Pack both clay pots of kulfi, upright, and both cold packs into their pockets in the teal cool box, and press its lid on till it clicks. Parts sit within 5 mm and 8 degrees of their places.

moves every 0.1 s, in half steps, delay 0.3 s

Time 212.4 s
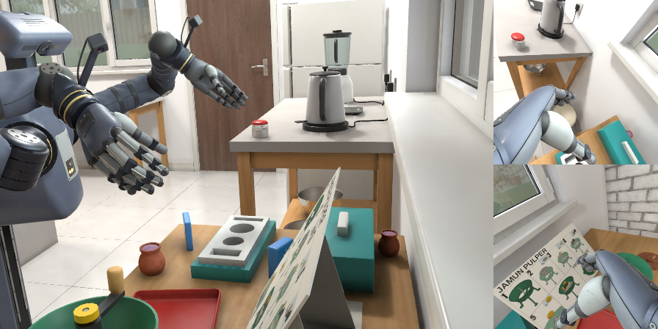C515 R462539424577562516514508401096t515488623i521606624m504606625r487607622l472604602e355521399 L487530556560560448456471415096t515512623i521394624m504394625r487393622l472396602e426525630

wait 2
Li501500500r500511501l500502501
Li502500500m501500500r500542494l502524507
Lm502500500r502564467l506554496
Li502500500r503553448l507562468
Lr502525453l504539454
Ll501513464
Lr500500492l501500485
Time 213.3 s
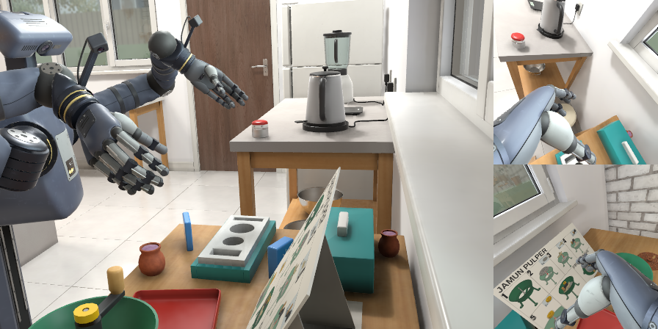C515 R462539424577562516514508401096t515488623i521606624m504606625r487607622l472604602e355521399 L487530556560560448456471415096t515512623i523395624m505394625r488435615l474421609e426525630

Ll501500497
Lr500500498l501500498
L499504494498502501500
L497508483493506504500l500500498
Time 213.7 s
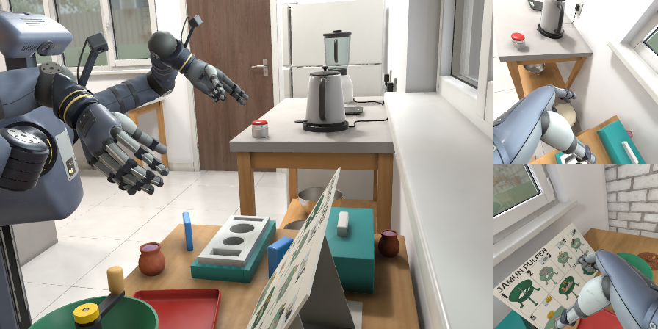C515 R462539424577562516514508401096t515488623i521606624m504606625r487607622l472604602e355521399 L487530556560560448456471415096t515512623i524395624m506394625r490460568l478461564e426525630

L495514473491508508500l500500498e502500496
L491520461486510511500e502498496
L485524451483514515500e506502494
L481528441478516518500e508506493
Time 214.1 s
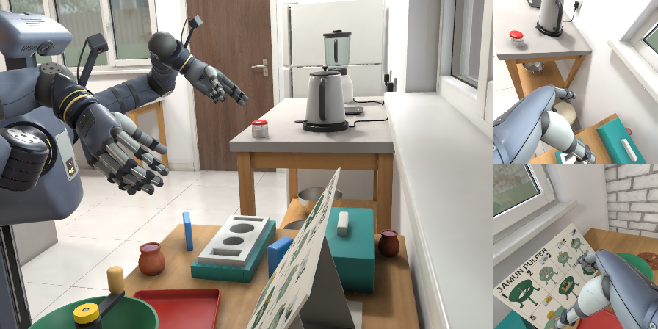C515 R462539424577562516514508401096t515488623i521606624m504606625r487607622l472604602e355521399 L486531554559560445455468417096t515512623i524395624m506394625r490460566l479461562e427526630

L476532433473518521500e508508490
L468532424469518526500e508506490
L459528417465518531500e511506487
L452524412461518535500e511508487
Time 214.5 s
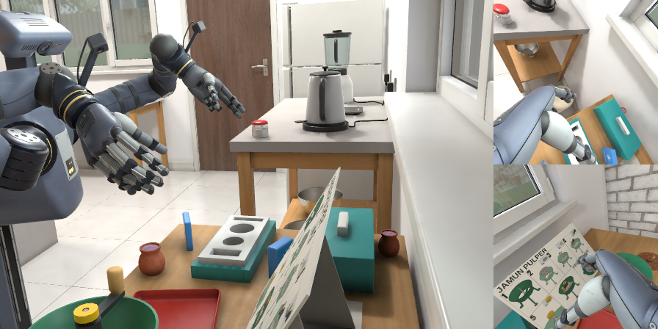C515 R462539424577562516514508401096t515488623i521606624m504606625r487607622l472604602e355520399 L483536544547558433451454426096t515512623i524395624m506394625r490460566l478461560e428526628

L444518410455518541500e511510487
L437510407452514548500e512512486
L434498406449510554500e515514479
L435486408446508558500e514514480
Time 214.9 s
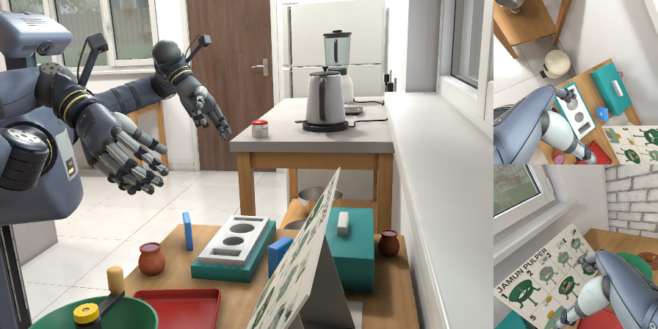C515 R462539424577562516514508401096t515488623i521606624m504606625r487607622l472604602e355521399 L474542525525546415456427448096t515512623i524395624m506394625r490460566l478461560e430527625

L439474413445504563500e512510481
L447464420444498571500e514514480
L458454427446492577500e514516477
L475448436447488583500e515520475
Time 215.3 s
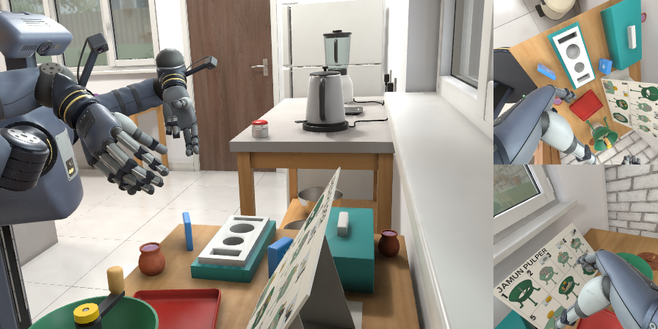C515 R462539424577562516514508401096t515488623i521606624m504606625r487607622l472604602e355521399 L459541504506516401488402483096t515512623i524395624m506394625r490460566l478461560e433529621

L496446442449482586500e515522475
L517450450452478592500e514518473
L532460460457474591500e513522476
L544470469462472588500e512520474
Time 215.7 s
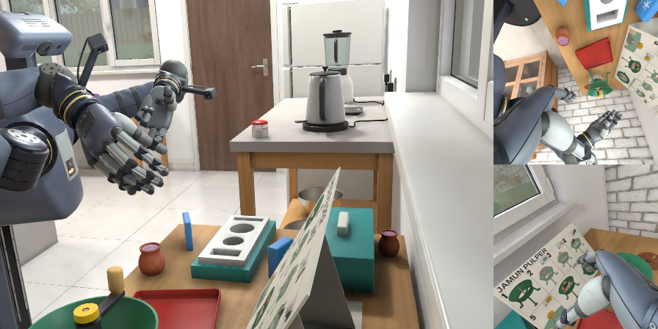C515 R462539424577562516514508401096t515488623i521606624m504606625r487607622l472604602e355521399 L450530488513481403542412523096t515512623i524395624m506394625r490460566l478461560e436532616

L548482476468472582500e511516475
L546496484474474574500
L539504488483476564500
L533512492489478556500e505504485
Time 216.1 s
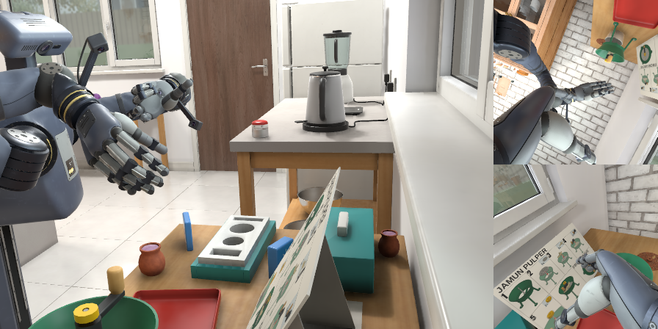C515 R462539424577562516514508401096t515488623i521606624m504606625r487607622l472604602e355521399 L457521480548472417577467555096t515512623i524395624m506394625r490460566l478461560e439535610

L526524493496480551500e505506485
L519536493502482550500e505510485
L513546495507482550500e504508488
L505556497513484548500e504506484
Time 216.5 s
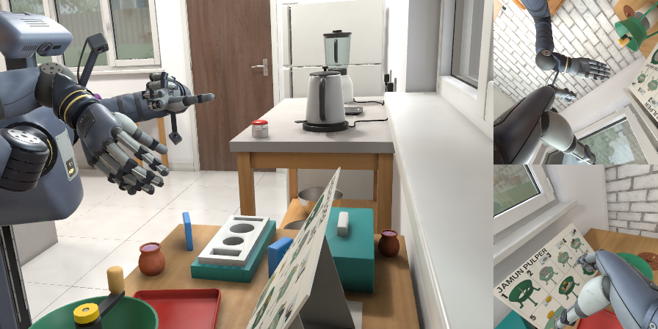C515 R462539424577562516514508401096t515488623i521606624m504606625r487607622l472604602e355521399 L468522477572492431570513570096t515512623i524395624m506394625r490460566l478461560e440537606

L496562498516488546500e503502486
L486566499520490544500e503502486
L478566502521492543500e503502486
L469568502523496542500e503506486
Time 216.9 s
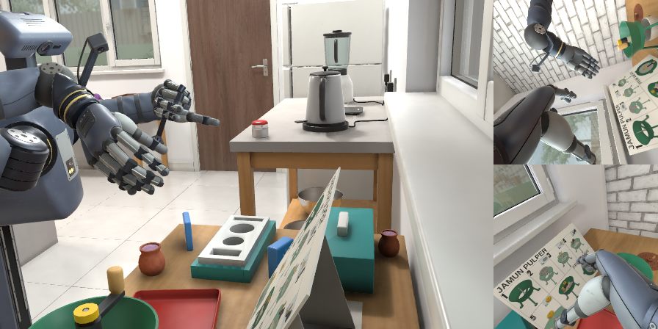C515 R462539424577562516514508401096t515488623i521606624m504606625r487607622l472604602e355521399 L471533476578523441551532580096t515512623i524395624m506394625r490460566l478461560e441539603

L461564505526500540500e503502489
L456560508527502537500e502500492
L452554510525504534500e502502492
L448548510523506531500e502502492
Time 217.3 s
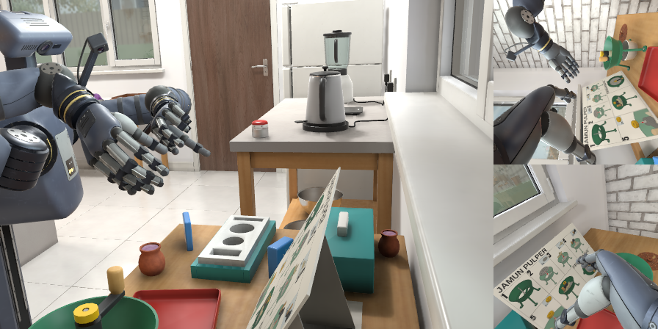C515 R462539424577562516514508401096t515488623i521606624m504606625r487607622l472604602e355521399 L466549477568555452535533587096t515512623i524395624m506394625r490460566l478461560e442540600

L449540512522508529500e501500495
L452536513520508525500e501498490
L456528512518508522500e501502495
L459522513517508520500
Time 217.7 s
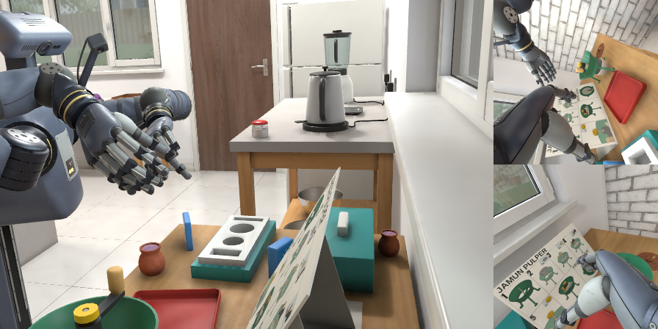C515 R462539424577562516514508401096t515488623i521606624m504606625r487607622l472604602e355521399 L455562479550578463531524592096t515512623i524395624m506394625r490460566l478461560e442541598

L463518513513508518500
L468516510511508514500
L476510507509506511500
L484506505506504506500
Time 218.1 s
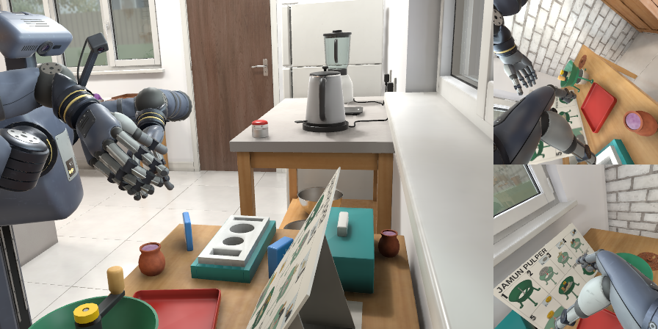C515 R462539424577562516514508401096t515488623i521606624m504606625r487607622l472604602e355521399 L445569482533590472533517593096t515512623i524395624m506394625r490460566l478461560e443541596

L490504503502502503500
L497502502
hold
hold
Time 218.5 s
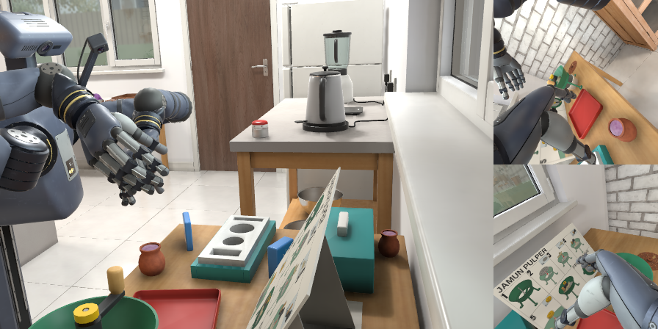C515 R462539424577562516514508401096t515488623i521606624m504606625r487607622l472604602e355521399 L439572484525594476536514592096t515512623i524395624m506394625r490460566l478461560e443542595

hold
L500510500t500492501i500511501m500508500
L498522501t500488501i500515501m500512500
L498538501t500488501i500514500m500512500
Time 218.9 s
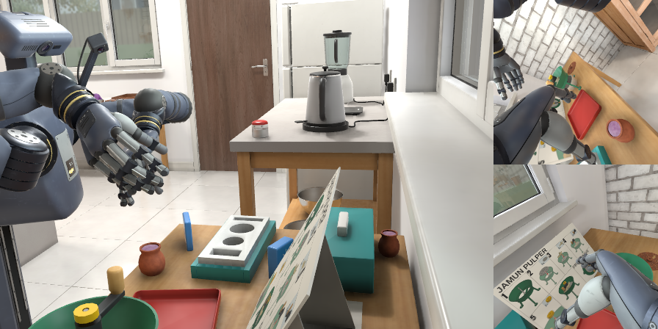C515 R462539424577562516514508401096t515488623i521606624m504606625r487607622l472604602e355521399 L439572484524594477536514592096t515512623i524395624m506394625r490460566l478461560e443542595

L501546502502500499500t500488500i500509500m500512500
L501548502t500494500m500505500e501518502
L500542500t500494500m500505500e499516503
L500532500t500496500i500502500
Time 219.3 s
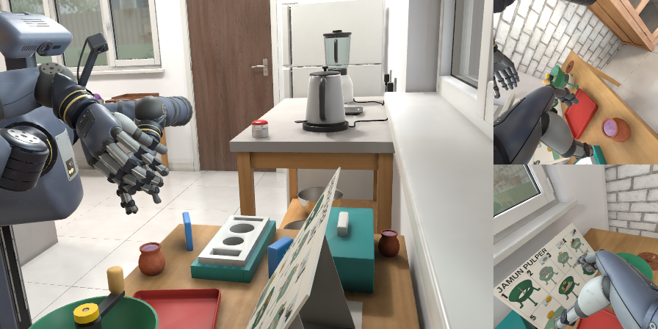C515 R462539424577562516514508401096t515488623i521606624m504606625r487607622l472604602e355521399 L439578485524594477536514592077t515500624i524410625m506406625r490460566l478461560e443545596

L500520500t500486500i499507500m500506500r500499498l501500498
L500510500t500496500i500501500m500502500r500499500l500500499
Lt500502500i500498500
Lr500500501
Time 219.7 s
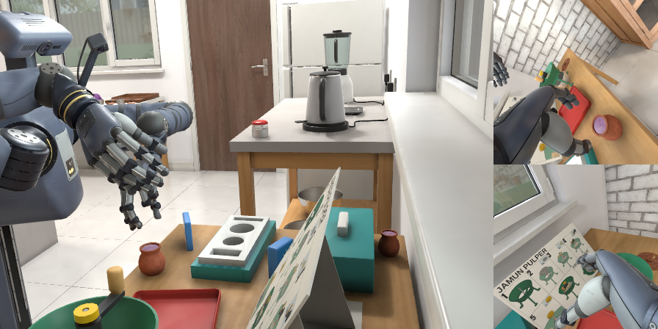C515 R462539424577562516514508401096t515488623i521606624m504606625r487607622l472604602e355521399 L439586485524594477536513592065t515493624i524414626m506412625r490460566l478461560e443548596

L498500501i500498500
L498502501
L501512502
L499524503
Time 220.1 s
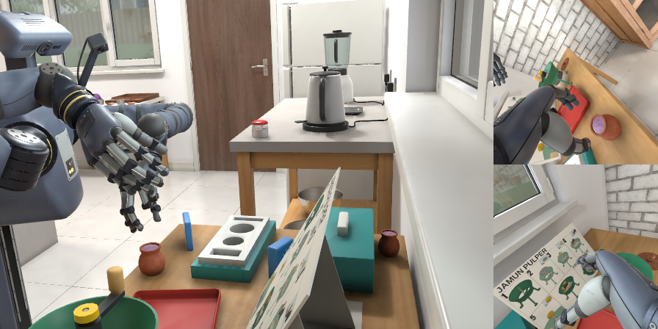C515 R462539424577562516514508401096t515488623i521606624m504606625r487607622l472604602e355521399 L439587485524594477536513592063t515492624i524414626m506414625r490459566l478461559e443549596

L499536503
L498546501499502503500
L500548500
L501546502500500500500
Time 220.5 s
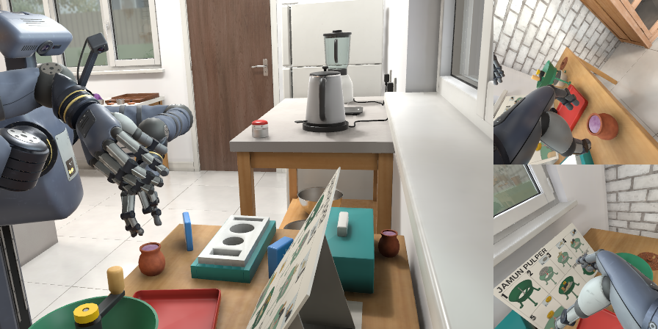C515 R462539424577562516514508401096t515488623i521606624m504606625r487607622l472604602e355521399 L439590485524594477536513592064t515493624i524414626m506414625r490459566l478461559e443551596

L501534502
L498524501
L500512500
hold
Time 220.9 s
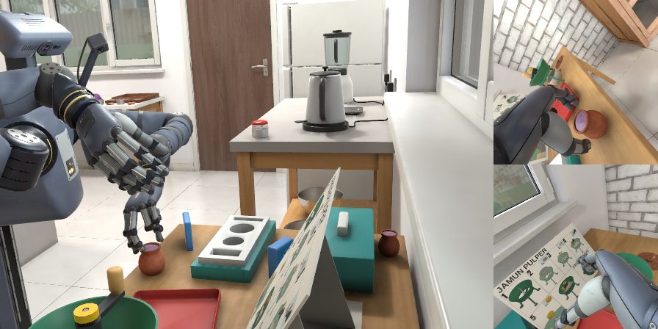C515 R462539424577562516514508401096t515488623i521606624m504606625r487607622l472604602e355521399 L439600485523595477537513592064t515493624i524414626m506414625r490459566l478461559e442557597

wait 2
Lt500495500i500504500m500505500
hold
Lt500495500i500504500m501505500
Lt500496500i500505500m501505500
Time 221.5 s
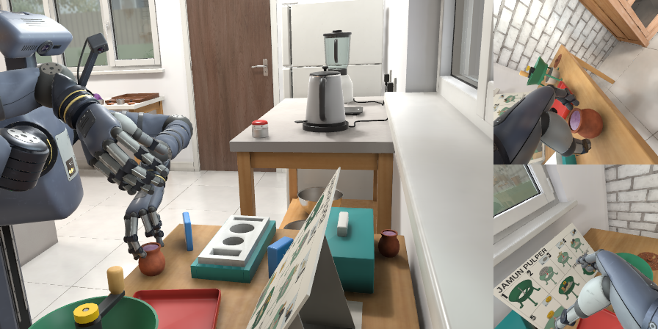C515 R462539424577562516514508401096t515488623i521606624m504606625r487607622l472604602e355521399 L439603485523595477537513592064t515493624i524414626m506414625r490459566l478461559e442559597

Lt500496500m500505500
Lt500496500i500505500m500505500
Lt500496500i500505500m500499500
Lt500496500i500505500m500498500
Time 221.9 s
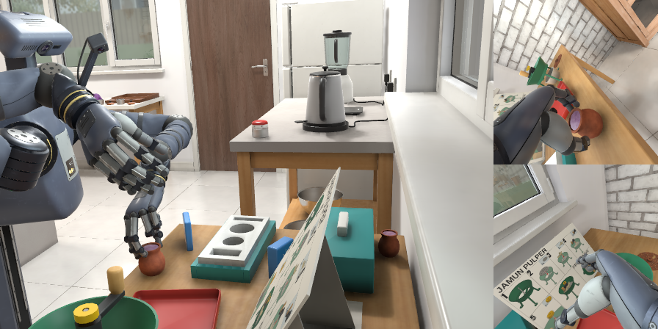C515 R462539424577562516514508401096t515488623i521606624m504606625r487607622l472604602e355521399 L439603485523595477537513592053t515487624i523418626m507419625r490459566l478461559e442559597

Lt500496500i500505500
Lt500496500i500506500
Lt500496500i500501500
Lt500496500
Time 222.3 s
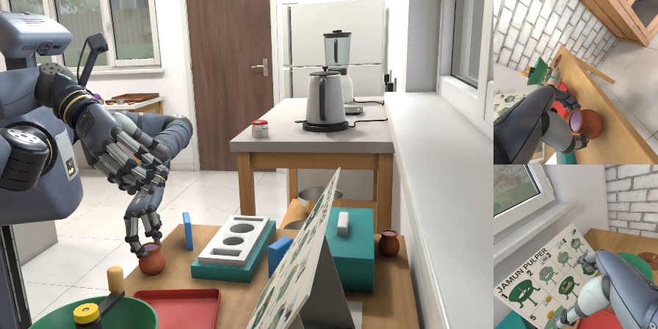C515 R462539424577562516514508401096t515488623i521606624m504606625r487607622l472604602e355521399 L439603485523595477537513592045t515483624i523424626m506421626r490459566l478461559e442559597

Lt500496500
Lt500496500
Lt500500499i500502500m500501500
Lt500496499i500505499m500503499r500500499
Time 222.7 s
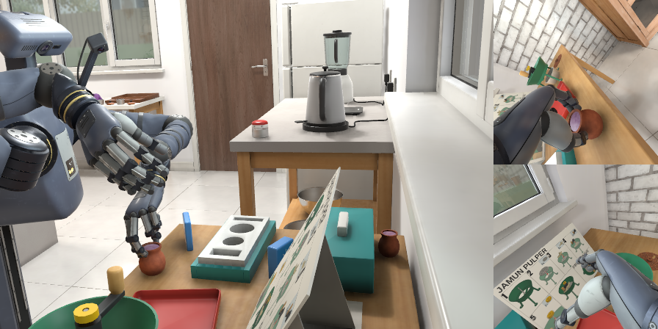C515 R462539424577562516514508401096t515488623i521606624m504606625r487607622l472604602e355521399 L438603485523595477537513592040t515479625i524427626m506420626r490459566l478461559e442559597

Lt500494499i499506499m500505499r500500497l501499497
Lt500493499m500504499
L500492500t501491498i499505499r500500497
L500478500t501490498m500504499r500500497l501499498
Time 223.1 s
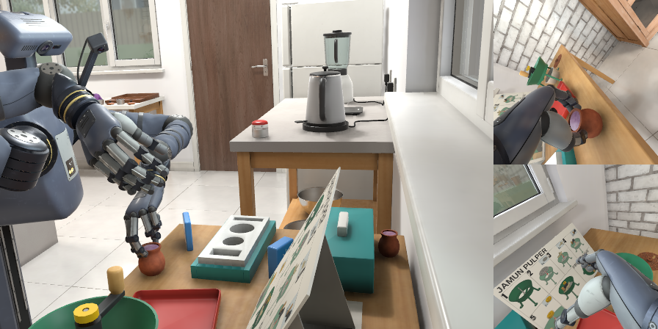C515 R462539424577562516514508401096t515488623i521606624m504606625r487607622l472604602e355521399 L438603485523595477537513592038t515477624i524427626m506421625r490459566l478461559e442559597

L503462501t501489498i500506499l501500498e503472498
L511446503501502502500m500505499r500500497l500500498
L527440507504504502500t501488498i499507499m500506499l500500498
L548442513504504502500t501487497i499508499m500507499r500499497l500500498
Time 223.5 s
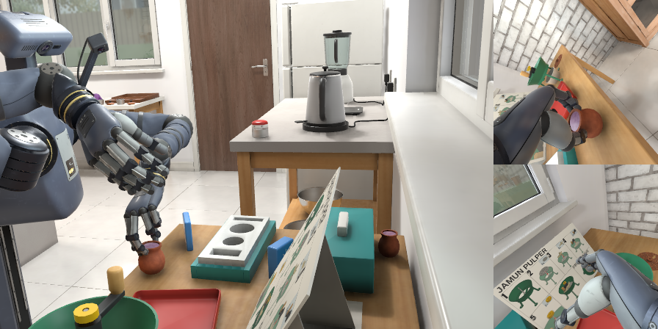C515 R462539424577562516514508401096t515488623i521606624m504606625r487607622l472604602e355521399 L439601485523595477537513592036t515476624i523428625m506422625r490459562l479460556e442558597

L568450524505504504500t501485496i499508498l500499498
L583462537505502504500t501484496i499508498m500508498r500499497l500499498
L588474545505502504500
L587486552505500504500r500499498l500499499
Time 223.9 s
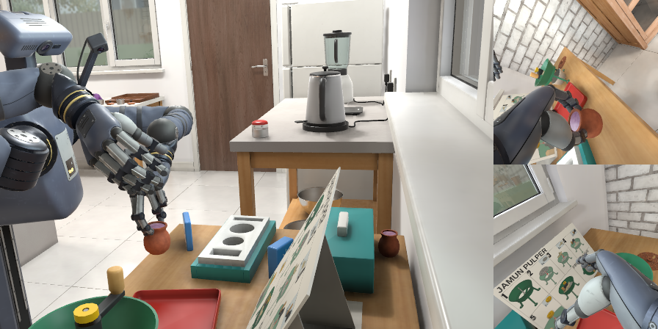C515 R462539424577562516514508401096t515488623i521606624m504606625r487607622l472604602e355521399 L444589486522595478538512592035t515476624i524429625m506422625r490459559l479460553e442551597

L586492558505498504500e498498513
L584498562505496504500e498494513
L579500562504496502500e499496510
L572502557503496501500
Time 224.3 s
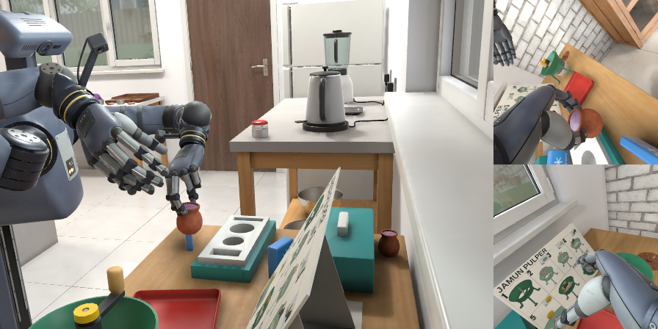C515 R462539424577562516514508401096t515488623i521606624m504606625r487607622l472604602e355521399 L463583496518597482539510591034t515475624i524429625m506423625r490458556l478459551e442552599

L562506549503496501500
L551512539
L536516525
L519518512
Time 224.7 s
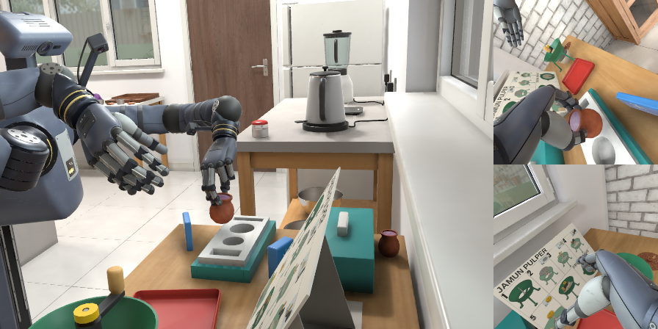C515 R462539424577562516514508401096t515488623i521606624m504606625r487607622l472604602e355521399 L480583509516598485537509593034t515475624i524429625m506423625r490458556l478458551e442551602

L508514505
L501506502502498499500
hold
hold
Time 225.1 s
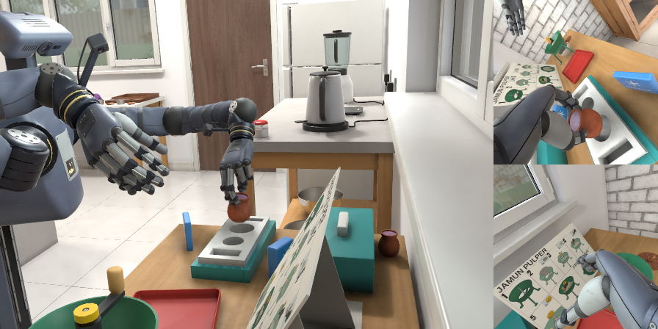C515 R462539424577562516514508401096t515488623i521606624m504606625r487607622l472604602e355521399 L488587515516598485536508593034t515475624i524429625m506423625r490458556l478458551e441553601

hold
L500500500498500497500
L497502499495500491500
L494504501493500488500
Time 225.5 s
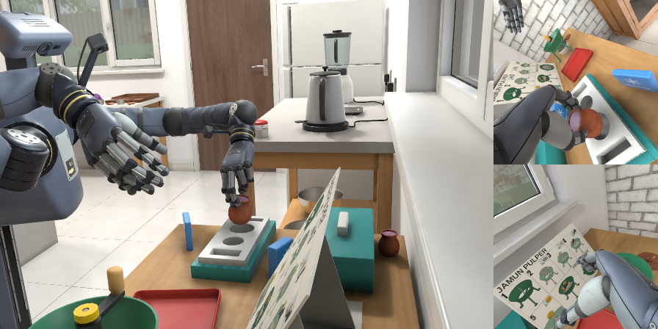C515 R462539424577562516514508401096t515488623i521606624m504606625r487607622l472604602e355521399 L488588515516598486535507593034t515475624i524429625m506423625r490458556l478458551e441554601

L495506503493500485500
L497514502495500487500
L497520499496500493500e493510516
L497524499498500497500
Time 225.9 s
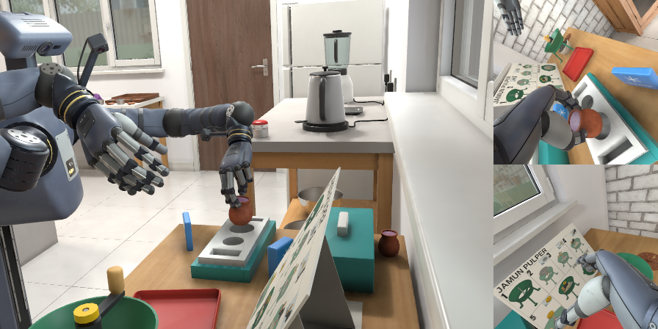C515 R462539424577562516514508401096t515488623i521606624m504606625r487607622l472604602e355521399 L488588515521596483535508593034t515475624i524429625m506423625r490458556l478458551e441555604

L500526500
L500528500
L498524501
L498520501
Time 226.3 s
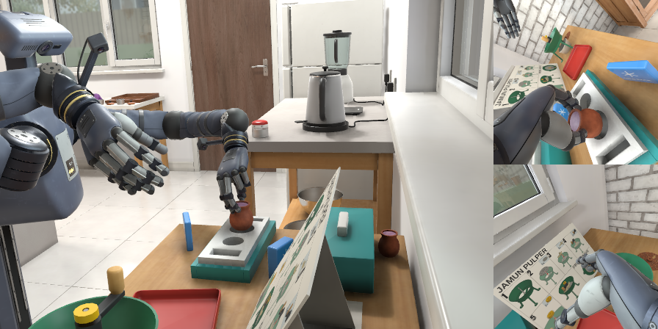C515 R462539424577562516514508401096t515488623i521606624m504606625r487607622l472604602e355521399 L488592515528594481536509593034t515475624i524429625m506423625r490458556l478458551e439558608

L500514500
L500508500
hold
hold
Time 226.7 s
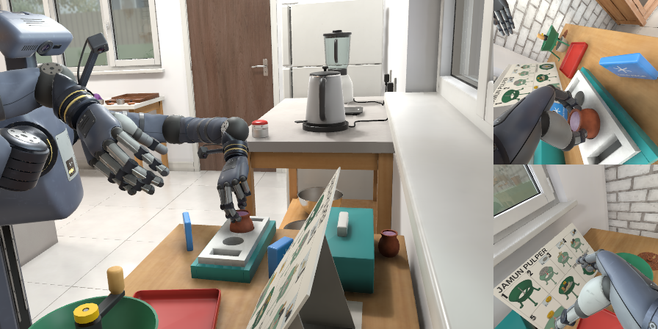C515 R462539424577562516514508401096t515488623i521606624m504606625r487607622l472604602e355521399 L488598515528594481536509593034t515475624i524429625m506423625r490458556l478458551e439561608

hold
hold
Ri501500500r500492501l500499501
Ri502500500m501500500r500462496l502480507
Rm502500500r502437471l505448498
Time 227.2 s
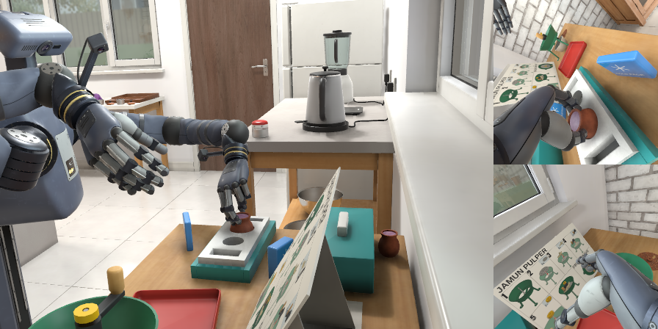C515 R462539424577562516514508401096t515488623i521606624m504606625r487607622l472604602e355521399 L488599515528594481536509593034t515475624i524429625m506423625r490458556l478458551e439562608

Ri502500500m502500500r502445450l507437472
Rr502471450l505457452
Rr501494471l503484462
Rl500501482
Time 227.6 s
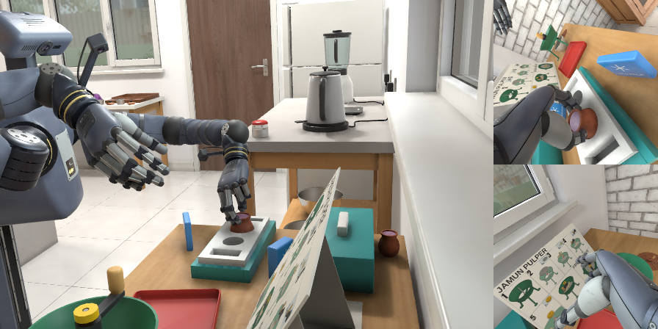C515 R462539424577562516514508401096t515488623i523605624m505606625r488555608l475568608e355521399 L488599515528594481536509593034t515475624i524429625m506423625r490458556l478458551e439562608

Rr501501497l500501495
Rt500508501i500489501m500492500l500501496 Lt501492498i499504499m500504499
Rt500512501i500485501m500488500 Lt500499500i500501500m500501500
Rt500512501i500486500m500488500 Lt500502500i500498500m500498500
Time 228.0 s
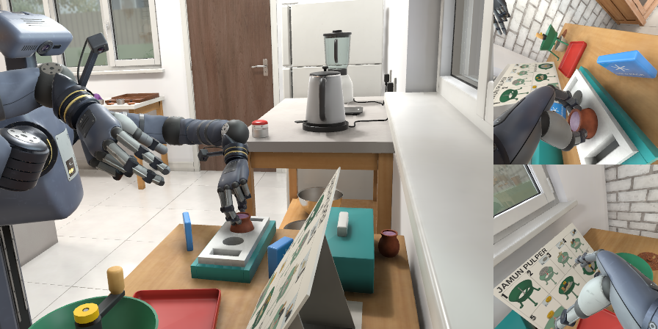C515 R462539424577562516514508401096t515488623i524605624m506606625r490540567l479539563e355521399 L488599515528594481536509593034t515475624i524429625m506423625r490458556l478458551e439562608

Rt500512500i500489500m500488500 Lt500502500i500497500m500497500
Rt500513500i500488500m500488500 Lt500503500i500496500m500496500
Rt500513500i500487500m500488500 Lt500510500i500491500m500493500r500501502l500501501
Rt500512500i500488500m500488500 Lt500511500i500491500r500503503l500500503
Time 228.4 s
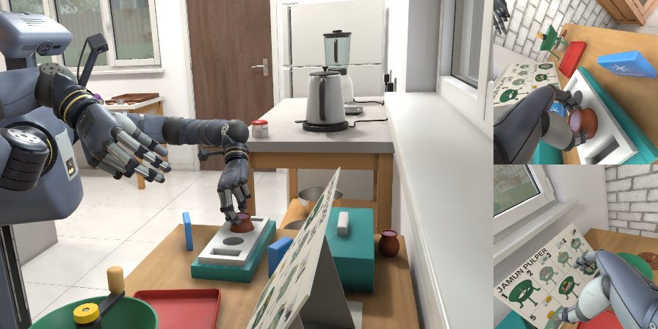C515 R462539424577562516514508401077t515500624i524590625m506594625r491541566l478539560e355521399 L488599515528594480536509593038t515478624i524428625m506421625r490458556l478458551e439562608

Rt500511500i500495500m500488500 Lm500498500r500501506l500501504
Rt500508500i500496500m500495500 Lm500502500r500501504l501503504
Rt500502500m500495500 Lr500500503l501502505
Rt500498500i500499500m500499500 Lr500500502
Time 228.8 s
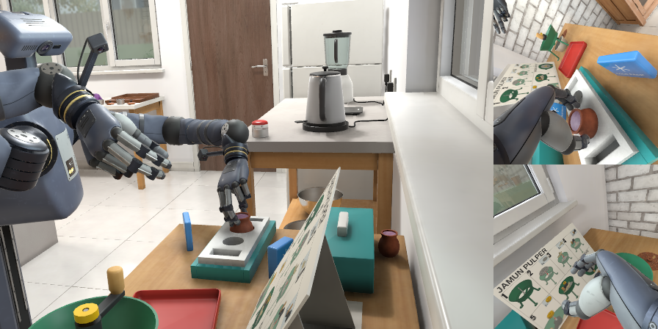C515 R462539424577562516514508401048t515515624i524575625m506579625r491541566l478539559e355521399 L488599515528594480536509593055t515487624i524419625m506414625r490460558l478459553e439562608

Rt500507499i499495499m500494499r500500499 Lr500500502
Rt500502500i500499500m500499500r499500500 Lr500500502l500500502
Rt501508499i500496499m500496499r500500499 Lr500500502
R500496500500498500500t500498500i500502500m500501500r500499500 L500492500r500500502
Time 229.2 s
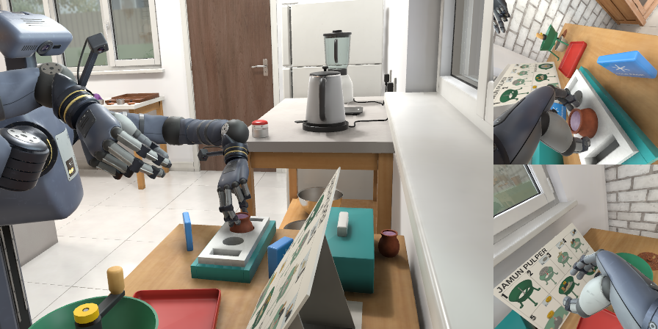C515 R462539424577562516514508401040t515518624i524573625m506574625r491541566l478539559e355521399 L488599515528594481536509593057t515489624i524417625m506417625r490460563l479461558e439562608

R500490500501492497500 L500478500r500500502
R502484499500486496500r500500501 L499464503
R504476500500480493500 L497460507500498500500
R512474504502474492500 L495464522498492501500
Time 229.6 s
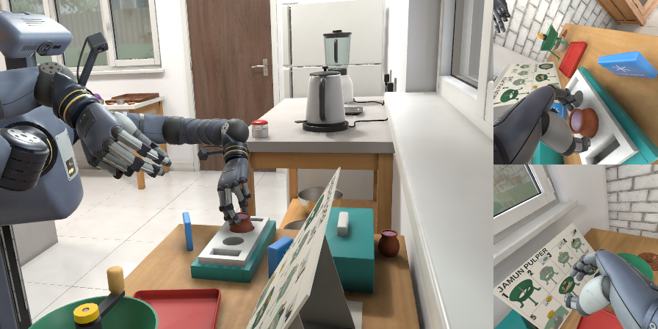C515 R462538424577562517516508402032t515523624i523571625m506571625r490540566l478539559e355521399 L488598515528594481536509593057t515489624i524417625m506417625r490460565l478461560e439561608

R519474508502468492500 L490470546498486501500e484480551
R523476512502466492500 L487474571497480502500e471482576
R526476512502466492500 L482476590497472502500e454486595
R531480512502464492500 L480478598495466503500e443492600
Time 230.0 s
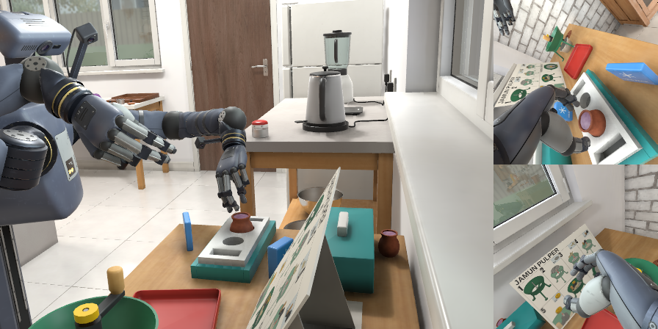C515 R464533425576558530532508406036t515521624i523572625m506572625r490540567l478539559e350525399 L487590518528594481532509594057t515489624i524417625m506417625r490460566l478461560e439558610

R533484513503464493500 L479482597495464503500e439488593
R536486513503464493500 L479484590495462503500
R540488516503464493500 L482482583495462503500
R542488519501464495500 L483482580495462503500
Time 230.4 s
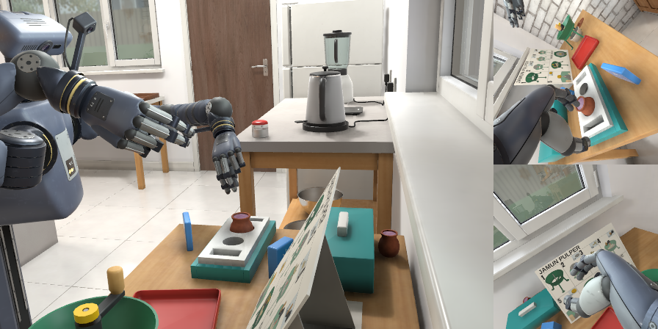C515 R470528428568553551556507418036t515521624i523572625m506572625r490540567l478539559e352531397 L483585538531594484511513599057t515489624i524417625m506417625r490460566l478461560e430555629

R546490522501464497500 L485482579497462502500
R553492526499464498500 L484482578496462500500
R560492529495466499500 L484480575496462500500
R568494539489468502500 L485480576497462502500e438482540
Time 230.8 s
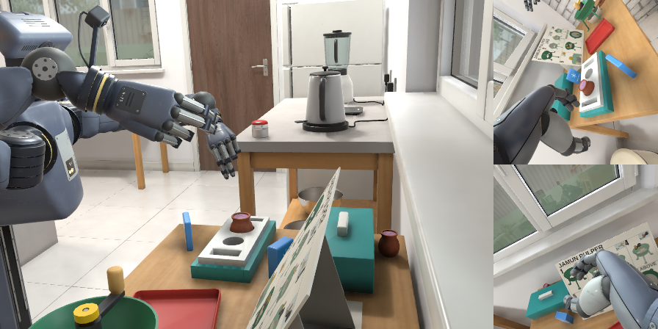C515 R478526433553549569577506436036t515521624i523572625m506572625r490540567l478539559e362535393 L480581556533594490482517597057t515489624i524417625m506417625r490460566l478461560e416552645

R578498549483470503500 L485478576497462502500e437480538
R587502555477476504500 L486478578496462500500e436486534
R589508559471484506500 L486476581496462500500e436490529
R588514564468492505500 L486470585496464500500
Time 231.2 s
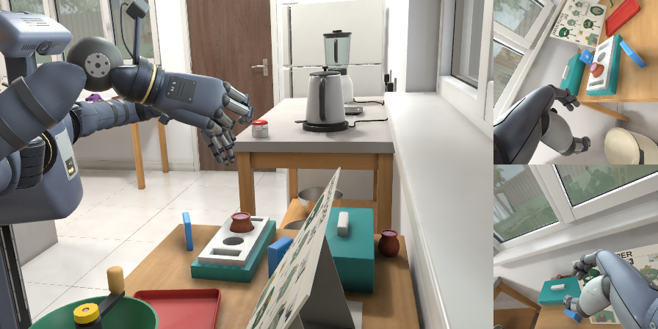C515 R491524440534554577591504458036t515521624i523572625m506572625r490540567l478539559e383540391 L476577573534594497455520587057t515489624i524417625m506417625r490460566l478461560e402549655

R582522567465498504500 L484468589496464500500
R578532568465502504500 L485468584496468500500
R577540566467502503500 L488470570498476501500
R573550563470504504500 L491476552498484501500
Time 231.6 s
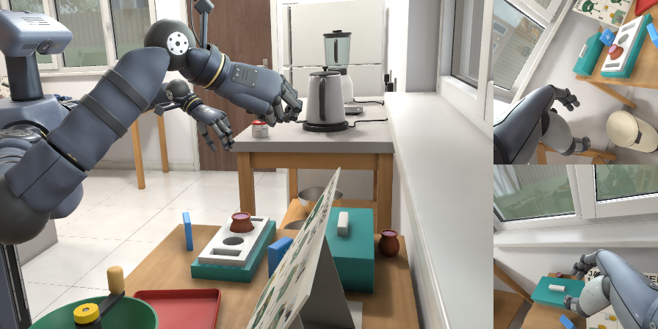C515 R510528452522570567595500468036t515521624i523572625m506572625r490540567l478539559e416546399 L473571591535594503433523571057t515489624i524417625m506417625r490460566l478461560e388546662

R568556562472504503500 L497480534498490501500
R561564559474502504500 L498488520500494500500
R556570558478500502500
R551578553482498501500e536510544 L500498500
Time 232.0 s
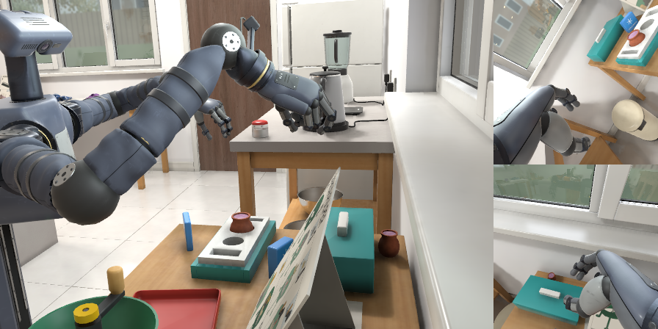C515 R526538466520585549594496467036t515521624i523572625m506572625r490540567l478539559e437546413 L471565605534594506422524558057t515489624i524417625m506417625r490460566l478461560e377545665

R544582550485496502500 Le502498499
R538584545488496500500
R532584541490496499500
R524580532493496500500
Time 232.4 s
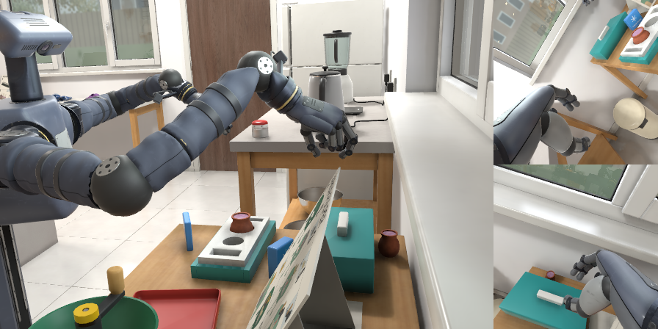C515 R537554477517592535595494469036t515521624i523572625m506572625r490540567l478539559e447548424 L471564606533594507421524557057t515489624i524417625m506417625r490460566l478461560e376545665

R516568523495498499500
R510552513497498499500
R504534507
R501520502
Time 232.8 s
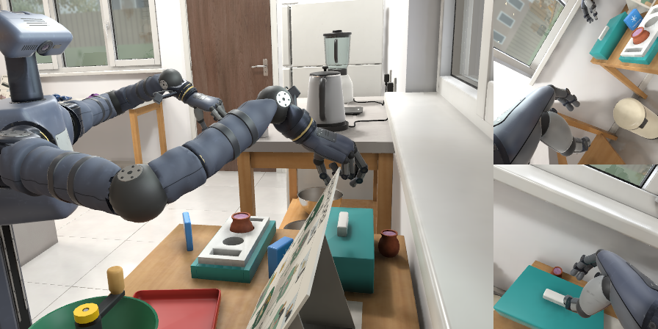C515 R544571485516594529596492473036t515521624i523572625m506572625r490540567l478539559e451554431 L471564606533594507421524557057t515489624i524417625m506417625r490460566l478461560e376544665

R500508500
hold
hold
R499510498
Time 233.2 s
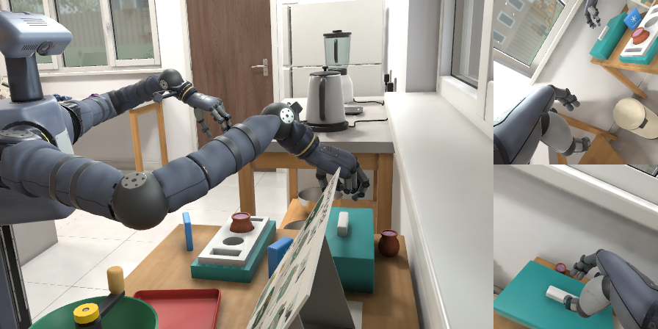C515 R545578487516595528596492474036t515521624i523572625m506572625r490540567l478539559e451557432 L471564606534594507421524557057t515489624i524417625m506417625r490460566l478461560e376544665

R499524498
R499538498497500499500
R500544500 L500500500
R500546500
R500544500
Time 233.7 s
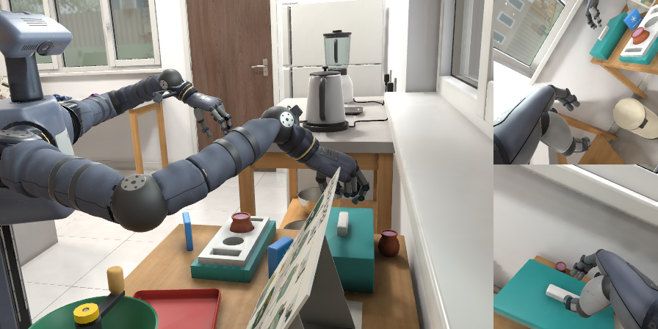C515 R545581486516595528596492474036t515521624i523572625m506572625r490540567l478539559e451559431 L471564606534594507421524557057t515489624i524417625m506417625r490460566l478461560e376544665

R500534500e495510496
R500522500e498502497
R500510500
hold
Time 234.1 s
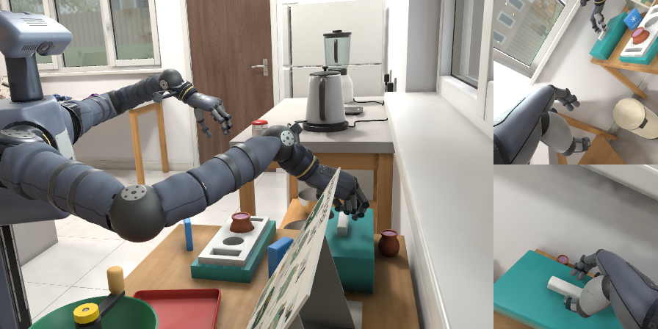C515 R545590486516595527596491474036t515521624i523572625m506572625r490540567l478539559e449563431 L471564606534594507421524557057t515489624i524417625m506417625r490460566l478461560e376544665

hold
hold
Rt500505500i500497500m500496500
hold
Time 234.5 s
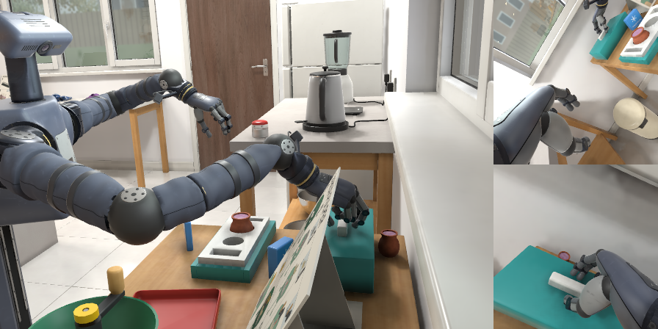C515 R545594486516595527596491474036t515521624i523572625m506572625r490540567l478539559e449563431 L471564606534594507421524557057t515489624i524417625m506417625r490460566l478461560e376545665

Ri500497500m500496500
Rt500503500i500497500m500496500
Rt500503500i500497500m500496500
Ri500497500m500496500
Rt500503500i500497500m500496500
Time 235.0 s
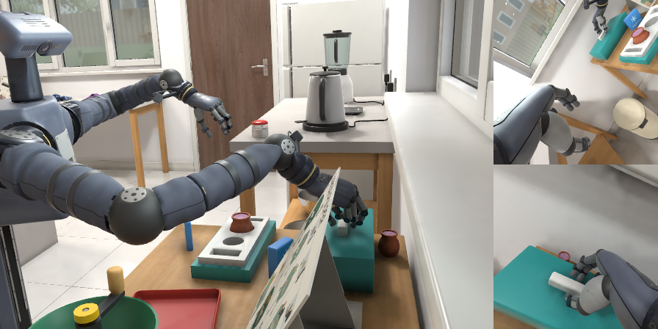C515 R545593486516595527596491474028t515526624i523569625m506568625r490540567l478539559e449563431 L471564606534594507421524557057t515489624i524417625m506417625r490460566l478461560e376545665

Rt500503500i500497500m500496500
Rt500503500i500497500m500496500
Rt500503500i500497500m500501500
Rt500499500i500497500
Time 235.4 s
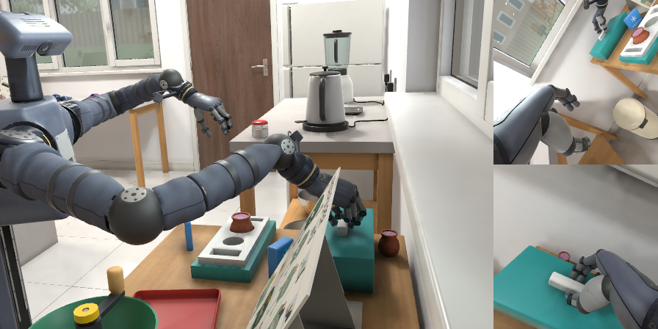C515 R545593486516595527596491474021t515529624i523566625m506563625r490540567l478539559e449563431 L471564606534594507421524557057t515489624i524417625m506417625r490460566l478461560e376545665

Ri500497500
Rt500502500i500501500m500499500
Rt500508498i500498499m500496499r500500498l500500499
Rt501514497i499496499m500493498r500500497l501500497
Rt501514496i499494498m500493497
R499492498i499494498r500500497
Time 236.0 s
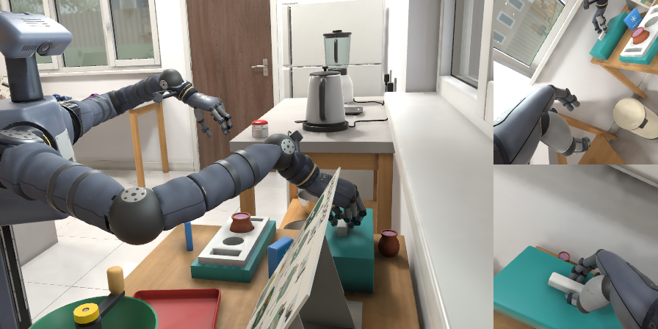C515 R545593486516595527596491474019t515529624i523563625m506563625r490540567l478539559e449563431 L471564606534594507421524557057t515489624i524417625m506417625r490460566l478461560e376545665

R497480499t501513496i499493498m500493497r500500497l501500498
R497460502l500500498
R492442502500498500500r500500497l500500498
R490426511500494500500i500494498r500500497l500500498
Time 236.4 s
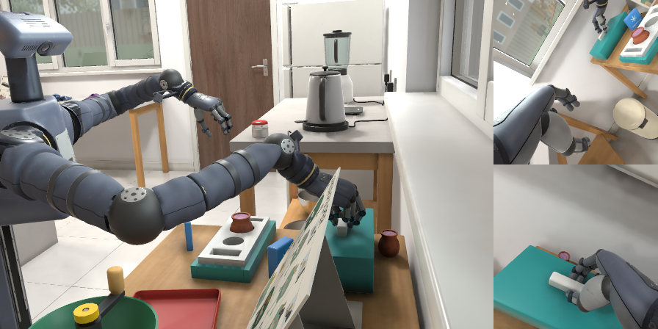C515 R545593486516595527596491474015t515531624i523562625m506562625r490540563l479539557e449563431 L471564606533594507421524557057t515489624i524417625m506417625r490460566l478461560e376545665

R488416519500490500500
R486410532500486500500r500501497l500501498
R480410540501482502500
R472412547501482502500e512456516
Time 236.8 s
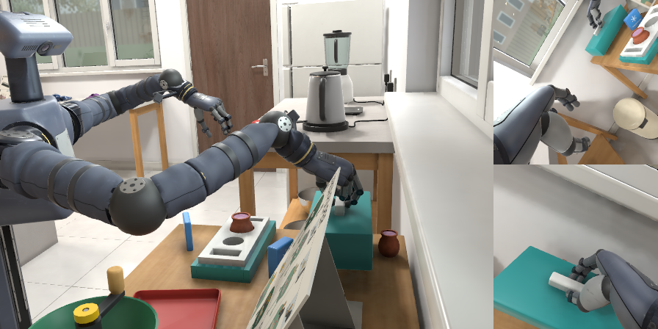C515 R543580488515595528597491476015t515531624i523562625m506562625r491540560l479540554e450559431 L471564606533594507421524557057t515489624i524417625m506417625r490460566l478461560e376545665

R463418550500484500500r499501499l500501499
R456424555500486500500
R449432559500488500500
R444442562500490500500r500501499l500501499
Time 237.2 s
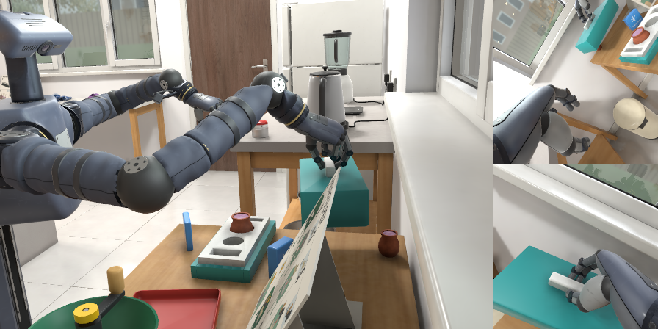C515 R538561497511595530599492489015t515531624i524562625m507562625r491541557l479541552e453551434 L471564606533594507421524557057t515489624i524417625m506417625r490460566l478461560e376545665

R438450563500494500500
R433454563503496501500
R431460565501496502500
R431466565e508476525
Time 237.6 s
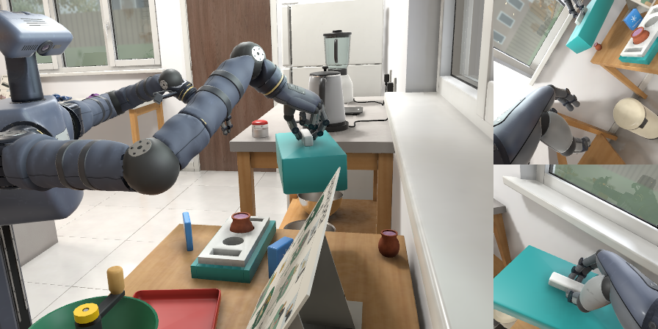C515 R527548510509595530600491497015t515531624i524562625m507562625r490542556l478542551e455545438 L471564606533594507421524557057t515489624i524417625m506417625r490460566l478461560e376545665

R434470561500498500500e508472528
R441472554
R453474542
R469474530
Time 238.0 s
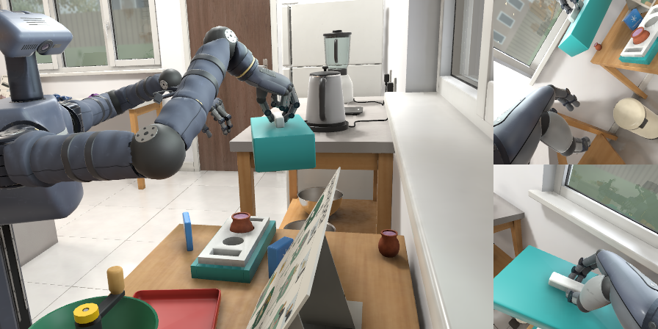C515 R512539524508595531600492499015t515531624i524562625m507562625r490542556l478542551e457540444 L471564606534594507421524557057t515489624i524417625m506417625r490460566l478461560e376544665

R483478518
R492484507
R498492501t502514496r500501500
hold
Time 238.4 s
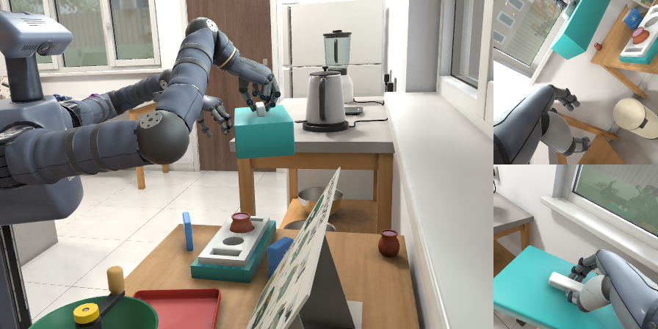C515 R503534532508595531600491499015t515531624i524562625m507562625r490542556l478542551e459535450 L471564607533594507421524557057t515489624i524417625m506417625r490460566l478461560e376545665

hold
B500500498
B500500490
R499498498 B500500479
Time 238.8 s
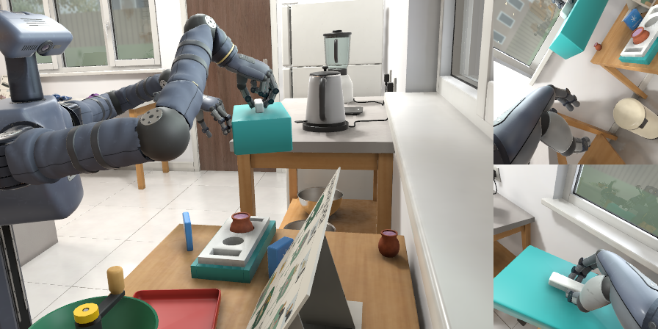C515 R503533533508595531600492499015t515531624i524562625m507562625r490543556l478542551e459534451 L471564606533594507421524557057t515489624i524417625m506417625r490460566l478461560e376545665

B500500468
B500500459
R500498496 L501500497 B500500449
L501500497 B500500441
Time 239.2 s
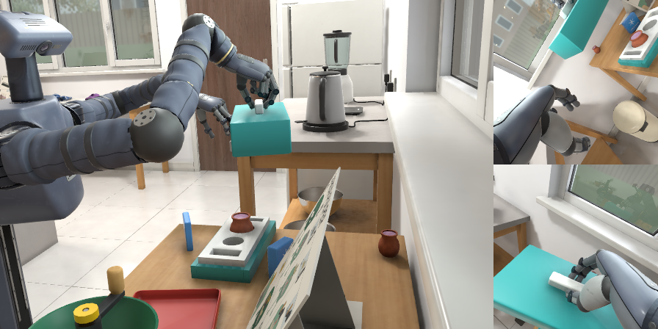C515 R503533527509595530600492495015t516531624i524562625m507562625r490543556l478542551e457534448 L474564602534594506424524560057t515489624i524417625m506417625r490460566l478461560e380545664

B500500434
R498500497 B500500429
L499498498 B500500425
B500500422
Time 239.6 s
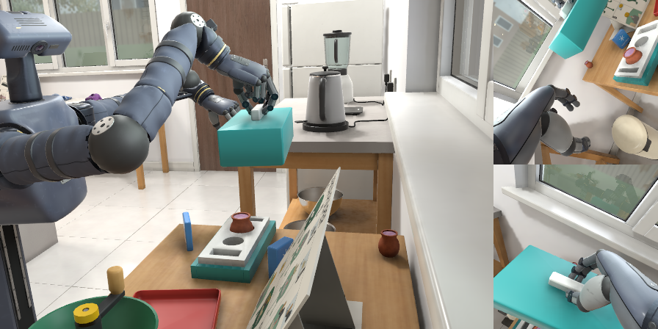C515 R501533503514595529598492480015t516531624i524562625m507562625r490543556l478542551e444534434 L485564581534594500434524571057t515489624i524417625m506417625r490460566l478461560e400545659

L499498498500502500500 B500500420
B500500419
B500500421
B500500424
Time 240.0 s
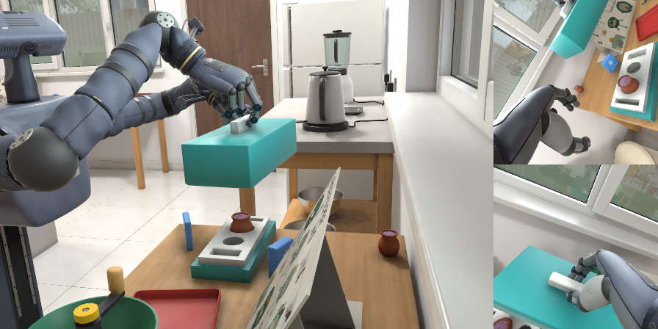C515 R492533469520595525590492458015t516531624i524562625m507562625r490543556l478542551e422534416 L494564550533594492452524584057t515489624i524417625m506417625r490460566l478461560e429545645

B500500429
B500500434
B500500442
L499500503 B500500450
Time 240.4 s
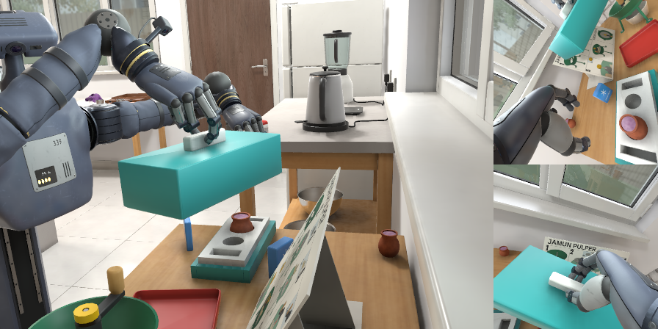C515 R475533438526595520578492438015t515531624i524562625m507562625r490543556l478542551e394534403 L496564516530594485474524594057t515489624i524417625m506417625r490460566l478461560e455545624

B500500459
R502496503 B500500469
B500500479
L500500504500498500500 B500500490
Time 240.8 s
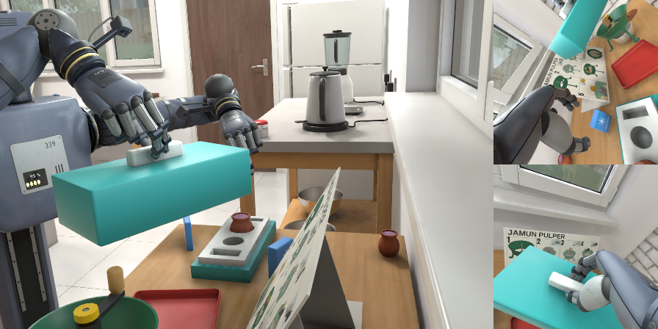C515 R459533419528595515567492426015t515531624i524562625m507562625r490543556l478542551e371534397 L492564492528594480490524597057t515489624i524417625m506417625r490460566l478461560e471545604

hold
R499498503
L501498502
R500500500t503514496
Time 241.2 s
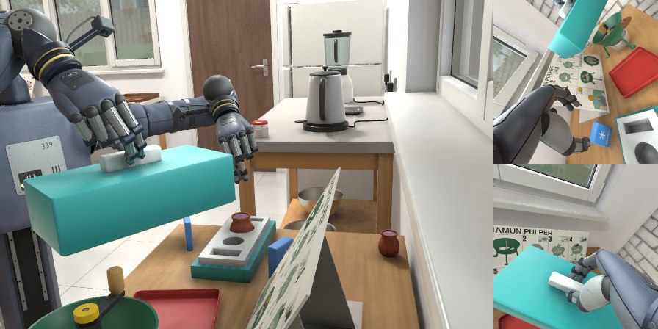C515 R453533414529595513563492422015t516531624i524562625m507562625r490543556l478542551e363534397 L490564485527594479494523597057t515489624i524417625m506417625r490460566l478461560e476545596

hold
hold
hold
L511506503t500498500i499501500m500501500
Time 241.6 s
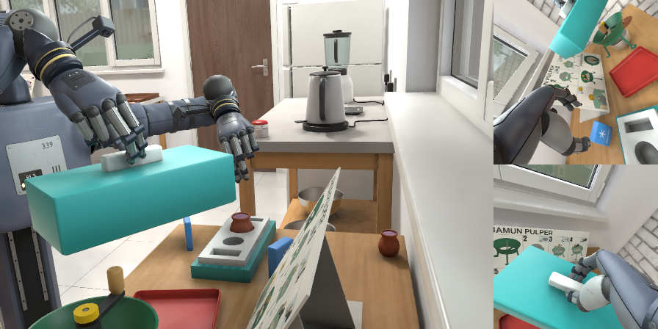C515 R454533414529595513563492423015t516531624i524562625m507562625r490543556l478542551e363534397 L491564486527594479494524597057t515489624i524417625m506417625r490460566l478461560e476545597

L524514504500498500500t500492500i499504500m500503500r500500499l501500499
L544520506502494499500t500496500i500502500m500502500r499500500
L561522508502492499500t500501500m500501500l501500500
L577526507502490499500i500499500r500500501
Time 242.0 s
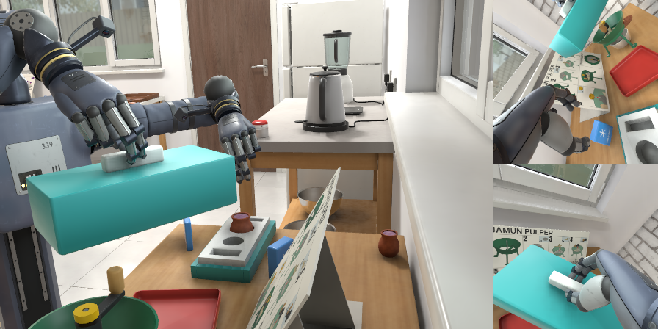C515 R454533414529595513563492423015t517531624i524562625m507561625r490543556l478542551e363534397 L492565486527594479494524597056t515489624i524417625m506417625r490460566l478461560e475545597

L588530507503488498500i500499500l500500501
L596532508505486497500t500501500
L597532507504484495500
L597530507504482495500
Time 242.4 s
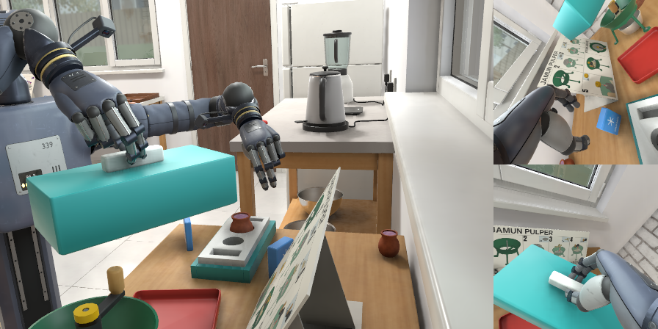C515 R454533414529595513563492423015t517531624i524562625m507561625r490543556l478542551e363534397 L507570488528594482488522597053t515487624i524419625m506419625r490460566l479461560e476546596

Rt500514496m499494498 L597528507505482497500
L596528505505484497500
L598526504504484495500e517498459
L598522504504486495500e515500456
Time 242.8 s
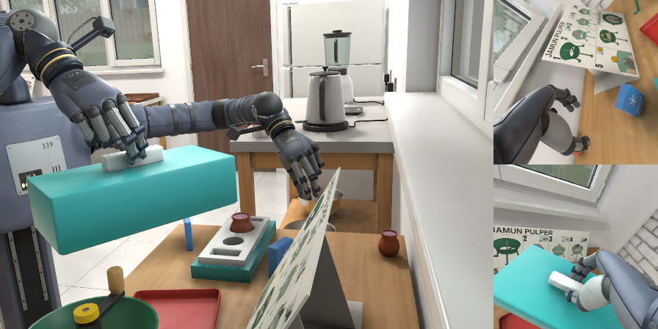C515 R454533414529595513563492423015t517531624i524562625m507561625r490543556l478542551e363534397 L528577489532594489476519595054t515488624i524419625m506419625r490460566l479461560e478548591

L598518504505488497500e516502449
L594520504503490498500
L588518503501492497500
L574518502501494497500
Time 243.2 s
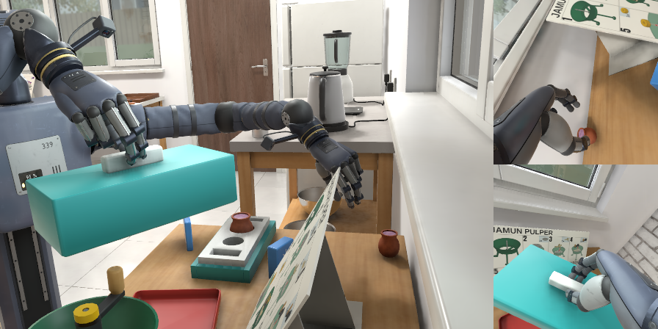C515 R454533414529595513563492423015t516532624i524562625m506562625r490543556l478542551e363534397 L549582491534594496467516593054t515488624i524419625m506419625r490460566l479461560e482549582

L558518503501496497500
L536516502
L519514500502498499500
L507508500
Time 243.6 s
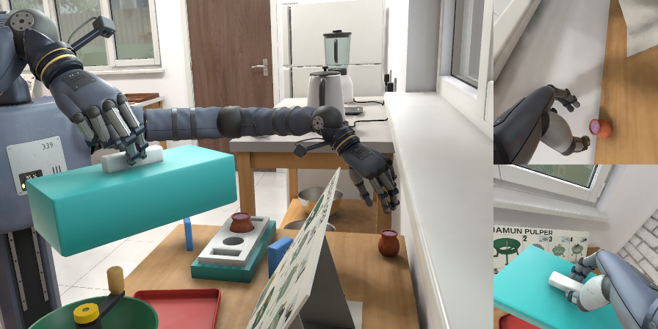C515 R454533414529595513563492422015t516532624i524562625m506562625r490543556l478542551e363534397 L567587491535594500462515591054t515488624i524419625m506419625r490460566l479461560e485551570

hold
hold
hold
hold
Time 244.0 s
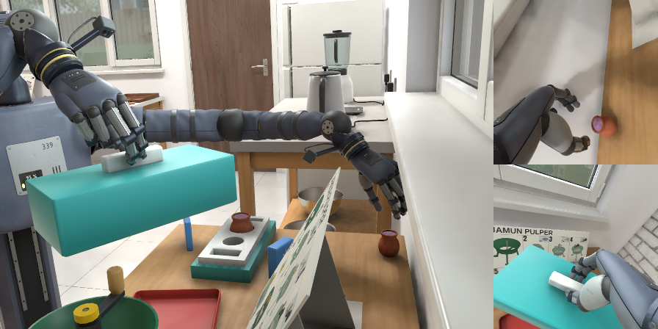C515 R454533414529595513563492423015t516532624i524562625m506562625r490543556l478542551e363534397 L571590492536593501461514591054t515488624i524419625m506419625r490460566l479461560e485552564

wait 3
L497508499
L497522499
L500536500499500498500
L500544500
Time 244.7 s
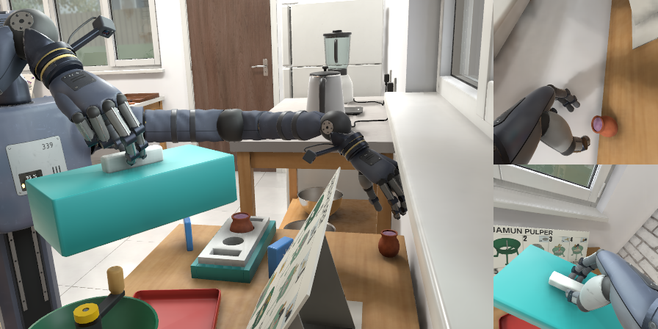C515 R454533414529595513563492423015t516532624i524562625m506562625r490543556l478542551e363534397 L571590492536593501461514591054t515488624i524419625m506419625r490460566l479461560e485552564

L500546500
L500542500
L500532500
L498522501
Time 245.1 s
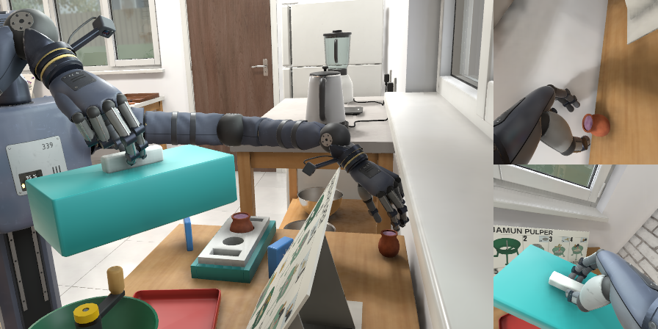C515 R454533414529595513563492423015t516532624i524562625m506562625r490543556l478542551e363534397 L571598491536593500461515591054t515488624i524419625m506419625r490460566l479461560e485555565

L498512501
hold
hold
L499498498
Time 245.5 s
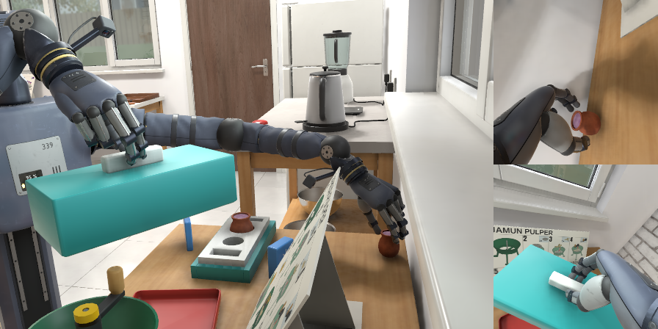C515 R454533414529595513563492423015t516532624i524562625m506562625r490543556l478542551e363534397 L571605492536593500461515591054t515488624i524419625m506419625r490460566l479461560e485558564

hold
hold
Lt500495500i500505500m500505500
hold
Lt500495500i500505500m500505500
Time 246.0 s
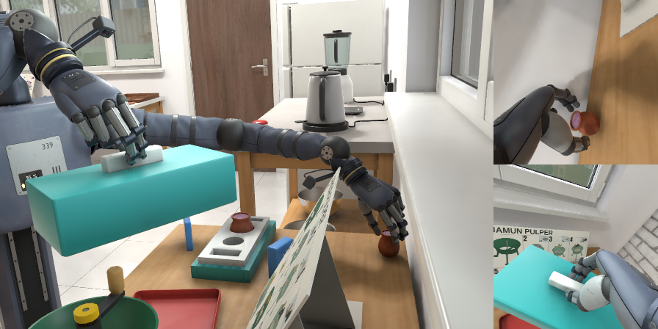C515 R454533414529595513563492423015t516532624i524562625m506562625r490543556l478542551e363534397 L571605491536593500461515591054t515488624i524419625m506419625r490460566l479461560e485559564

Lt500496500i500505500m500505500
Lt500496500i500505500m500505500
Lt500496500i500505500m500505500
Lt500496500i500505500m500505500
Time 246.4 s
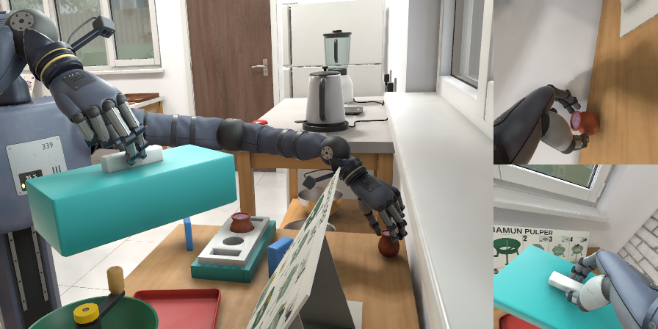C515 R454533414529595513563492423015t516532624i524562625m506562625r490543556l478542551e363534397 L571605491536593500461515591044t515483624i524424625m506424625r490460566l479461560e485559564

Lt500496500i500505500m500505500
Lt500496500i500505500m500505500
Lt500495500i500505500m500500499
Lt499500500i500505500m500499500
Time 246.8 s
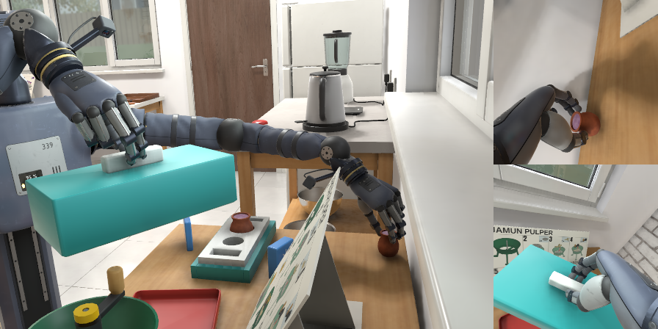C515 R454533414529595513563492423015t516532624i524562625m506562625r490543556l478542551e363534397 L571604491536593500461515591034t515479624i524430625m506430625r490460566l479461560e485559564

Li500505500
Lt500494499i500501499m500504499r500500499l500500499
Lt501486497i499503498m500507498r500500497l500500498
Lt502484497i499504499m500507498l501500497
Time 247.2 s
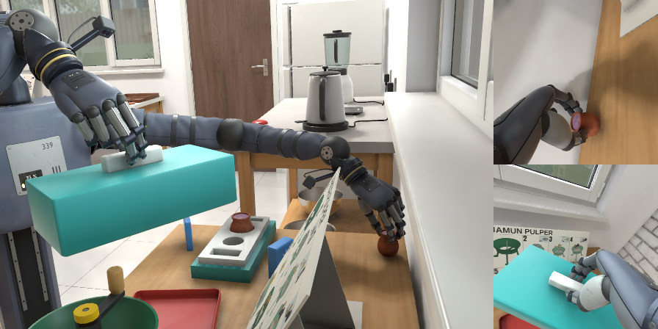C515 R454533414529595513563492423015t516532624i524562625m506562625r490543556l478542551e363534397 L571604491536593500461515591030t515478625i524435626m506430625r490460566l479461560e485559564

Lt502487497i499505499r500500497
L500492500r500500497l501499497
L500478500i499506498r500500497
L500460500r500500497l500500498
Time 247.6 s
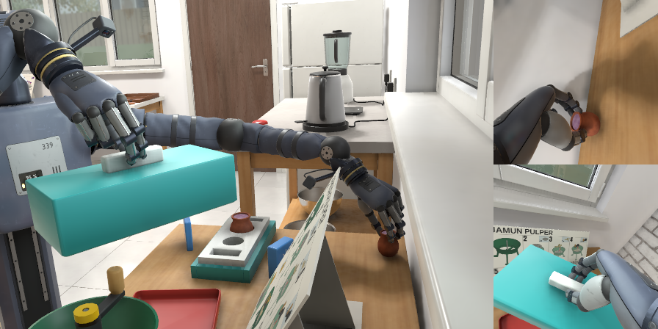C515 R454533414529595513563492423015t516532624i524562625m506562625r490543556l478542551e363534397 L571605491536593500461515591027t515475624i524435625m506431625r490460564l479461558e485559564

L498446501t500488497r500500497l500500498
L492446502t500486497m500507498l500500498e502472511
L483456506499502503500t500485496i499507498r500499497l500499498
L463468508499508503500t501483495i499508498m500508497l500499498
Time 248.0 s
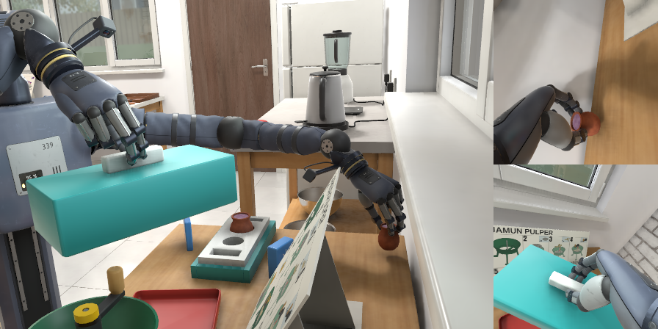C515 R454533414529595513563492423015t516532624i524562625m506562625r490543556l478542551e363534397 L571599491536593500461515591027t516475624i524435625m506432625r490460561l479460555e485557565

L440478513499512503500
L419484513500514504500m499509497r499499499l500499498
L403488514501516506500t501483496
L394490510501516506500
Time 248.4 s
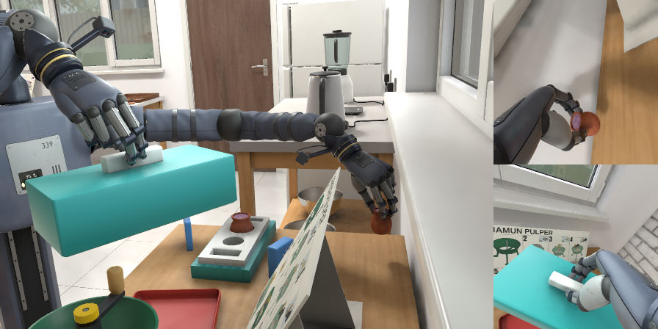C515 R454533414529595513563492423015t516532624i524562625m506562625r490543556l478542551e363534397 L565591493535594499464515592026t515475624i524435625m507432625r490459558l479459552e485553569

L392492507501516506500r500499499
L393492504501514506500e480488552
L392490502502512508500e480488545
L392490502502510508500e482490539
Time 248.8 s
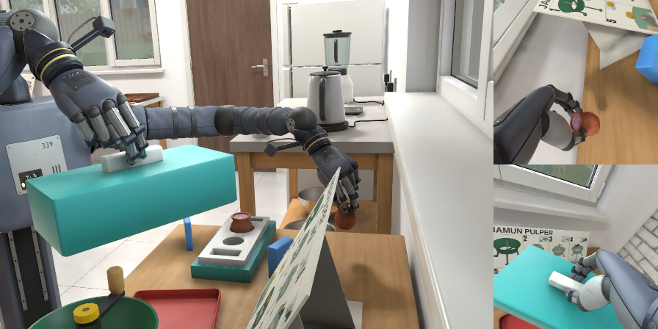C515 R454533414529595513563492423015t516532624i524562625m506562625r490543556l478542551e363534397 L544588495532595496474513596026t515475624i524435625m506432625r490459557l478459551e481552584

L392490499501508506500
L394492498501506506500
L391492498501504506500
L394496498501502506500
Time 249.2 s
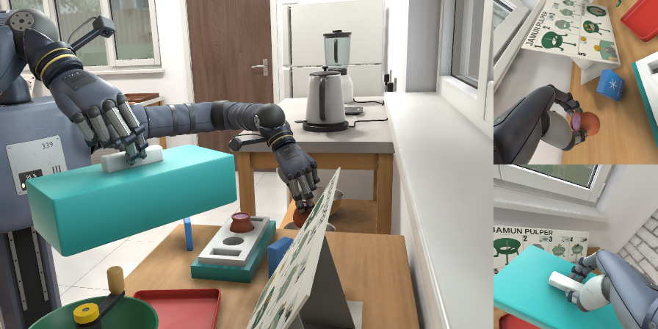C515 R454533414529595513563492423015t516532624i524562625m506562625r490543556l478542551e363534397 L521586496528596495482511598026t515475624i524435625m506432625r490458556l478458551e477549595

L398498501
L410504502
L428512504501500502500
L450516502
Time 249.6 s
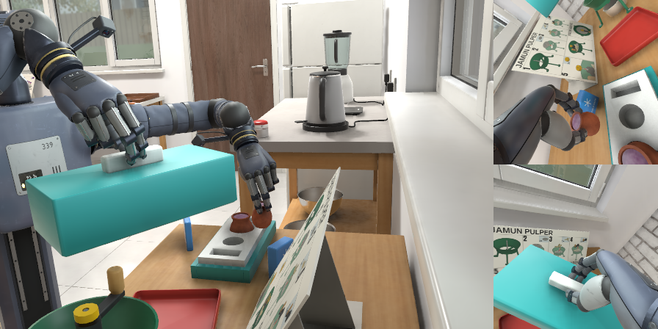C515 R454533414529595513563492423015t516532624i524562625m506562625r490543556l478542551e363534397 L498585496524597495484509598026t515475624i524435625m506432625r490458556l478458551e473549600

L471518501499502503500
L486516499
L496508500501500502500
hold
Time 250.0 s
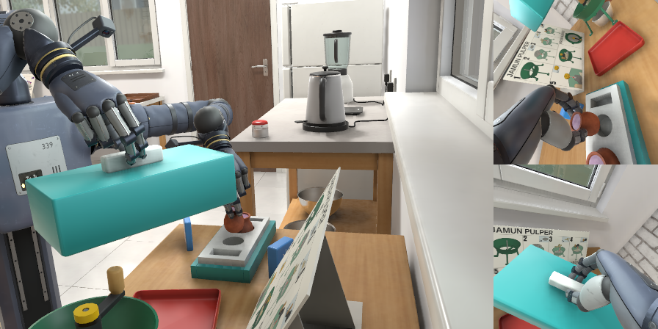C515 R454533414529595513563492423015t516532624i524562625m506562625r490543556l478542551e363534397 L484588496524597495484509598026t515475624i524435625m506432625r490458556l478458551e472549602

hold
hold
L499500498500500496500
L499502498499500491500
L497508499500500488500
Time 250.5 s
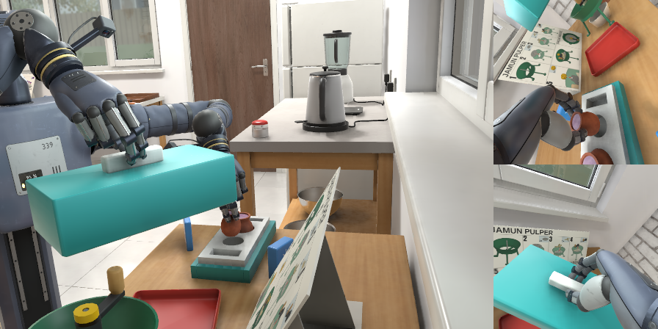C515 R454533414529595513563492423015t516532624i524562625m506562625r490543556l478542551e363534397 L483590496523597495484509598026t515475624i524435625m506432625r490458556l478458551e472549602

L496512498502500487500
L496516498
L497520499500500496500
L498524501
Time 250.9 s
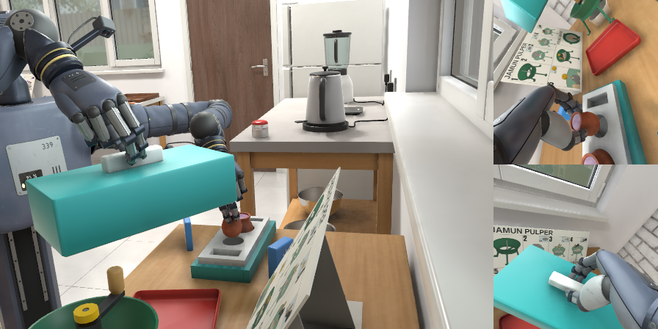C515 R454533414529595513563492423015t516532624i524562625m506562625r490543556l478542551e363534397 L484590496528596495484510598026t515475624i524435625m506432625r490458556l478458551e472550602

L499526503
L500524500
L500522500
L500518500
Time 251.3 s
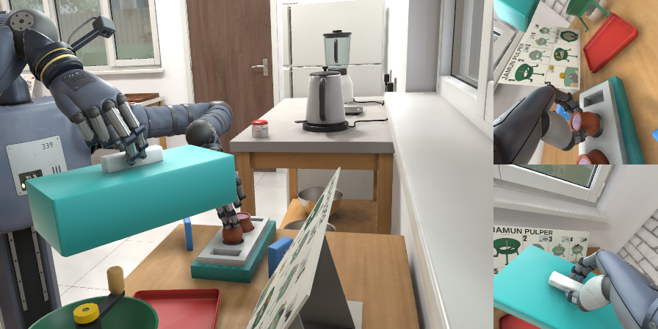C515 R454533414529595513563492423015t516532624i524562625m506562625r490543556l478542551e363534397 L483595496532595495485510598026t515475624i524435625m506432625r490458556l478458551e472551602

L500514500
hold
hold
hold
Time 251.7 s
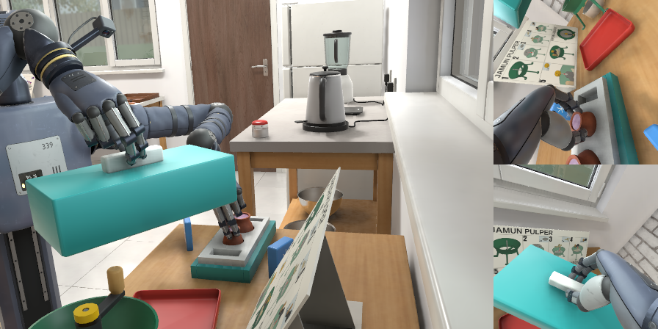C515 R454533414529595513563492423015t516532624i524562625m506562625r490543556l478542551e363534397 L483600496532595495485510598026t515475624i524435625m506432625r490458556l478458551e472552602

Lt500492498i499504499m500504499
Lt499500500i500501500m500501500
Lt500502500i500498500m500499500
Lt500502500i500497500m500497500
Lt500503500i500496500m500496500
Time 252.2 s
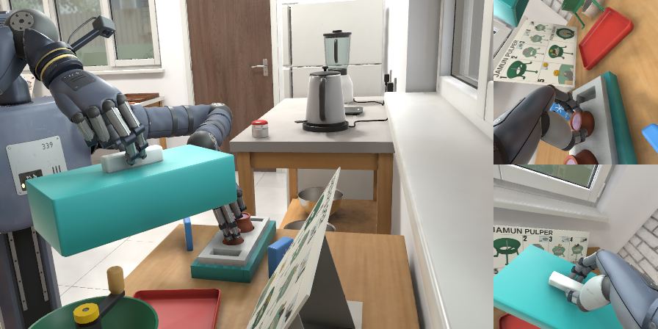C515 R454533414529595513563492423015t516532624i524562625m506562625r490543556l478542551e363534397 L483601496532595495485510598026t515475624i524435625m506432625r490458556l478458551e472553602

Lt500507500i500490500m500492500r500501502l500501501
Li500490500r500503503l500502505
Lr500501506l500501504
Ll501502504
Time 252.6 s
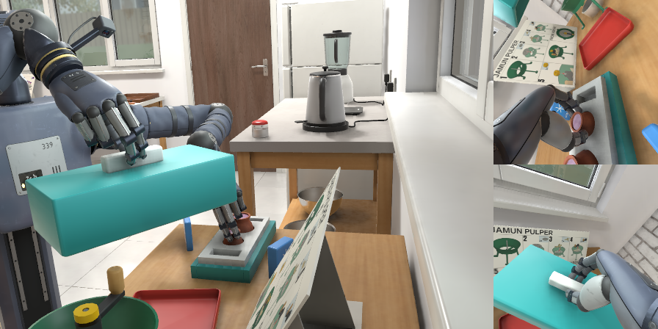C515 R454533414529595513563492423015t516532624i524562625m506562625r490543556l478542551e363534397 L483601496532595495485510598032t515478624i524432625m506429625r490458556l478458551e472553602

Lm501499500r500500504l501501504
L498492501r500500502l501501504
L498480501r500500502l500499503
L502466499500498500500r500500502l500500502
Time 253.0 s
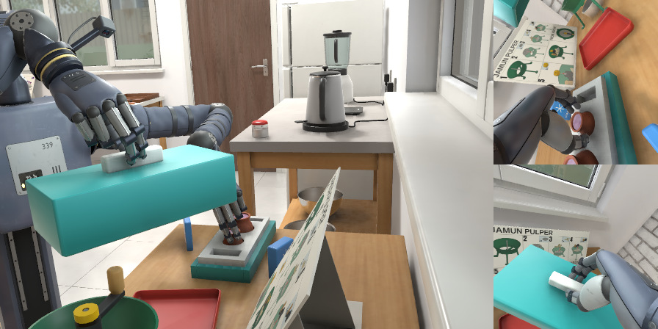C515 R454533414529595513563492423015t516532624i524562625m506562625r490543556l478542551e363534397 L483601496532595495485510598046t515484625i524423625m506422625r490460561l478460555e472553602

L505458497500494500500r500500502e506484494
L513462490499490498500r500500502
Rt500514495i498494498m500493497 L525474483501484497500
L536484474501476497500
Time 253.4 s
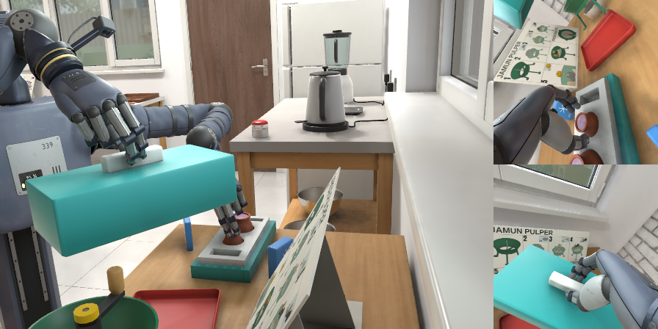C515 R454533414529595513563492423015t516532624i524562625m506562625r490543556l478542551e363534397 L483597496532595495484510598047t515485625i524422625m507422625r490460564l478461559e472552602

L543488467498470497500
L545490466498466497500
L546488468498464497500
L546484468499464498500
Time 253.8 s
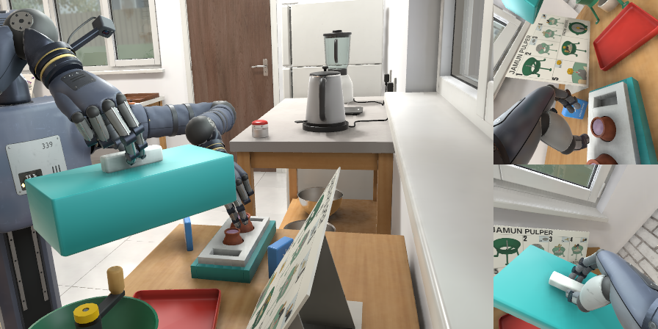C515 R454533414529595513563492423015t515532624i523562625m506562625r490543556l478542551e363534397 L489590492533594499472510596047t515485625i524422625m507422625r490460566l478461560e476550596

L545480466499462498500
L543480467499464498500
L541480468497468499500e515490440
L539482472497474499500
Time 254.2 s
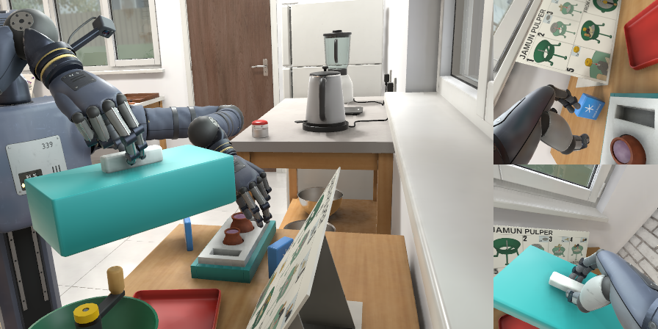C515 R454533414529595513563492422015t515532624i523562625m506562625r490543556l478542551e363534397 L499588485534594507449512585047t515485625i524422625m507422625r490460566l478461560e482552583

L533488478498480501500
L525500483498486501500
L515512491500490500500
L508516498
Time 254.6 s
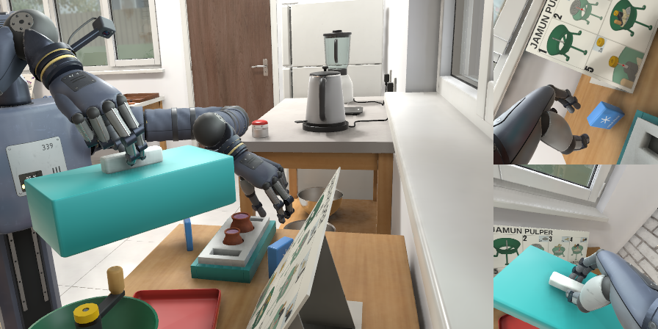C515 R454533414529595513563492422015t515532624i523562625m506562625r490543556l478542551e363534397 L508584479531594514430513570047t515485625i524422625m507422625r490460566l478461560e485550569

L502508499499498498500
hold
L498500501
hold
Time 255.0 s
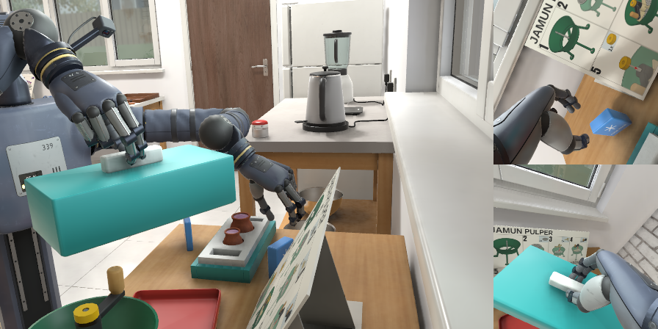C515 R454533414529595513563492423015t515532624i523562625m506562625r490543556l478542551e363534397 L511585476529594516424513564047t515485625i524422625m507422625r490460566l478461560e485551565

hold
L500510500t500499500m500501500
L500522500500502500500t500494499i500502500m500503499r500500499
L500536500t500497500m500503500r499500500
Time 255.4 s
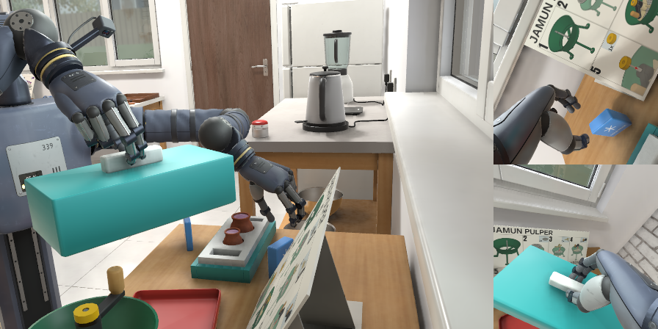C515 R454533414529595513563492423015t515532624i523562625m506562625r490543556l478542551e363534397 L512586476530594516424514564047t515485625i524422625m507422625r490460566l478461560e485552565

L500544500t500494499i500503500m500503499r500500499l500499499
L498546501t500501500i500501500m499500500r500500501l501500500
L498542501
L498534501
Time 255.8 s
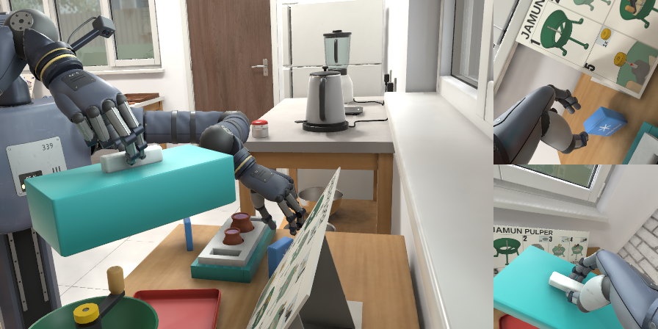C515 R454533414529595513563492423015t515532624i523562625m506562625r490543556l478542551e363534397 L512591476530594515425514564042t515481624i524424625m507424625r490460566l478461560e485553565

L500522500
L499510498m501500500
hold
hold
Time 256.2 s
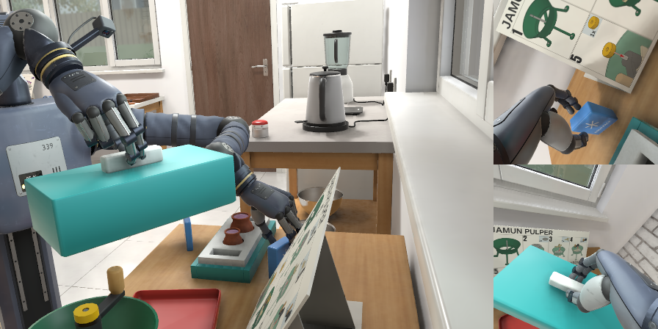C515 R454533414529595513563492423015t515532624i523562625m506562625r490543556l478542551e363534397 L511600476530594515425513564042t515482624i524425625m506424625r490460566l479461560e485558566

hold
Lt500496500i500505500m500504500
hold
Lt500496500i500505500m500504500
Lt500496500i500505500m500504500
Li500505500m500504500
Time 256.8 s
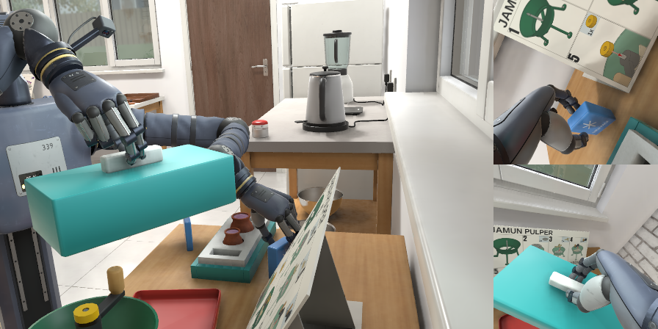C515 R454533414529595513563492423015t515532624i523562625m506562625r490543556l478542551e363534397 L511601476530594515425514564041t515481624i524426625m507425625r490460566l479461560e485558566

Lt500497500i500505500m500504500
Lt500497500i500505500m500504500
Lt500496500i500505500m500504500
Li500503500m500504500
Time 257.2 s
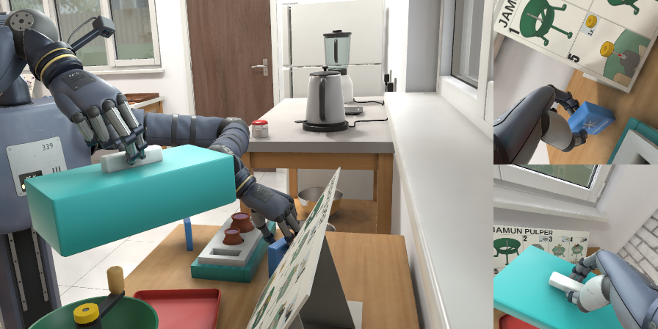C515 R454533414529595513563492423015t515532624i523562625m506562625r490543556l478542551e363534397 L511601476530594515425514564030t515476624i524432625m507431625r490460566l479461560e485558566

Lt500501500i500500499m500504500
Lt500499500i499502499m499500500
Lt501490498i499506499m499503499r500500498l500499499
Lt501480495i499510498m499506497r500500497l500500497
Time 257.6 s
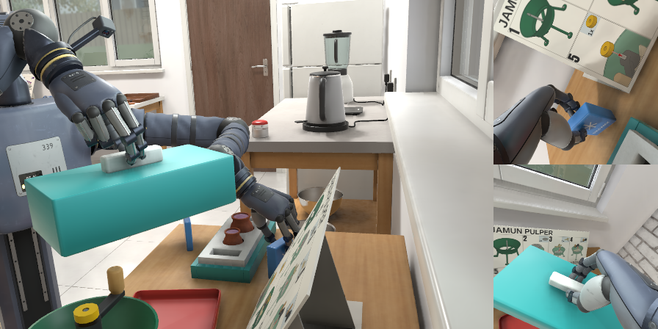C515 R454533414529595513563492423015t515532624i523562625m506562625r490543556l478542551e363534397 L511601476530594515425514564024t515474624i524436626m507435625r490460566l479461560e485558566

Lt502476492i498512496m500510496
L501492502t502478493i498513496r500500497l501500497
L500478500t502477493i498514496m500511496r500500497l501499497e501486502
L498462501500506500500e501476506
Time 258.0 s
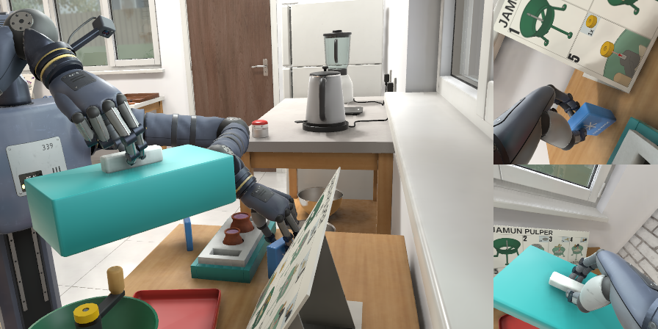C515 R454533414529595513563492423015t515532624i523562625m506562625r490543556l478542551e363534397 L511601476530594515425514564022t515473624i524437626m506436625r490460565l479461559e485558566

L496450500501516502500r500500497l500500498
L494446501501524502500i498513496r500500497l500500498
L491446501501530502500
Rt501513496i500495499 L484452500501536502500t503477492m499510496r500499497l500499498
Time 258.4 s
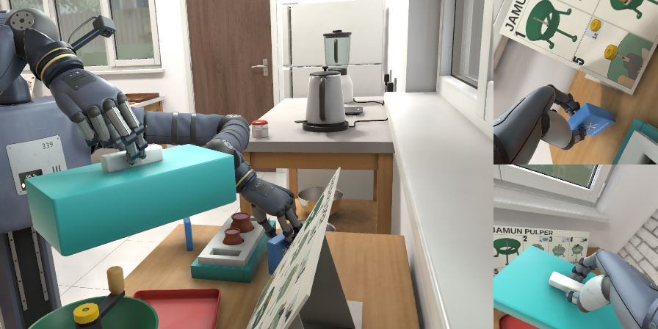C515 R454533414529595513563492423015t515532624i523562625m506562625r490543556l478542551e363534397 L512597476530594515426513566020t515473624i524438626m507436625r490460561l479460555e485555566

L479458501501536502500
L472468500501536502500
L466478502500536500500
L464488506501536502500r499499499l500499499
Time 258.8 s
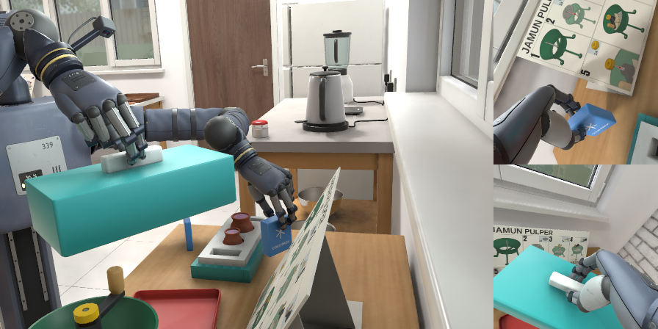C515 R454533414529595513563492423015t515532624i523562625m506562625r490543556l478542551e363534397 L510586476532594509442512580020t514473624i525438626m507436625r490460558l479460553e484551572

L462494507501536502500
L463498508501536502500
L461502509501536502500t504477493i497513495r500498499
L462502511501536502500e491494531
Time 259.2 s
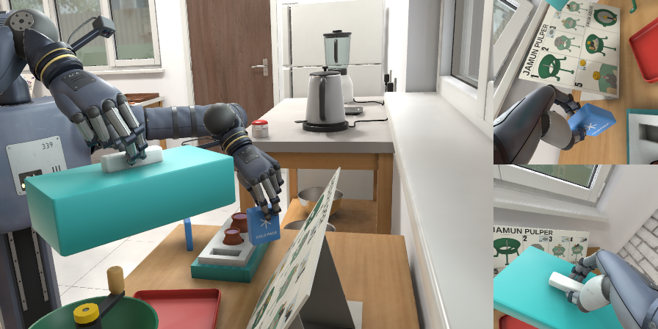C515 R454533414529595513563492423015t515532624i523562625m506562625r490543556l478542551e363534397 L503581476533595501465511593020t515473624i525438626m506436625r490459557l478459552e483550578

L461502512501536502500
L461504512502534499500
L459504513502534499500
L462506514501530502500
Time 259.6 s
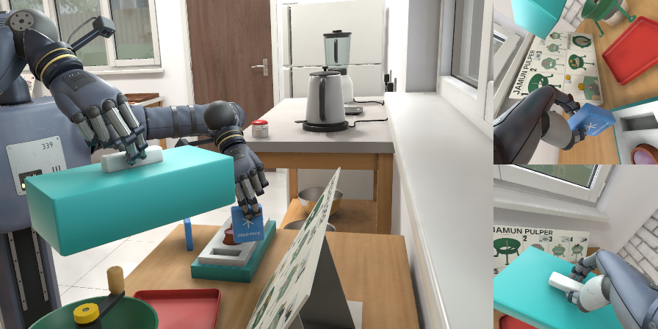C515 R454533414529595513563492423015t515532624i523562625m506562625r490543556l478542551e363534397 L495581478531595493492510599020t515473624i524438626m506437625r490457556l478458551e481549584

L467510511501524502500
L476516507501518502500
L488516503500514500500
L494512501500508500500
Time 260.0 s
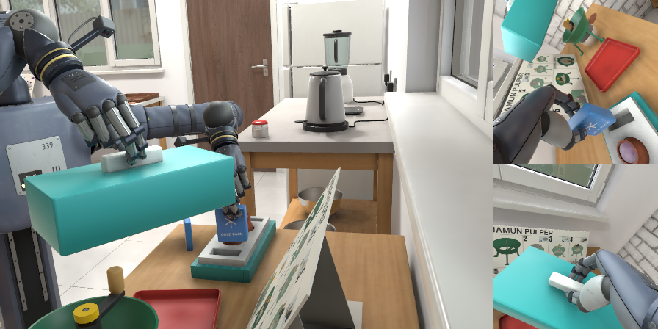C515 R454533414529595513563492423015t515532624i523562625m506562625r490543556l478542551e363534397 L486582480529595487516509598020t515473624i524438626m506437625r490457556l478458551e479549588

L498506501
hold
Lt502476492m500509496
hold
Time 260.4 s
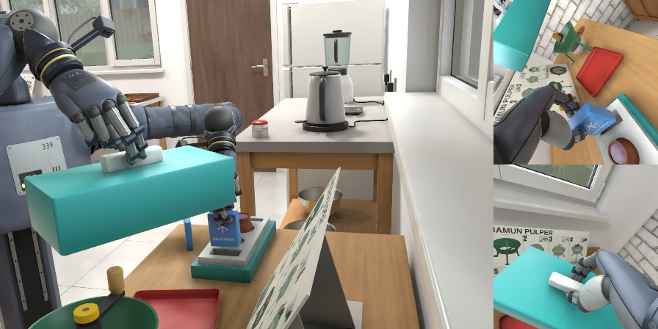C515 R454533414529595513563492423015t515532624i523562625m506562625r490543556l478542551e363534397 L483585481527595484527509596020t516473624i524438626m506437625r490457556l478458551e479550590

L500502500
L499508498498502504500
L496512498
L497514499498502504500
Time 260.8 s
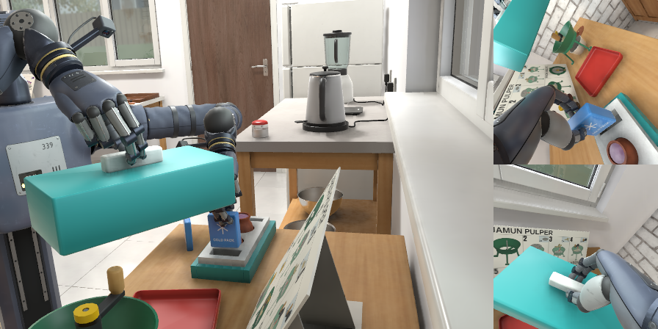C515 R454533414529595513563492423015t515532624i523562625m506562625r490543556l478542551e363534397 L483586481527595484527508596020t515473624i524438626m506437625r490457556l478458551e479550590

L498518501
L500522500500500500500
L500524500
L498526501
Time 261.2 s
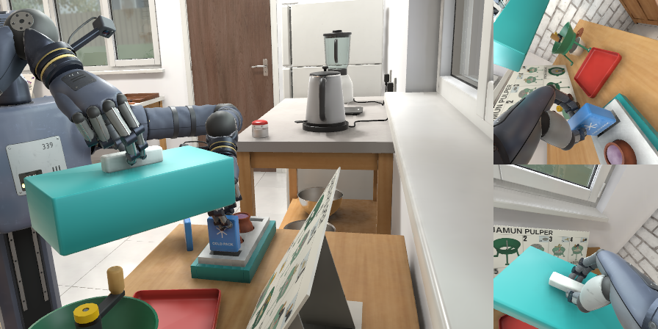C515 R454533414529595513563492423015t515532624i523562625m506562625r490543556l478542551e363534397 L482588480525595482528510596020t515473624i524438626m506437625r490457556l478458551e479552590

L498524501
L498520501
L500512500
hold
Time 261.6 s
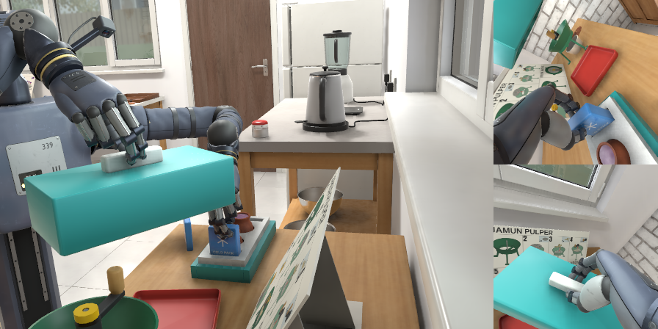C515 R454533414529595513563492423015t515532624i523562625m506562625r490543556l478542551e363534397 L483594480525595482528510596020t515473624i524438626m506437625r490457556l478458551e478553591

hold
hold
Lt501488497i499506498m500504498
Lt499500500i500501500m500501500
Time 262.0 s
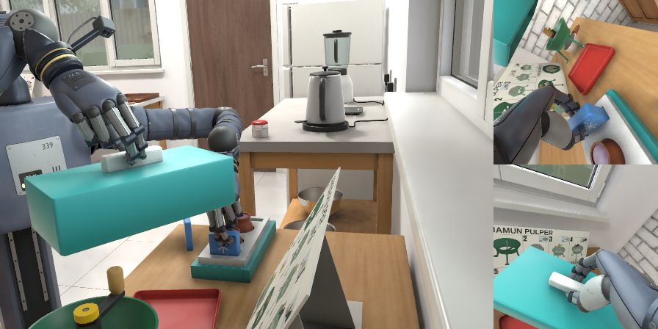C515 R454533414529595513563492423015t515532624i523562625m506562625r490543556l478542551e363534397 L483597480525595482528510596021t515473624i524437626m507437625r490457556l478458551e478554591

Lt500502500i500499500m500499500
Lt500503500i500497500m500497500
Lt500503500i500496500m500496500
Lt500506500i500490500m500492500r500501502l500501501
Lt500504500i500492500r500503503l501503503
Lt500502500r500501505l501502505
Lr500501503
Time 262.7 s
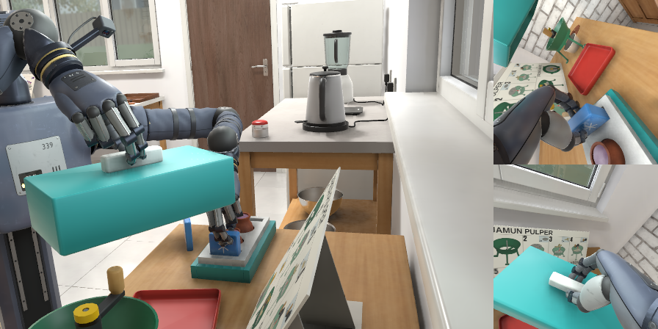C515 R454533414529595513563492423015t515532624i523562625m506562625r490543556l478542551e363534397 L482597480525595482528510596028t515477625i524434626m507433625r490457556l478458551e478554591

Lt500499500r500499505
L500492500r500501505l500500502
L500478500r500501505
L497464502500502500500l500500502
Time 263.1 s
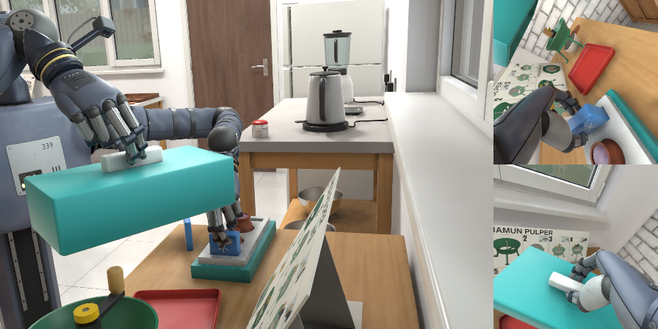C515 R454533414529595513563492423015t515532624i523562625m506562625r490543556l478542551e363534397 L482597480525595482528510596038t515480625i524427626m507428625r490459561l479461556e478554591

L494456506500506500500
L488460512502514499500l500500502
L478470522502520499500e493484516
L469480535502526499500e487484529
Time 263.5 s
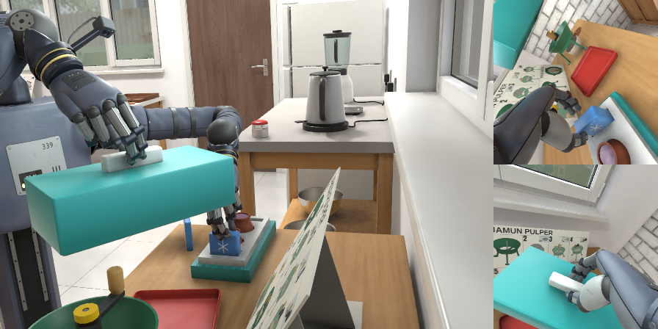C515 R454533414529595513563492423015t515532624i523562625m506562625r490543556l478542551e363534397 L482591481525595482529510595037t515479625i524427626m507427625r490460566l478461558e478553591

L466488544503532498500l501500501
L466492544503536498500
L469494542503538498500
Rt502513496i499494498 L471496541503538498500
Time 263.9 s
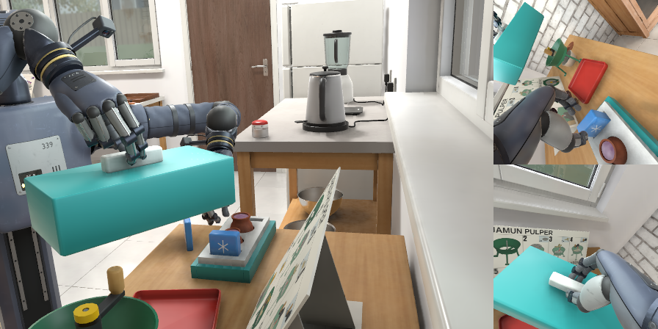C515 R454533414529595513563492423015t515532624i523562625m506562625r490543556l478542551e363534397 L477585486523595479544509589037t515479625i524427626m507427625r490460566l478461559e477550594

L471496541503538498500
L471494541503538498500
L473494540502538496500
L473494540501538497500
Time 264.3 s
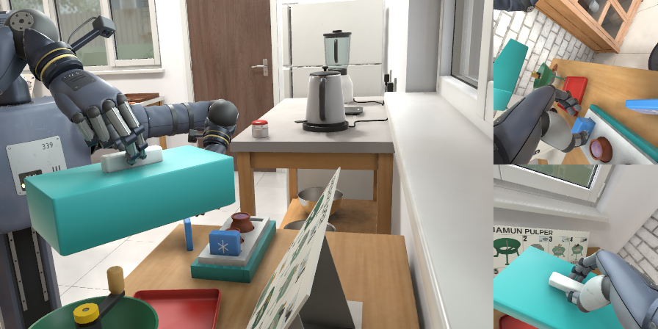C515 R454533414529595513563492423015t515532624i523562625m506562625r490543556l478542551e363534397 L470584495518595476567506574037t515479625i524427626m507427625r490460566l479461560e474549600

L472494543501538497500
L470496544502536496500
L468496545501534497500
L470498544501532497500
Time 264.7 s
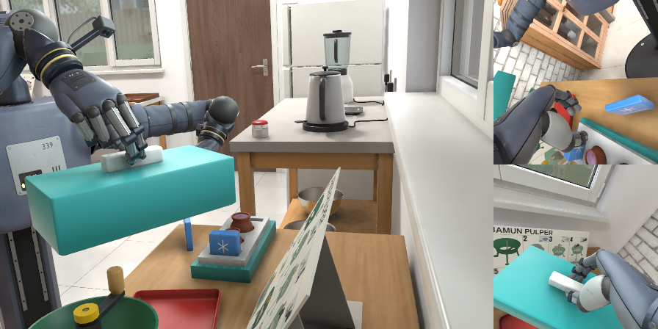C515 R454533414529595513563492423015t516532624i523562625m506562625r490543556l478542551e363534397 L464583504513595472585503552037t515479625i524427626m507427625r490460566l479461560e471549604

L473504540501526497500
L479510531502520499500
L486516520500514500500
L492514510500508500500
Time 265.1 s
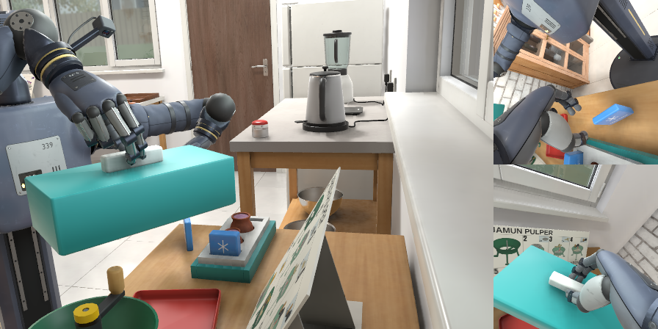C515 R454533414529595513563492423015t516532624i523562625m506562625r490543556l478542551e363534397 L457582513509595469596501529037t515479625i524427626m507427625r490460566l479461560e468548608

L498508504
hold
hold
hold
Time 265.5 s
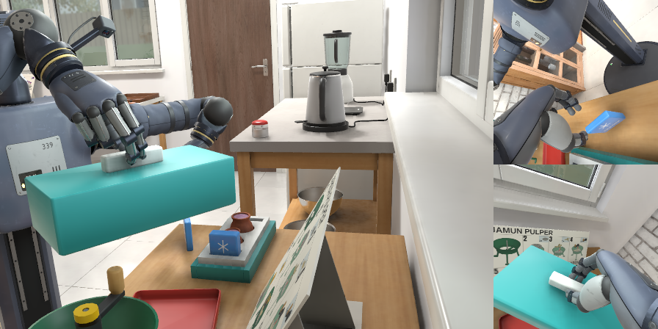C515 R454533414529595513563492423015t516532624i523562625m506562625r490543556l478542551e363534397 L455585517506595469598500520037t515479625i524427626m507427625r490460566l479461560e466548610

L500510500t500496499i500503499m500501500
L500522500t501489498i499506499m500504499r500500498l500500498
L500536500t500496500i500503500m500501500r500500499l500500499
L502544499t501490498i499506499m499505499r500500498l500500498
L500546500t500505501i500498500m500500501r500500501l500500501
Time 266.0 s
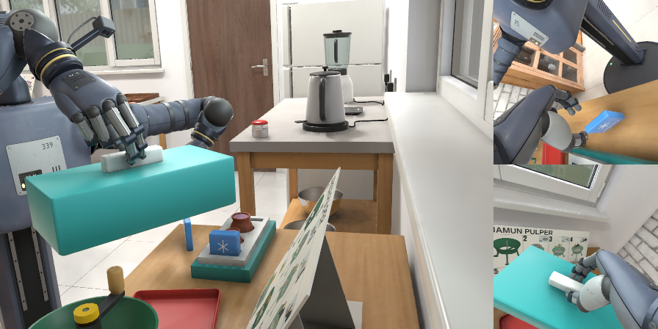C515 R454533414529595513563492423015t516532624i523562625m506562625r490543556l478542551e363534397 L455586517507595469598500520036t515479624i524427626m507428625r490460566l479461560e466548610

L500542500502500499500
Rt500513497m500492497 L498532501m500498501
L500522500500500500500
hold
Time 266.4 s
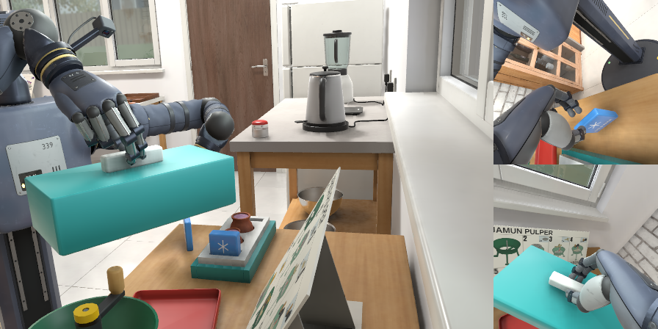C515 R454533414529595513563492423015t516532624i523562625m506562625r490543556l478542551e363534397 L455595517506595469598500521023t516470623i523433625m506432624r490460565l479461558e466549611

L500502500
hold
hold
Lt500495500i500504500m500505500
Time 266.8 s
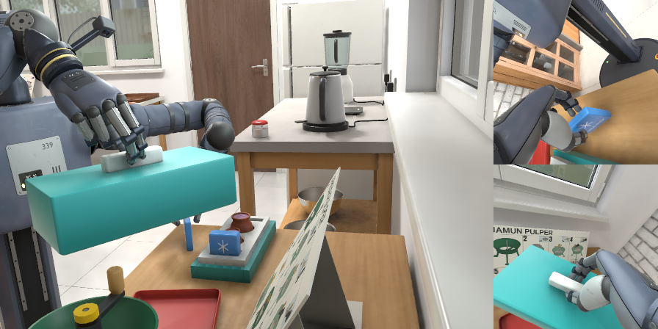C515 R454533414529595513563492423015t515531625i523562625m507561625r490543556l478542551e363534397 L455600517506595470598500520032t515477624i523429625m506430625r490460566l479461559e466550610

hold
Lt500495500m500505500
Lt500496500i500504500m500505500
Lt500496500m500505500
Lt500496500i500504500m500505500
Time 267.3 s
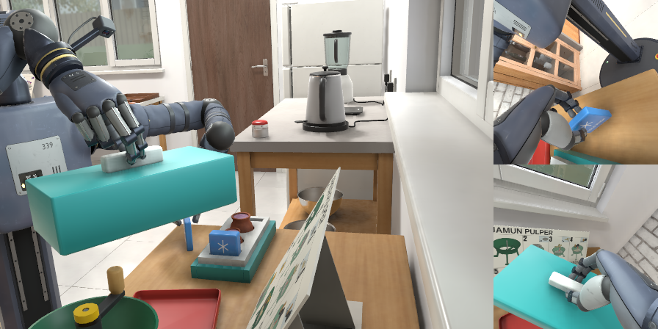C515 R454533414529595513563492423015t515531625i523562625m507561625r490543556l478542551e363534397 L455600517506595469598500520025t515473624i523433625m506434625r490460566l479461559e466550610

Lt499496500i500504500m500505500
Lt499496500i500504500m500505500
Lt500501500i500504500m500500499
Li500504500
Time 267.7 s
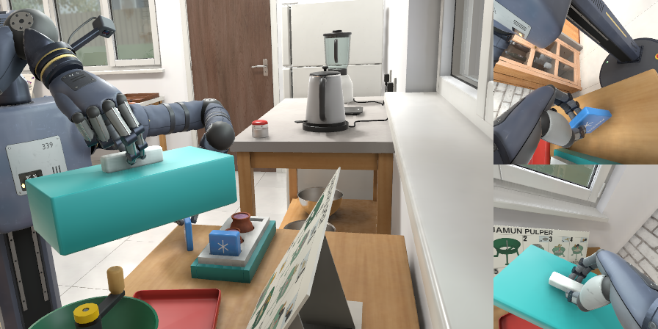C515 R454533414529595513563492423015t515531625i523562625m507561625r490543556l478542551e363534397 L455600517506595469598500520016t516469624i523437625m506439626r490460566l479461559e466550610

Lt500497499i500499500m500503499
Lt501487497i500502499m500507498r500500499l500500499
Lt502479493i499506497m500511496r500500497l501500497
Lt502475491i498510496m499512494
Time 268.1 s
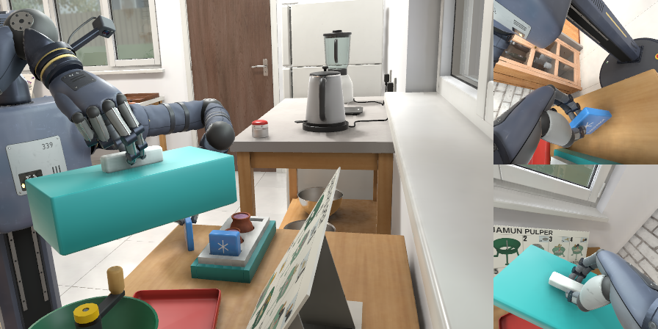C515 R454533414529595513563492423015t515531625i523562625m507561625r490543556l478542551e363534397 L455600517506595469598500520015t515470625i523441625m506440625r490460566l479461559e466550610

L500494500t502477491r500500497
L500480500t501478492r500500497l501500498
L500460500500496500500m500512495l501500498
L502442499500486500500r500500497l500500498
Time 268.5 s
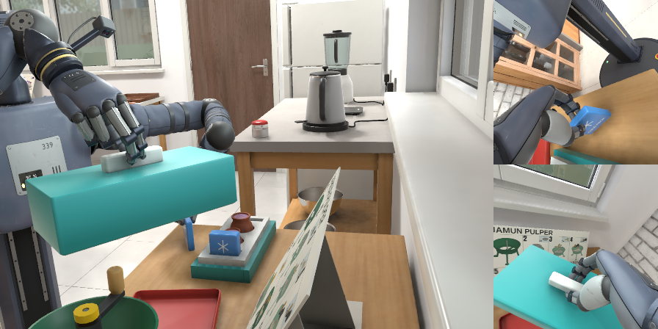C515 R454533414529595513563492423015t515531625i523562625m507561625r490543556l478542551e363534397 L455600517506595470598500520010t516466624i523440625m506441625r490460563l479461557e466550610

L511432498500476500500r500500497l500500498
L521430497500470500500
L532436495500466500500i499510497m498513494r500499497l500499498
L539448495500464500500
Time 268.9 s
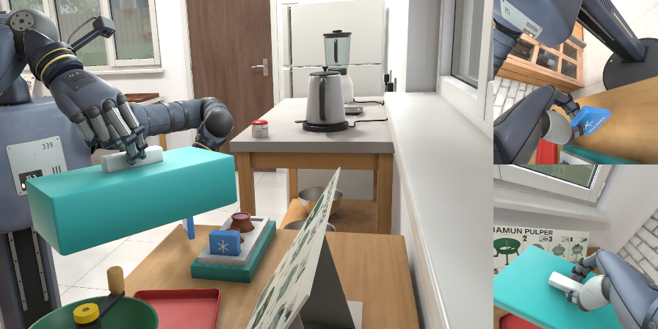C515 R454533414529595513563492423015t515531625i523562625m507561625r490543556l478542551e363534397 L456590517509595470596500527010t516466624i523440625m507441626r490460560l479461555e465549611

L544460499500464500500
L548468502500464500500r499499499l500499499
L550476505500464500500
Rt501514495i500495499m499493497 L550484510500464500500
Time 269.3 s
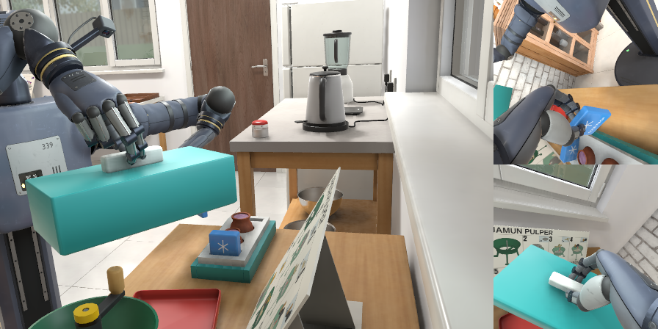C515 R454533414529595513563492423015t515531625i523562625m507561625r490543556l478542551e363534397 L463578516516595473586500551010t516466624i523440625m506442626r490459557l479460552e464546613

L549488512499466498500r500498499l500499499
L550492517499466498500
L550498521500464500500
L550504526500464500500
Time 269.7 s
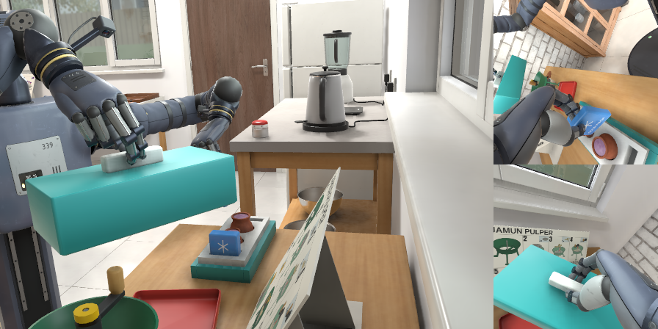C515 R454533414529595513563492423015t515531624i523562625m506561625r490543556l478542551e363534397 L475573518522595479570500572010t516466624i523440625m506442626r490459557l478459552e461546615

L547514528500466500500
L540524527500468500500
L531534524501472497500e478498518
L519542516501476497500e480500517
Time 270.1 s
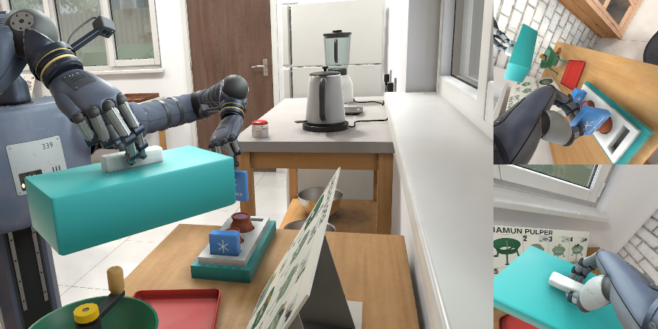C515 R454533414529595513563492423015t515531624i524562625m506561625r490543556l478542551e363534397 L486574523527595485549500587010t516466624i523440625m506442626r490457556l478458551e457544619

L510540508500482500500e486498511
L502532503500488500500e491498508
L498520501t500479492m500513493
hold
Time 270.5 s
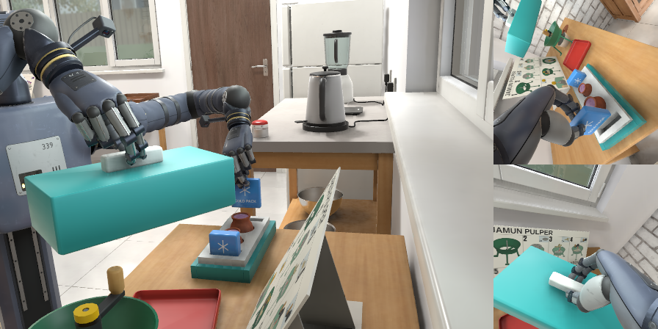C515 R454533414529595513563492423015t515531624i524562625m506561625r490543556l478542551e363534397 L492582527530595491530500595010t516466624i523440625m506442626r490457556l478458551e452544623

L500500500
L500500500
hold
hold
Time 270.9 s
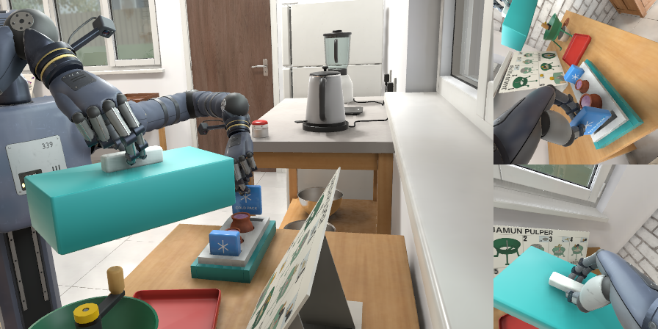C515 R454533414529595513563492423015t515531624i524562625m506561625r490543556l478542551e363534397 L492585527530595492527500596010t516467624i523441625m507442625r490457556l478458551e451543624

L500502500497504499500
L500506500497508499500
L500510500500510500500
L499514498
L500516500500502500500
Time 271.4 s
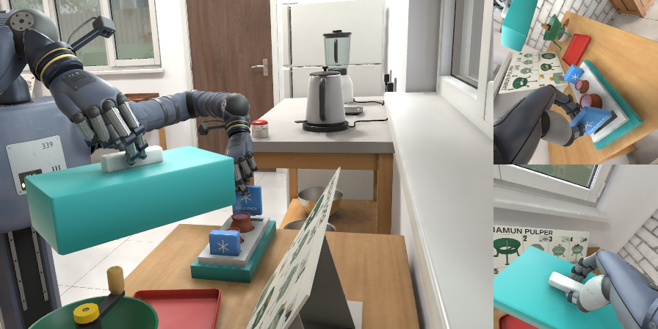C515 R454533414529595513563492423015t515531624i524562625m506561625r490543556l478542551e363534397 L492586527530595491528500596010t516467624i523441625m508442625r490457556l478458551e451543624

L498518501
L498520501
L498524501
L500524500
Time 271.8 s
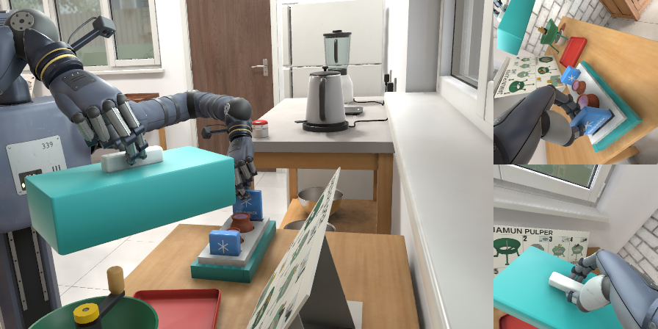C515 R454533414529595513563492423015t515531624i524562625m506561625r490543556l478542551e363534397 L492589527530595489532501595010t516467624i523441625m508442625r490457556l478458551e452544623

L500520500
L500516500
L498510501i499508497m498514493
L498504501
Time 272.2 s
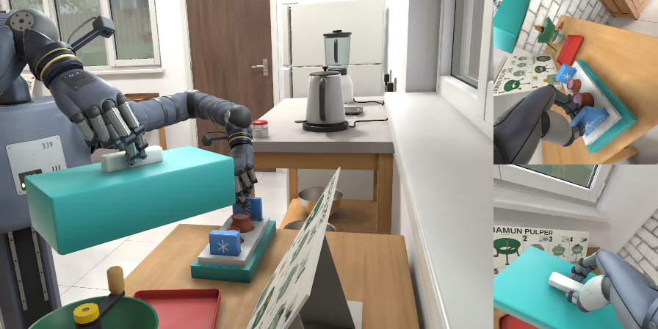C515 R454533414529595513563492423015t515531624i524562625m506561625r490543556l478542551e363534397 L492594527530595489532501595010t516467624i523441625m508442625r490457556l478458551e451543624

hold
hold
hold
L500500500t500483495i499506498m498511495
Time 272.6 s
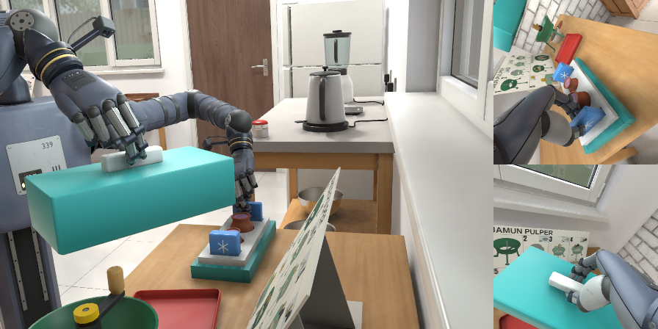C515 R454533414529595513563492423015t515531624i524562625m506561625r490543556l478542551e363534397 L492596527530595489532501595010t516467624i523441625m507442625r490457556l478458551e452543624

Lt500494498i500502499m499504498
Lt500501500i500499500m500499500
Lt500502500i500498500m501498500
Lt500503500i500497500m501497500
Lt500504500i500496500m501496500
Lt500506500i500493500m500492500r500502504l500502504
Lt500504500i500495500m499493500r500501504l500501503
Lr500502507l501502506
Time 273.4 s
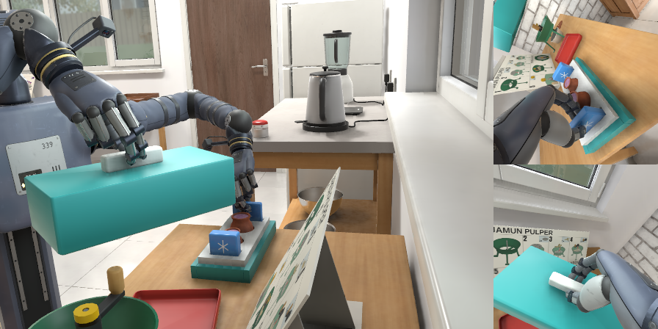C515 R454533414529595513563492423015t515531624i524562625m506561625r490543556l478542551e363534397 L492596527530595489532501595016t515470625i524438625m507439625r490457556l478458551e452543624

Lm499499500
R499498503 L500496500r500500504l500500503
R501502513500498500500 L500486500r500500502l500500502
R505506527500496500500 L500474500r500500502l500500502
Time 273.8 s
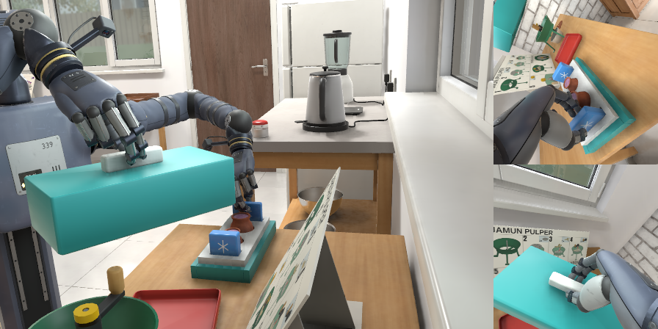C515 R454533414529595513563492423015t515531624i524562625m506561625r490543556l478542551e363534397 L492596527530595489532501595027t515474624i524432625m507432625r490459561l478460556e452543624

R513506548500494500500 L501460502
R518504569500490500500 L508448505r500500502
R526508587500486500500 L522438513503498501500
R532514595500482500500 L532430523505496501500
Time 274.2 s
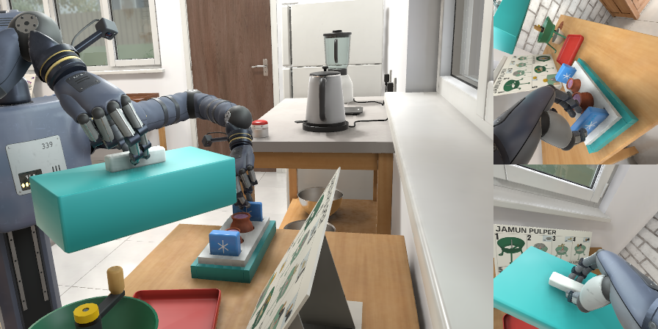C515 R455534418529595514564492424015t515531624i524562625m506561625r490543556l478542551e364534397 L492592527530595489532501595027t515475624i524432625m506432625r490459565l478460559e451543624

R535520598500480500500 L538424533504490502500
R535524598502478499500e547504532 L539422542503486501500
R535528598502478499500e546506533 L534422549502482499500
R536530595502476499500e544508534 L529422555500480500500
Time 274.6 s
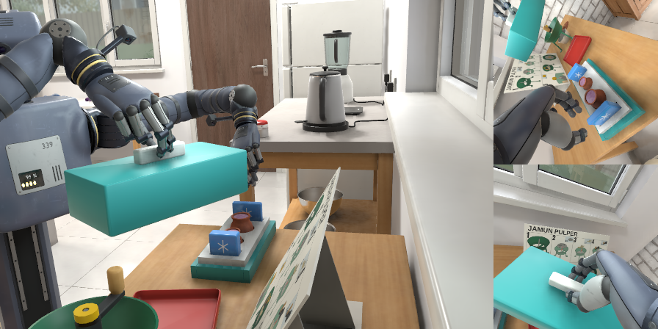C515 R461536437527595517572492431015t515531624i524562625m506561625r490543556l478542551e373534402 L497579531529595492530499595027t515475624i524432625m506432625r490459566l478460559e453544623

R538534594500476500500e546516538 L525426562500478500500
R537536592500476500500e544520539 L520428565499478498500
R537538592501476497500e545518543 L516434565497478499500
R536538591501478497500 L510440564497482499500
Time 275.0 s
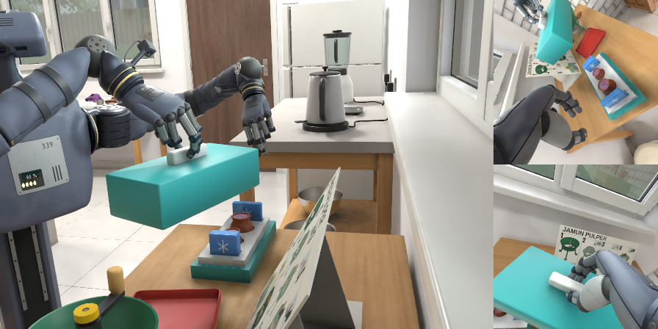C515 R469543458524595522583492445015t515531624i524562625m506561625r490543556l478542551e383536409 L505562542530595496517499599027t515475624i524432625m506432625r490459566l478460559e452543623

R536540591502478499500 L507452554499486498500
R534540592502480499500i499494498m500494498e534494545 L505464544499490498500
R531542586502482499500e523462538 L502476531e500506500
R529540579502486499500e518450538 L500484523500498500500
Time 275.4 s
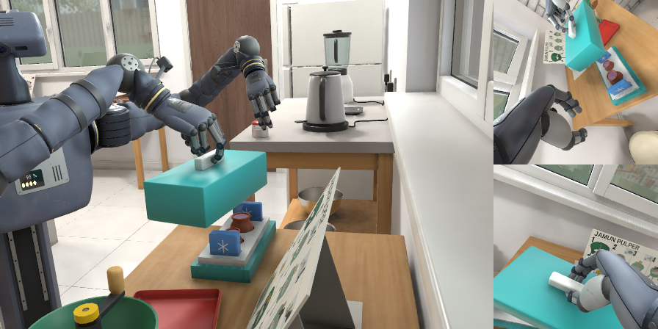C515 R477552478520594526591491460015t515531624i524562625m506561625r490543556l478542551e393540418 L508548556531595499502501600027t515475624i524432625m506432625r490459566l478460559e449543625

R523538565500490500500e515456537
R518532550500492500500e512466532
R510526529e505474520 L499500498
R504520514502498499500e501484509
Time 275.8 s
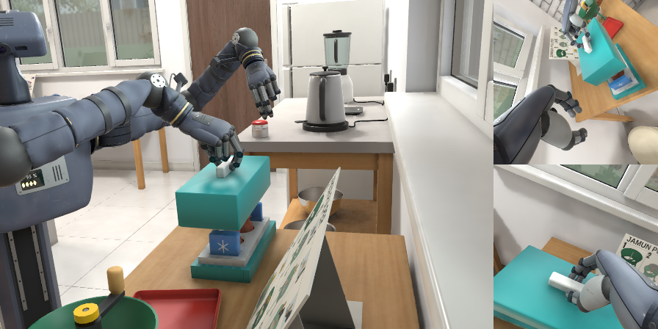C515 R484561497517594529595492471015t515531624i524562625m506562625r490543556l478542551e399535428 L509543562531595499498501600027t515475624i524432625m506432625r490459566l478460559e448544626

R500510504
hold
Rt501513497m500493497
hold
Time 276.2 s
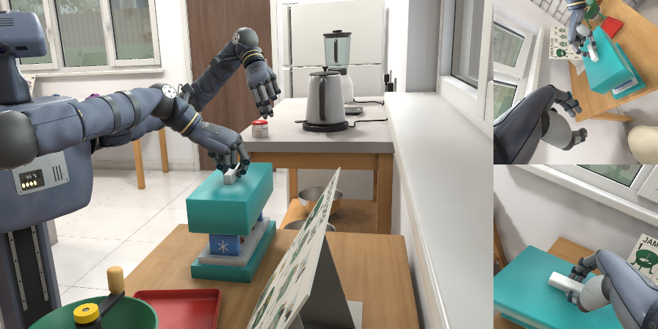C515 R486567503516594530596492475015t515531624i524562625m506562625r490543556l478542551e401529433 L509543562531595500498501600027t515475624i524432625m506432625r490459566l478460559e448544626

hold
hold
hold
R499496498
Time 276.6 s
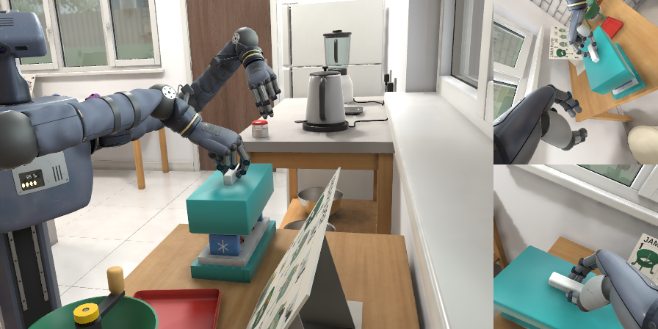C515 R486567503516594530596492475015t515531625i524562625m507562625r490543556l478542551e401529433 L509543562531595500498501600027t515475624i524432625m506432625r490459566l478460559e448544626

hold
R499498498
hold
hold
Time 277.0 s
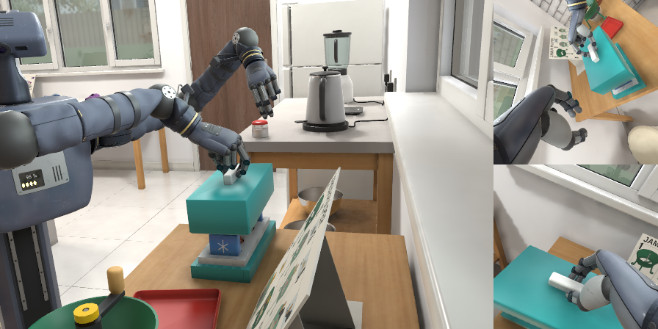C515 R486567503516594530596492475015t515531625i524562625m507562625r490543556l478542551e401529433 L509543562531595500498501600027t515475624i524432625m506432625r490459566l478460559e448544626

R500510500
R500522500499502503500
R500534500498502504500
R500538500
R498540501
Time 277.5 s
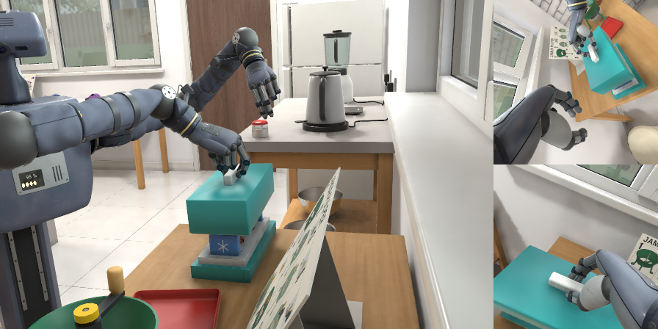C515 R486567503516594530596492474015t515531625i524562625m507562625r490543556l478542551e401530433 L509543562531595500498501600027t515475624i524432625m506432625r490459566l478460559e448544626

R498538501500502500500
R499534498
R500526500
R500520500e499502498
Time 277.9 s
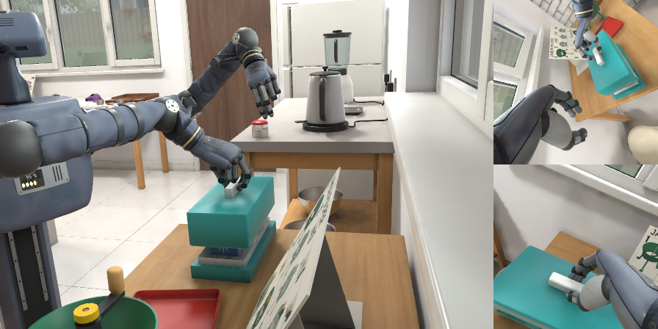C515 R486575503515595528596493474015t515531625i524562625m507562625r490543556l478542551e402534433 L509543562531595500498501600027t515475624i524432625m506432625r490459566l478460559e448544626

R498518501e500502500
R497514499
R497512499
R499506498
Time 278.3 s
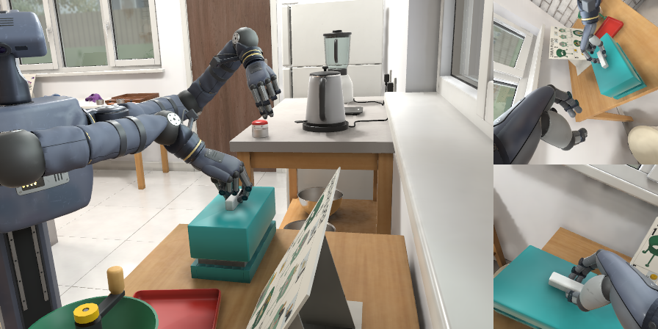C515 R486582503515595528596493473015t515531625i524562625m507562625r490543556l478542551e402537433 L509543562531595500498501600027t515475624i524432625m506432625r490459566l478460559e448544626

hold
R500498500
Rt502514496m499493497
hold
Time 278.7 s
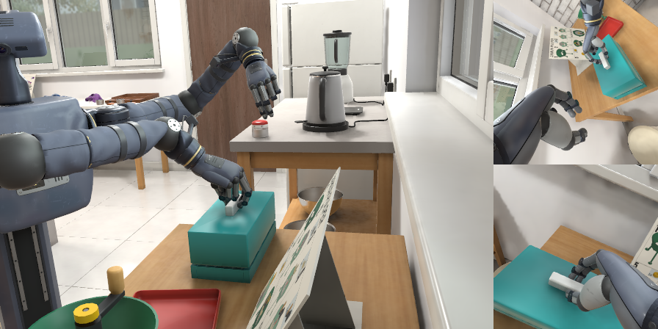C515 R486585503515595528596493473015t515531625i524562625m507562625r490543556l478542551e402538433 L509543562531595500498501600027t515475624i524432625m506432625r490459566l478460559e448544626

hold
R500508500t503522492i499490497m499489495l500499501
R500516500t504532485i498485494m499484492
R497524499t504533485
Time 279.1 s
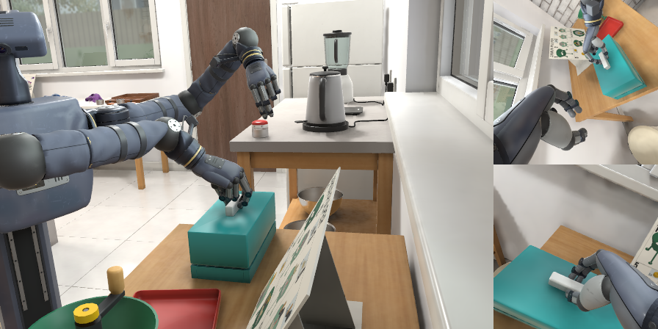C515 R486585503515595528596493473015t515531625i524562625m506562625r490543556l478542551e402538433 L509543562531595500498501600027t515475624i524432625m506432625r490459566l478460559e448544626

R499534498t504533485i497483494m500483492l501500500e501530497
R500542500e502538499
R500546500t503533485i497483494e503540501
R503546501499500505500e504534502
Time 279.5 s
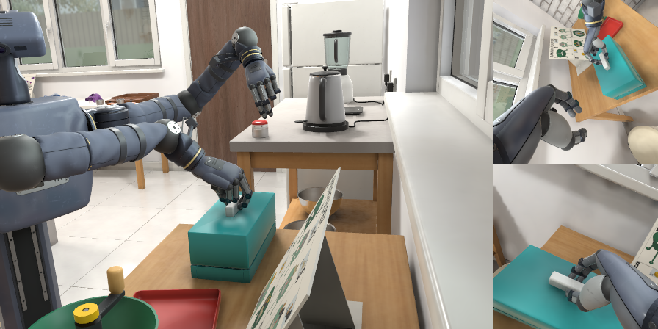C515 R486586503516594529596492473014t516533624i524562625m505561625r490543556l478541552e402539433 L508543562532595500498501600027t515475624i524432625m506432625r490459566l478460559e448544626

R503542501e504522507
R503530501
R503518501
R503504501
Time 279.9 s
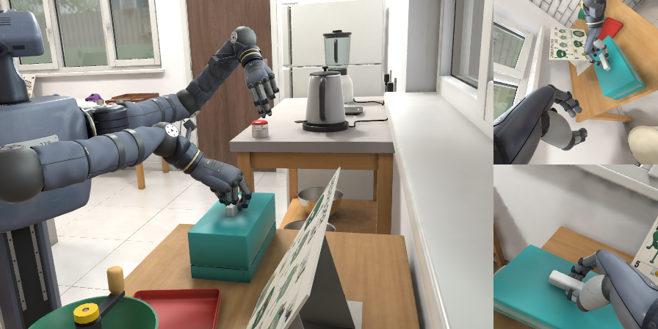C515 R485587503517594529596491473013t517533624i525562625m508562624r490543556l478541551e402544432 L508543562532595500499501600027t515475624i524432625m506432625r490459566l478460559e448543626

R501494502
R501488502
R501486502
R500484500 L498498501
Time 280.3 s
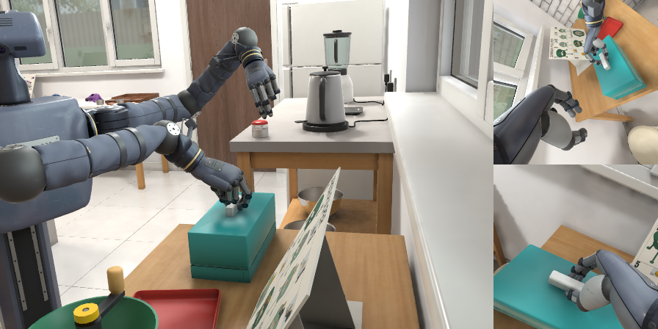C515 R486586503515595529596493473014t517533624i525562625m508562625r490543556l478541551e402543432 L508543562531595500498501600027t515475624i524432625m506432625r490459566l478460559e448544626

hold
hold
R497490499
Rt505534484i497484494l500500499
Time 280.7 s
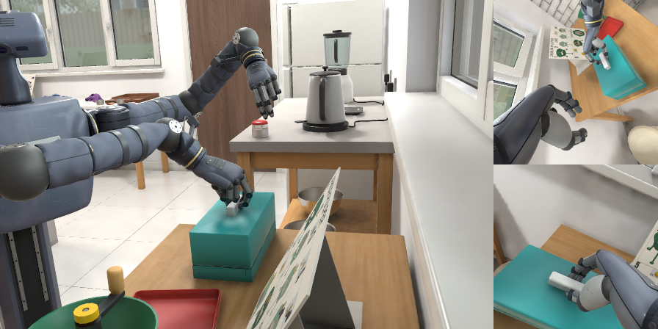C515 R486585503514595528596494473014t516533624i524561625m508562625r490543556l478541551e403542433 L509543562531595500498501600027t515475624i524432625m506432625r490459566l478460559e448544626

hold
hold
hold
hold
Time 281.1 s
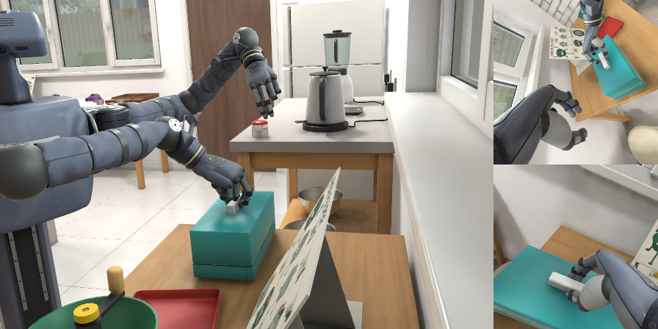C515 R486585503514595528596494473014t516533624i524561625m508562625r490543556l478541551e403542433 L509543562531595500498501600027t515475624i524432625m506432625r490459566l478460559e448544626

hold
hold
hold
hold
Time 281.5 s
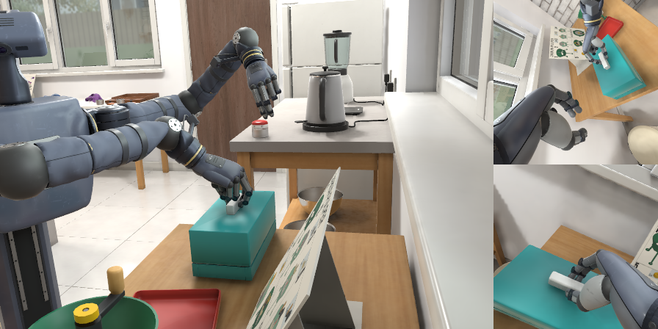C515 R486585503514595528596494473014t516533624i524562625m508561625r490543556l478541551e403542433 L509543562531595500498501600027t515475624i524432625m506432625r490459566l478460559e448544626

hold
hold
hold
hold
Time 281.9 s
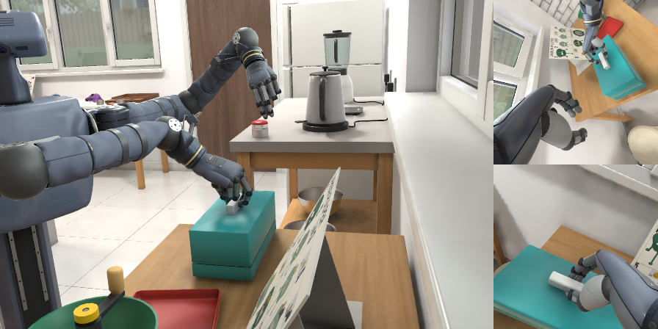C515 R486585503514595528596494473014t516533624i524562625m508561625r490543556l478541551e403542433 L509543562531595500498501600027t515475624i524432625m506432625r490459566l478460559e448544626

R497496499
R497500499
R497502499
R497502499
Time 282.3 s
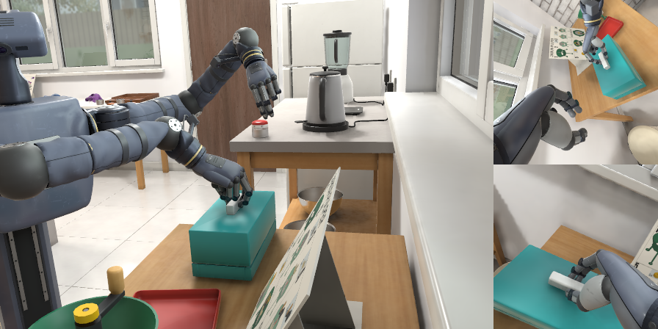C515 R486585503514595528596494473014t516533624i524562625m508561625r490543556l478541551e403542433 L509543562531595500498501600027t515475624i524432625m506432625r490459566l478460559e448544626

hold
hold
hold
Rt502518494i498492497m499491496
R497494499t500499500i500499500m500499500
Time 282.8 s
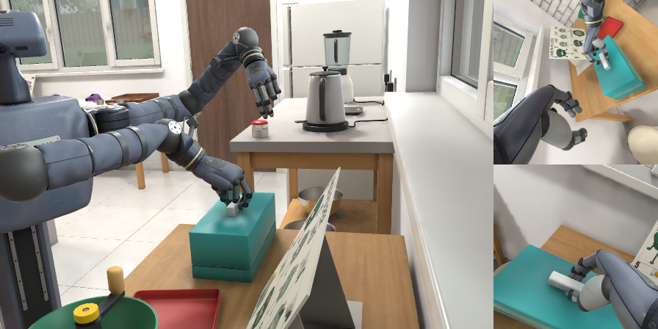C515 R486586503515595528596493473014t517533624i524562625m508562625r490543556l478541551e403543433 L509543562531595500498501600027t515475624i524432625m506432625r490459566l478460559e448544626

R497486499t500499500i500502500m500501500
R497472499t500497500i500502500m500502500
R497454499t500497499i500504499m500503499e498472501
R495440499t500492500i500507500m500507499r500499502l500499501e496456500
R486426497t499485500i500515500m499515500r500500504l501498505e489434497
R474418495t499484500i500515500m499516500r500499504l500499504e481426492
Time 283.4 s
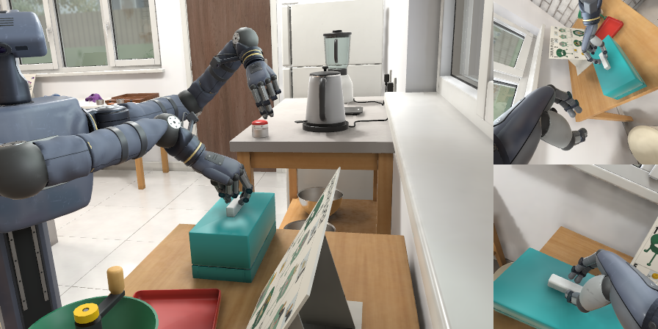C515 R486582503515595529596493473019t516530624i524564625m508564626r490543556l478541551e403542433 L509543562531595500498501600027t515475624i524432625m506432625r490459566l478460559e448544626

R466418495t499488500i499511500r500497504l500499503e473420490
R467426492r500497504l500499504e470428490
R473438493r500499505l501499504e473438493
R478450495l501500504e476446498
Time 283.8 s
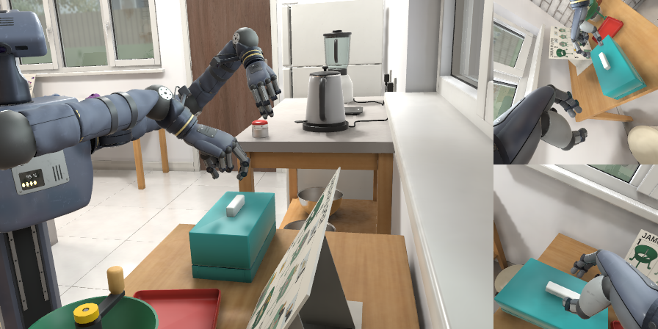C515 R482566502515595528596493473049t515515624i524579625m507579625r490542560l478540554e400529432 L509543562531595500498501600027t515475624i524432625m506432625r490459566l478460559e448544626

R486462497r500500502e482462501
R495474499r500500501
R497488499
hold
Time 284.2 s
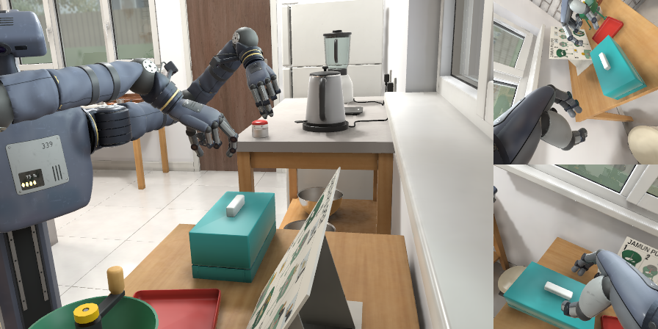C515 R476553501515595528596493473055t515511624i523582625m507582625r490540565l479539559e394515431 L509543562531595500499501600027t515475624i524432625m506432625r490459566l478460559e448544626

R500500500
hold
hold
hold
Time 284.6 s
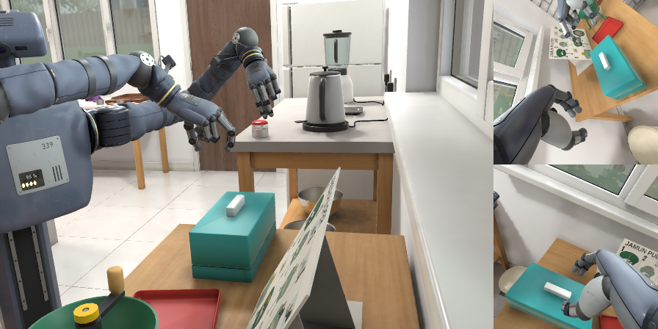C515 R476551501514595528596493473055t515511624i523582625m507582625r490540566l479539559e393513431 L509543562531595500498501600027t515475624i524432625m506432625r490459566l478460559e448544626

hold
hold
hold
hold
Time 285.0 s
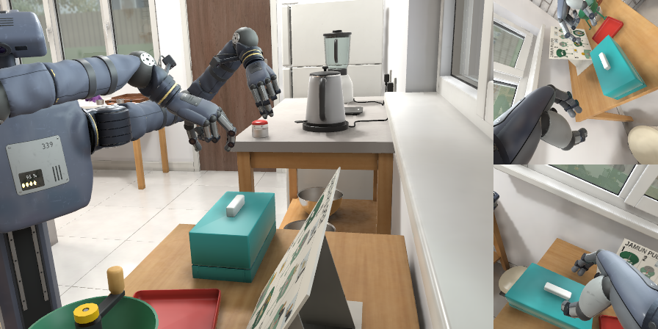C515 R476551501514595528596493473055t515511624i523582625m507582625r490540566l479539559e393513431 L509543562531595500498501600027t515475624i524432625m506432625r490459566l478460559e448544626

hold
hold
hold
hold
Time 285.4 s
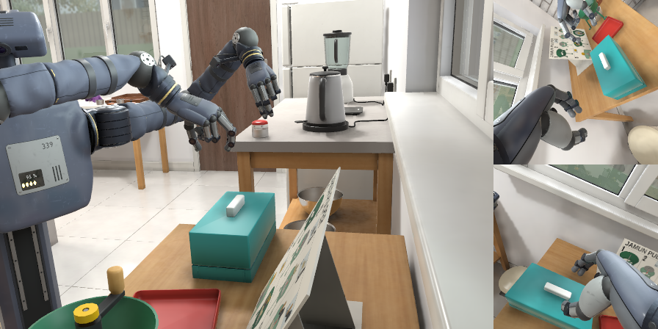C515 R476551501514595528596493473055t515511624i523582625m507582625r490540566l479539559e393513431 L509543562531595500498501600027t515475624i524432625m506432625r490459566l478460559e448544626

done
